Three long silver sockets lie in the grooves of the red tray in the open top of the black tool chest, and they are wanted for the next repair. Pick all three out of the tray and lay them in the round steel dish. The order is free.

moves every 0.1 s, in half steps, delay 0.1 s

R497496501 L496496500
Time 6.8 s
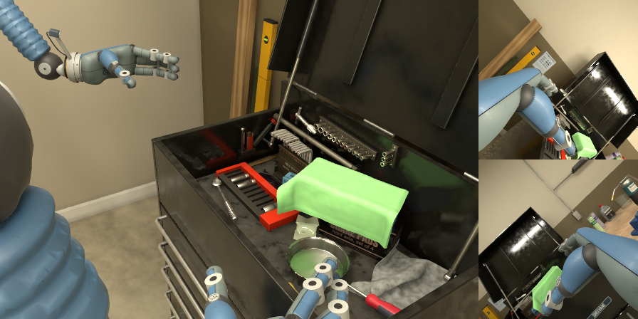C532 R512631366520512597596479483154t526483696i537667699m507668700r478668694e455533296 L438615549583512446445503416153t526517696i537333699m507332700r478331694e300528556

hold
R497494501e500502506 Le507506499
Re495502507 L498496499e503508497
Re490502509 Le499512493
Re486504512 Le496516490
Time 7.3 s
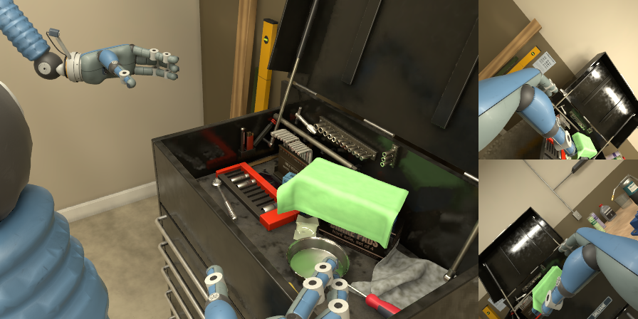C532 R512631366520512597596479483154t526483696i537667699m507668700r478668694e454533296 L438615549583513446445503416153t526517696i537333699m507332700r478331694e299528556

Re483506515 Le493518486
Re479506515 Le490520483
Re476508516 Le488522482
Re474508515 Le486524481
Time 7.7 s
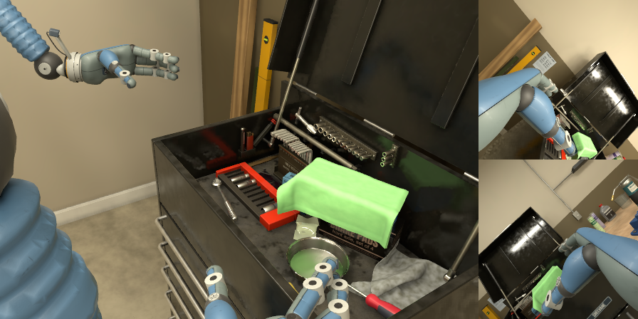C532 R512631366520512597596479483154t526483696i537667699m507668700r478668694e451533298 L438615549583513446445503416153t526517696i537333699m507332700r478331694e297531553

Re474510515 Le486526481
Re472510516 Le486526481
Re472512516 Le486528481
Re472512516 Le486528481
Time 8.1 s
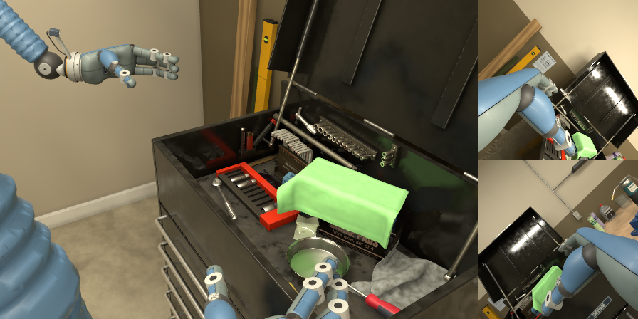C532 R512631366520512597596479483154t526483696i537667699m507668700r478668694e446534300 L438615549583513446445503416153t526517696i537333699m507332700r478331694e293534549

Re472514515 Le488528482
Re475514513 Le492526484
R496498498e480514511 L497498501e495522487
Re487512510 Le499520493
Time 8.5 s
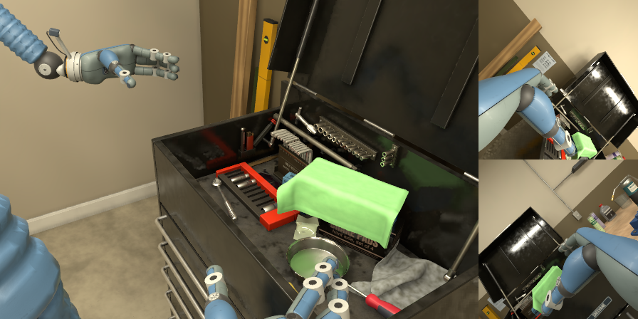C532 R512631366520512597596479483154t526483696i537667699m507668700r478668694e440535302 L438615549583513446445503416153t526517696i537333699m507332700r478331694e289538546

hold
hold
L496498498
L496498498
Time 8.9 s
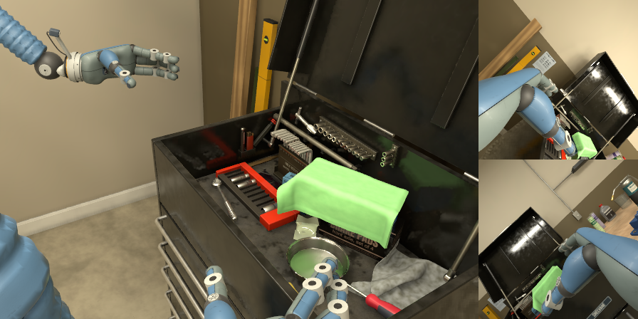C532 R512631366520512597596479483154t526483696i537667699m507668700r478668694e438536303 L438615550583513446445503416153t526517696i537333699m507332700r478331694e287540544

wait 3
Li499500500m500508500r500501500
Li495500500m500545493r500528501
Li492500499m502583461r501575483
Li492500499m503578434r503596437
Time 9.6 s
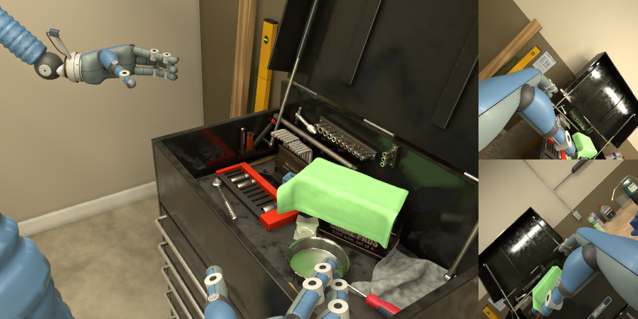C532 R512631366520512597596479483154t526483696i537667699m507668700r478668694e438536303 L438615549583513446445503416149t526517696i535333698m507350699r478340695e287540544

Lm502543434r503564422
Lm501513463r503523443
Lm501502487r501501475
Lm500501496r501501490
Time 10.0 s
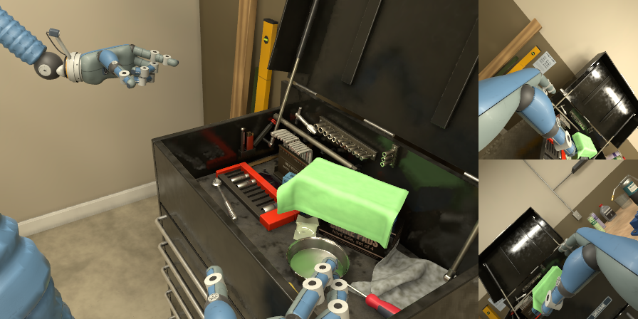C532 R512631366520512597596479483154t526483696i537667699m507668700r478668694e438536303 L438615549583513446445503416110t526518696i527333697m510429624r481435617e287540544

Lr500500495
L503498497501498503500t500492502i499516502
L515498489501492509500t500488502i499520502
L532498481502486516500t500489501i500516501
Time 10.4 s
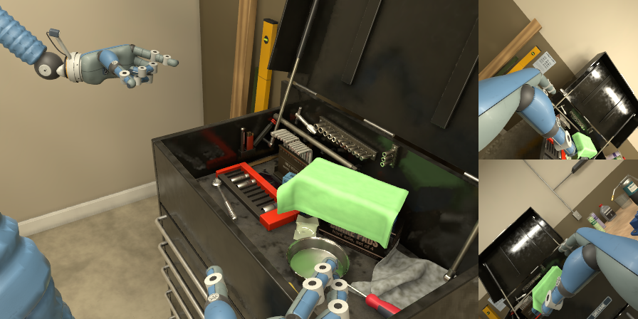C532 R512631366520512597596479483154t526483696i537667699m507668700r478668694e438536303 L438615549583513446446503416105t527515697i527339699m510430620r482436607e287539544

L547498470501480524500t500489500i500512500e588424413
L557500463501476529500t500490500i500513500e603414387
L560502460502474531500t500489500i500512500e615412363
L559502462502474531500t500489500i500512500e625416344
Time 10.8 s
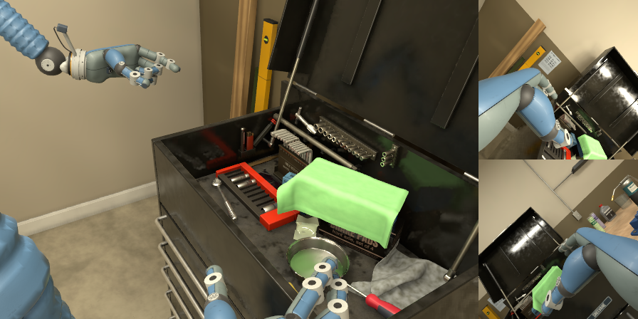C532 R512631366520512597596479483154t526483696i537667699m507668700r478668694e438536303 L445616546586522454453498412078t527499698i527361700m510430620r482436607e298529532

L558502464502476531500t500490500i500512498e629424330
R497496501 L558500465502476531500t500490500i501512493e627440319
L558502465504476532500t500490500i503512484e623456313
L559500466505474530500t500490500i504512482
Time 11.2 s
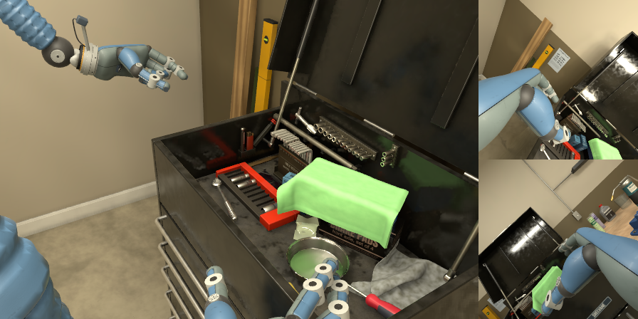C532 R512631366520512597596479483154t526483696i537667699m507668700r478668694e437536303 L455618541586538466467491406056t527486698i527378697m510430620r482436607e316516506

L560500464505474530500t500490498i502510488
L562500465503474529500t501490492i502510495
L562502465502474531500t502489486i501509499
L553500470502478527500t502489481i501512500
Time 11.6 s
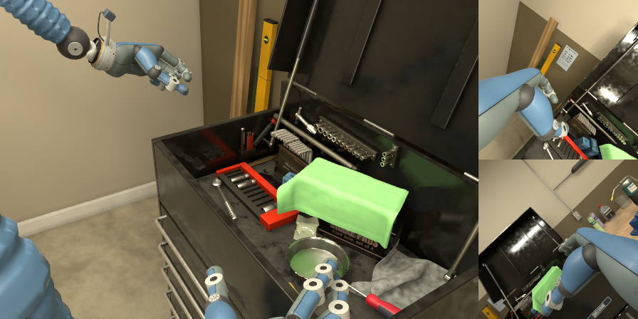C532 R513631366520512597596479483154t526483696i537667699m507668700r478668694e437536303 L465620536582553479483488402035t528472696i531393679m510430620r482436607e333512476

L537500479503484519500t501489486i500505500
L521498487504490512500t500491493i500505500
L511498494504492506500t500493498
L509498493502494505500t500494499
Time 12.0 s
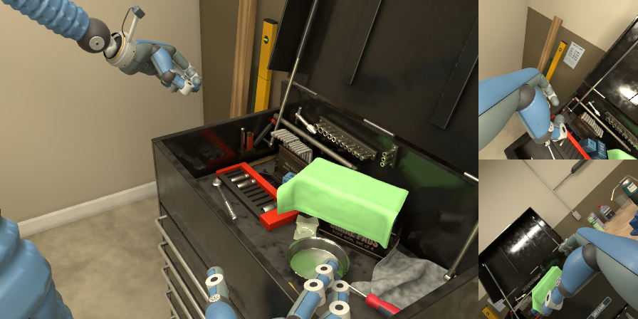C532 R513631366520512597596479483154t526483696i537667699m507668700r478668694e437536304 L473621532576564488495487401016t529458677i532402679m510430620r482436607e345516454

L512498492500494504500t500493500
L513498490500496506500
L513498490500496506500t500496500
L512502488500496506500t500496500e524516488
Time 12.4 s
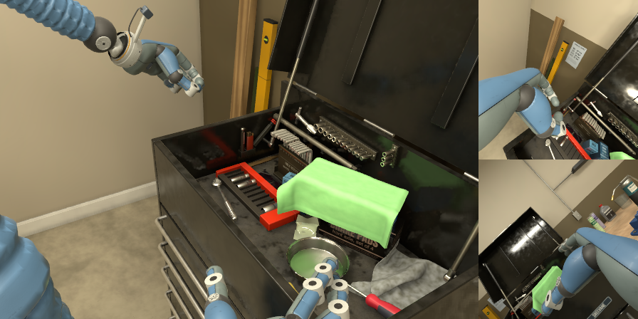C532 R512631366520512597596479483154t526483696i537667699m507668700r478668694e437536304 L475621531574567490499487401007t529450676i532404679m510430620r482436607e348519448

L509504489499496508500t500496500i501501500e520512499
L509500493501494507500t500500499i501503499m500500499r500500499e514508512
L523496492502490510500t500500499i501501499m500499500e519510521
L544496483503482519500t500499500e534518533
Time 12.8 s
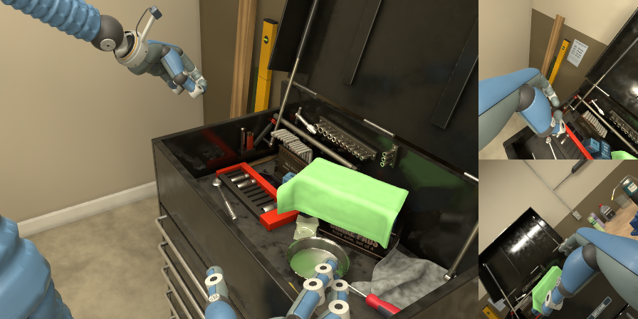C532 R512631366520512597596479483154t526483696i537667699m507668700r478668694e437536304 L477622529571570492502487401003t529446676i533405679m510430619r482436607e350520446

L565498473504476528500i499499500m500500501e556530549
L580502464503472534500e577546564
L582516463503472536500e598566577
L578542467503472536500e619592584
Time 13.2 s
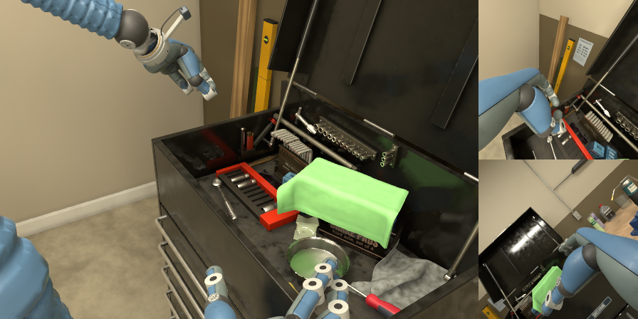C532 R512631366520512597596479483154t526483696i537667699m507668700r478668694e437536304 L486623526561579502516490402002t529445676i532404678m510430620r482436606e356523452

L568576476500474530500e627614581
L557606487500480526500e623628579
L545626495501484520500e610634580
L534634501500488515500e597638584
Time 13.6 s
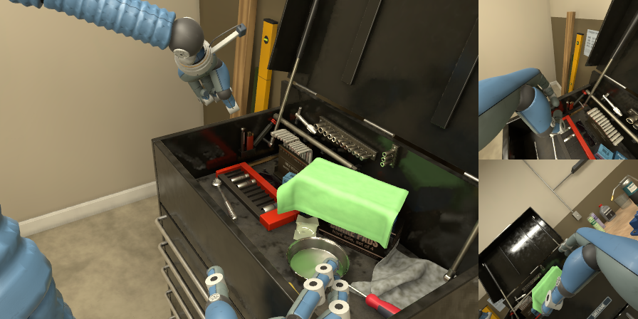C532 R513631366520512597596479483154t526483696i537667699m507668700r478668694e437535304 L497633522542590512534497406002t529445676i532404678m510430620r482436606e375539464

L529636503499488513500e586644581
L526636506499490513500e582654564
L524634505497490512500e578660537
L521626507500490511500e570662509
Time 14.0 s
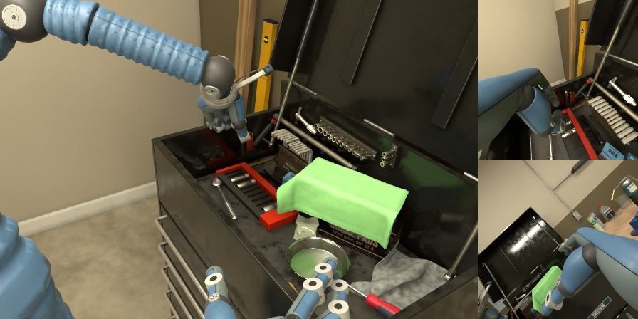C532 R512631366520512597596479483154t526483696i537667699m507668700r478668694e437535304 L503655523531594516541502409002t529445676i532404678m510430620r482436606e389561477

L517614505499492508500i501500500
L514592503501494507500
L510572502500496504500
L503556499i499500500
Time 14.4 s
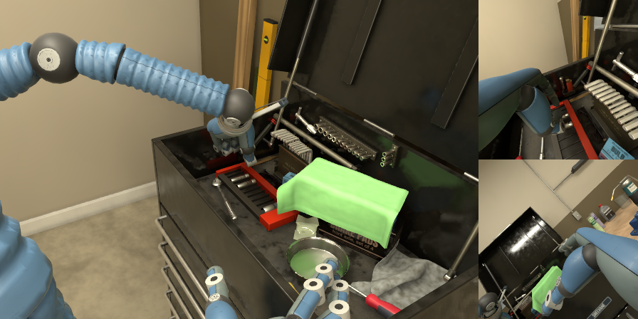C532 R513631366520512597596479483154t526483696i537667699m507668700r478668694e437535304 L506675524523596517547505412002t529445676i533404678m510430620r482436606e399583478

L497542501
L496530500
L496518500
L494510500
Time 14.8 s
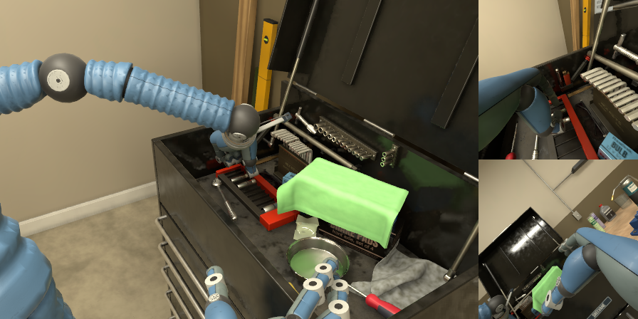C532 R512631366520512597596479483154t526483696i537667699m507668700r478668694e437535304 L507684524522596518547505412002t529445676i532404678m510430620r482436606e401592477

L494504500500500500500
hold
hold
L493498501
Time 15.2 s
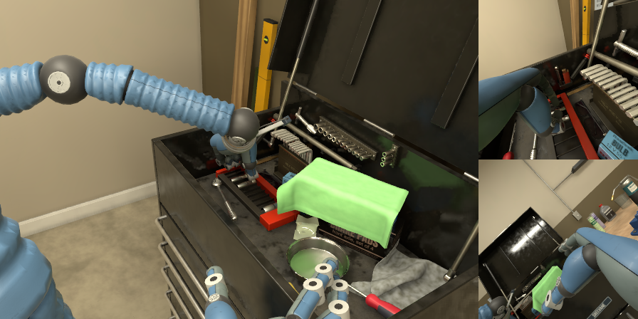C532 R512631366520512597596479483154t526483696i537667699m507668700r478668694e437535304 L508685524522596518547505412002t529445676i532404678m510430620r482436606e401593476

hold
hold
hold
L493500495t500497500i500503500
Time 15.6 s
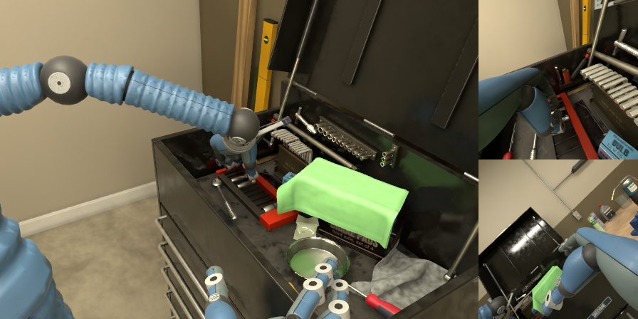C532 R513631366520512597596479483154t526483696i537667699m507668700r478668694e437535304 L507686524522596518547505412002t529445676i532404678m510430620r482436606e401593477

L494506489t500498499i500501499m500500499
L493516484t500498500i500502500m501500500
L493524484t500499499i501501499m500500499
L494532489t500498499i500503499m500500495r500500496
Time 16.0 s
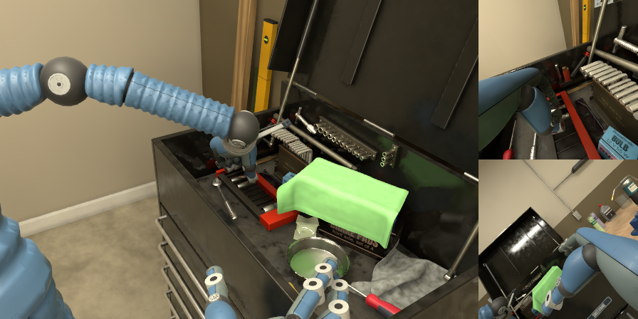C532 R512631366520512597596479483154t526483696i537667699m507668700r478668694e437535304 L507687522522596518547505412000t530443676i532406678m511430619r482436606e402594476

L495534491t500501500i500501500m499500500r500499500
L495534496t500499500i500501500m500500499r500499499
L494530498t500500501i500499501m500500503r500500502
L494526500t500500501
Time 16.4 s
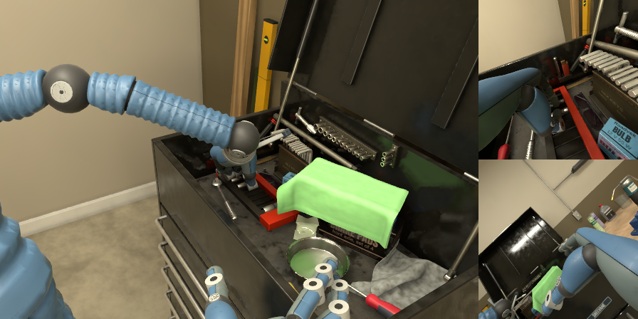C532 R513631366520512597596479483154t526483696i537667699m507668700r478668694e437535304 L507693521522596518547505412000t530442675i533408678m511430617r482435605e402597475

L492520499
Lr500500501
Lt499503503
Lt499504504
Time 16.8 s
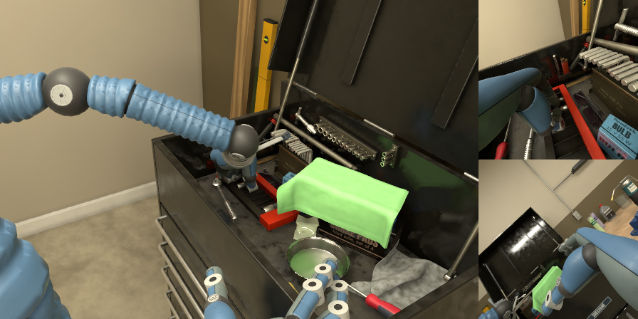C532 R512631366520512597596479483154t526483696i537667699m507668700r478668694e437535304 L508695520522596518547505412000t531440673i533407678m511430619r482435606e403599474

Lt498505504
Lt498506505
hold
Lt498501504i500505500
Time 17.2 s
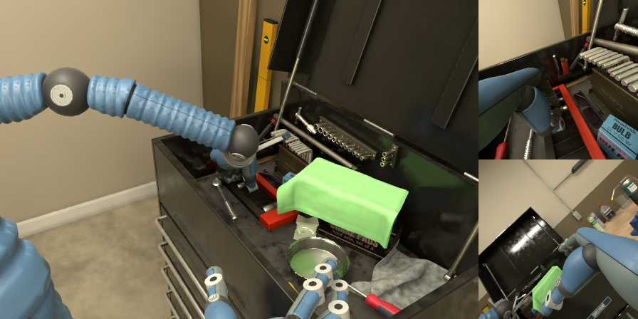C532 R512631366520512597596479483154t526483696i537667699m507668700r478668694e437536304 L508694520522596518547505412000t530440673i533407678m511430619r482435607e403599474

Lt499500503
Lt499500503i500505500
Lt499499502i500500499
Li500500499
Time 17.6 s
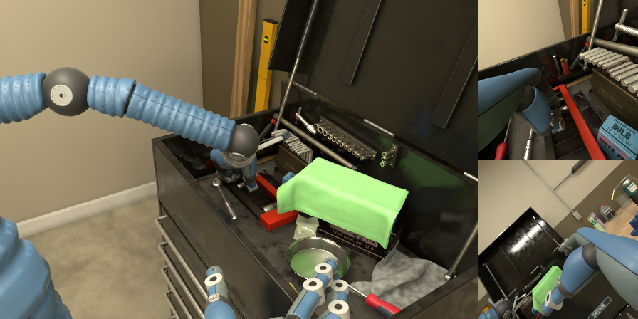C532 R512631366520512597596479483154t526483696i537667699m507668700r478668694e437536304 L508694521522596518547505412000t530440674i533409679m511430619r482435607e403599474

hold
Lt500503502i501503499
Lt500501501i501505498m500500497r500500497
Lm500500495r500500495
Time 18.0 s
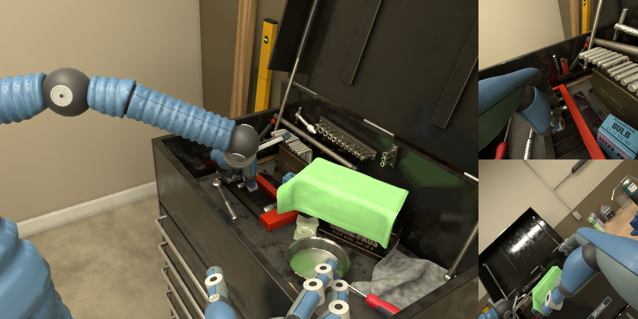C532 R512631366520512597596479483154t526483696i537667699m507668700r478668694e437536304 L508694520522596518547505412000t531440673i533408679m511430619r482435606e403599474

Lm500500495
Lt499500502m500500496r500499497
hold
hold
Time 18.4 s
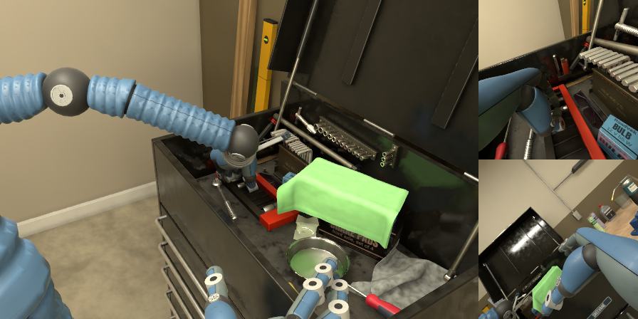C532 R512631366520512597596479483154t526483696i537667699m507668700r478668694e437536304 L508695521522596518547505412000t531440673i533409678m511430613r482435601e403599474

L492508503
L492500503
L492494503
L492490503m500500499r500500499
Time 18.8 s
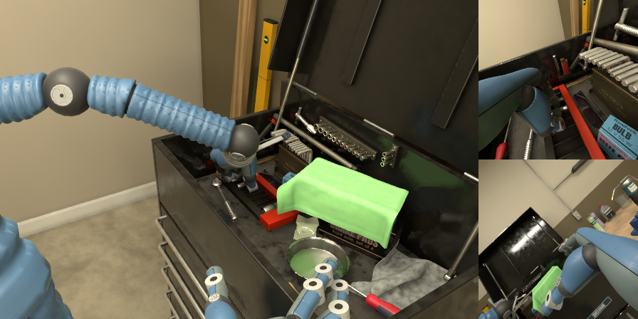C532 R513631366520512597596479483154t526483696i537667699m507668700r478668694e437536304 L508694521522596518547505412000t530441673i533410678m511430613r482434601e403599474

L491484501
L491476501t500498501i500502500r500500499
L493462501t500497500i500502500m500500499r500500498
L492452499500502500500t500497499i500503499m500500498e498496504
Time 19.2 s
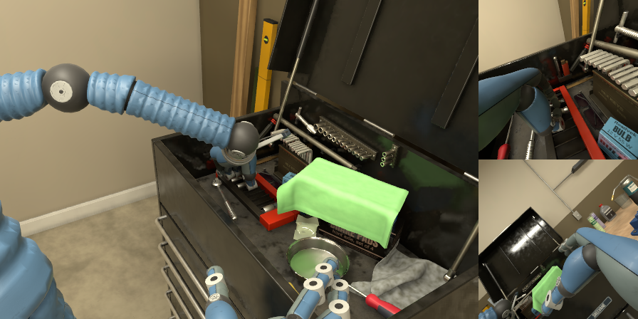C532 R513631366520512597596479483154t526483696i537667699m507668700r478668694e437535304 L507692521522596518547505412000t530440675i534413677m511430612r482434600e402597475

L487444495500510500500t500498501i500501502m500500508r500501507e489460517
L478438485501518498500t500497501i500501502m500500509r500501508e478422528
L479450483501518498500i500501501e479434524
L485468485500512500500t500498499i500502499
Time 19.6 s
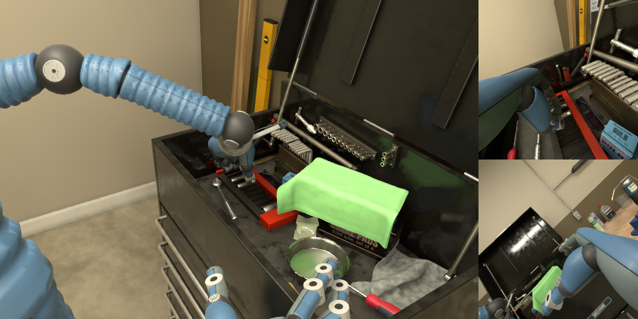C532 R513631366520512597596479483154t526483696i537667699m507668700r478668694e437535303 L506684520524596517542506409000t530437676i534414679m511431618r482435606e400587477

Li500503499m500500496r500500496
L498498499m500501495r500500495
Lm500501495r500500495
Lm500500496r500499496
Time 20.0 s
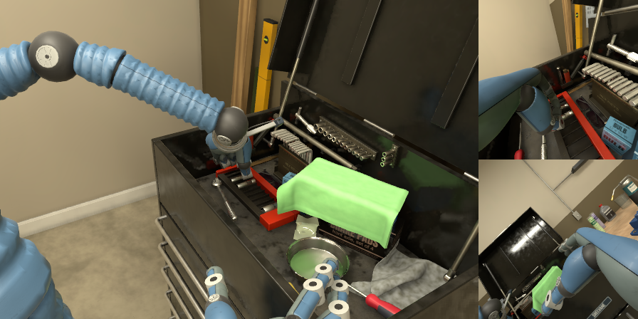C532 R513631366520512597596479483154t526483696i537667699m507668700r478668694e437536304 L505682518524596516539506408000t530437676i533415679m511431615r482435602e398581479

Lm500499497r500499497
L495500502500498500500m500499498
L501516507500492500500t500501499i500498499m500500501r500500502
L508532512498488499500t500505500i499493500m500500504r500501506
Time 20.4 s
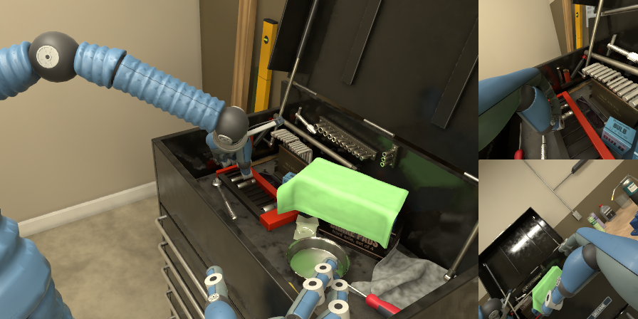C532 R512631366520512597596479483154t526483696i537667699m507668700r478668694e437535304 L505681518523596516539506408000t530437676i533415679m511430611r482434598e398581479

L509540515498484499500t500507500i499490500r500501507
L507538514498486499500t500506501m500500504r500501505
L500524511m499500504
L498512506r500500501
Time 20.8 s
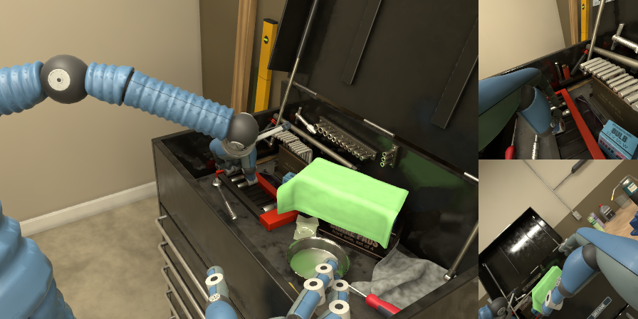C532 R513631366520512597596479483154t526483696i537667699m507668700r478668694e437535304 L507688520521596517547505412001t530444676i533405679m511430617r482436606e401593477

Lm500500502
hold
L494500500
hold
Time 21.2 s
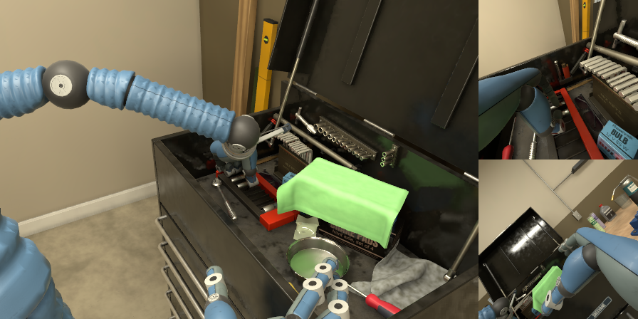C532 R512631366520512597596479483154t526483696i537667699m507668700r478668694e437535304 L508689521522596517547505412001t530445676i533405679m511430619r482436606e402596477

L494498500
hold
hold
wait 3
L491494501
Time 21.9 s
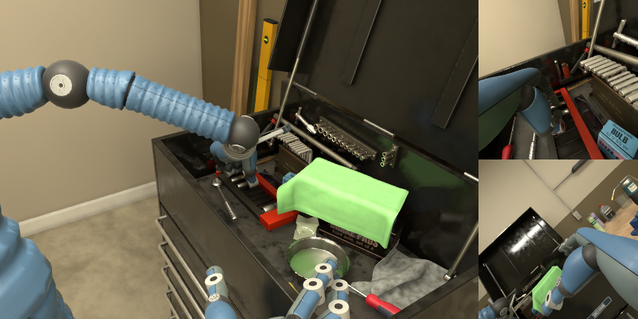C532 R513631366520512597596479483154t526483696i537667699m507668700r478668694e437535304 L508689521522596517547505412001t530445676i533405679m511430619r482436606e402596477

L488494502
hold
hold
hold
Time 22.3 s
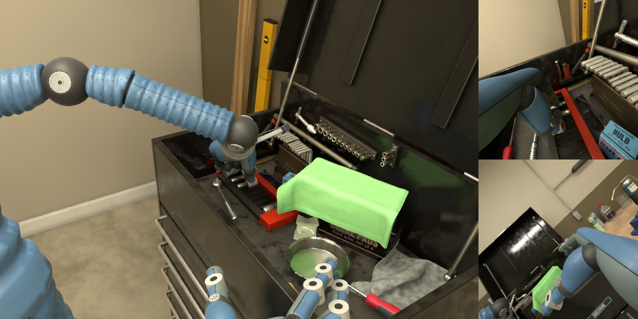C532 R512631366520512597596479483154t526483696i537667699m507668700r478668694e437535304 L507689521522596517547505412001t530445676i533405679m511430619r482436606e401594477

hold
L496506500t500498499i500502499
L497516501t500496499i500503499m500500496r500499496
L497526501t500499500i500501500m500499500r500500499
L497526501m500500502r500500501
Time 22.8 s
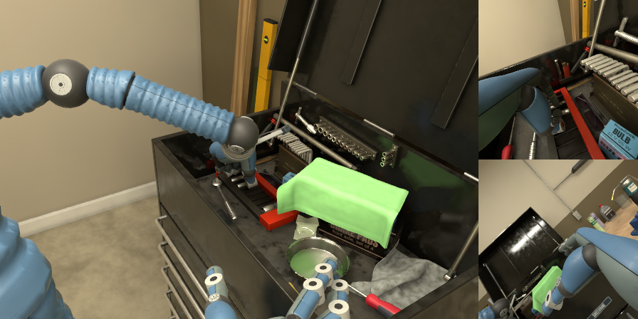C532 R512631366520512597596479483154t526483696i537667699m507668700r478668694e437535304 L507691521522596517547505412000t530443676i533407678m511430617r482435604e402595477

L496524500
L494518500
L493512501
L493510501
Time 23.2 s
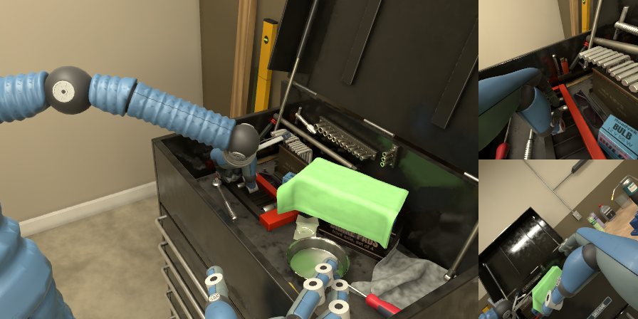C532 R513631366520512597596479483154t526483696i537667699m507668700r478668694e437535304 L508695521522596517547505412000t530444676i533406678m511431620r482435606e402599477

L492508503
hold
hold
Lt499501501i500504500
R497496501 Li500505500
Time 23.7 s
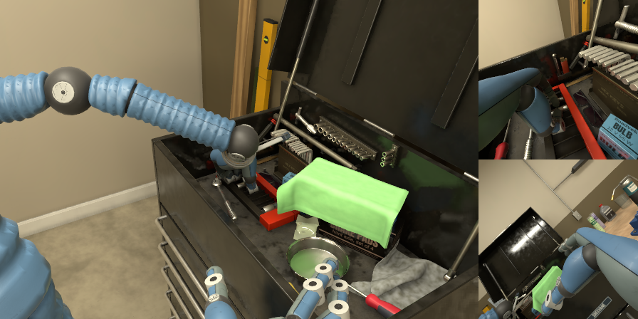C532 R512631366520512597596479483154t526483696i537667699m507668700r478668694e437535304 L508695521522596517547505412000t530444675i533406678m511431620r482435606e402600477

hold
L493508501t500499500i500501499
Lt501495499i501504498m500500496r500500497
Lt501492497i502507496m500501495r500500495
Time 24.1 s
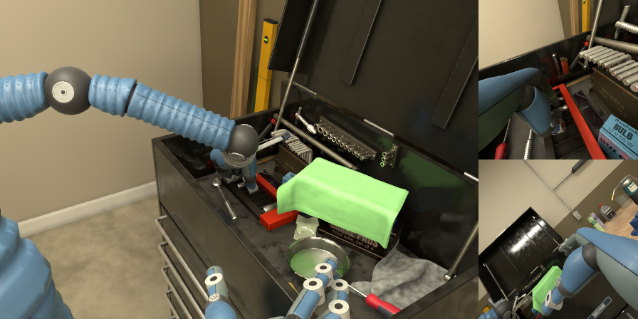C532 R513631366520512597596479483154t526483696i537667699m507668700r478668694e437535304 L508695521522596517547505412000t530444675i533409679m511430620r482435606e402600477

Lt501491498i502509496m500501495r500500495
Lm500500495r500500495
Lm500500495r500500495
Lt500491497m500500495r500499496
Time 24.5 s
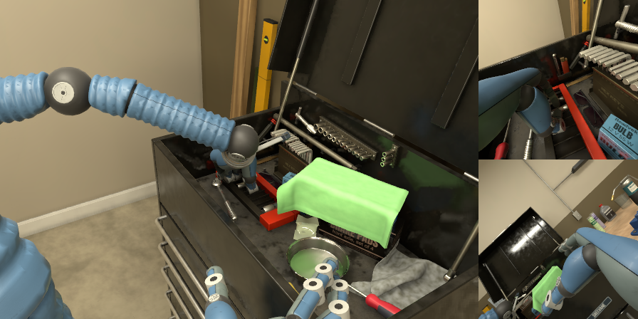C532 R513631366520512597596479483154t526483696i537667699m507668700r478668694e437535304 L507695521522596517547505412000t530444675i533409679m511431612r482435599e402600477

Lm500500495r500499496
Lm500500495r500499496
Lm500500495r500499496
L493504501
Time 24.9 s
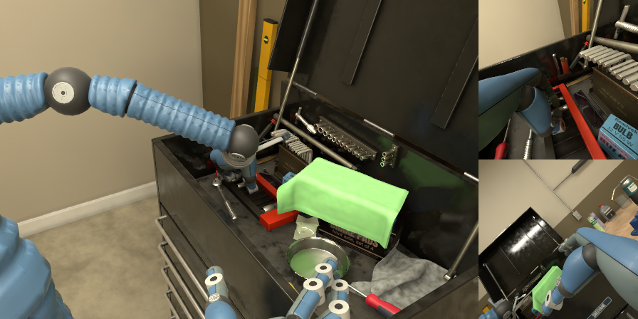C532 R513631366520512597596479483154t526483696i537667699m507668700r478668694e437536304 L508695521522596517547505412000t530444675i533409679m511431606r482434594e403600477

L493502501m500498497r500498497
L493496501
L493492501
L492486503m500499499
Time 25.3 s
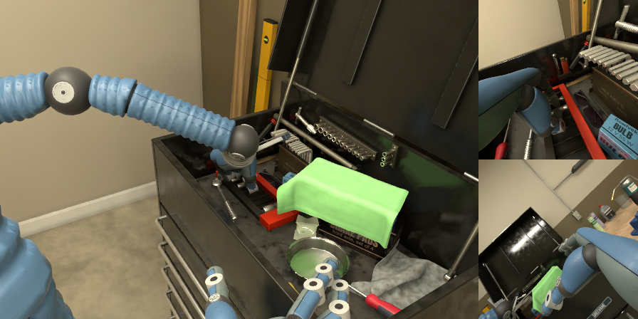C532 R513631366520512597596479483154t526483696i537667699m507668700r478668694e437536304 L507695521522596517547505412000t530444675i533409679m511429602r482432590e402600477

L492478503
L493466501t501492497i501507496r499499500
L496456500t501493498
L493446497501504498500t501496499i500504498m500499499r500499499
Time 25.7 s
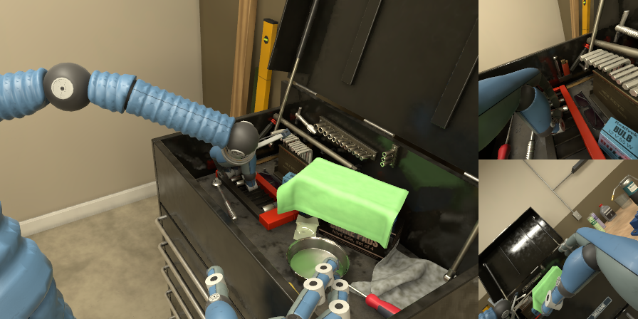C532 R513631366520512597596479483154t526483696i537667699m507668700r478668694e437535304 L507692521522596517547505412000t529444676i533409679m511428601r481431590e402597477

L485440489503514499500e487442510
L478432476503524499500t501495498e471402512
L475424455503534499500t502494497i501505497r500501501e464390520
L481426431503540499500t502493497i501506497m500501501e462400513
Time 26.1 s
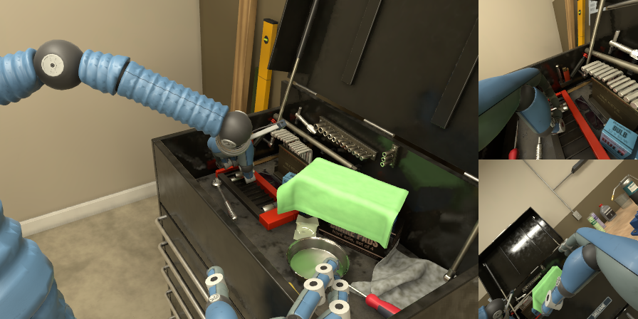C532 R513631366520512597596479483154t526483696i537667699m507668700r478668694e437535303 L506683519524595517539506408000t529444676i533409679m511427601r481430589e399585478

L493434406503542499500t502492496i501507496e468422498
L508448393503544499500t502491496i502508496e480450492
L517460381503544499500t502490496e489472489
L523466377503544499500e493482484
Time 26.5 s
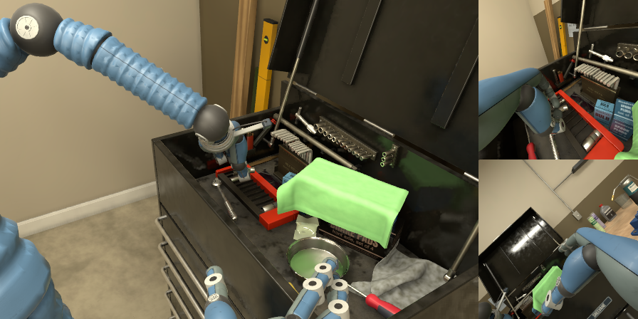C532 R512631366520512597596479483154t526483696i537667699m507668700r478668694e437536303 L506673503529595513516508402000t530444676i533409679m511428601r481431590e392566479

L523468377503542499500t502490496i501509496e498492488
L523468377503542499500e501498492
L523468377501542498500e500498489
L526468379502544496500e502500486
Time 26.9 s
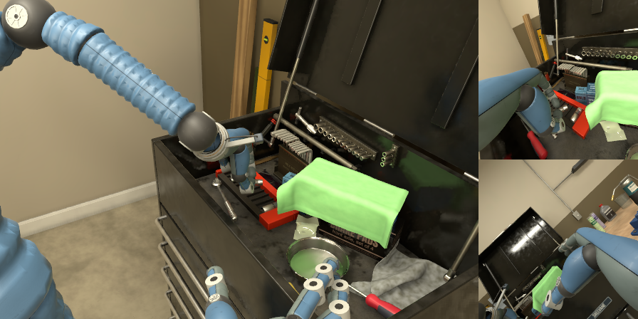C532 R513631366520512597596479483154t526483696i537667699m507668700r478668694e437536304 L510668482532594508491512401000t530444676i533409679m511428601r481431590e390562477

L530472380502544496500e506512496
L537480385502546496500e513522501
L546488394502546496500e519532497
L558498407502546496500e522538489
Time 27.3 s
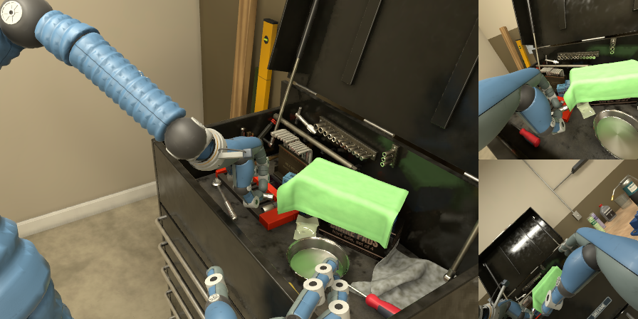C532 R513631366520512597596479483154t526483696i537667699m507668700r478668694e437535304 L516664462534594502466514407000t530444676i533409679m511428601r481431590e389561475

L566508415502546496500e527548487
L574514425502546496500e532568500
L580522431502548494500e538588512
L585528440500546494500e539598510
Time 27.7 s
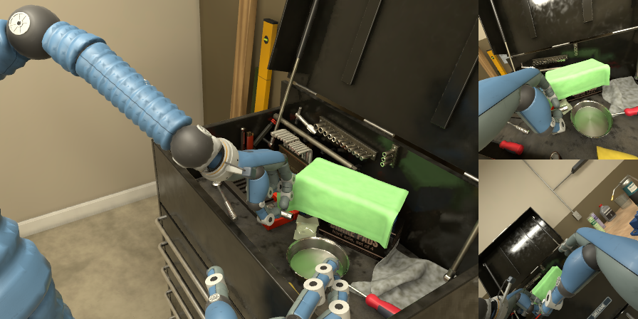C532 R513631366520512597596479483154t526483696i537667699m507668700r478668694e437535304 L527665447533594495443516419000t530444676i533409679m511428601r481431590e393566473

L586532445501546492500e538598498
L583534452501544492500e536598487
L575534460501540492500e532600485
L563538474501534492500
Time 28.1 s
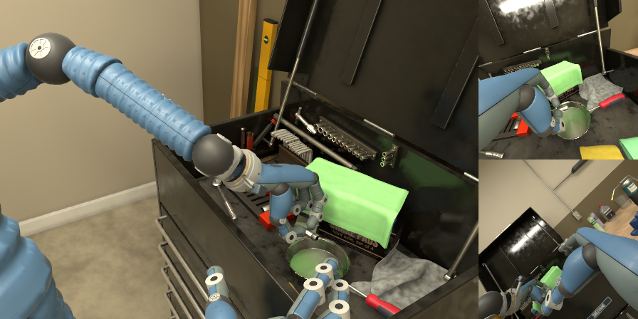C532 R513631366520512597596479483154t526483696i537667699m507668700r478668694e437535304 L542671437531594488424517438000t530444676i533409679m511428601r481431590e398580474

L551540491499526491500
L534542501499518491500
L517542507
L504536506
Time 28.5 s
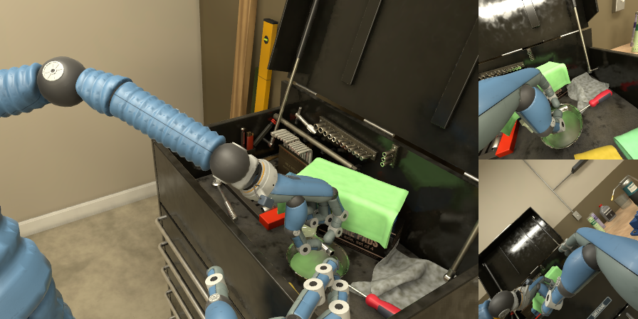C532 R513631366520512597596479483154t526483696i537667699m507668700r478668694e437535304 L551678434531594484415519450000t530444676i533409679m511428601r481431590e402593473

L498528506
L496518505
L495510502
hold
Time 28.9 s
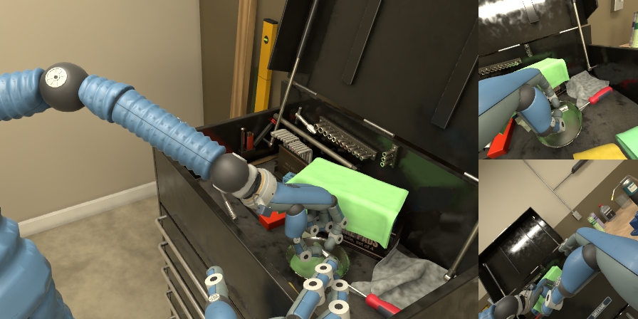C532 R513631366520512597596479483154t526483696i537667699m507668700r478668694e437535304 L551683434532593483416520451000t530444676i533409679m511428601r481431590e402596473

hold
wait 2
L498512506
L500528506
L500540506
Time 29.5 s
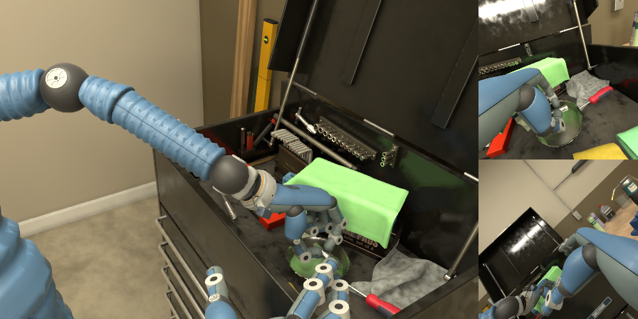C532 R513631366520512597596479483154t526483696i537667699m507668700r478668694e437535304 L551684434533593483416521450000t530444676i533409679m511428601r481431590e402596472

L498538504
L495528502
L493518501
L494510500
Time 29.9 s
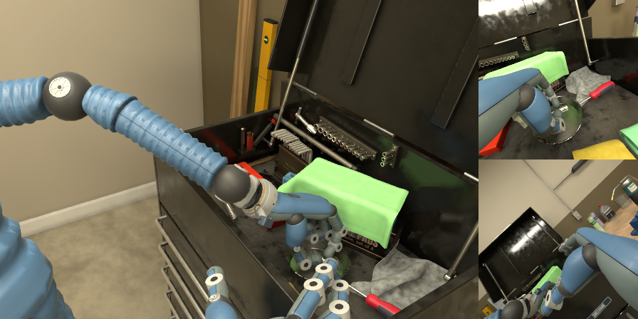C532 R513631366520512597596479483154t526483696i537667699m507668700r478668694e437535304 L552691435532593483416520450000t530444676i533409679m511428601r481431590e403601471

L494502500
hold
hold
hold
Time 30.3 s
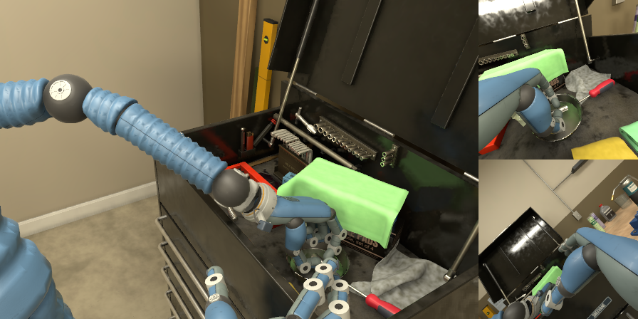C532 R513631366520512597596479483154t526483696i537667699m507668700r478668694e437535304 L552693435533593483416521450000t530444676i533409679m511428601r481431590e403602471

hold
Lt501492497i501507497
Lt500497499i500502499
Lt500501500i500499500
Lt500503500i500498500
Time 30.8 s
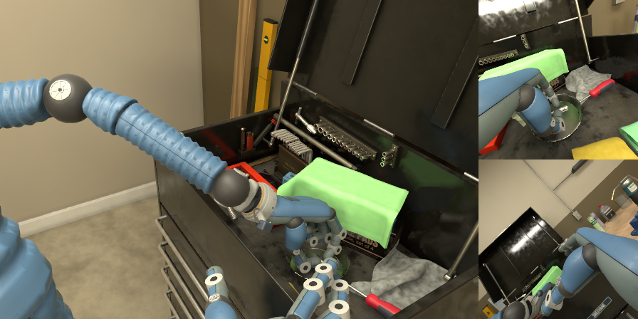C532 R513631366520512597596479483154t526483696i537667699m507668700r478668694e437535304 L552693435533593483416521450000t530444676i533408679m511428601r481431590e403602471

Lt500504500i500497500
Lt500501500i500497500m500500501r500500501
Lm500501508r500502507
Li500499499m500503512r500502508
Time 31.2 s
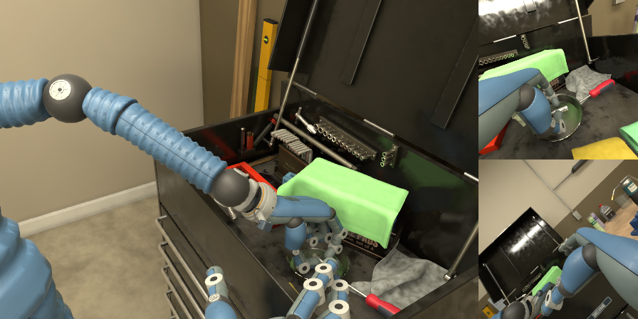C532 R513631366520512597596479483154t526483696i537667699m507668700r478668694e437535304 L552693435533593483416521450003t530446676i533405679m511428602r481432591e403602471

Lm500502512r500501509
L494494500m500500509r500501508
L494490500m500500504r500502507
L494478500m499499503
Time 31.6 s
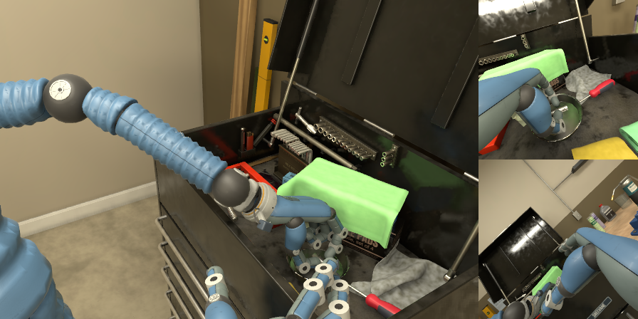C532 R513631366520512597596479483154t526483696i537667699m507668700r478668694e437535304 L552693435533593483416521450002t530446676i533405678m511431617r481434603e403602471

L493466501r500501502e503510499
L488448497500498500500m500499502
L481432494499494502500
L467412497497486501500
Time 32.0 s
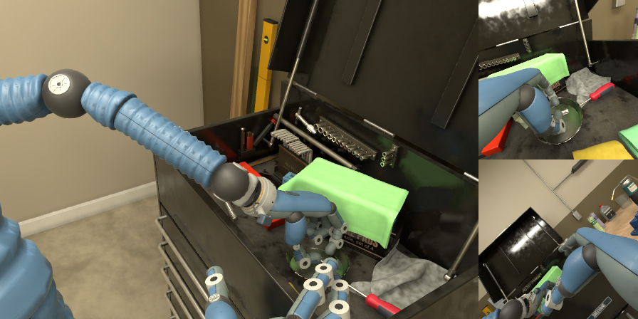C532 R513631366520512597596479483154t526483696i537667699m507668700r478668694e437535304 L551688435533593484416521450002t530446676i533404678m511430619r481436606e403599472

L451398504497478501500
L433404522497468503500e480418502
L417420537498460506500e476426505
L410442551495456507500
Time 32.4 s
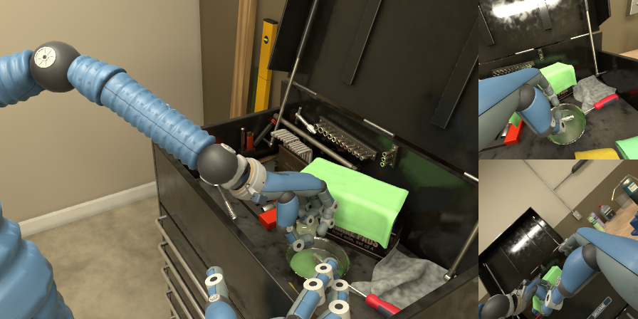C532 R512631366520511597596479483154t526483696i537667699m507668700r478668694e437535304 L544672436536592486424520438002t530446676i533404678m511430620r481436606e400584473

L408456559495454507500
L410466567494454508500
L413472570496454509500e484466507
L418478579496454509500e490478509
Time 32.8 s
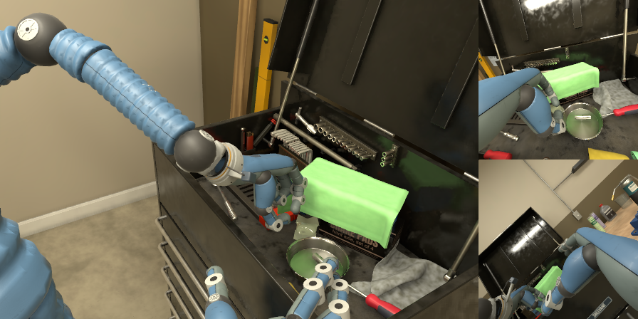C532 R513631366520512597596479483154t526483696i537667699m507668700r478668694e437536304 L530665446537592493443517420002t530446676i533404678m511430620r481436606e394570476

L424482585496454509500e495490513
L432492595496452509500e497500514
L439500605496452509500e502510516
L450508616497454507500e508522518
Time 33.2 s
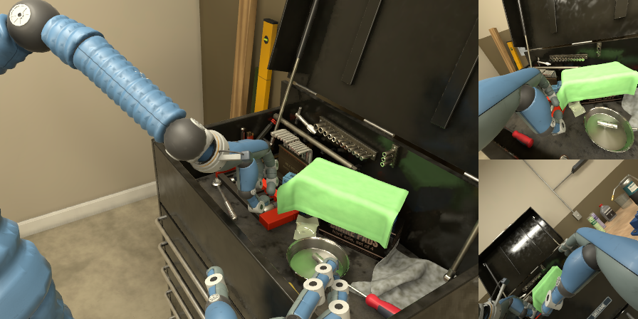C532 R513631366520512597596479483154t526483696i537667699m507668700r478668694e437536304 L518663460536593500465513407002t530446676i533404678m511430620r481436606e391564479

L458514623497454507500e511530522
L462518629498454506500e513538525
L464522630496454505500e516542524
L464522628496454505500e516548524
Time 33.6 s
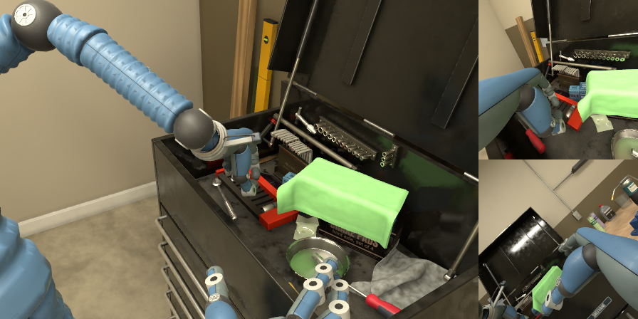C532 R513631366520512597596479483154t526483696i537667699m507668700r478668694e437535304 L511666481533594506490510401002t530446676i533404678m511430620r481436606e390565484

L466520629496456505500e518552525
L466522629498456506500e519558523
L465522631498456506500e521562522
L468526630498454504500e524570516
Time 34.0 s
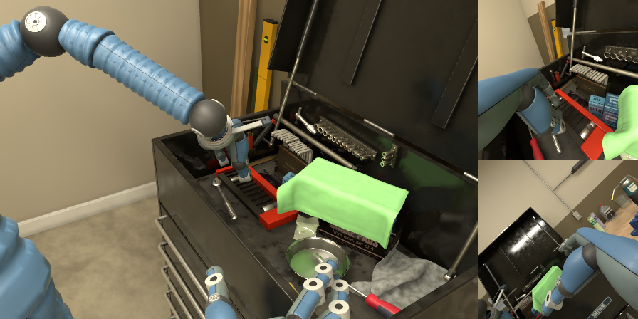C532 R513631366520512597596479483154t526483696i537667699m507668700r478668694e437535304 L506669502528595511515507401002t530446676i533404678m511430620r481436606e391570490

L471530622498454504500e526580511
L482540607499458502500
L492548588499462502500
L502554564499470502500
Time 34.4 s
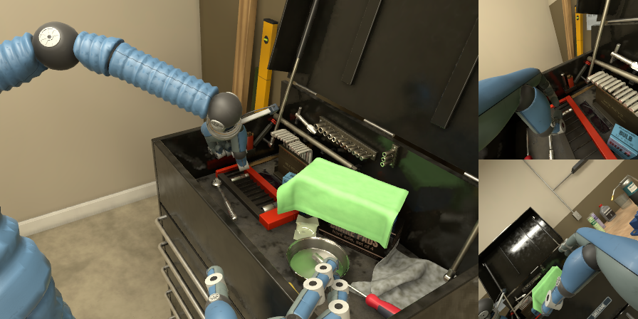C532 R513631366520512597596479483154t526483696i537667699m507668700r478668694e437535304 L502675522523596515540505408002t530446676i533404678m511430620r481436606e393580495

L507554542499476502500
L504548521502486501500
L501542509
L496530500
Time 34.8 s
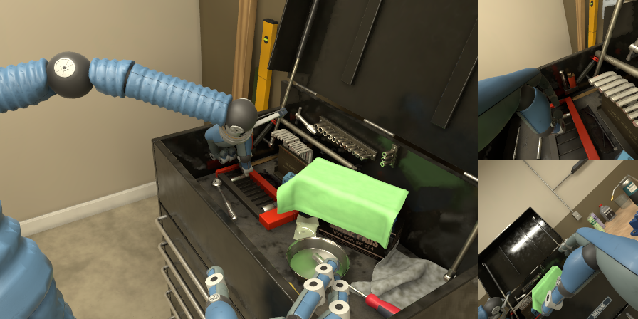C532 R513631366520512597596479483154t526483696i537667699m507668700r478668694e437535304 L503685529518597516552504415002t530446676i533404678m511430620r481436606e399595490

L494522500503500497500
L494512500
L496508500
hold
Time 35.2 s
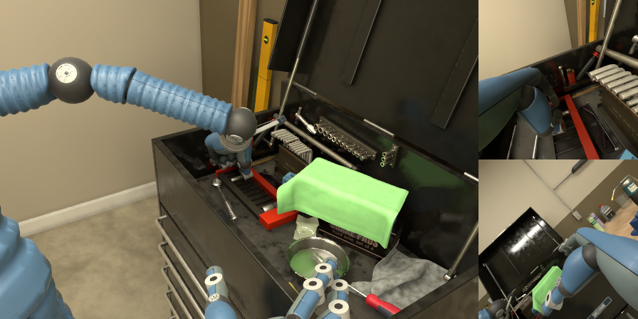C532 R512631366520512597596479483154t526483696i537667699m507668700r478668694e437535303 L503689529519596518552505415002t530446676i533404678m511430620r481436606e400598490

L496500500
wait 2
L493508501t500499500i500501500
L493518501t500497499i500503499m500500497r500499497
L493526501t500499500i500501500m499500500r500500501
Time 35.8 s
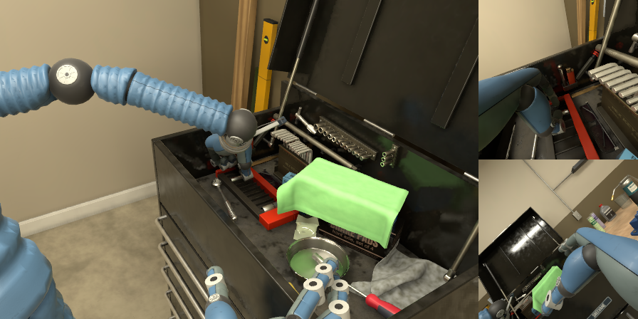C532 R513631366520512597596479483154t526483696i537667699m507668700r478668694e437535303 L503689529520596518552505415002t530445676i533405678m511430620r481436606e400599489

L494526500t500498499i500502499m500500498r500500499
L494522500t499500500i500500501m500500502r500500502
L493518501t500498499i500502499m500500498r500500498
L493514501t500498499i500503499m500501495r500500495
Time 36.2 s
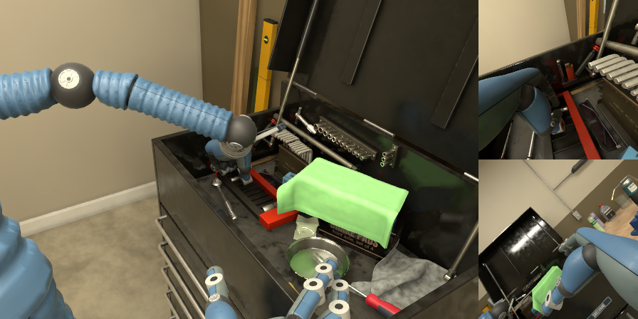C532 R513631366520512597596479483154t526483696i537667699m507668700r478668694e437535303 L503694529519597518552505415000t530443675i533406678m511430618r481435605e400602489

L493508501t500500501i500501500m500500501r500500501
Lt500499501i500501500m500501500r500499500
Lt500499500m500500496r500499496
Lt500499500i500502499r500500495
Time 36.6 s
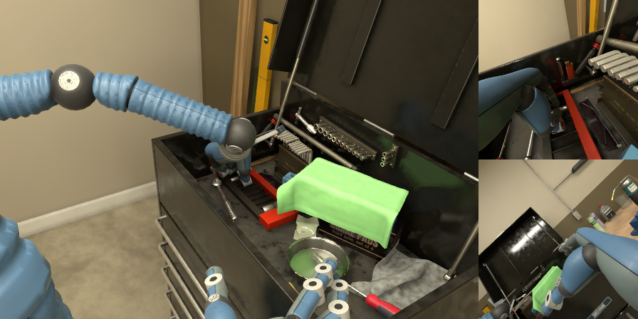C532 R512631366520512597596479483154t526483696i537667699m507668700r478668694e437535303 L503695529520596518552505415000t530442675i533407678m511431617r481435604e400603489

Lm500500495r500500495
Lm500500495r500499496
Lm500500495r500499496
Lt500496499i501505498m500499496r500499496
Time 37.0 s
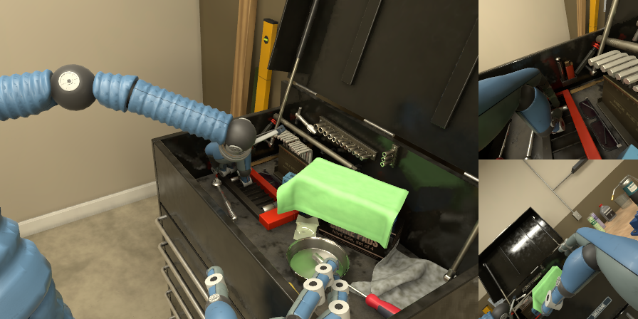C532 R513631366520512597596479483154t526483696i537667699m507668700r478668694e437536304 L503695529520596518552505415000t530442674i533408678m511430610r481434597e400603489

Lt500493498i501508497m500499497r500499497
Lm500499497r500499497
Lt501492498m500499497r500498497
Li502508496m500499497
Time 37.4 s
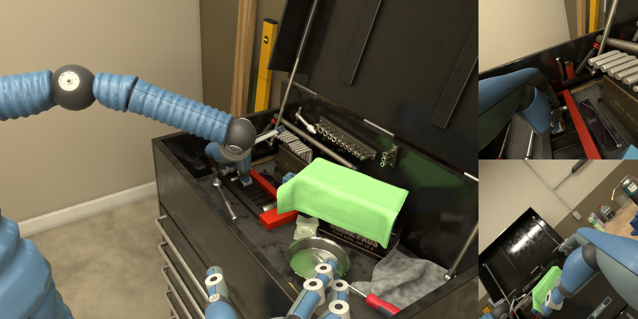C532 R513631366520512597596479483154t526483696i537667699m507668700r478668694e437536304 L503695529520596518552505415000t530442675i533408678m511429605r481433593e400603489

hold
hold
L495504502
L495500502
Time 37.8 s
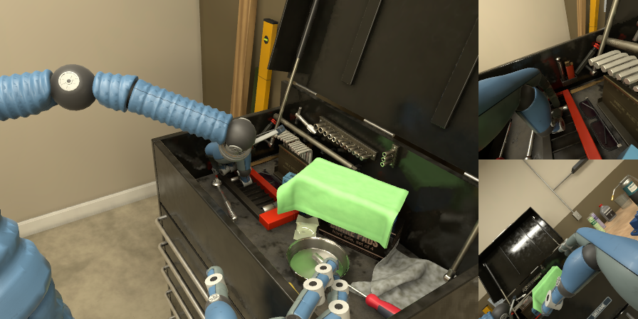C532 R513631366520512597596479483154t526483696i537667699m507668700r478668694e437536304 L503695529520596518552505415000t530442675i533408678m511428602r481431591e400603489

L495496502
L495490502
L495482502e500518494
L493474501
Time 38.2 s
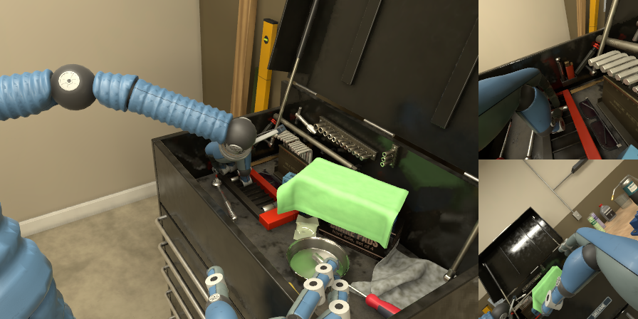C532 R513631366520512597596479483154t526483696i537667699m507668700r478668694e437536304 L503695529519596518552505415000t530442675i533408678m511428602r481431591e400602489

L493462501t500494498i500506497m500499499r500500499
L492454499500502500500t500497499i500504499
L488444493500510500500t501496498i500504498
L481436483498520499500t501495498i501505498
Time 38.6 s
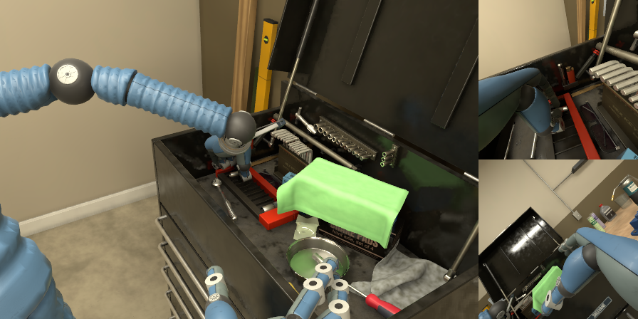C532 R513631366520512597596479483154t526483696i537667699m507668700r478668694e437535304 L503690529520596518551505414000t529442676i533408678m511427601r481431590e400599490

L476428464496530498500t501493497i501506497e463402541
L479424441496540498500i501507497e461400538
L495430413496544498500t502492496i502508496e465418518
L510440392496546498500t502491496e481440494
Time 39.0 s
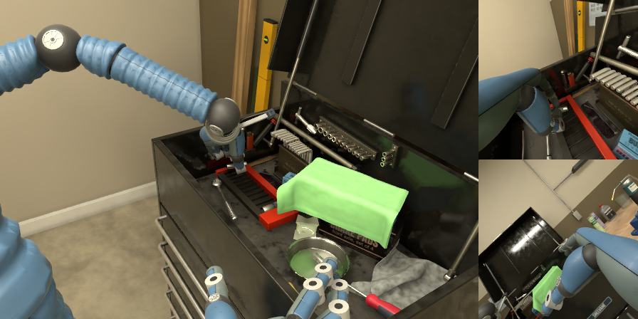C532 R512631366520512597596479483154t526483696i537667699m507668700r478668694e437536303 L500679523524596514535504407000t529442676i533408678m511427601r481431590e393582497

L523454377494544500500t502490496i501509496e494464478
L529464371496542500500i501509496e503478467
L532468370496540498500e506488464
L531468372497540497500e506488464
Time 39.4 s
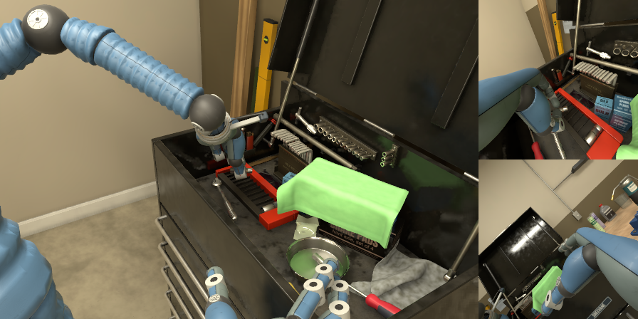C532 R513631366520512597596479483154t526483696i537667699m507668700r478668694e437536303 L504671502527596505510503401000t528442676i533408679m511427601r481431590e389571496

L531468372495542496500e507492466
L531468372495542496500e507494466
L534468371495544496500e509498467
L536472372494544498500e512506466
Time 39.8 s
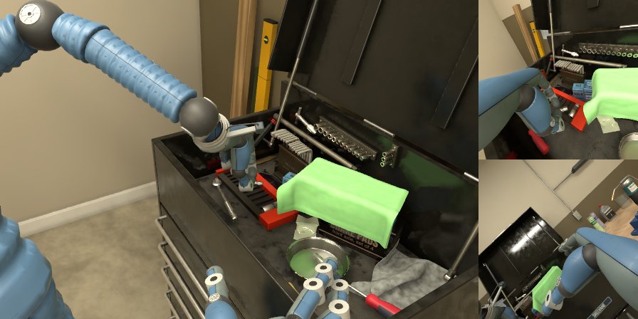C532 R513631366520512597596479483154t526483696i537667699m507668700r478668694e437536304 L510666480529596498487502401000t528441676i533408679m511427601r481431590e389567490

L543478375495546496500e517516468
L551486382495546496500e520528472
L560496393493548495500e525540476
L565508401493548495500e530556480
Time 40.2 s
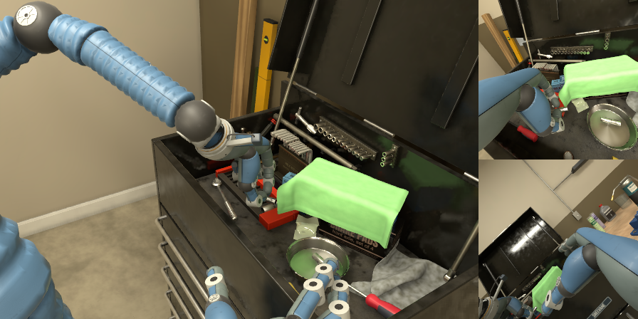C532 R513631366520512597596479483154t526483696i537667699m507668700r478668694e437535304 L518663459527596489461500408000t528441676i533408679m511427601r481431590e391567485

L573516413494548493500e531568483
L576524421495550491500e535578482
L579528429495548491500e537590479
L580532433495548491500e537602474
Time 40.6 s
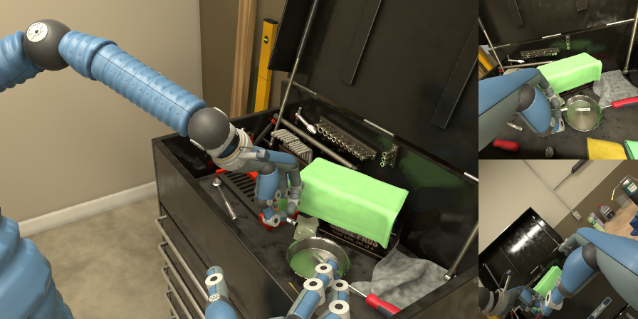C532 R513631366520512597596479483154t526483696i537667699m507668700r478668694e437535304 L530667443523595480437499422000t528441676i533408679m511427601r481431590e395575481

L575534440495544491500
L569536453495540491500
L557540472495532491500
L544542492495526491500
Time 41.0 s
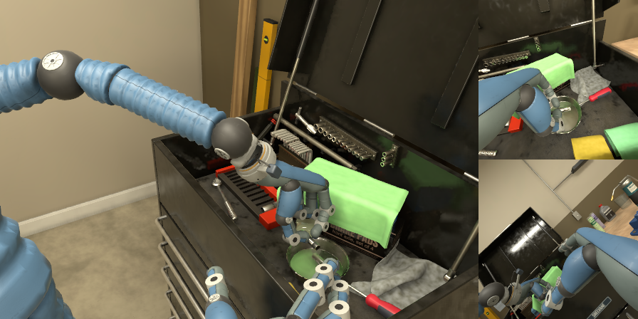C532 R513631366520512597596479483154t526483696i537667699m507668700r478668694e437535304 L543673432517594472419497442000t528441676i533408679m511427601r481431590e401590477

L526544504
L511540509499506493500
L500532504
L495524502
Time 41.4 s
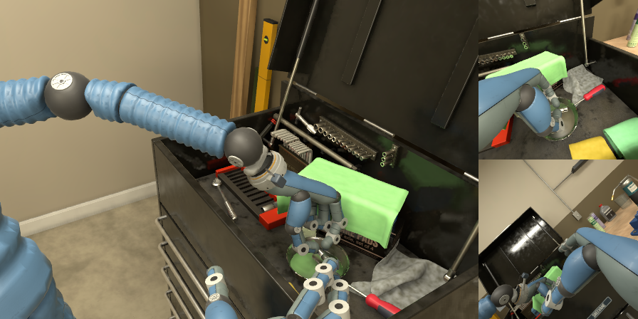C532 R513631366520512597596479483154t526483696i537667699m507668700r478668694e437535304 L548680431516594469413498450000t528441676i533408679m511427601r481431590e403601474

L495514502t504491496
L494508504
hold
Lt502493497i501507496
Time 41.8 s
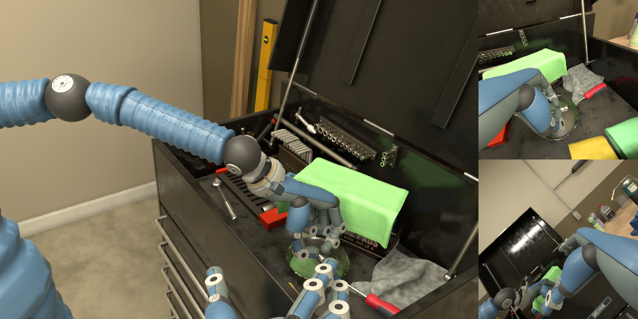C532 R513631366520512597596479483154t526483696i537667699m507668700r478668694e437535304 L548684432517593469414499449000t530442676i533408679m511427601r481431590e403603474

Lt501496499i501504498
Lt500496498
L494496500
hold
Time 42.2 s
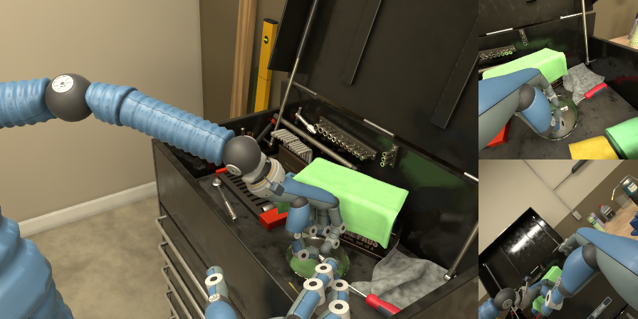C532 R513631366520512597596479483154t526483696i537667699m507668700r478668694e437535304 L548684432517593469414499449000t531442676i533408679m511427601r481431590e403603474

L494502500
L492512499
L492522499
L493528497
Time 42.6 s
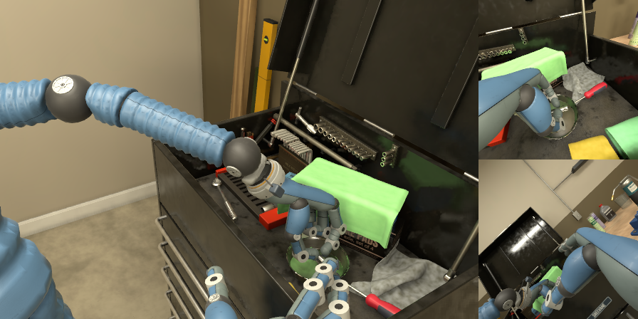C532 R513631366520512597596479483154t526483696i537667699m507668700r478668694e437535304 L548685432517594469414499449000t530442676i533408679m511427601r481431590e403603474

L494524500
L494518500
L493510501501500498500
hold
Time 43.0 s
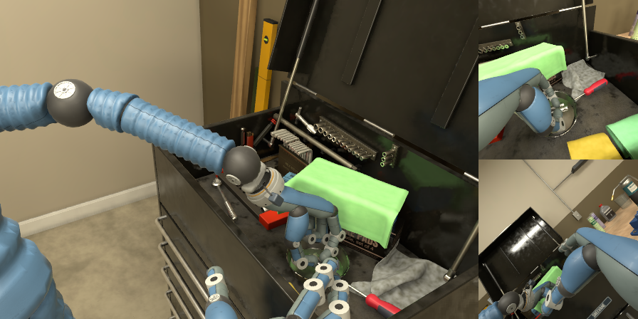C532 R513631366520512597596479483154t526483696i537667699m507668700r478668694e437535304 L548690431517593469414499449000t530442676i533408679m511427601r481431590e404606473

L493498501
hold
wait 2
Lt500497499
Lt500499499i500501499
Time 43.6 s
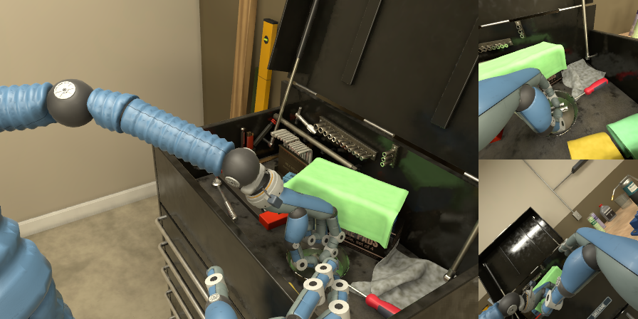C532 R513631366520512597596479483154t526483696i537667699m507668700r478668694e437535304 L548691431518593469414500449000t530442676i533408679m511427601r481431590e404606474

Lt500501500i500499500
Lt500502500i500498500
Lt500505500i499494500m500502505r500502505
Lm500503511r500502508
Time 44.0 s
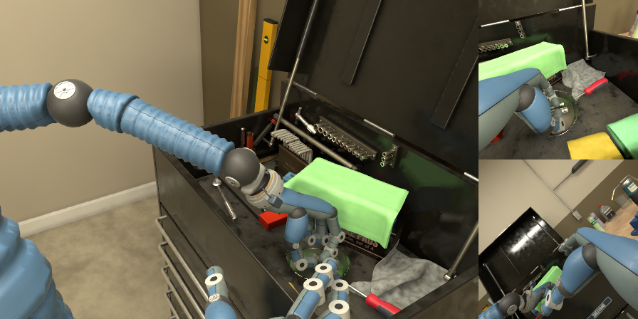C532 R513631366520512597596479483154t526483696i537667699m507668700r478668694e437535304 L548691431518593469414500449000t530442676i533407679m511427601r481431590e404606474

Lm500503512r500502508
Lm500500510r500501509
Lm500499507r500502508
L494494500m500500504r500501506
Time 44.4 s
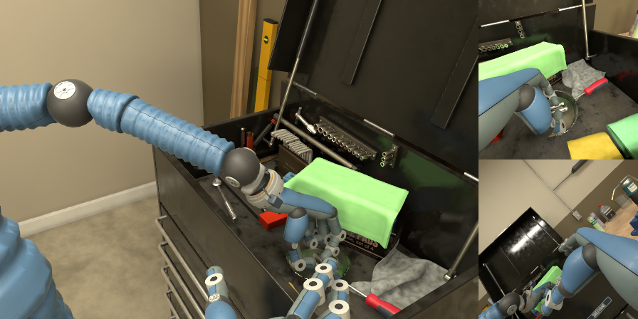C532 R513631366520512597596479483154t526483696i537667699m507668700r478668694e437535304 L548691431518593469414500449004t530447675i532402678m511431614r481434600e404606474

L494490500m500500503e504528484
L494480500
L493468501r500500501
L487450499498496499500
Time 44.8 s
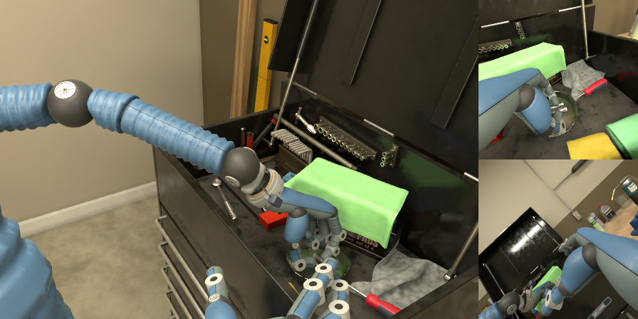C532 R513631366520512597596479483154t526483696i537667699m507668700r478668694e437535304 L548690431518593469414500449004t530447676i532402678m511430619r481435606e404606474

L478430495497492501500
L463414500497484503500
L447404513496474505500
L434414533493464506500e479420524
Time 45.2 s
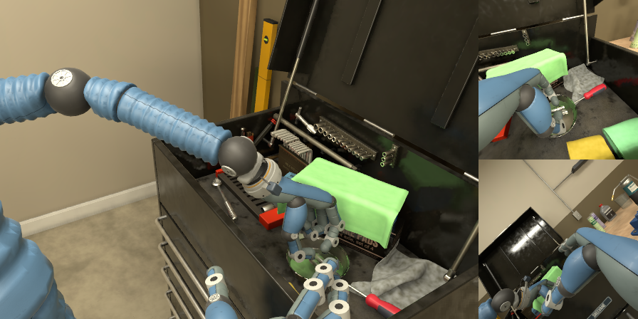C532 R513631366520512597596479483154t526483696i537667699m507668700r478668694e437535304 L546681430519593469416499446004t530447676i532402678m511430619r481435607e402598476

L426430547491458507500e477428529
L425450560490454509500e480446528
L428464565490454509500e481454525
L431470569491454511500e483464519
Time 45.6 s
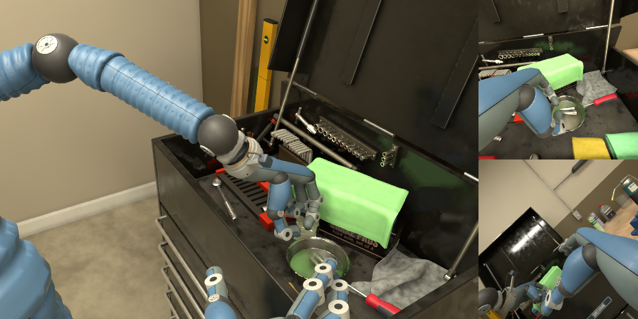C532 R512631366520512597596479483154t526483696i537667699m507668700r478668694e437536304 L536669437525592469431495428004t530447676i532402678m511430619r481435607e397581483

L432474569491454511500e485470515
L438480572491454511500e489480511
L443486574491454511500e494490508
L453494578491452511500e500504506
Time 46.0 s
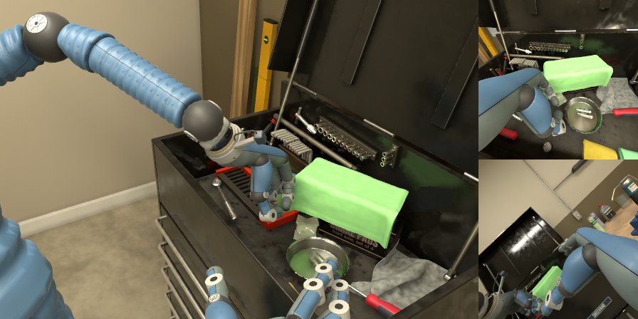C532 R513631366520512597596479483154t526483696i537667699m507668700r478668694e437536304 L525664448530591471453488413004t530447676i532402678m511430619r481435607e392572489

L460500581492452510500e505512504
L467508584492452510500e511524500
L475516587492454510500e514530497
L482522590492452510500e519544495
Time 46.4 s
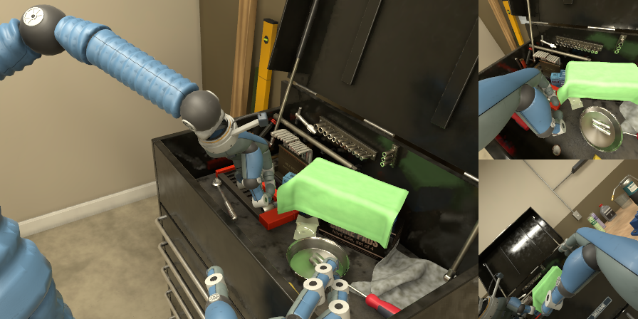C532 R513631366520512597596479483154t526483696i537667699m507668700r478668694e437535304 L519664461534591475479481404004t530447676i532402678m511430619r481435607e390570492

L490528593492452510500e523554492
L497534592492452508500e532568485
L503540588492454508500e536578476
L514544577493456506500e542592461
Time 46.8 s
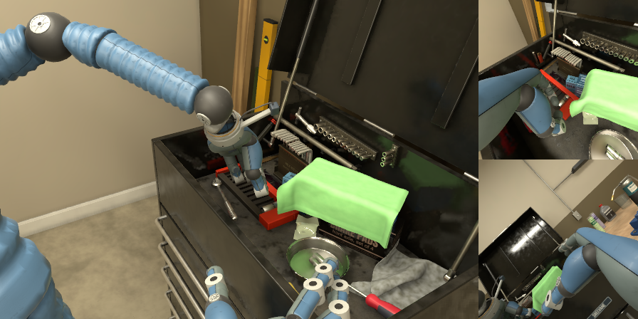C532 R513631366520512597596479483154t526483696i537667699m507668700r478668694e437535304 L517669476536591479507475403004t530447676i532402678m511430619r481435607e392575493

L523546564496460505500
L532546543497468503500
L532542526499476502500
L524538514500486500500
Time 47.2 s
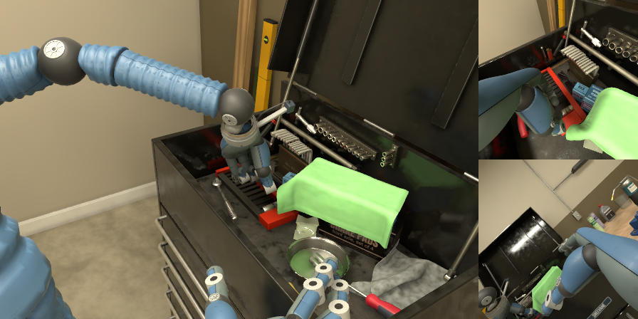C532 R513631366520512597596479483154t526483696i537667699m507668700r478668694e437535304 L521677488536592483530471409004t530447676i532402678m511430619r481435607e398589487

L513536505
L501532503
L496526500
L492518499
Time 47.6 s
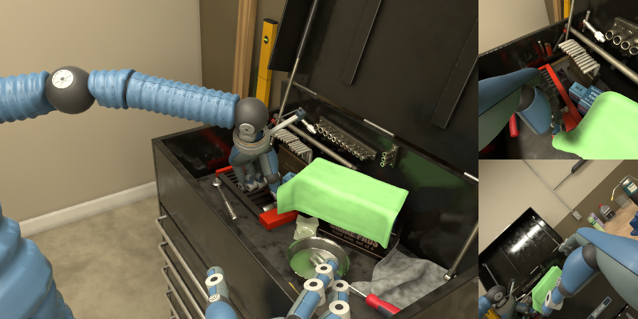C532 R513631366520512597596479483154t526483696i537667699m507668700r478668694e437535304 L525684490536592485536471411004t530447676i532402678m511430619r481435607e402600478

L491510501
hold
L493500501
hold
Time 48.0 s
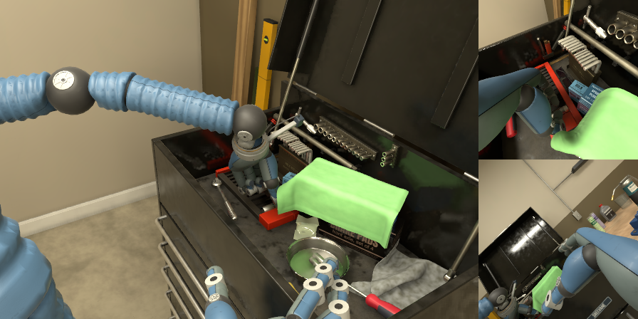C532 R513631366520512597596479483154t526483696i537667699m507668700r478668694e437535304 L525687490537592485536471411004t530447676i532402678m511430619r481435607e402601479

hold
hold
hold
L491508501t499498500i500503500
L490522502t500499500i500502499m500500499r500500499
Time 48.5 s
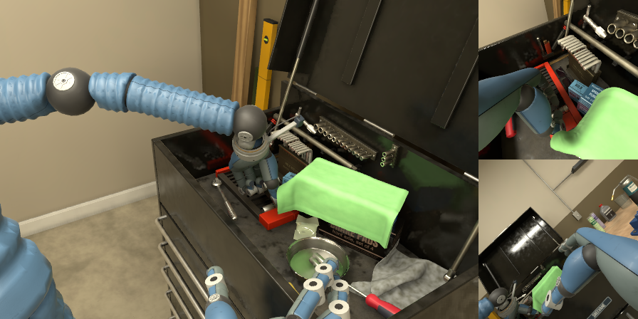C532 R513631366520512597596479483154t526483696i537667699m507668700r478668694e437535304 L525687490537592485536471411004t530447676i532402678m511430619r481435607e402601479

L488532504t500498500i500502500m500500501r500501500
L490532502i500501500m500500499r500500499
L490526502m500500501r500500501
L493522501i500502500m500500499r500500499
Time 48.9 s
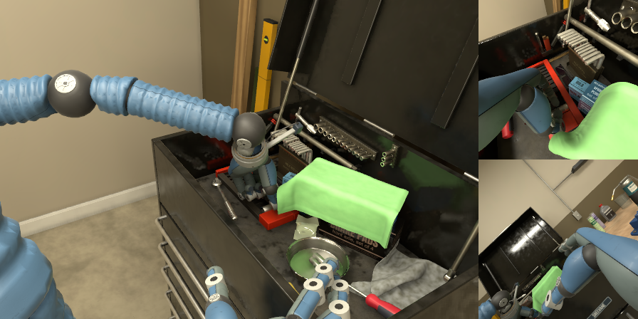C532 R513631366520512597596479483154t526483696i537667699m507668700r478668694e437535304 L525692490537592485536471411001t530445676i532405678m511430619r481435606e402603480

L491516501i500501500m500500501r500500501
L490516502
Lt499498501i500499500
hold
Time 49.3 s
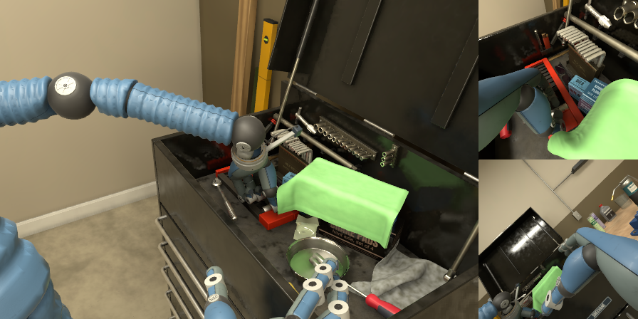C532 R512631366520512597596479483154t526483696i537667699m507668700r478668694e437535304 L525694490537592485536471411003t530447675i532405679m511430619r481435607e403604479

Lt499499501i500501500
L491512501t499498500i500504499m500500498r500500497
Lt500497499i501504498m500501495r500500495
Lm500501495r500500495
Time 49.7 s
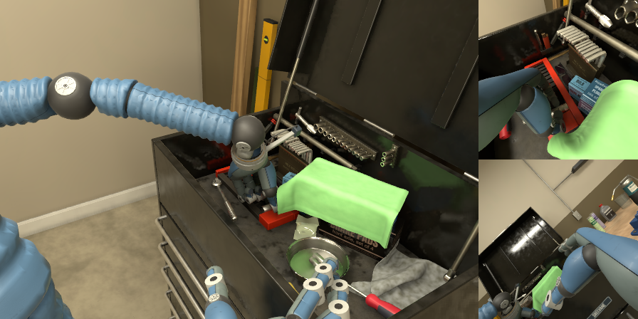C532 R512631366520512597596479483154t526483696i537667699m507668700r478668694e437536304 L525694490538591485536471411003t530447675i532405679m511430618r481435605e403604480

Lm500501495r500500495
Lt499495499i500504498m500500496r500499496
Lm500499497
Lt500494499i501505498
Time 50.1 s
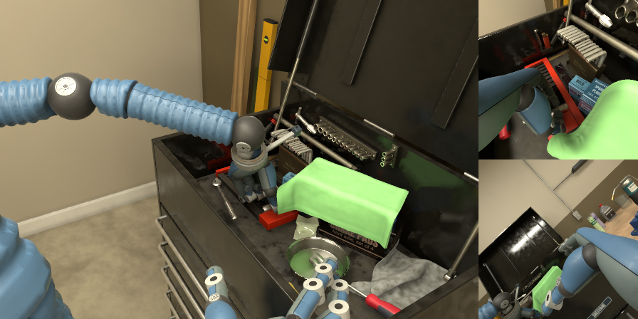C532 R513631366520512597596479483154t526483696i537667699m507668700r478668694e437536304 L525694490537592485536471411003t530447675i532405678m511431612r481435599e403604479

Lt500493499i501506498
Lm500499499
Lt500492498i501507497
hold
L492510499t500491498i501508497m500500499r500499499
L492504499
L492500499t501490498i502509496m500500498r500499498
L492496499
L492494499t501489497i502510495m500500498r500500498
L491492501
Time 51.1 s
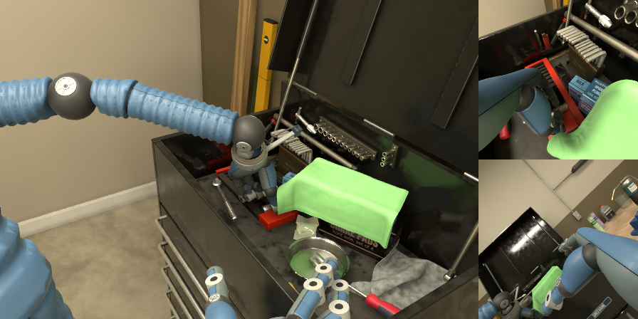C532 R513631366520512597596479483154t526483696i537667699m507668700r478668694e437536304 L525694490537592485536471411003t530447676i533405679m511429608r481433596e403604479

L490488502t501488496i502512495r500500498
L490480504t501487495i502512494m500500498
L489472506t501489496i502511495m500499496r500499497
L487464505t500491496i501509496m500499496r500499497
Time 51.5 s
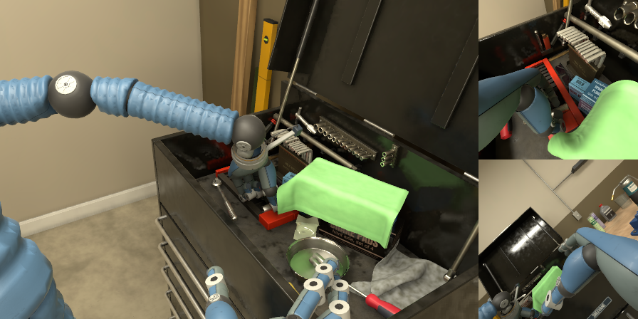C532 R513631366520512597596479483154t526483696i537667699m507668700r478668694e437535304 L525693490537592485536471411002t530446676i533406679m511429607r481433594e402603480

L481458503t500493496i501508496m500499497r500498497e498494506
L472454495501506498500t500496499i500503499m500499498r500499498
L460452486503514499500t499503503i499498504m499502517r500504515
L458452481503520499500t499501503i499500504
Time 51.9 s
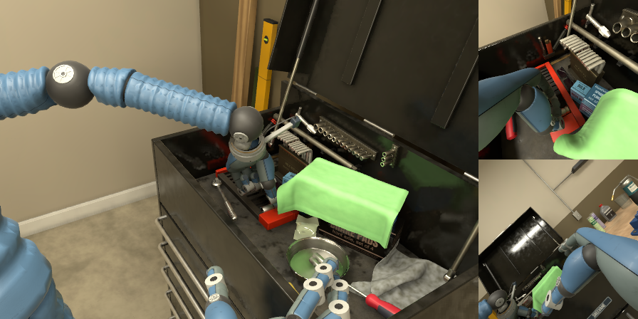C532 R513631366520512597596479483154t526483696i537667699m507668700r478668694e437535304 L523687491537592486535472411000t531438673i534414675m511428602r481431591e401597484

L468464483500516500500t499498502i500501502
hold
Lt500499500m500499501
Lt501494497i501508496m500499497r500499497
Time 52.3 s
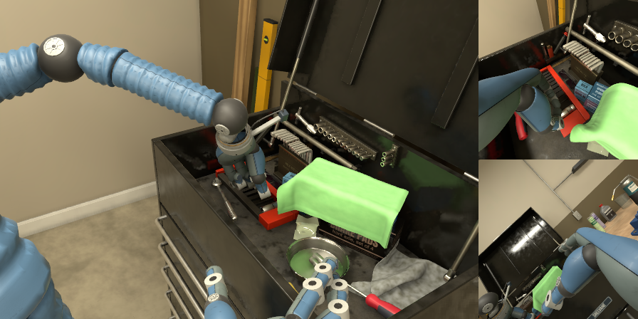C532 R512631366520512597596479483154t526483696i537667699m507668700r478668694e437536303 L518681488537591484527473408000t530437676i534414679m511431619r481436606e396586492

Lt500498498i500504498m500501495r500500495
Lt501497499i501504499m500501495r500500495
Lt500499500i500501500m500500496r500500496
L497498501500496500500t500501500i500499500
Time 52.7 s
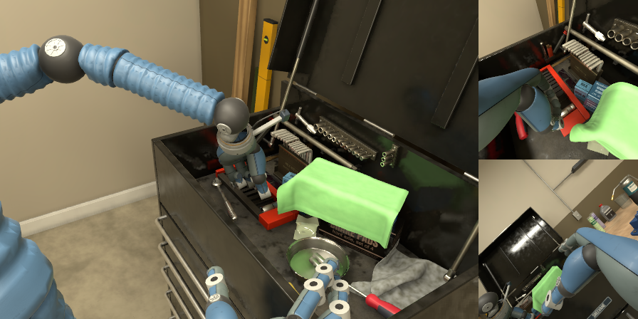C532 R513631366520512597596479483154t526483696i537667699m507668700r478668694e437535304 L518681488536592483527472408000t530437675i534415678m511431615r481435602e397586491

L503504503500490500500t500505500i499493500m500500502r500500502
L507510503500484500500t500509500i499489500m500500504r500500506
L514516503500478500500t500509500i498489500r500500506
L514516503500476500500i499493500m500500504r500500504
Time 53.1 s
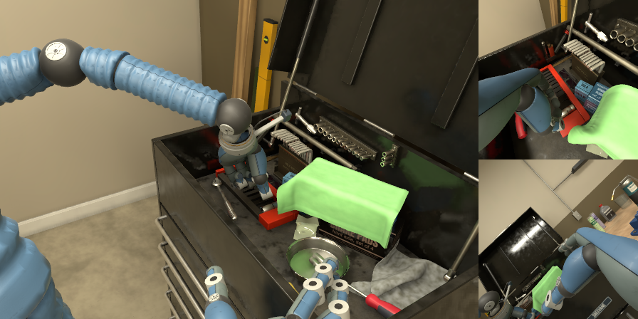C532 R513631366520512597596479483154t526483696i537667699m507668700r478668694e437535304 L519682488537592484531472409000t530442676i533409678m511431615r481435603e398589489

L512516503500478500500m500500503
L507512503501482498500
L503508503501486498500
L498506504501490498500
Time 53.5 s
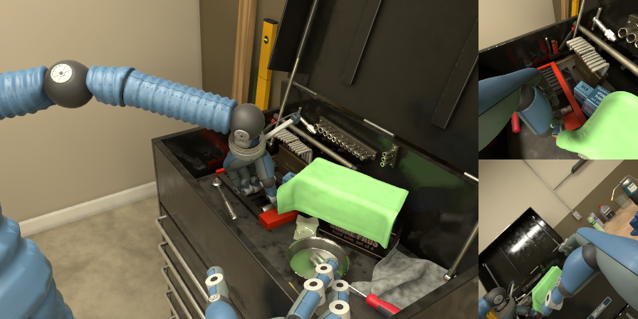C532 R513631366520512597596479483154t526483696i537667699m507668700r478668694e437535304 L522685489538592489543472414006t529448676i532402679m511430619r481435607e402598479

L497504503
hold
hold
L491498501
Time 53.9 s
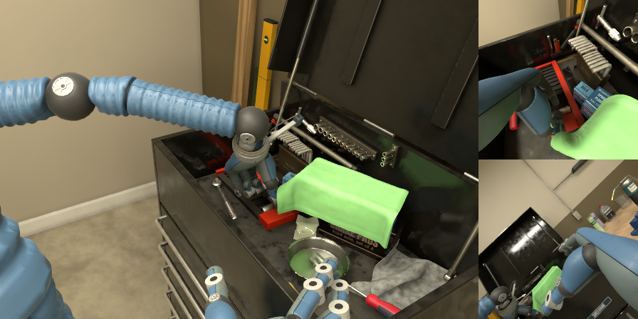C532 R513631366520512597596479483154t526483696i537667699m507668700r478668694e437535304 L523687489538592490547472416006t529448676i532402679m511430619r481435607e403603475

hold
hold
hold
L491508501t500498500
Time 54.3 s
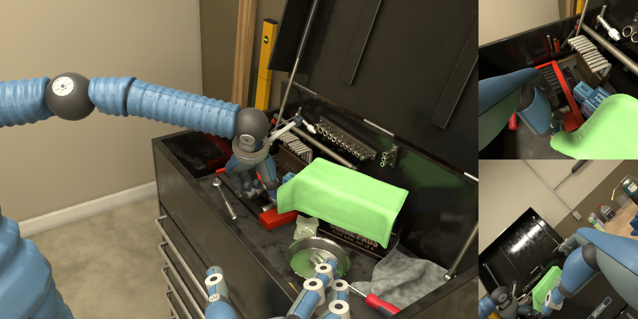C532 R513631366520512597596479483154t526483696i537667699m507668700r478668694e437535304 L523687489539592491546472416006t529448676i532402679m511430619r481435607e403602475

L489522500t500496499i500502499m500500499r500500498
L489532500t500497500i500503500m500500501r501500500
L489534500t500499500i500501500m500499500r500500499
L490528502t500498500i500502499m500500496r500499496
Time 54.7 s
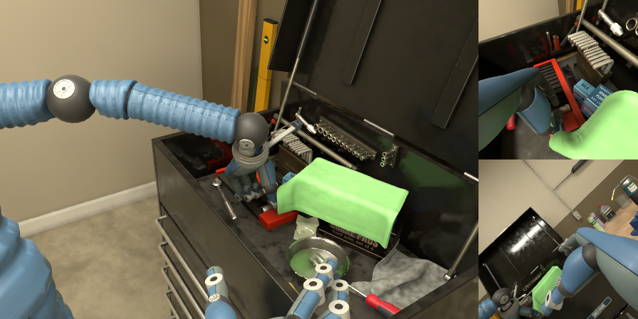C532 R513631366520512597596479483154t526483696i537667699m507668700r478668694e437535304 L523691489538592490546472416001t529445675i532404678m511431619r482435606e403604475

L491522501t500500501i500501500m500500501r500500501
L491516501t500501500i500501500m500500501r500500501
L490516502t500499500i500502500m500500496r500500497
L490514502i500503499m500501495
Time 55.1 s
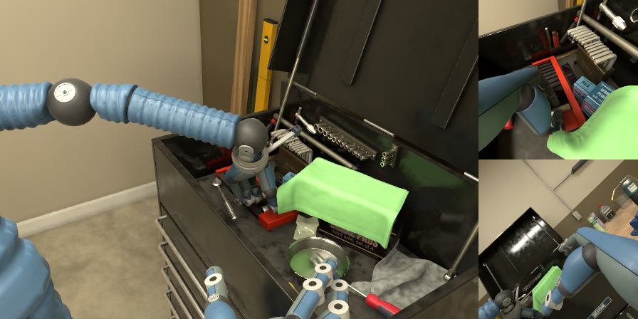C532 R512631366520512597596479483154t526483696i537667699m507668700r478668694e437535304 L523694489539592490546472416003t530446675i532404678m511430619r482435605e403606475

Lm500500495r500500495
Lm500500495r500500495
Lm500500495
Lm500500495r500499496
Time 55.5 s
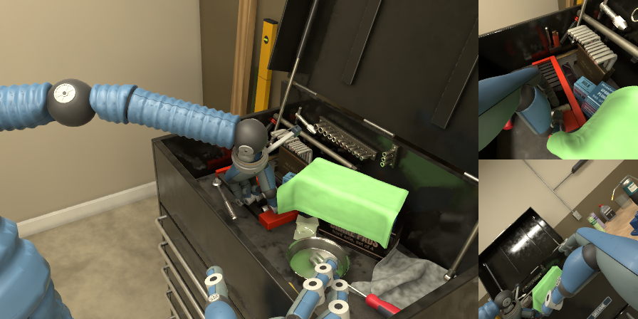C532 R512631366520512597596479483154t526483696i537667699m507668700r478668694e437536304 L523694489539592490546471416003t530447675i532405678m511430611r482435598e403606475

Lm500500496r500499496
Lm500499499r500499499
Lm500499503r500500503
Lm500500505r500500505
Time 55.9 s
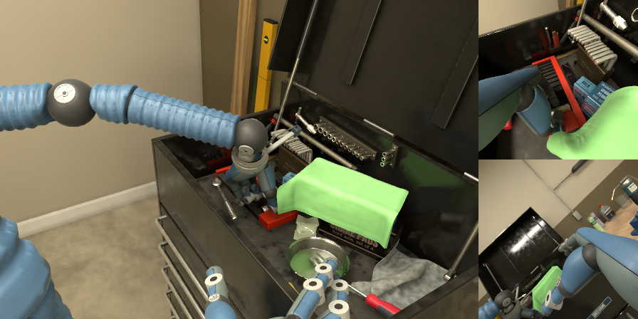C532 R513631366520512597596479483154t526483696i537667699m507668700r478668694e437536304 L523694489539592490546471416003t530447675i532405678m511430607r482434595e403606475

Lr500501504
Lm500500503r500501503
hold
Lm500500502
hold
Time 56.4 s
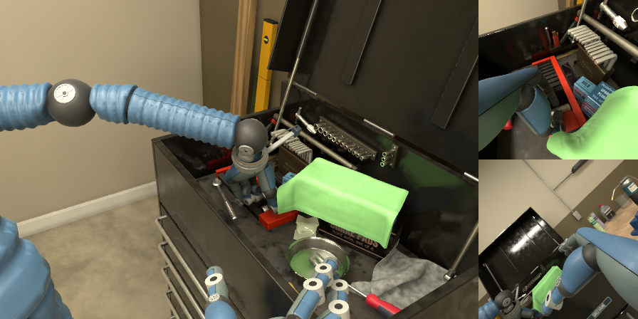C532 R512631366520512597596479483154t526483696i537667699m507668700r478668694e437536304 L523694489539592490546471416003t530447675i532405678m511430613r482435600e403606475

hold
L491506501
L491500501
L491498501
L490494502
L488492502
L488488504
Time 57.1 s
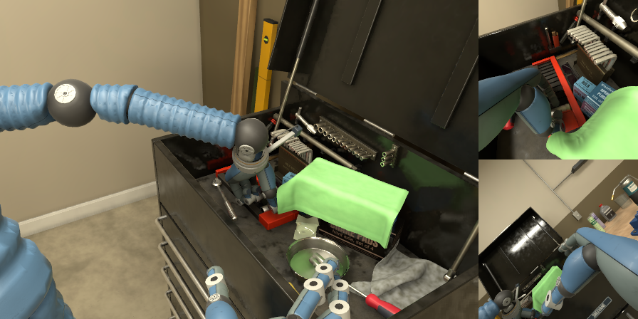C532 R513631366520512597596479483154t526483696i537667699m507668700r478668694e437535304 L523694489539592490546472416003t529446675i532405678m511430613r482435600e403606475

L488482504t501496499r500500501
L487474505
L485464505i500502499
L480458502t500498499i500503499r500500499
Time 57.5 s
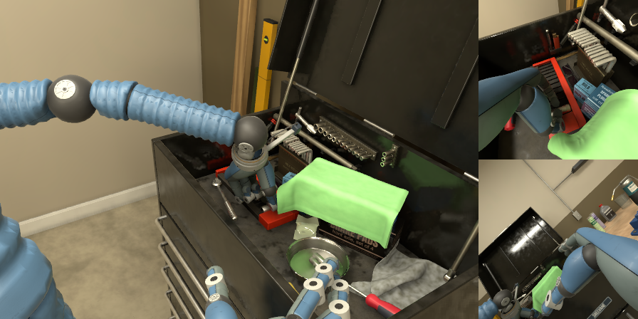C532 R513631366520512597596479483154t526483696i537667699m507668700r478668694e437535304 L523692490539592491546472416000t530443675i533407678m511430613r482435601e403604476

L471454497500508500500t499499501i500501501m499500506r500501505e489462532
L462454488501514498500t499498502i500503502e483444551
L457450478503524499500t500497501
L456442465503532499500t500496500i500505500m500499502
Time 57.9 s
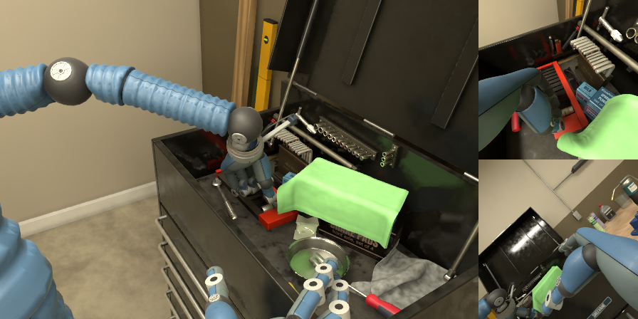C532 R513631366520512597596479483154t526483696i537667699m507668700r478668694e437535303 L520685489539592490543472414000t529441676i533408679m510431618r482436605e400594483

L462442456502536501500t500496500i501506500
L475460466t500496500
Lt500500499i500502499
Lt501493497i501508496m500500497r500499498
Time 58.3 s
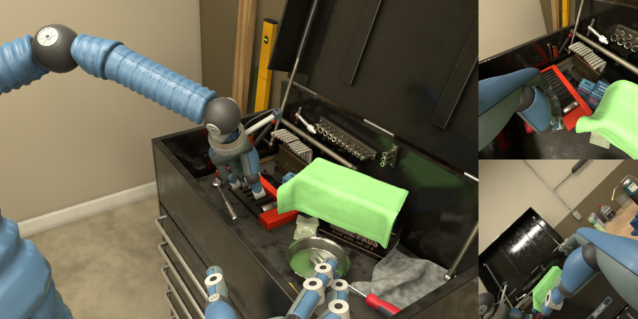C532 R512631366520511597596479483154t526483696i537667699m507668700r478668694e437536303 L514677483538591485527474407000t529437676i534414680m511430620r482436606e394579492

L497500501499500502500t501497499i501504498m500501495r500500495
Lt500498500i500502499m500501495r500500495
Lm500500495r500500495
Lt500499499i500501499m500500496r500499496
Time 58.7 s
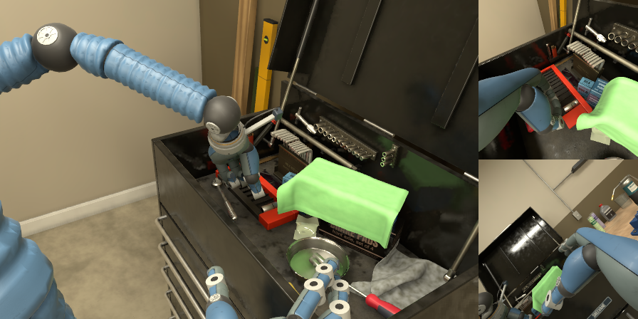C532 R513631366520512597596479483154t526483696i537667699m507668700r478668694e437536304 L514677482537592485527474407000t530436676i534415679m511431615r482436602e394579491

L500502504500496500500t500501499i500500499r500500498
L511512511498490499500t500505500i500494500m500500503r500500503
L521524517497484501500t500510500i499489500m500498505r500501507
L529530525497478501500t500510500i498489500m500498506r500500507
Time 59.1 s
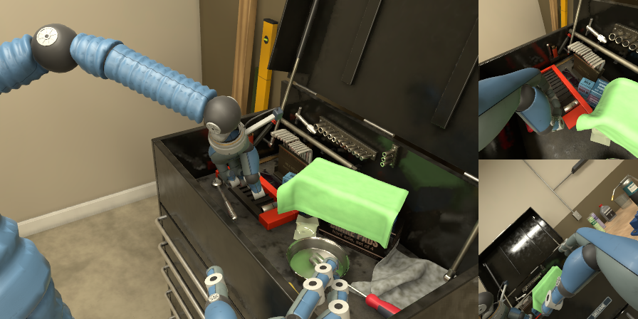C532 R512631366520512597596479483154t526483696i537667699m507668700r478668694e437535304 L514677483537592485528474408000t529438675i533413678m511431612r482435599e395580490

L531532526497476501500t500506500i499493500m500500504
L529530525498478499500
L524526521499480497500m500501502r500500501
L515520517501486498500
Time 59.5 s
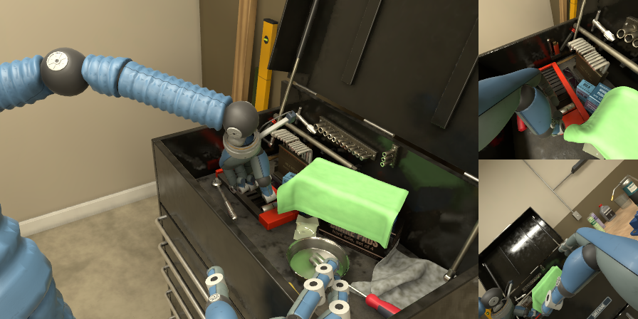C532 R513631366520512597596479483154t526483696i537667699m507668700r478668694e437535304 L520683487537592488540472413006t529448675i532402678m511430619r482435606e400593482

L506514511502490496500
L500508506
hold
L493500501
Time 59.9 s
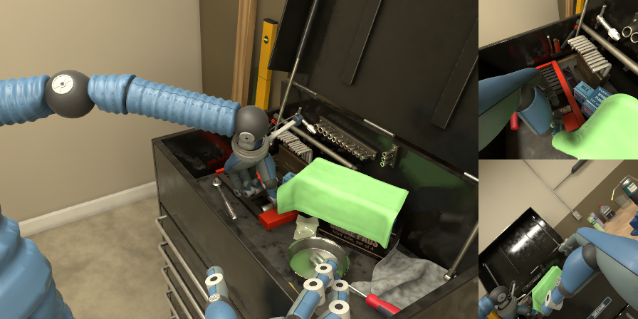C532 R513631366520512597596479483154t526483696i537667699m507668700r478668694e437535304 L523686489538592490546472416006t529448676i532402679m511430620r482435607e403601476

hold
hold
R497496501
hold
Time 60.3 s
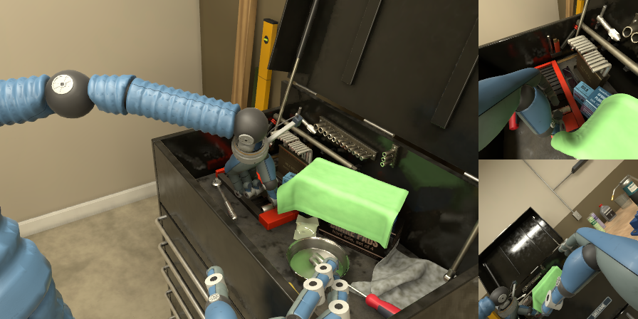C532 R513631366520512597596479483154t526483696i537667699m507668700r478668694e437535304 L523687489539592491546472416006t529448676i532402679m511430620r482435607e403601476

hold
L490510502
L490522502t501498500i500501499m500500498r500500498
L490532504t500497500i500502500m499500500r499500500
L492530503t500498500i500501500m500500499r500500499
L492524503t500498499i500502499m500500495r500499496
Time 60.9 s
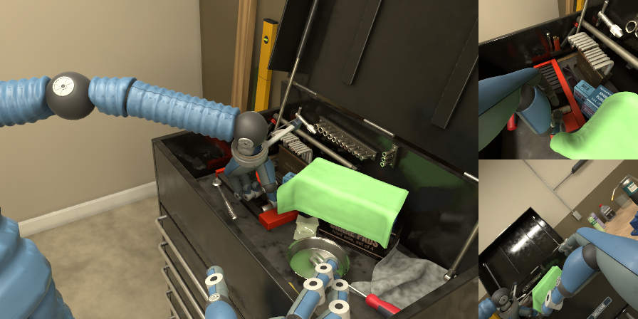C532 R513631366520512597596479483154t526483696i537667699m507668700r478668694e437535304 L523690489539592490546472416004t530446675i532403678m511430619r481435606e403603476

L491520501t500499500i500501500m500500501r500500501
L491516501t500501500m500500501r500500501
L488514502t500499500i500501500m500500497r500500497
L490514502m500501495
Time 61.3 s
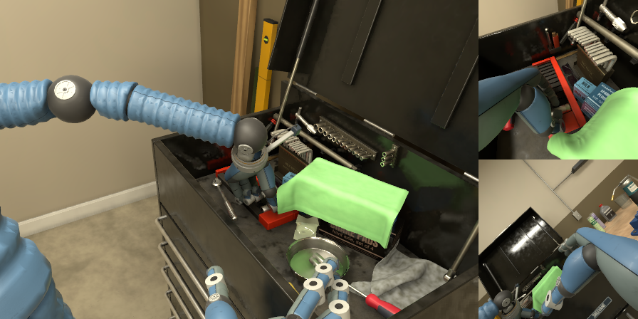C532 R513631366520512597596479483154t526483696i537667699m507668700r478668694e437535304 L523693490539592491546472416002t530446675i532404678m511430618r481435606e403605476

Lt500497500i500502499m500500495r500500495
Lm500500495r500499495
Lm500500495
Lm500500495r500499496
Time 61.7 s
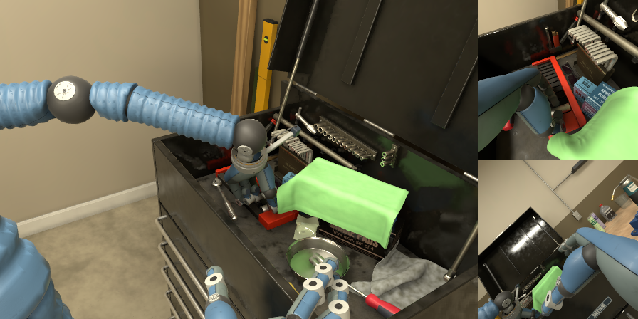C532 R513631366520512597596479483154t526483696i537667699m507668700r478668694e437535304 L523694490539591490546471416003t530447675i532405678m511430611r481435599e403605476

Lm500500496r500499496
L490508502m500499499r500499499
L490504502m500499503r500500503
Lm500500505r500501505
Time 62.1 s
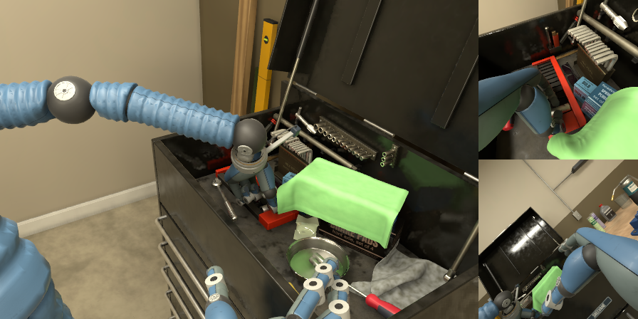C532 R513631366520512597596479483154t526483696i537667699m507668700r478668694e437536304 L523694490539591490546471416003t530447675i532405678m511430606r481433594e403605476

Lm500500505r500501504
L490504502r500501503
Lm500500502
hold
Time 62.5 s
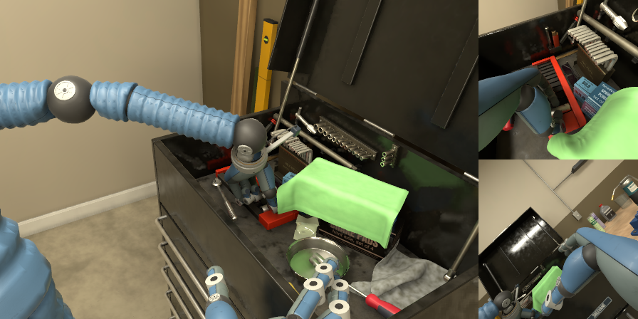C532 R513631366520512597596479483154t526483696i537667699m507668700r478668694e437535304 L523694490539591490546471416003t530447675i532405678m511430612r481434600e403605476

Lm500500501
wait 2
L490502502
L490500502
L490498504
L490496504
Lt500497499
L490494502t500496499i500502500
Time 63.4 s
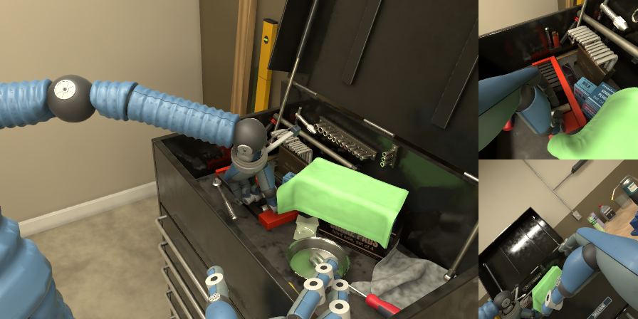C532 R513631366520512597596479483154t526483696i537667699m507668700r478668694e437535304 L523694490539592490546472416003t530446676i532405678m511430613r481435600e403604477

L490492502
L490488502t500495498i501503499
L490486502t500495498i501504498m500500499r500500499
L490484504t500495498i501505498m500500497r500499497
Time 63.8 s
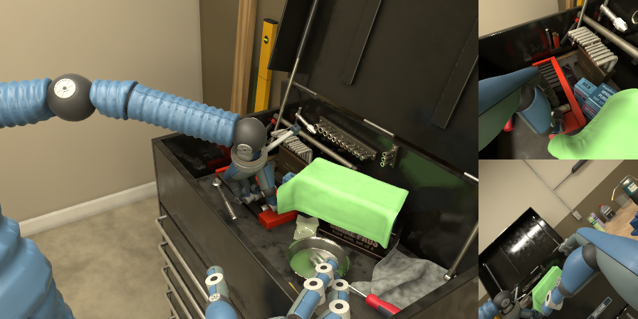C532 R513631366520512597596479483154t526483696i537667699m507668700r478668694e437535304 L523693490539592491546472416001t530444675i533405678m511430613r481435600e403604477

L490482504t500497500m500500495r500499496
L492482503t500498500i500502499r500499496
L492484503t499501502i499500502m500500510r500502509
Lt499498502i499502503
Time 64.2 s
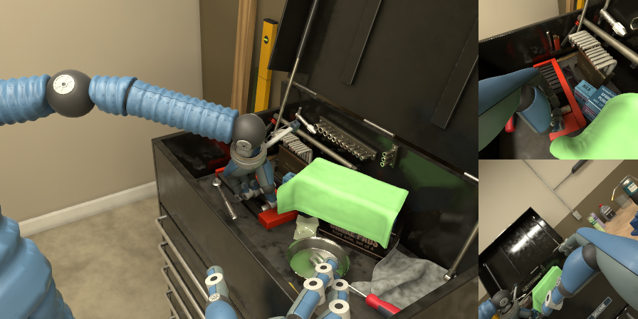C532 R513631366520512597596479483154t526483696i537667699m507668700r478668694e437535304 L522691491539592491546472416000t530440674i533410676m511430609r481434596e403602478

L491494501t499497502i500502502
Lt500496500i501505500
Lt500500499i500502499
Lt501494497i501507497m500500498r500499498
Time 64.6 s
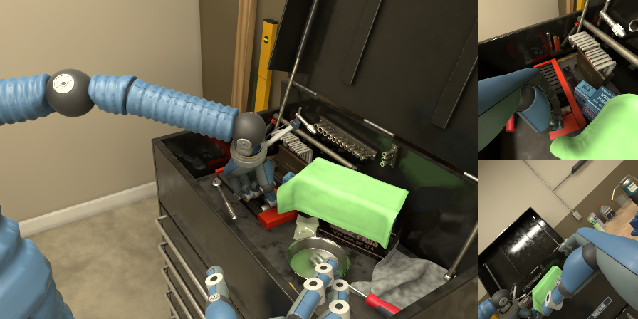C532 R513631366520512597596479483154t526483696i537667699m507668700r478668694e437535304 L522690491539592491546472416000t529437676i533413679m511430619r481436606e403601478

L491488501499498497500t502488495i502512494m500501495r500500495
L492472503495496491500t502484493i503515492m500501495
L491456505493492486500t502489495i502511494m500500495r500500495
L491444507489490485500t501494497i501506497m500500495r500500495
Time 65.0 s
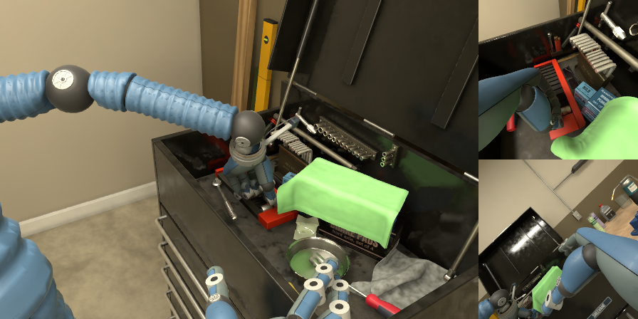C532 R513631366520512597596479483154t526483696i537667699m507668700r478668694e437535304 L522688491541591490547470417000t529434675i534415678m511431614r481436602e402599479

L489444506487490484500t501499499i501501499m500500495r500499495
L492452503488492486500t500502500i500498500m500500495r500499496
L493466501t500502500i500498500m500500495r500499496
L496480500495498496500m500499497r500498498
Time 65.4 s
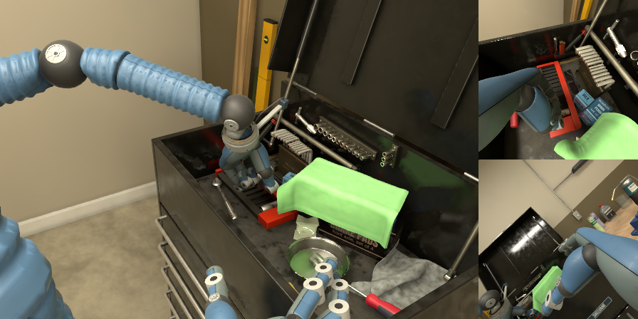C532 R513631366520512597596479483154t526483696i537667699m507668700r478668694e437535303 L522680491550586488548461422000t529437675i534413678m511431608r481434595e398588488

Lt501498499i501502499m500499501r500499501
Lt502491496i502509495
Lt503485493i503514492m500499500r500499500
Lt502488495i502511494m500500495r500499496
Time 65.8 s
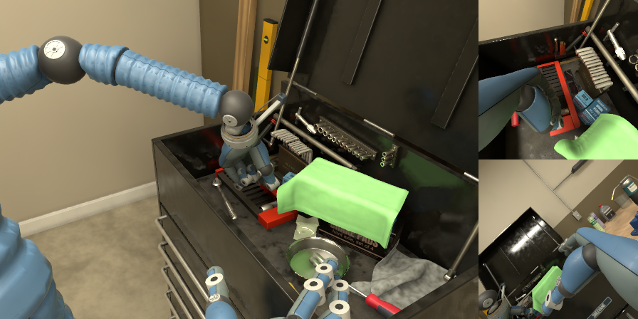C532 R513631366520512597596479483154t526483696i537667699m507668700r478668694e437536304 L522678491551585487548459422000t530435674i535415677m511430608r481433595e397586489

Lt494495502i501504500
Li501504500
Lt495496502i501504500
Lt497496501i500504500
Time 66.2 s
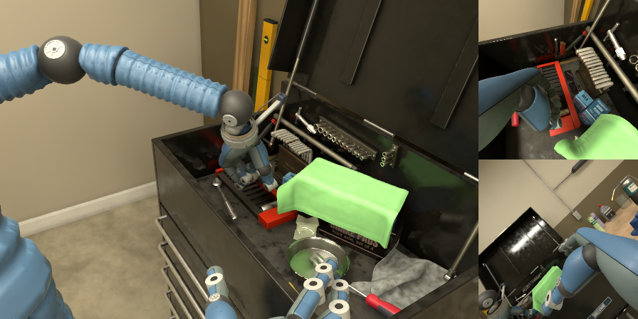C532 R513631366520512597596479483154t526483696i537667699m507668700r478668694e437535304 L522678491551585487548459422000t525433677i537415679m511430603r481432591e397586489

Lt498497501i500505500
Lt498497501i500505500
Lt499497501i500505500
Li500505500
Lt500497500i500505500
L495496502t499497500i499504500
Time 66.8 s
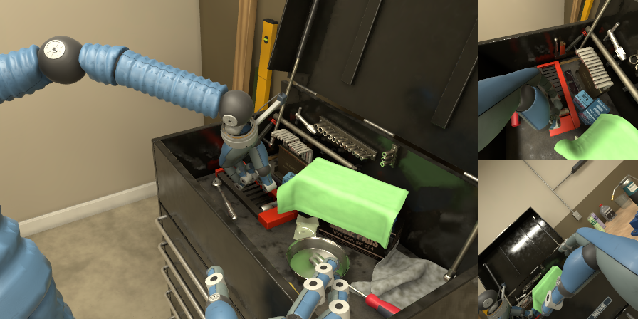C532 R513631366520512597596479483154t526483696i537667699m507668700r478668694e437535304 L522678491551585487548459422000t521433680i537417683m511430603r481432591e397586489

Li499503501
Li500502501
Lt500497500i500501502
Li500500502
Li500500502
L490492509i500499502
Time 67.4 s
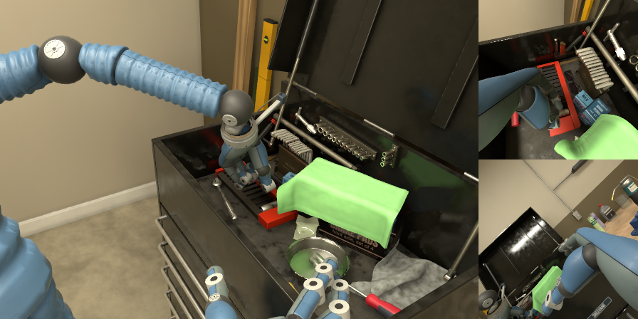C532 R513631366520512597596479483154t526483696i537667699m507668700r478668694e437535304 L522678491551585487548459422000t520432682i537417687m511430603r481432591e397586490

L482486523500502500500i500498502
L474478541i500498503e490496530
L468472552i500498502e485492541
L467472553499502502500t500499500i500498502
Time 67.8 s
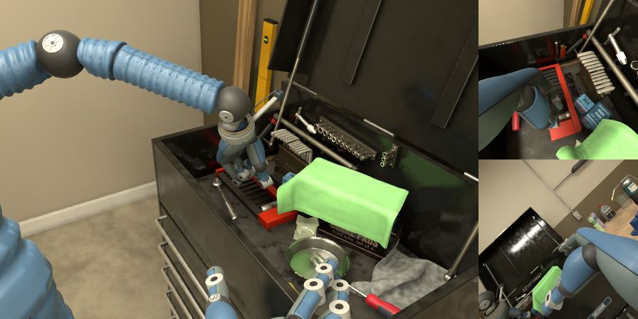C532 R513631366520512597596479483154t526483696i537667699m507668700r478668694e437535304 L520677495551585487547459422000t520431682i537414690m511430603r481432591e395584493

L471476544i500497502
L480482528499502502500i500497502
L489488515500502500500i500497502
Li500497502
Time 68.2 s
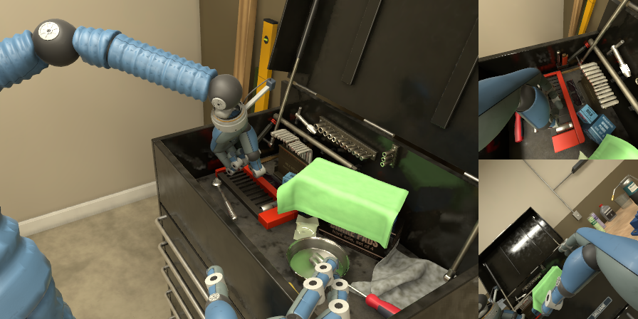C532 R513631366520512597596479483154t526483696i537667699m507668700r478668694e437536303 L516673502551585486546459421000t520430682i537411693m511430602r481432591e391579500

hold
Li500498502
Lt500501501i500498502
Li500498501
Lt499509506i499488504m500500501
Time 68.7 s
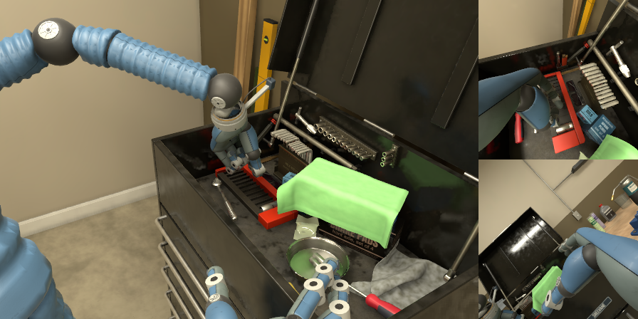C532 R513631366520512597596479483154t526483696i537667699m507668700r478668694e437536303 L516673502551585486546459421000t520430682i537407696m511430603r481432591e391579501

Lt500529514i497469508m500500505r500501502
Lt502557516i493448505m500500510r500502507
Lt506566509i492449499m500502512r500501509
Lt507555499i494465495m499500511r500501509
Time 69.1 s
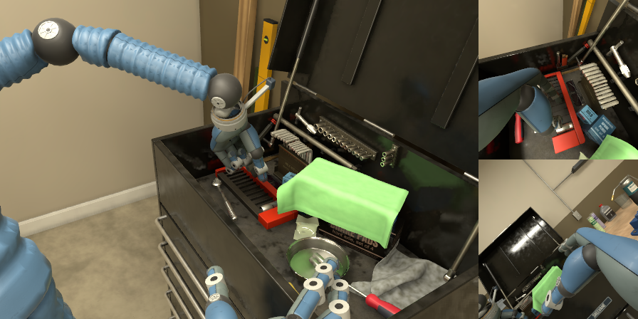C532 R513631366520512597596479483154t526483696i537667699m507668700r478668694e437536304 L516673502551585486546459421035t520462697i533372704m511430608r481434594e391579501

Li497481495m499499507r500501508
Lt502513497i499491497r500501506
hold
Lt501500500i499502501
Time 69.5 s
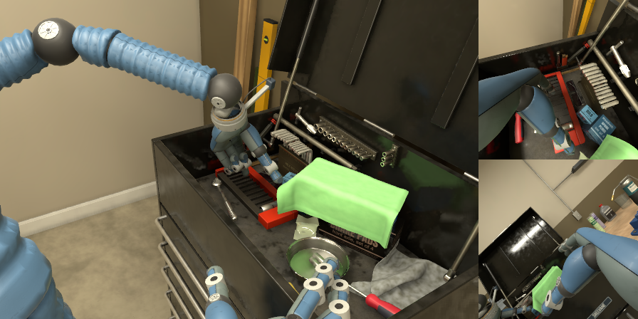C532 R513631366520512597596479483154t526483696i537667699m507668700r478668694e437536304 L516673502551585486546459421108t526517697i527335698m510430619r481435606e391579501

Lt500491502i499516502
Lt500484502i500519502
Li500514500
Lt500492500i500511500
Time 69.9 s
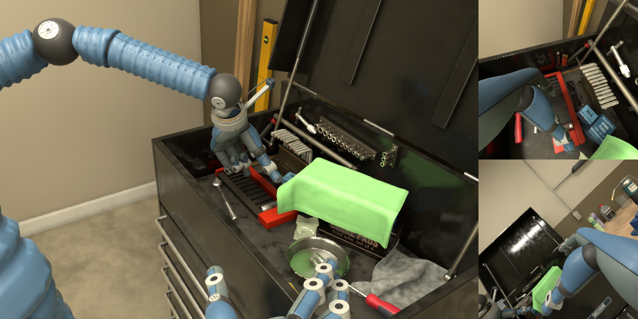C532 R513631366520512597596479483154t526483696i537667699m507668700r478668694e437536304 L516673502551585486546459421094t527510698i526349700m510430620r481435607e391579501

Li500512500
Li500513500
Lt500496498i500512500
Lt500490500i500512500
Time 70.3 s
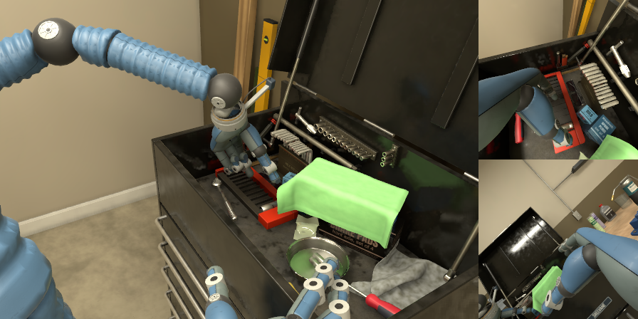C532 R513631366520512597596479483154t526483696i537667699m507668700r478668694e437536304 L516673502551585486546459421077t527501698i527365700m510430620r481435607e391579501

Lt500488500i500512500
Lt500488500i500512500
Lt500489500i501512500
Lt500489500i501512500
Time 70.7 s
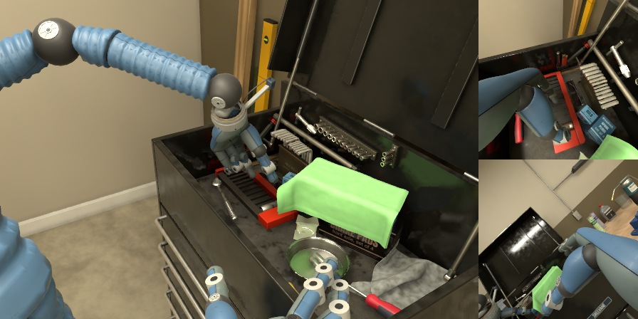C532 R513631366520512597596479483154t526483696i537667699m507668700r478668694e437536304 L516673502551585486546459421057t527488698i527380700m510430619r481435607e391579501

Lt500489500i501512500
Lt500489500i501512500
Lt500488500i500505500
Lt500487500i500505500
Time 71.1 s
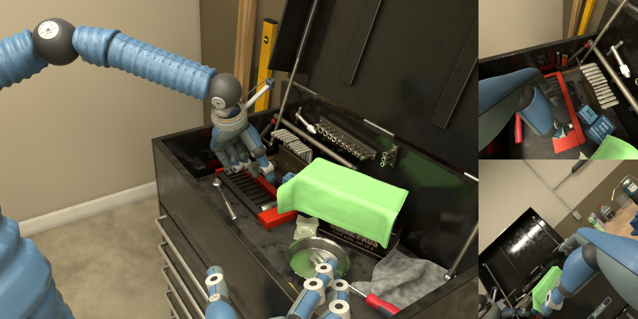C532 R513631366520512597596479483154t526483696i537667699m507668700r478668694e437536304 L516673502551585486546459421035t527474698i528395700m510430619r481435607e391579501

Lt500486500
Lt500487500
Lt500493500
Lt500499499i501504499m500500499r500500499
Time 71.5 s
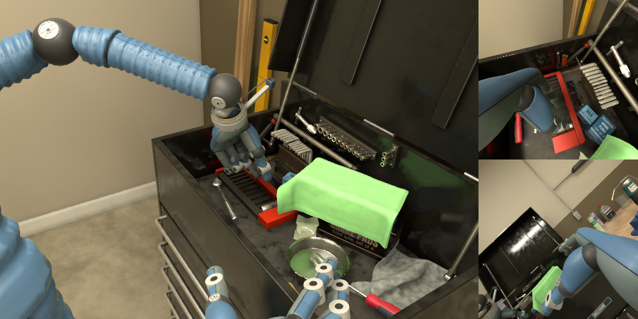C532 R513631366520512597596479483154t526483696i537667699m507668700r478668694e437536304 L516673502551585486546459421016t527457698i529400700m510430619r481435607e391579501

Lt500497500i500501500m500500501r500501500
Lt500497500i500502500m501500500r500500499
Lt500494499i500505499m500500497r500500497
Lt499497500i499498500m500501500r501500500
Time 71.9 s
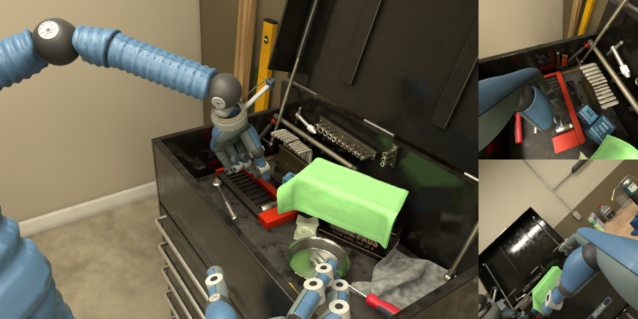C532 R513631366520512597596479483154t526483696i537667699m507668700r478668694e437536304 L516673502551585486546459421010t527452698i529402700m511430619r481435606e391579501

Lm500500501r500500501
Li499496501m500500502r500500502
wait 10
L496498498
hold
L499500497
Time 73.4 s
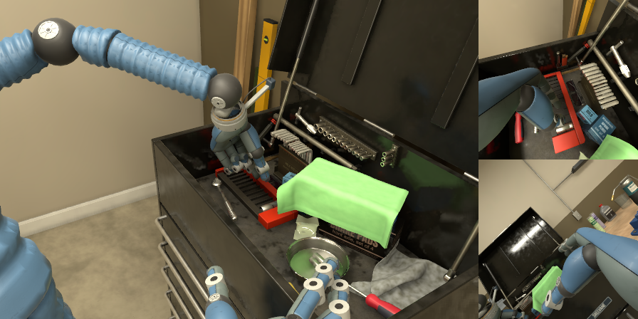C532 R513631366520512597596479483154t526483696i537667699m507668700r478668694e437536304 L516673502551585486546459421009t526450698i529400700m511430620r482435607e391579501

L500500496
L500502496
L500502494
L500502494
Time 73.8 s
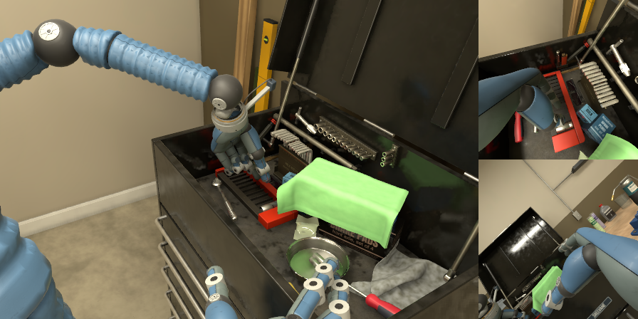C532 R513631366520512597596479483154t526483696i537667699m507668700r478668694e437536304 L516674502550585485546459421009t526450698i529400700m511430620r482435607e391580500

L503502493
L503502493
L504502491
L502502490
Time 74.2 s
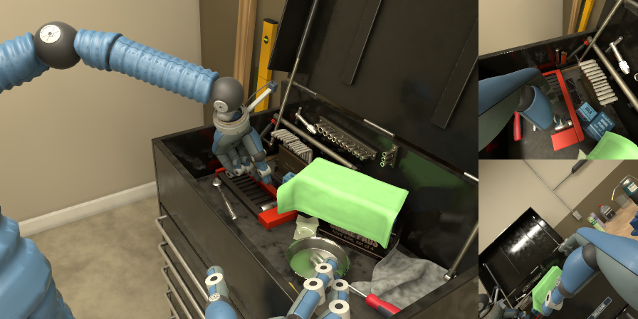C532 R513631366520512597596479483154t526483696i537667699m507668700r478668694e437535304 L517675500550585485546459421009t526450698i529400700m511430620r482435607e392581499

L502504490
L504504491
L504504491
L504504491
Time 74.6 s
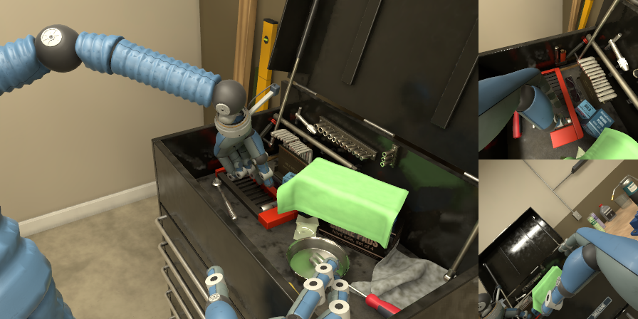C532 R513631366520512597596479483154t526483696i537667699m507668700r478668694e437535304 L519676499550585486546459421009t526450698i529400700m511430620r482435607e393582497

L502506490
L504504491
L504504491
L504502491
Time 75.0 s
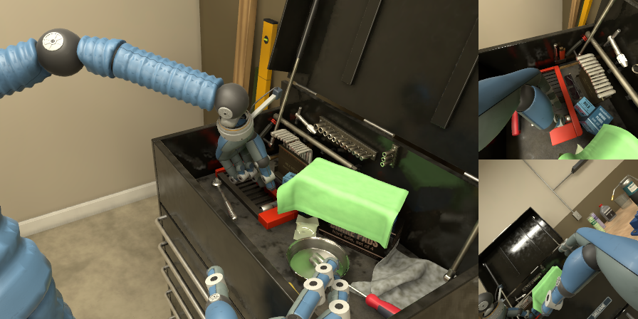C532 R513631366520512597596479483154t526483696i537667699m507668700r478668694e437535304 L520677497550585485546459421009t526450698i529400700m511430620r482435607e395584495

L502504490
L502504490
L504504491
L503502493
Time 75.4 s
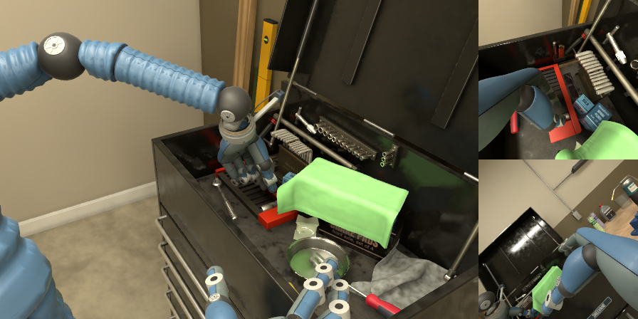C532 R513631366520512597596479483154t526483696i537667699m507668700r478668694e437535304 L521678495550585486546459421009t526450698i529400700m511430620r482435607e396585493

L500502494
L500502494
L500502494
hold
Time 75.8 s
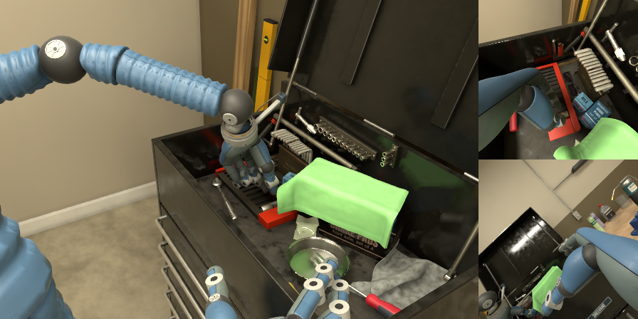C532 R513631366520512597596479483154t526483696i537667699m507668700r478668694e437535304 L522679494550585486546459421009t526450698i529400700m511430620r482435607e397587491

L498500495
L497498497
L497498497
hold
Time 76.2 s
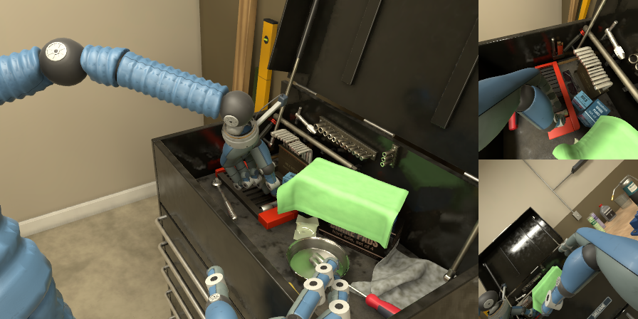C532 R513631366520512597596479483154t526483696i537667699m507668700r478668694e437535304 L523680493550585486546459421009t526450698i529400700m511430620r482435607e397587490

hold
hold
L496508500502498501500t500499500i500501500
L496520500506498502500t501496499i501505499m500500498r500500498
L494530498507496505500t500497500i500503500m499500500r500500501
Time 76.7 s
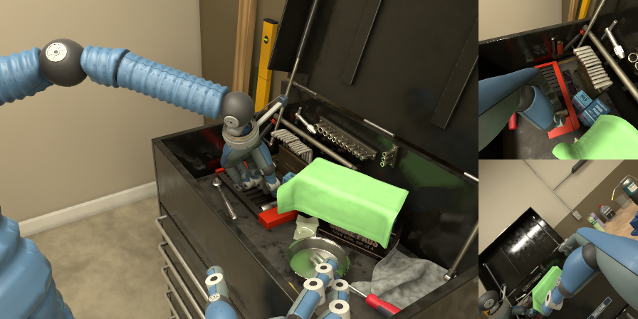C532 R513631366520512597596479483154t526483696i537667699m507668700r478668694e437535304 L523680493550585486546459421009t526450698i529400700m511430620r482435607e397588490

L494530498507496503500i500503499m500500499r500500499
L494526498506496502500t500496499i500504499m500500495r500499496
L494522500506498502500t500499500i500499500m500500501r500500501
L496518500i500498501r500500502e513548475
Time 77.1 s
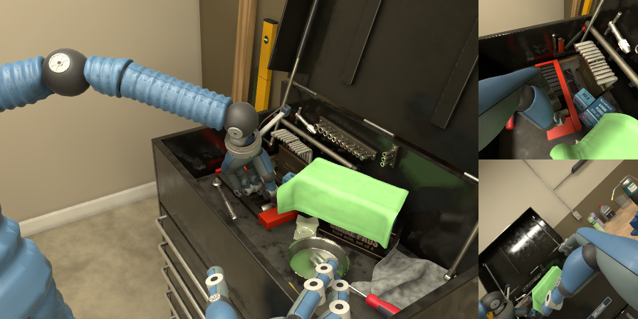C532 R513631366520512597596479483154t526483696i537667699m507668700r478668694e437535304 L523686493548587490549463421003t527446698i529405699m511430617r482435605e400592485

L494518500m500500503e511546483
L496514500t500501500
L495510502
hold
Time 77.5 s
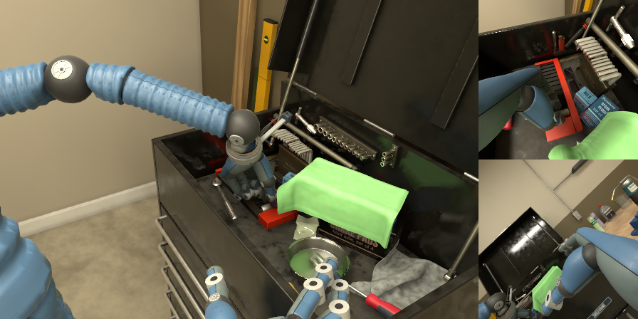C532 R513631366520512597596479483154t526483696i537667699m507668700r478668694e437535304 L523689493548587491550465420004t527447698i529403700m511430619r482435606e400596485

L496506500
hold
hold
L496506500496500498500t500495500i500506500
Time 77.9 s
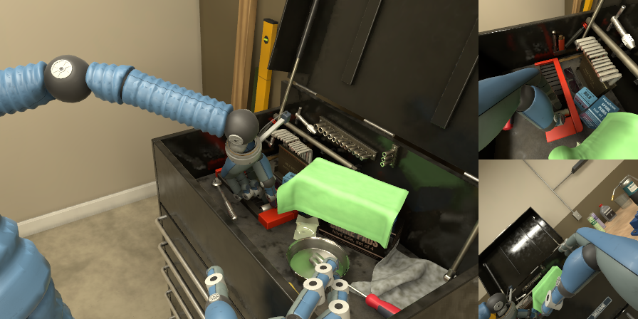C532 R513631366520512597596479483154t526483696i537667699m507668700r478668694e437536304 L523689493548587491549464421005t526447698i529403700m511430619r482435606e400596485

L496508500495500496500
L496508500495498496500i501506500
Lt500495500i501506500
Lt500494500
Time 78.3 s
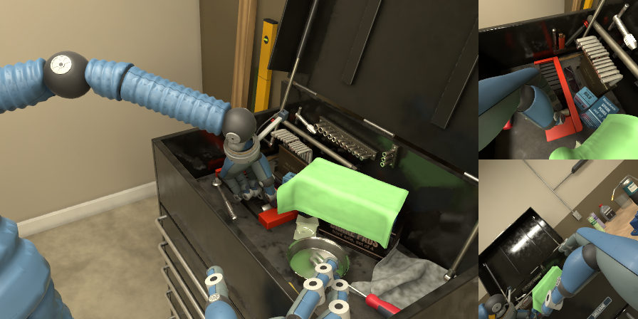C532 R512631366520512597596479483154t526483696i537667699m507668700r478668694e437536304 L523689493550586488549461422000t526446698i530409701m511430619r482435606e399594488

Lt500493499i500500499
Lt500491499
hold
Lt501491499
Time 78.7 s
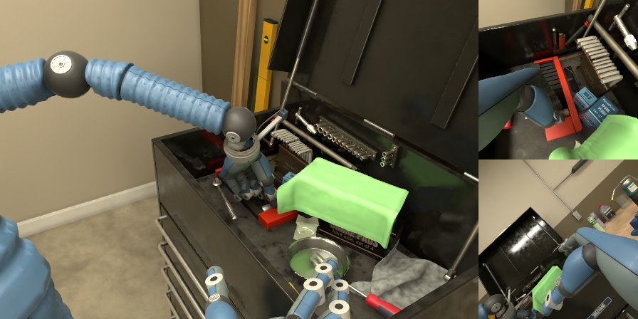C532 R513631366520512597596479483154t526483696i537667699m507668700r478668694e437536304 L523689492550586488549460422000t526443699i530410700m511430619r482435606e399594488

Lt500493498i500503499
Lt501491497i501506499m500500497r500500497
Lm500500495r500500495
L496506500m500500495r500500495
L496502500m500500496
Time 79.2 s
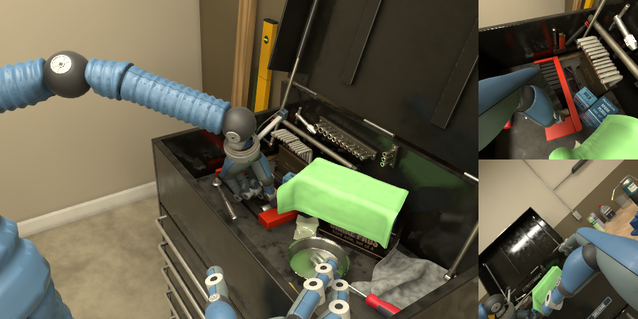C532 R513631366520512597596479483154t526483696i537667699m507668700r478668694e437536304 L523689492550586488549460422000t526443699i530410700m511430616r482435603e399594488

L496500500r500499498
L495496502
L493494501
L493492501
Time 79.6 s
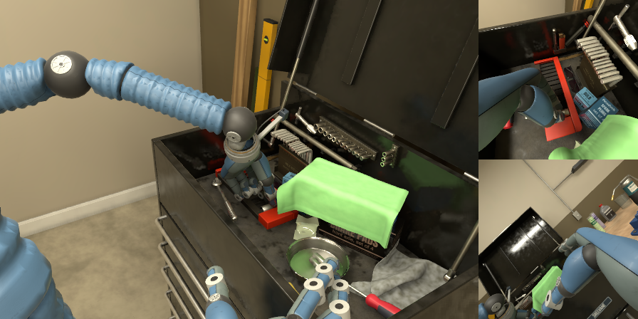C532 R513631366520512597596479483154t526483696i537667699m507668700r478668694e437536304 L523689493550586488549461422000t527440698i530411700m511430613r482434600e399594488

L493492501i500504499m500500499
L493490501t500495499i500503499r500500499
L495488502t500495499m500500498
L494486504t500494498i501505498m500500498r500500498
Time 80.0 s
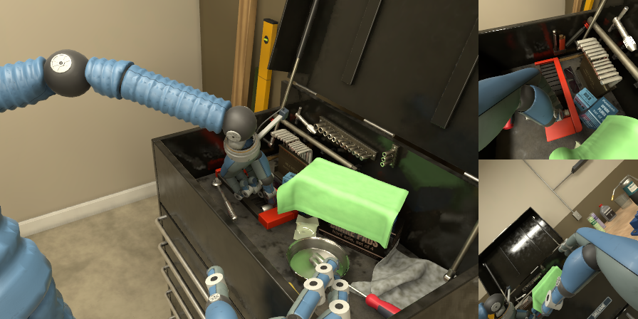C532 R513631366520512597596479483154t526483696i537667699m507668700r478668694e437535304 L523688493550586489549461422000t527436697i530414700m511430612r482434600e399593488

L494484504t500493498i501506498m500500497r500500498
L492484503t500493498i501507498r500499497
L493484501t500492498m500499497r500499497
Lt501491497i502508497
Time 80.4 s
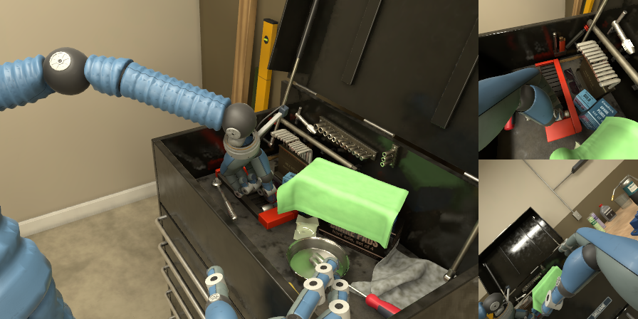C532 R513631366520512597596479483154t526483696i537667699m507668700r478668694e437535304 L523686493550586489549462422000t527435697i530414699m511430609r482434597e399592488

Lt500497499i500503499m500500495r500499496
Lt500500499i500501500m500500497r500499497
Li500501500m500500501r500500501
Li500501500m500500503r500501503
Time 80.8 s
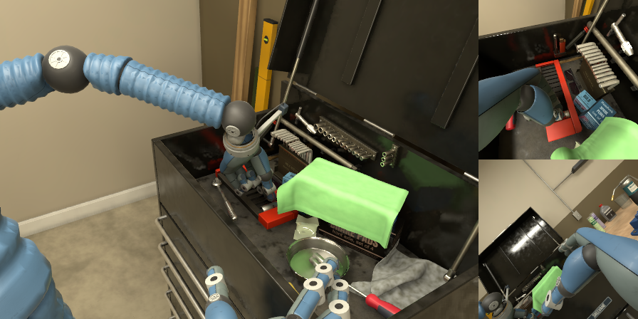C532 R513631366520512597596479483154t526483696i537667699m507668700r478668694e437535304 L522685493550586489549461422000t527435697i530413700m511429604r482432593e399591488

L495494502t500498500m500500504r500501503
L493476506502500501500r500501502
L488456512505500504500
L478442521508498506500t500497500i500502499m500501501r500500501
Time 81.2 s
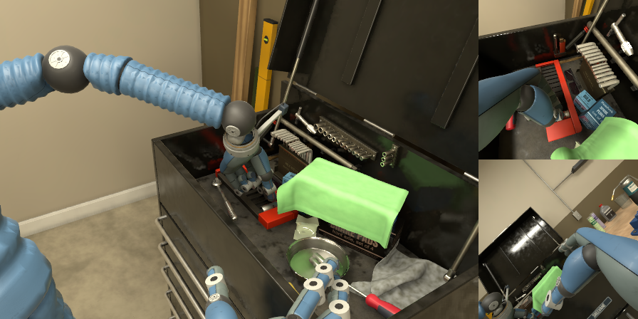C532 R513631366520512597596479483154t526483696i537667699m507668700r478668694e437535304 L522685494550586489549462422000t527436697i530413700m511429608r482433596e399591488

L467442527511496509500r500500501
L464456530510496508500
L466468529508498508500
L476484521505498504500e505514498
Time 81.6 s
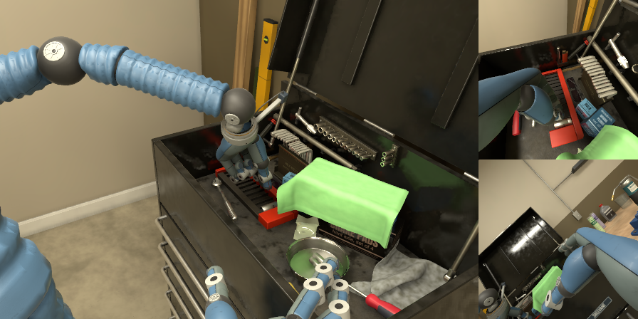C532 R513631366520512597596479483154t526483696i537667699m507668700r478668694e437535304 L519676498546588494552468421000t526435698i530413700m511430609r482434597e397585488

Lt500498499
hold
hold
hold
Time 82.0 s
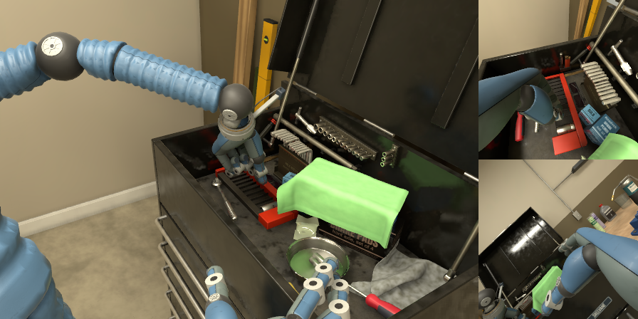C532 R513631366520512597596479483154t526483696i537667699m507668700r478668694e437536304 L516674500545589497553470420000t526435698i530413700m511430609r482434597e396584489

hold
Lt500505501i499492502m500500501
Lt500524505i497470505m500500503r500500502
Lt501549505i496442502m500500503r500501504
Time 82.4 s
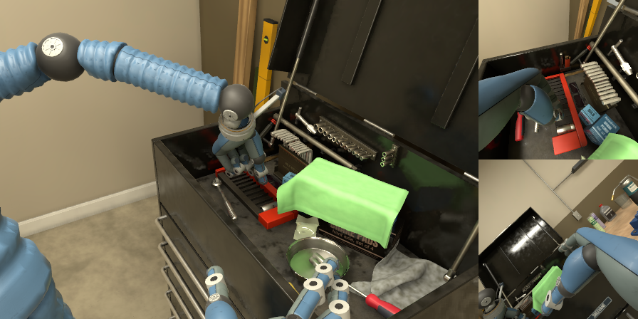C532 R513631366520512597596479483154t526483696i537667699m507668700r478668694e437535304 L516674500545589497553471421000t526438698i529408701m511430610r482434597e397584489

Lt501566499i497434495m500498505r500501507
Lt500554495i500457494m500500504r500501507
Lt500532494i501478495m500500506
Lt500514496
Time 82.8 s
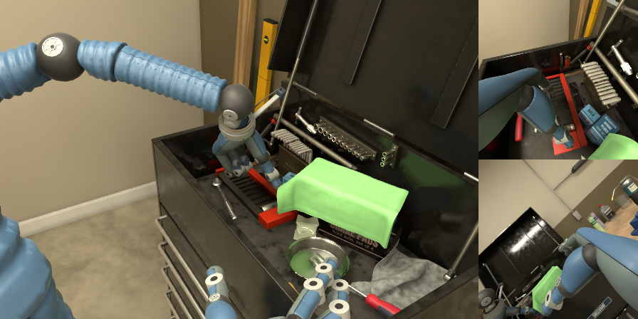C532 R513631366520512597596479483154t526483696i537667699m507668700r478668694e437535304 L516674500545589497553471421100t527509699i526337699m511429616r482435605e397584489

Lt500505498m500500503
Lt500497501i500504501
Lt499487502i499512502
Lt499483501i499513501
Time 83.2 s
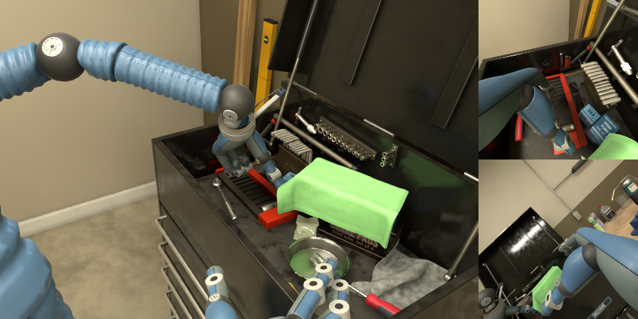C532 R513631366520512597596479483154t526483696i537667699m507668700r478668694e437535304 L516674500545589497553471421104t527515697i527340700m511430620r482435606e397584489

Lt500489500
Li500502498
Li500507499
Lt500497498i500510500
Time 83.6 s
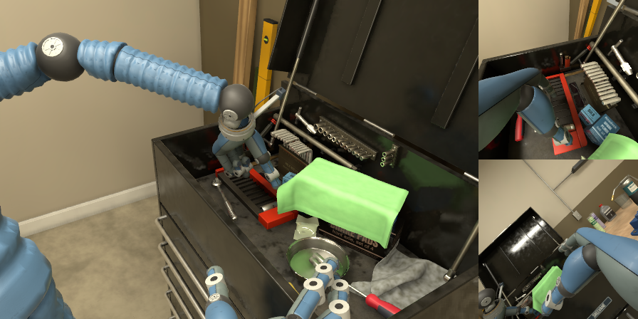C532 R513631366520512597596479483154t526483696i537667699m507668700r478668694e437535304 L516674500545589497553470421083t527500699i526351700m511430620r482435606e397584489

Lt500490500i500511500
Lt500488500i500511500
Lt500489500i500511500
Lt500490500i500511500
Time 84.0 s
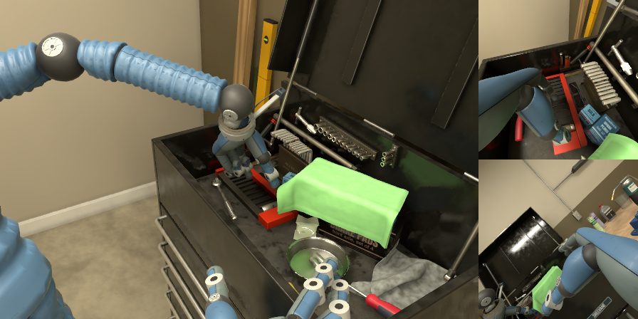C532 R513631366520512597596479483154t526483696i537667699m507668700r478668694e437535304 L516674500545589497553471421066t527490698i526367700m511430620r482435606e397584489

Lt500490500i501511493
Lt500490500i503512486
Lt500490496i504512480
Lt501490491i503510486
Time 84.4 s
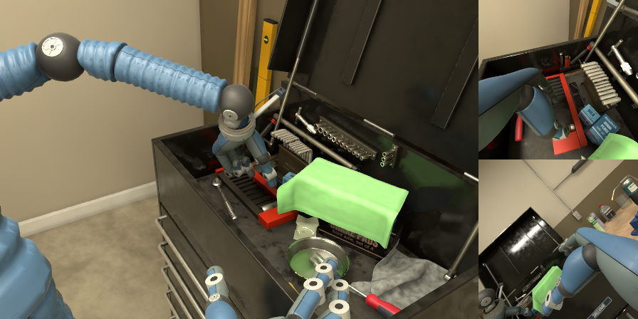C532 R513631366520512597596479483154t526483696i537667699m507668700r478668694e437535304 L516674500545589497553471421044t527477698i529384688m511430620r482435606e397584489

Lt502490485i502510494
Lt501495489i501509499
Lt501496491i501505500
Lt501489492i501505500
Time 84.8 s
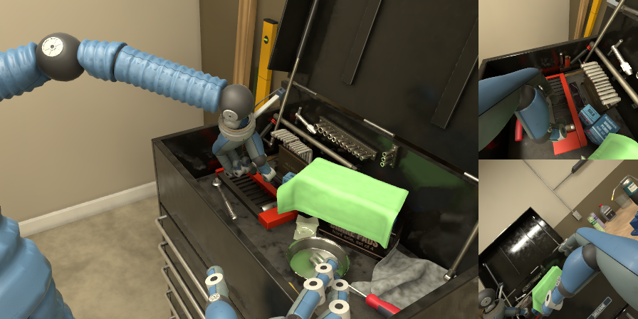C532 R513631366520512597596479483154t526483696i537667699m507668700r478668694e437535304 L516674500545589497553471420026t529466683i531397679m511430620r482435606e397584489

Lt501489494i500504500
Lt500491497
Lt500494499
Lt500497499m500500499
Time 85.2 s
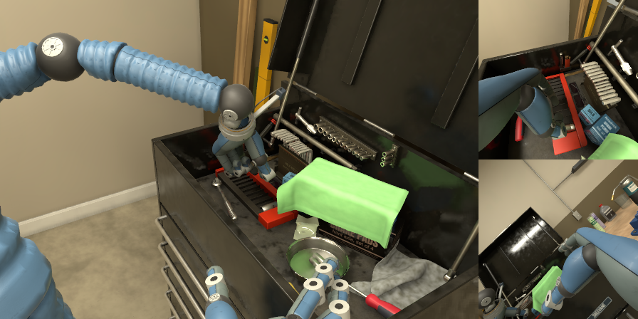C532 R513631366520512597596479483154t526483696i537667699m507668700r478668694e437535304 L516674500545589497553470421013t529454676i532401679m511430620r482435606e397584489

Lt501497499i501503499m500500497r500500497
Lt500497500i500501500m500500501r500501500
Lt500499500i500502499m500501500r500501500
Lt500499500i500499500m500500502r500500502
Lt500499500
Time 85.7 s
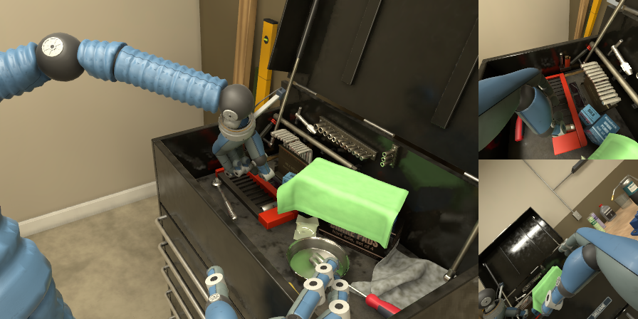C532 R513631366520512597596479483154t526483696i537667699m507668700r478668694e437535304 L516674500545589497553471421007t530449676i532402678m511430619r482436606e397584489

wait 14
L496498500
L496498498
L496500498
L497502497
L499502497
L500504496
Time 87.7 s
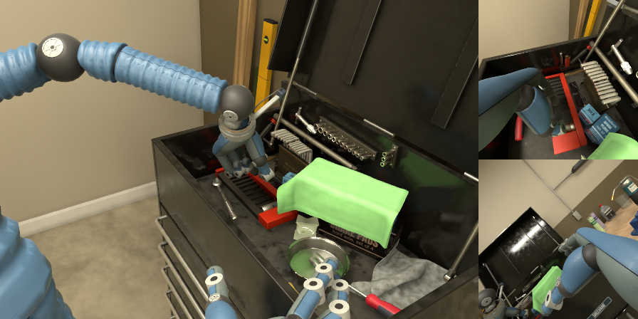C532 R513631366520512597596479483154t526483696i537667699m507668700r478668694e437535304 L516675500545589497553470421007t530449676i532401678m511430620r482435607e397585489

L502504496
L500506494
L502506494
L501508492
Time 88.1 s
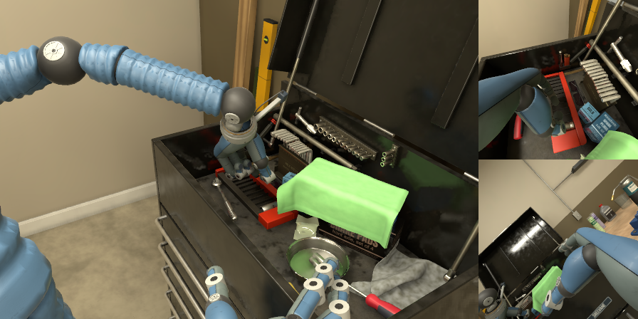C532 R513631366520512597596479483154t526483696i537667699m507668700r478668694e437535304 L517676499545589497553470421007t530449676i532401678m511430620r482435607e398586487

L503508493
L503510493
L503508493
L503508493
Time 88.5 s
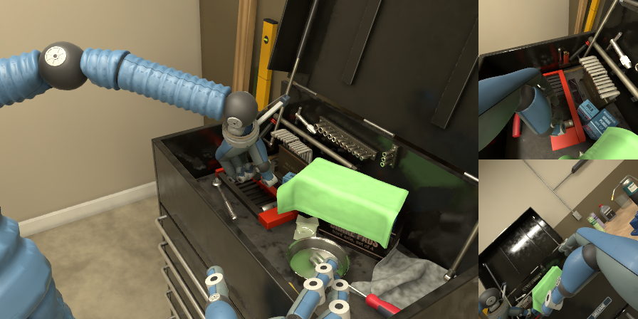C532 R513631366520512597596479483154t526483696i537667699m507668700r478668694e437535304 L518678498545589497553471421007t530449676i532401678m511430620r482435607e399589485

L502508490
L504510491
L502512490
L503510493
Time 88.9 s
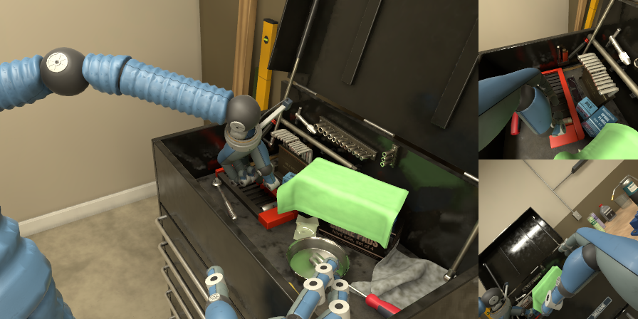C532 R513631366520512597596479483154t526483696i537667699m507668700r478668694e437535304 L520680496544590496553471421007t530449676i532401678m511430620r482435607e400591483

L503508493
L504508491
L502510490
L501510492
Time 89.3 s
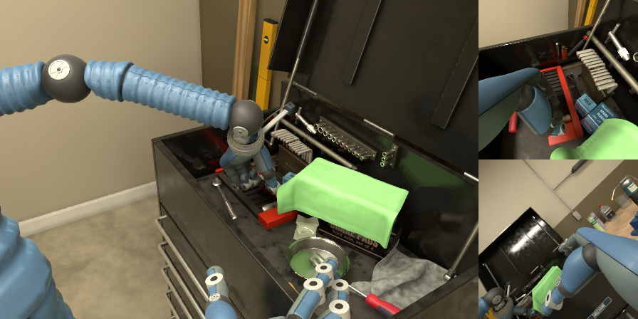C532 R513631366520512597596479483154t526483696i537667699m507668700r478668694e437535304 L521682495544589497553471421007t530449676i532401678m511430620r482435607e401594480

L500508494
L500506494
L499508493
L499508493
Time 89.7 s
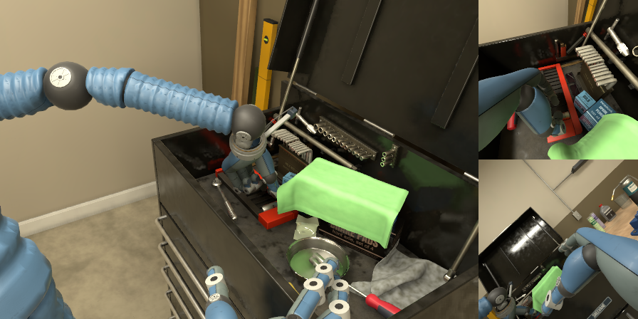C532 R513631366520512597596479483154t526483696i537667699m507668700r478668694e437535304 L523684493544590497553471421007t530449676i532401678m511430620r482435607e402598478

L498506495
L500504496
L497502497
L495504496
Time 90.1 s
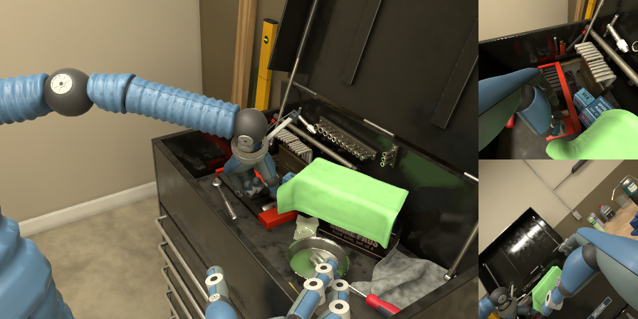C532 R513631366520512597596479483154t526483696i537667699m507668700r478668694e437535304 L524686492544589497553471421007t530449676i532401678m511430620r482435607e403600475

L494502498
L494500498
L494498500
hold
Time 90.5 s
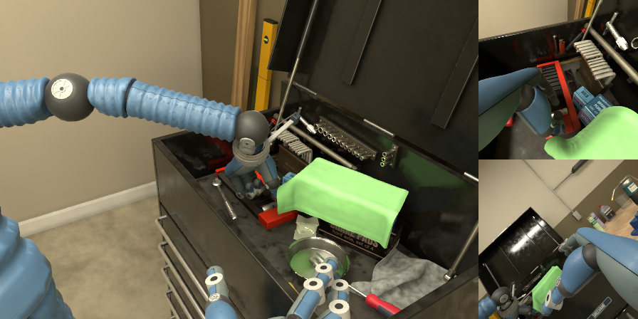C532 R513631366520512597596479483154t526483696i537667699m507668700r478668694e437535304 L525687491545589497553471421007t530449676i532401678m511430620r482435607e403602473

hold
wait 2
L491508501
L492520499498498499500
L492530499
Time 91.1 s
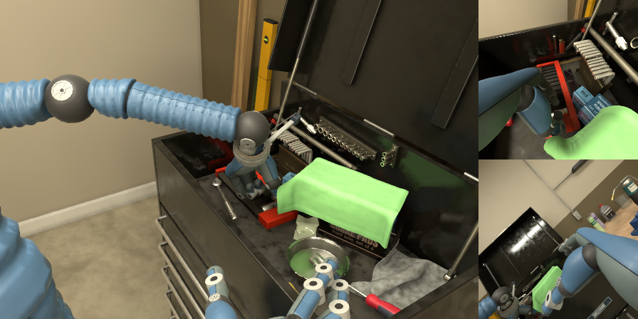C532 R513631366520512597596479483154t526483696i537667699m507668700r478668694e437535304 L525687491545589497553471421007t530449676i532401678m511430620r482435607e403603473

L492532499
L491526501
L488522502e506550485
L488516502
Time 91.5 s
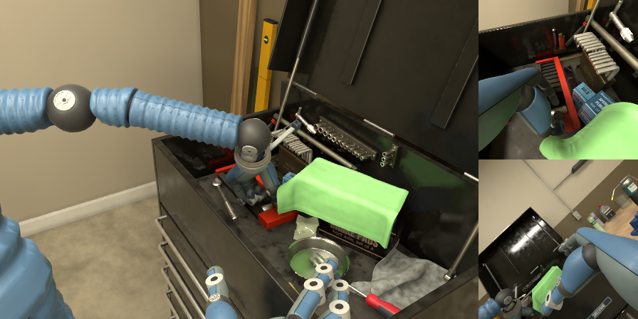C532 R513631366520512597596479483154t526483696i537667699m507668700r478668694e437535304 L525693491545589496554470421007t530449676i532401678m511430620r482435607e404608471

L487512501498500499500
L489512500t499500501
Re509510499 L488510497i499499501e502542479
L490510494e504544476
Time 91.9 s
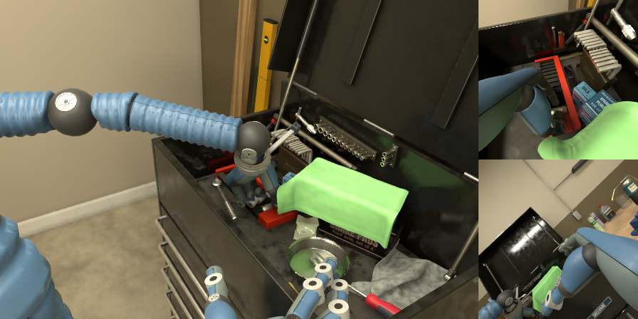C532 R512631366520512597596479483154t526483696i537667699m507668700r478668694e437535304 L525694491545589496554469421006t530448675i532402678m511430620r482435607e404611472

Re506510502 Le501542481
hold
Lt498502502i499498501
hold
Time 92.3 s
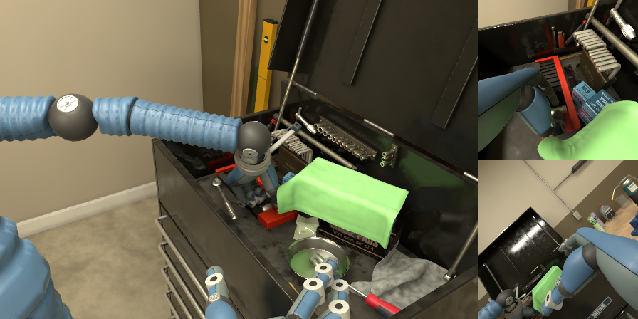C532 R513631366520512597596479483154t526483696i537667699m507668700r478668694e437536304 L526694491545589496554470421005t530448675i532402678m511430620r482435607e404614471

hold
L489510495t499498502i500503501
L489508495t499497501i500504501
Li501505500
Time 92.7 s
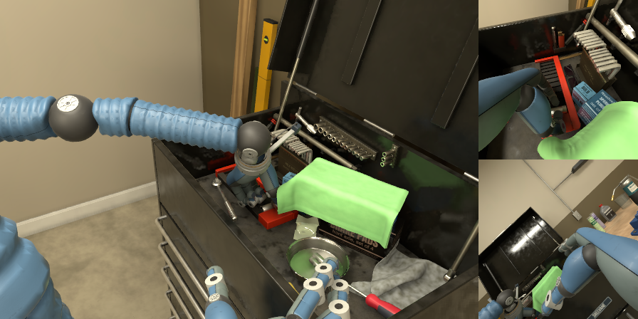C532 R513631366520512597596479483154t526483696i537667699m507668700r478668694e437536304 L526694491545589496554470421004t530447675i532403679m511430620r482435607e404614471

Lt499497501i500500499
Lt499500500i501504498m500500499r500500499
Lt500494498i501510496m500500495r500500496
Lt501488495i503516493m500501495r500500495
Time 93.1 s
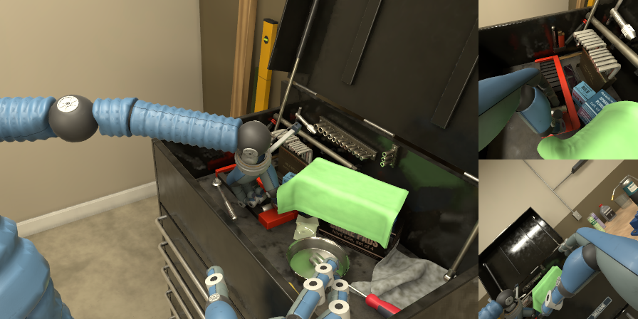C532 R513631366520512597596479483154t526483696i537667699m507668700r478668694e437536304 L526694491545589496554469422002t530445675i532404679m511430619r482435606e404614471

Lt501485494i503517492m500501495r500500495
Lm500500495r500500495
Lm500500495r500500495
Lm500500495r500499496
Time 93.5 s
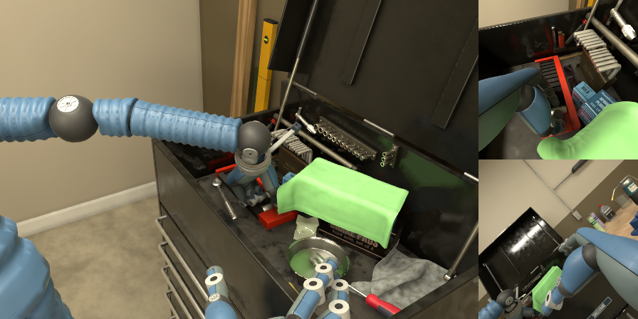C532 R513631366520512597596479483154t526483696i537667699m507668700r478668694e437536304 L526694491545589496554470421002t530446675i532405679m511430612r482435599e404614471

Lm500500495r500499496
L489506495m500500495r500499496
L488502497m500500495r500499496
L488498497
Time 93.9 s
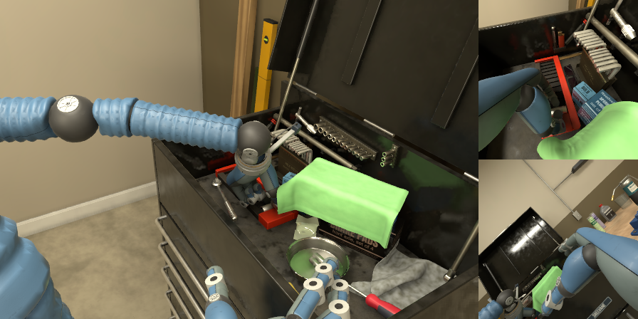C532 R513631366520512597596479483154t526483696i537667699m507668700r478668694e437536304 L526694491545589496554470421002t530446675i532405679m511430605r482434593e404614471

L488496497m500498497r500498498
L487492499
L487488499
L487484501
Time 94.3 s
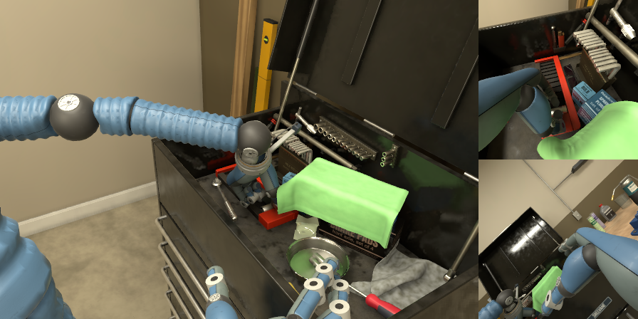C532 R513631366520512597596479483154t526483696i537667699m507668700r478668694e437536304 L526694491545589496554469421003t530446675i532405679m511428602r482432591e404614472

L485476505t502488495i503513494m500499499r500499498
L482468506t502492497i502509496m500499498
L478460506t501493497i501507496e495488522
L474456500501504498500t502492497i501509496m500501500e494474541
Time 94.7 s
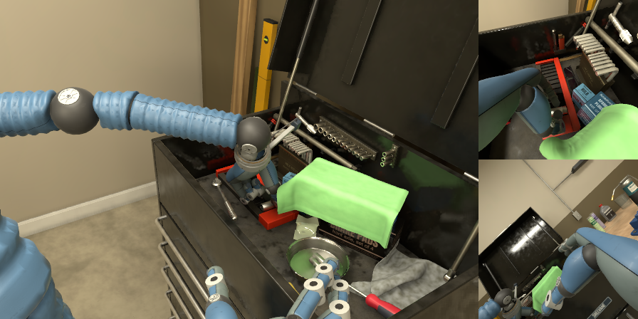C532 R513631366520512597596479483154t526483696i537667699m507668700r478668694e436535304 L525690491545589496554470421003t530446676i533406679m511427600r482431589e404611474

L466456494501510498500t502490496i502510495m500500501r500500501e489466564
L462460488501516498500t502488495i502512494m500500501e485456567
L458454476502524501500t502486494i502513493e478452564
L457444463504534502500t502485493i502515492e476446559
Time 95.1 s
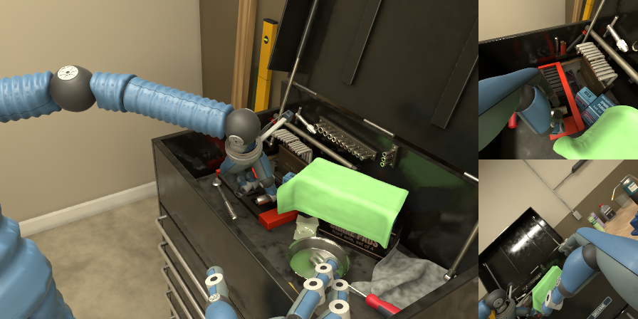C532 R513631366520512597596479483154t526483696i537667699m507668700r478668694e437536304 L521684490546589495549470418003t530446676i533406679m511428601r482431590e401603488

L462438445504542502500t503484493i503516492
L471440434506546502500t502483493i503517492
L485444427506548502500
L495448424506548502500
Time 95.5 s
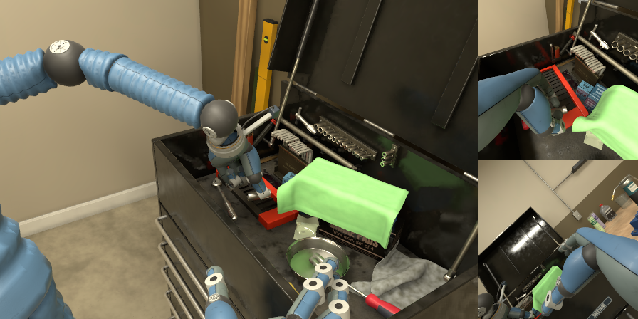C532 R513631366520512597596479483154t526483696i537667699m507668700r478668694e437536303 L515675481545589488528473408003t529446676i532406679m511428601r482431590e395591499

L502454421506548502500e498482488
L506456422506548500500e501488487
L511464422506548500500e505496483
L515470426504548500500e505498483
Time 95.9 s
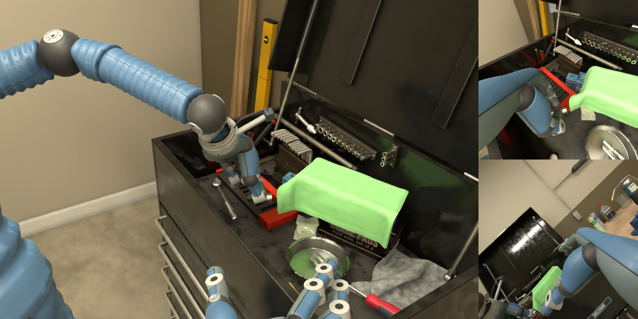C532 R513631366520512597596479483154t526483696i537667699m507668700r478668694e437536304 L516668467539590480502478403003t529446676i532406679m511428601r482431590e394585499

L521478429504548500500e508506480
L526484433505548498500e511512479
L529492436506548496500e515520478
L533498440506546496500t504483492
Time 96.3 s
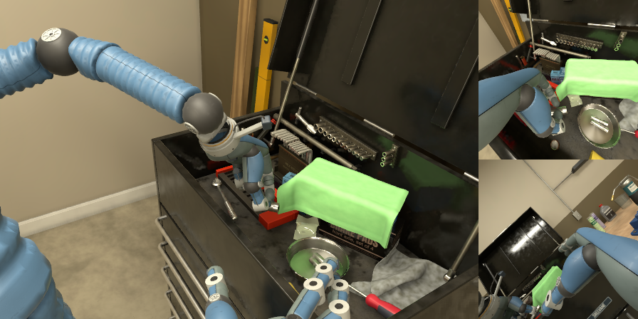C532 R513631366520512597596479483154t526483696i537667699m507668700r478668694e437535304 L520665455531591474475481405003t529446676i532406679m511428601r482431590e394584497

L536504444506546496500
L538510444506548496500
L540514445506548496500
L543520448506548496500e523552466
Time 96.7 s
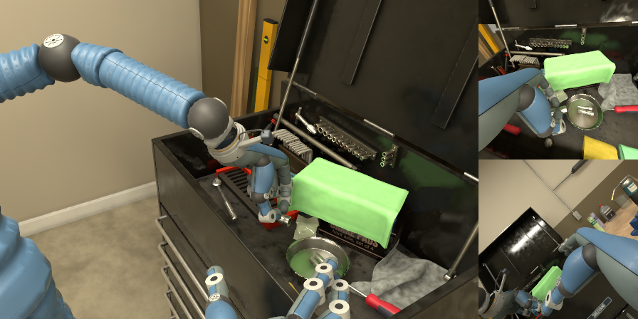C532 R513631366520512597596479483154t526483696i537667699m507668700r478668694e437535304 L526666445524592470449485415003t530446676i532406680m511428601r482431590e396586494

L545522449504546495500e524560462
L546524452504546495500e527566455
L544526456504542495500
L542526461505540493500
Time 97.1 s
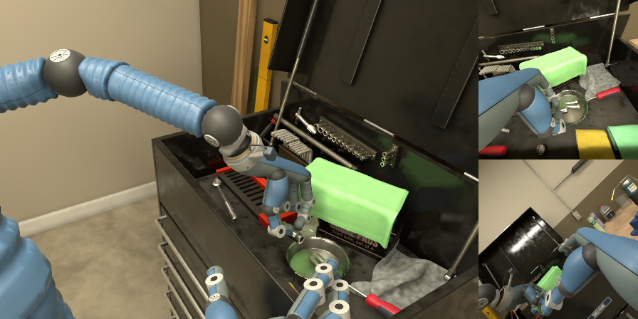C532 R513631366520512597596479483154t526483696i537667699m507668700r478668694e437535304 L533670436514593467428487432003t530446676i532406680m511428601r482431590e399594488

L539530475505534493500
L534538490504528495500
L526542500502518494500
L514542503
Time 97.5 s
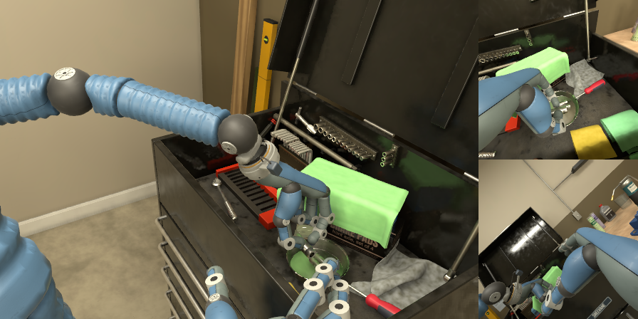C532 R513631366520512597596479483154t526483696i537667699m507668700r478668694e437535304 L540676431508594468415489448003t530446676i532406680m511428601r482431590e402602480

L501534503
L495524502
L494516504
L495508502
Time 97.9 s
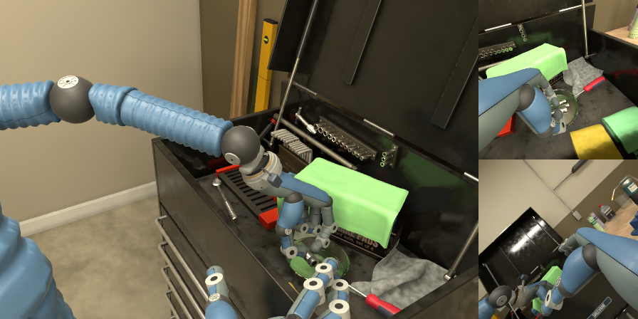C532 R513631366520512597596479483154t526483696i537667699m507668700r478668694e437535304 L542682431509594468414491450003t530446676i532406680m511428601r482431590e403606479

L495504502
hold
hold
hold
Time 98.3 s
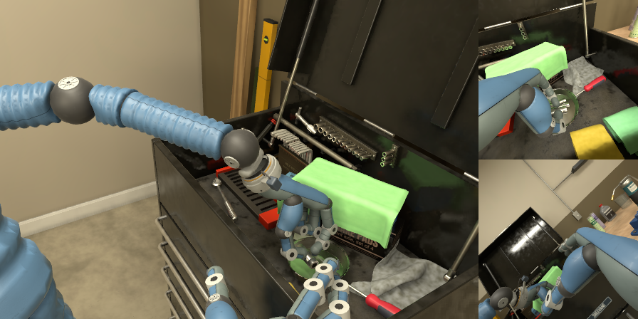C532 R513631366520512597596479483154t526483696i537667699m507668700r478668694e437535304 L542684432509594468414491450003t530446676i532406680m511428601r482431590e403607480

hold
L495508502
L494520504
L492528503e507540479
Re512510498 L495526502
L495518502
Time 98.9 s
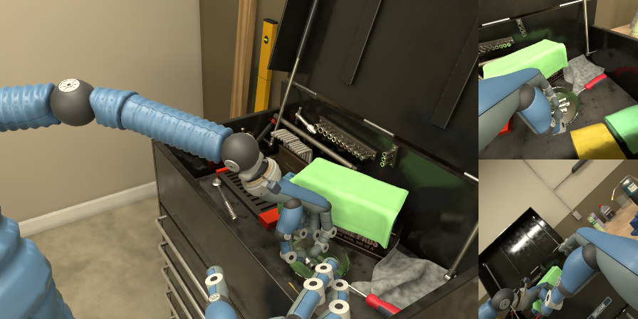C532 R513631366520512597596479483154t526483696i537667699m507668700r478668694e437535304 L542687432509594468414491450003t530446676i532406680m511428601r482431590e403609480

L496510500
hold
hold
hold
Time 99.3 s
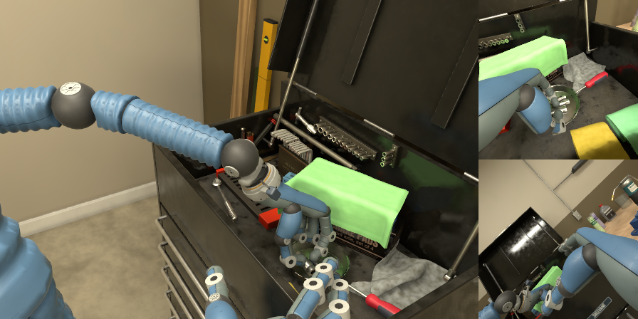C532 R513631366520512597596479483154t526483696i537667699m507668700r478668694e437535304 L542690432509594468414491450003t530446676i532406680m511428601r482431590e403610480

hold
hold
L493496501
Lt501491496i501509496
L494494500t500501500i500501500
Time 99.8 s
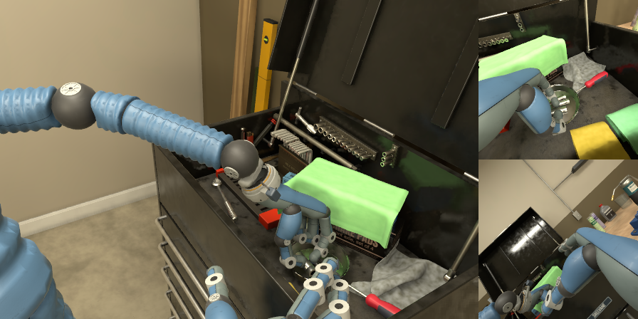C532 R513631366520512597596479483154t526483696i537667699m507668700r478668694e437535304 L542691432509594468414491450003t530446676i532406680m511428601r482431590e403610480

L496490500t500502500i500498500
L496488500t500503500i500497500
L493484501t500510500i499488499m500502508r500503506
L493476501t500516502i498483500m500501509r500502508e507512479
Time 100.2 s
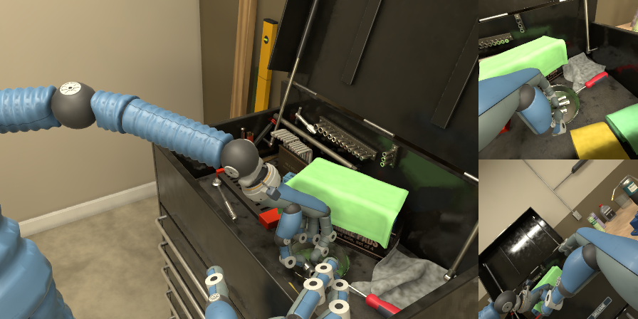C532 R513631366520512597596479483154t526483696i537667699m507668700r478668694e437535304 L542690432509594468414491450006t530448676i532403680m511428601r482431590e403610480

L490458502503500497500t498517510i496481510m500500509r500502508e501496492
L482438501508498490500t497512510m500500509r500501509e494472515
L471416501514498482500t495505507m500501508r500502508
L460394503519496475500t499501502m500501506
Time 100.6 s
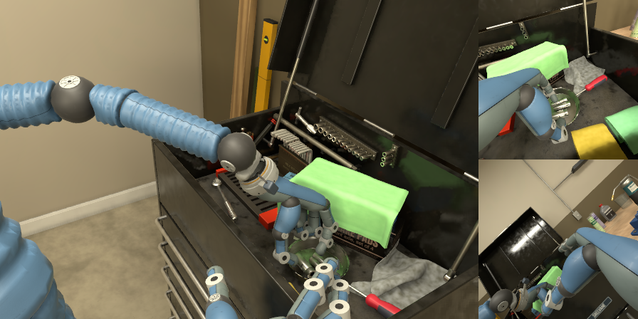C532 R513631366520512597596479483154t526483696i537667699m507668700r478668694e437535304 L541683432512595470414495449035t528467686i528382689m511429615r482434602e402607482

L452382512522496472500t500501501m500500503e471398544
L442380526526496469500t501500500r500500501e465394544
L433388542526496469500t501501500e458402550
L426400558526496469500m500500501e454412554
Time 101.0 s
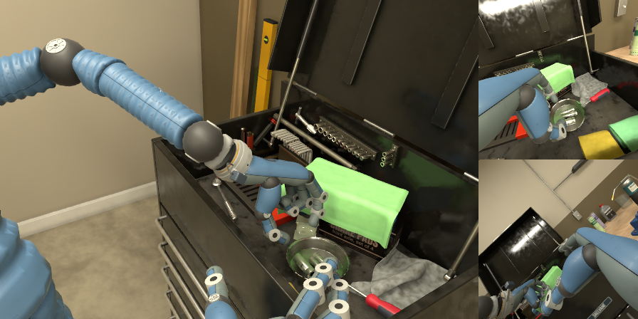C532 R513631366520511597596479483154t526483696i537667699m507668700r478668694e437535303 L534665435531594484417518447035t527467687i528382689m511430619r482435606e397588492

L421412571525494471500e450424557
L420420579524494473500e448434557
L420428584523494475500e449444555
L423434583523496475500e451452551
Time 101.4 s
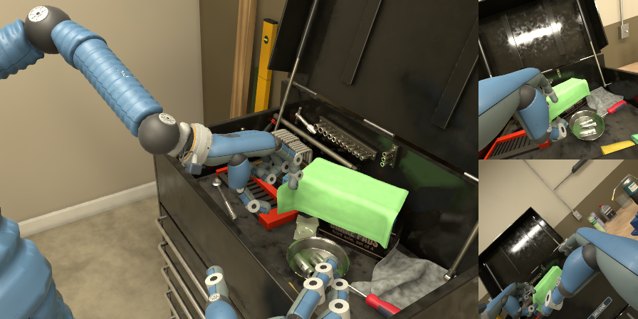C532 R513631366520512597596479483154t526483696i537667699m507668700r478668694e437536304 L523649447550587498425542449036t528468687i528382689m511430620r482435606e387573503

L427440578523496477500e456460544
L435446568521496481500e462468534
L446456558517494485500
L459464546514494488500
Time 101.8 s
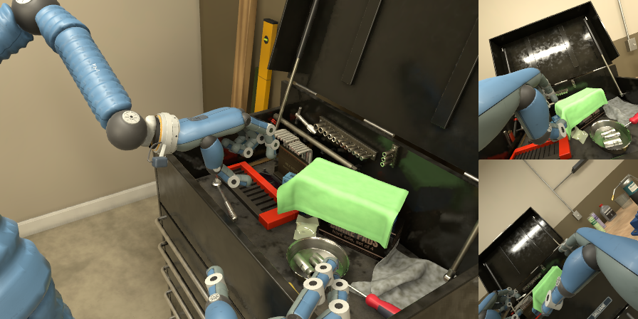C532 R513631366520512597596479483154t526483696i537667699m507668700r478668694e437536303 L512639460562578509434559454036t528468687i528382689m511430620r482435606e378564513

L471476533509496493500
hold
hold
hold
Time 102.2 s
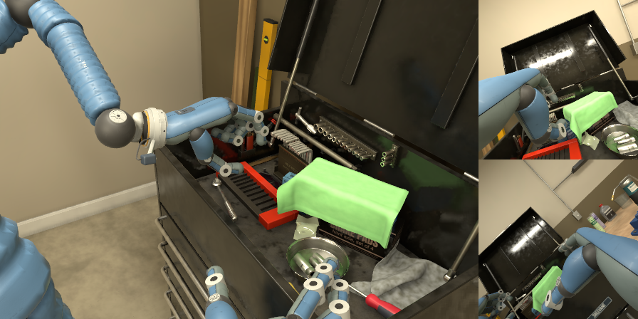C532 R513631366520512597596479483154t526483696i537667699m507668700r478668694e437536304 L507635465566574514437564456036t528468687i528382689m511430620r482435606e374561516

hold
hold
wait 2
L497496503
L499496502
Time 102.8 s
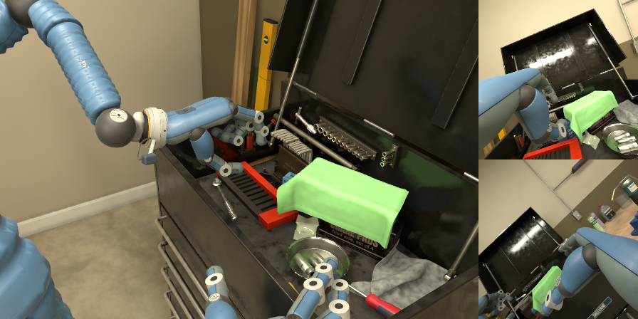C532 R513631366520512597596479483154t526483696i537667699m507668700r478668694e437536304 L507635465565574514437564456036t528468687i528382689m511430620r482435606e374561516

hold
hold
hold
hold
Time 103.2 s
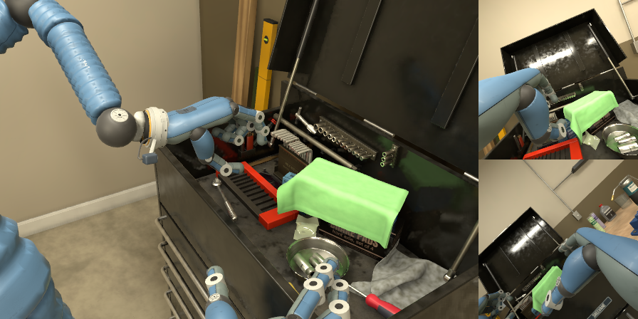C532 R513631366520512597596479483154t526483696i537667699m507668700r478668694e437536304 L508635466565574514437564456036t528468687i528382689m511430620r482435606e374561516

hold
hold
hold
hold
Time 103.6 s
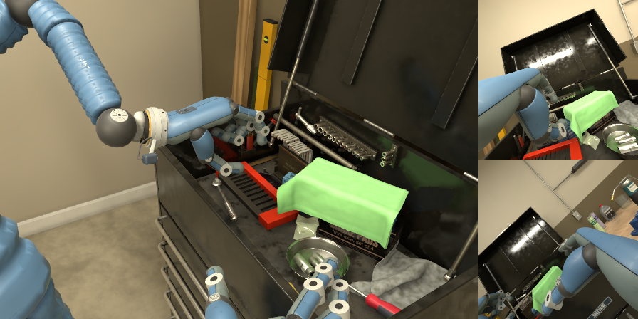C532 R513631366520512597596479483154t526483696i537667699m507668700r478668694e437536304 L508635465565574514437564456036t528468687i528382689m511430620r482435606e374561516

hold
hold
hold
hold
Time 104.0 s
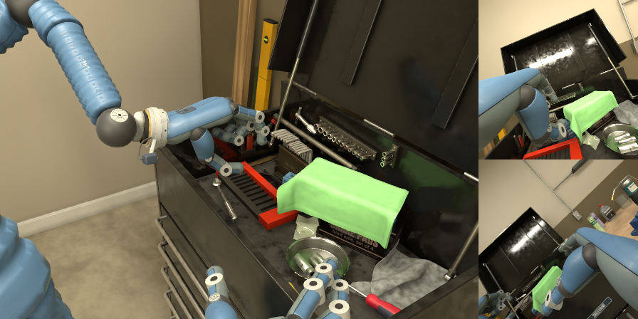C532 R513631366520512597596479483154t526483696i537667699m507668700r478668694e437536304 L508635465565574514437564456036t528468687i528382689m511430620r482435606e374561516

done
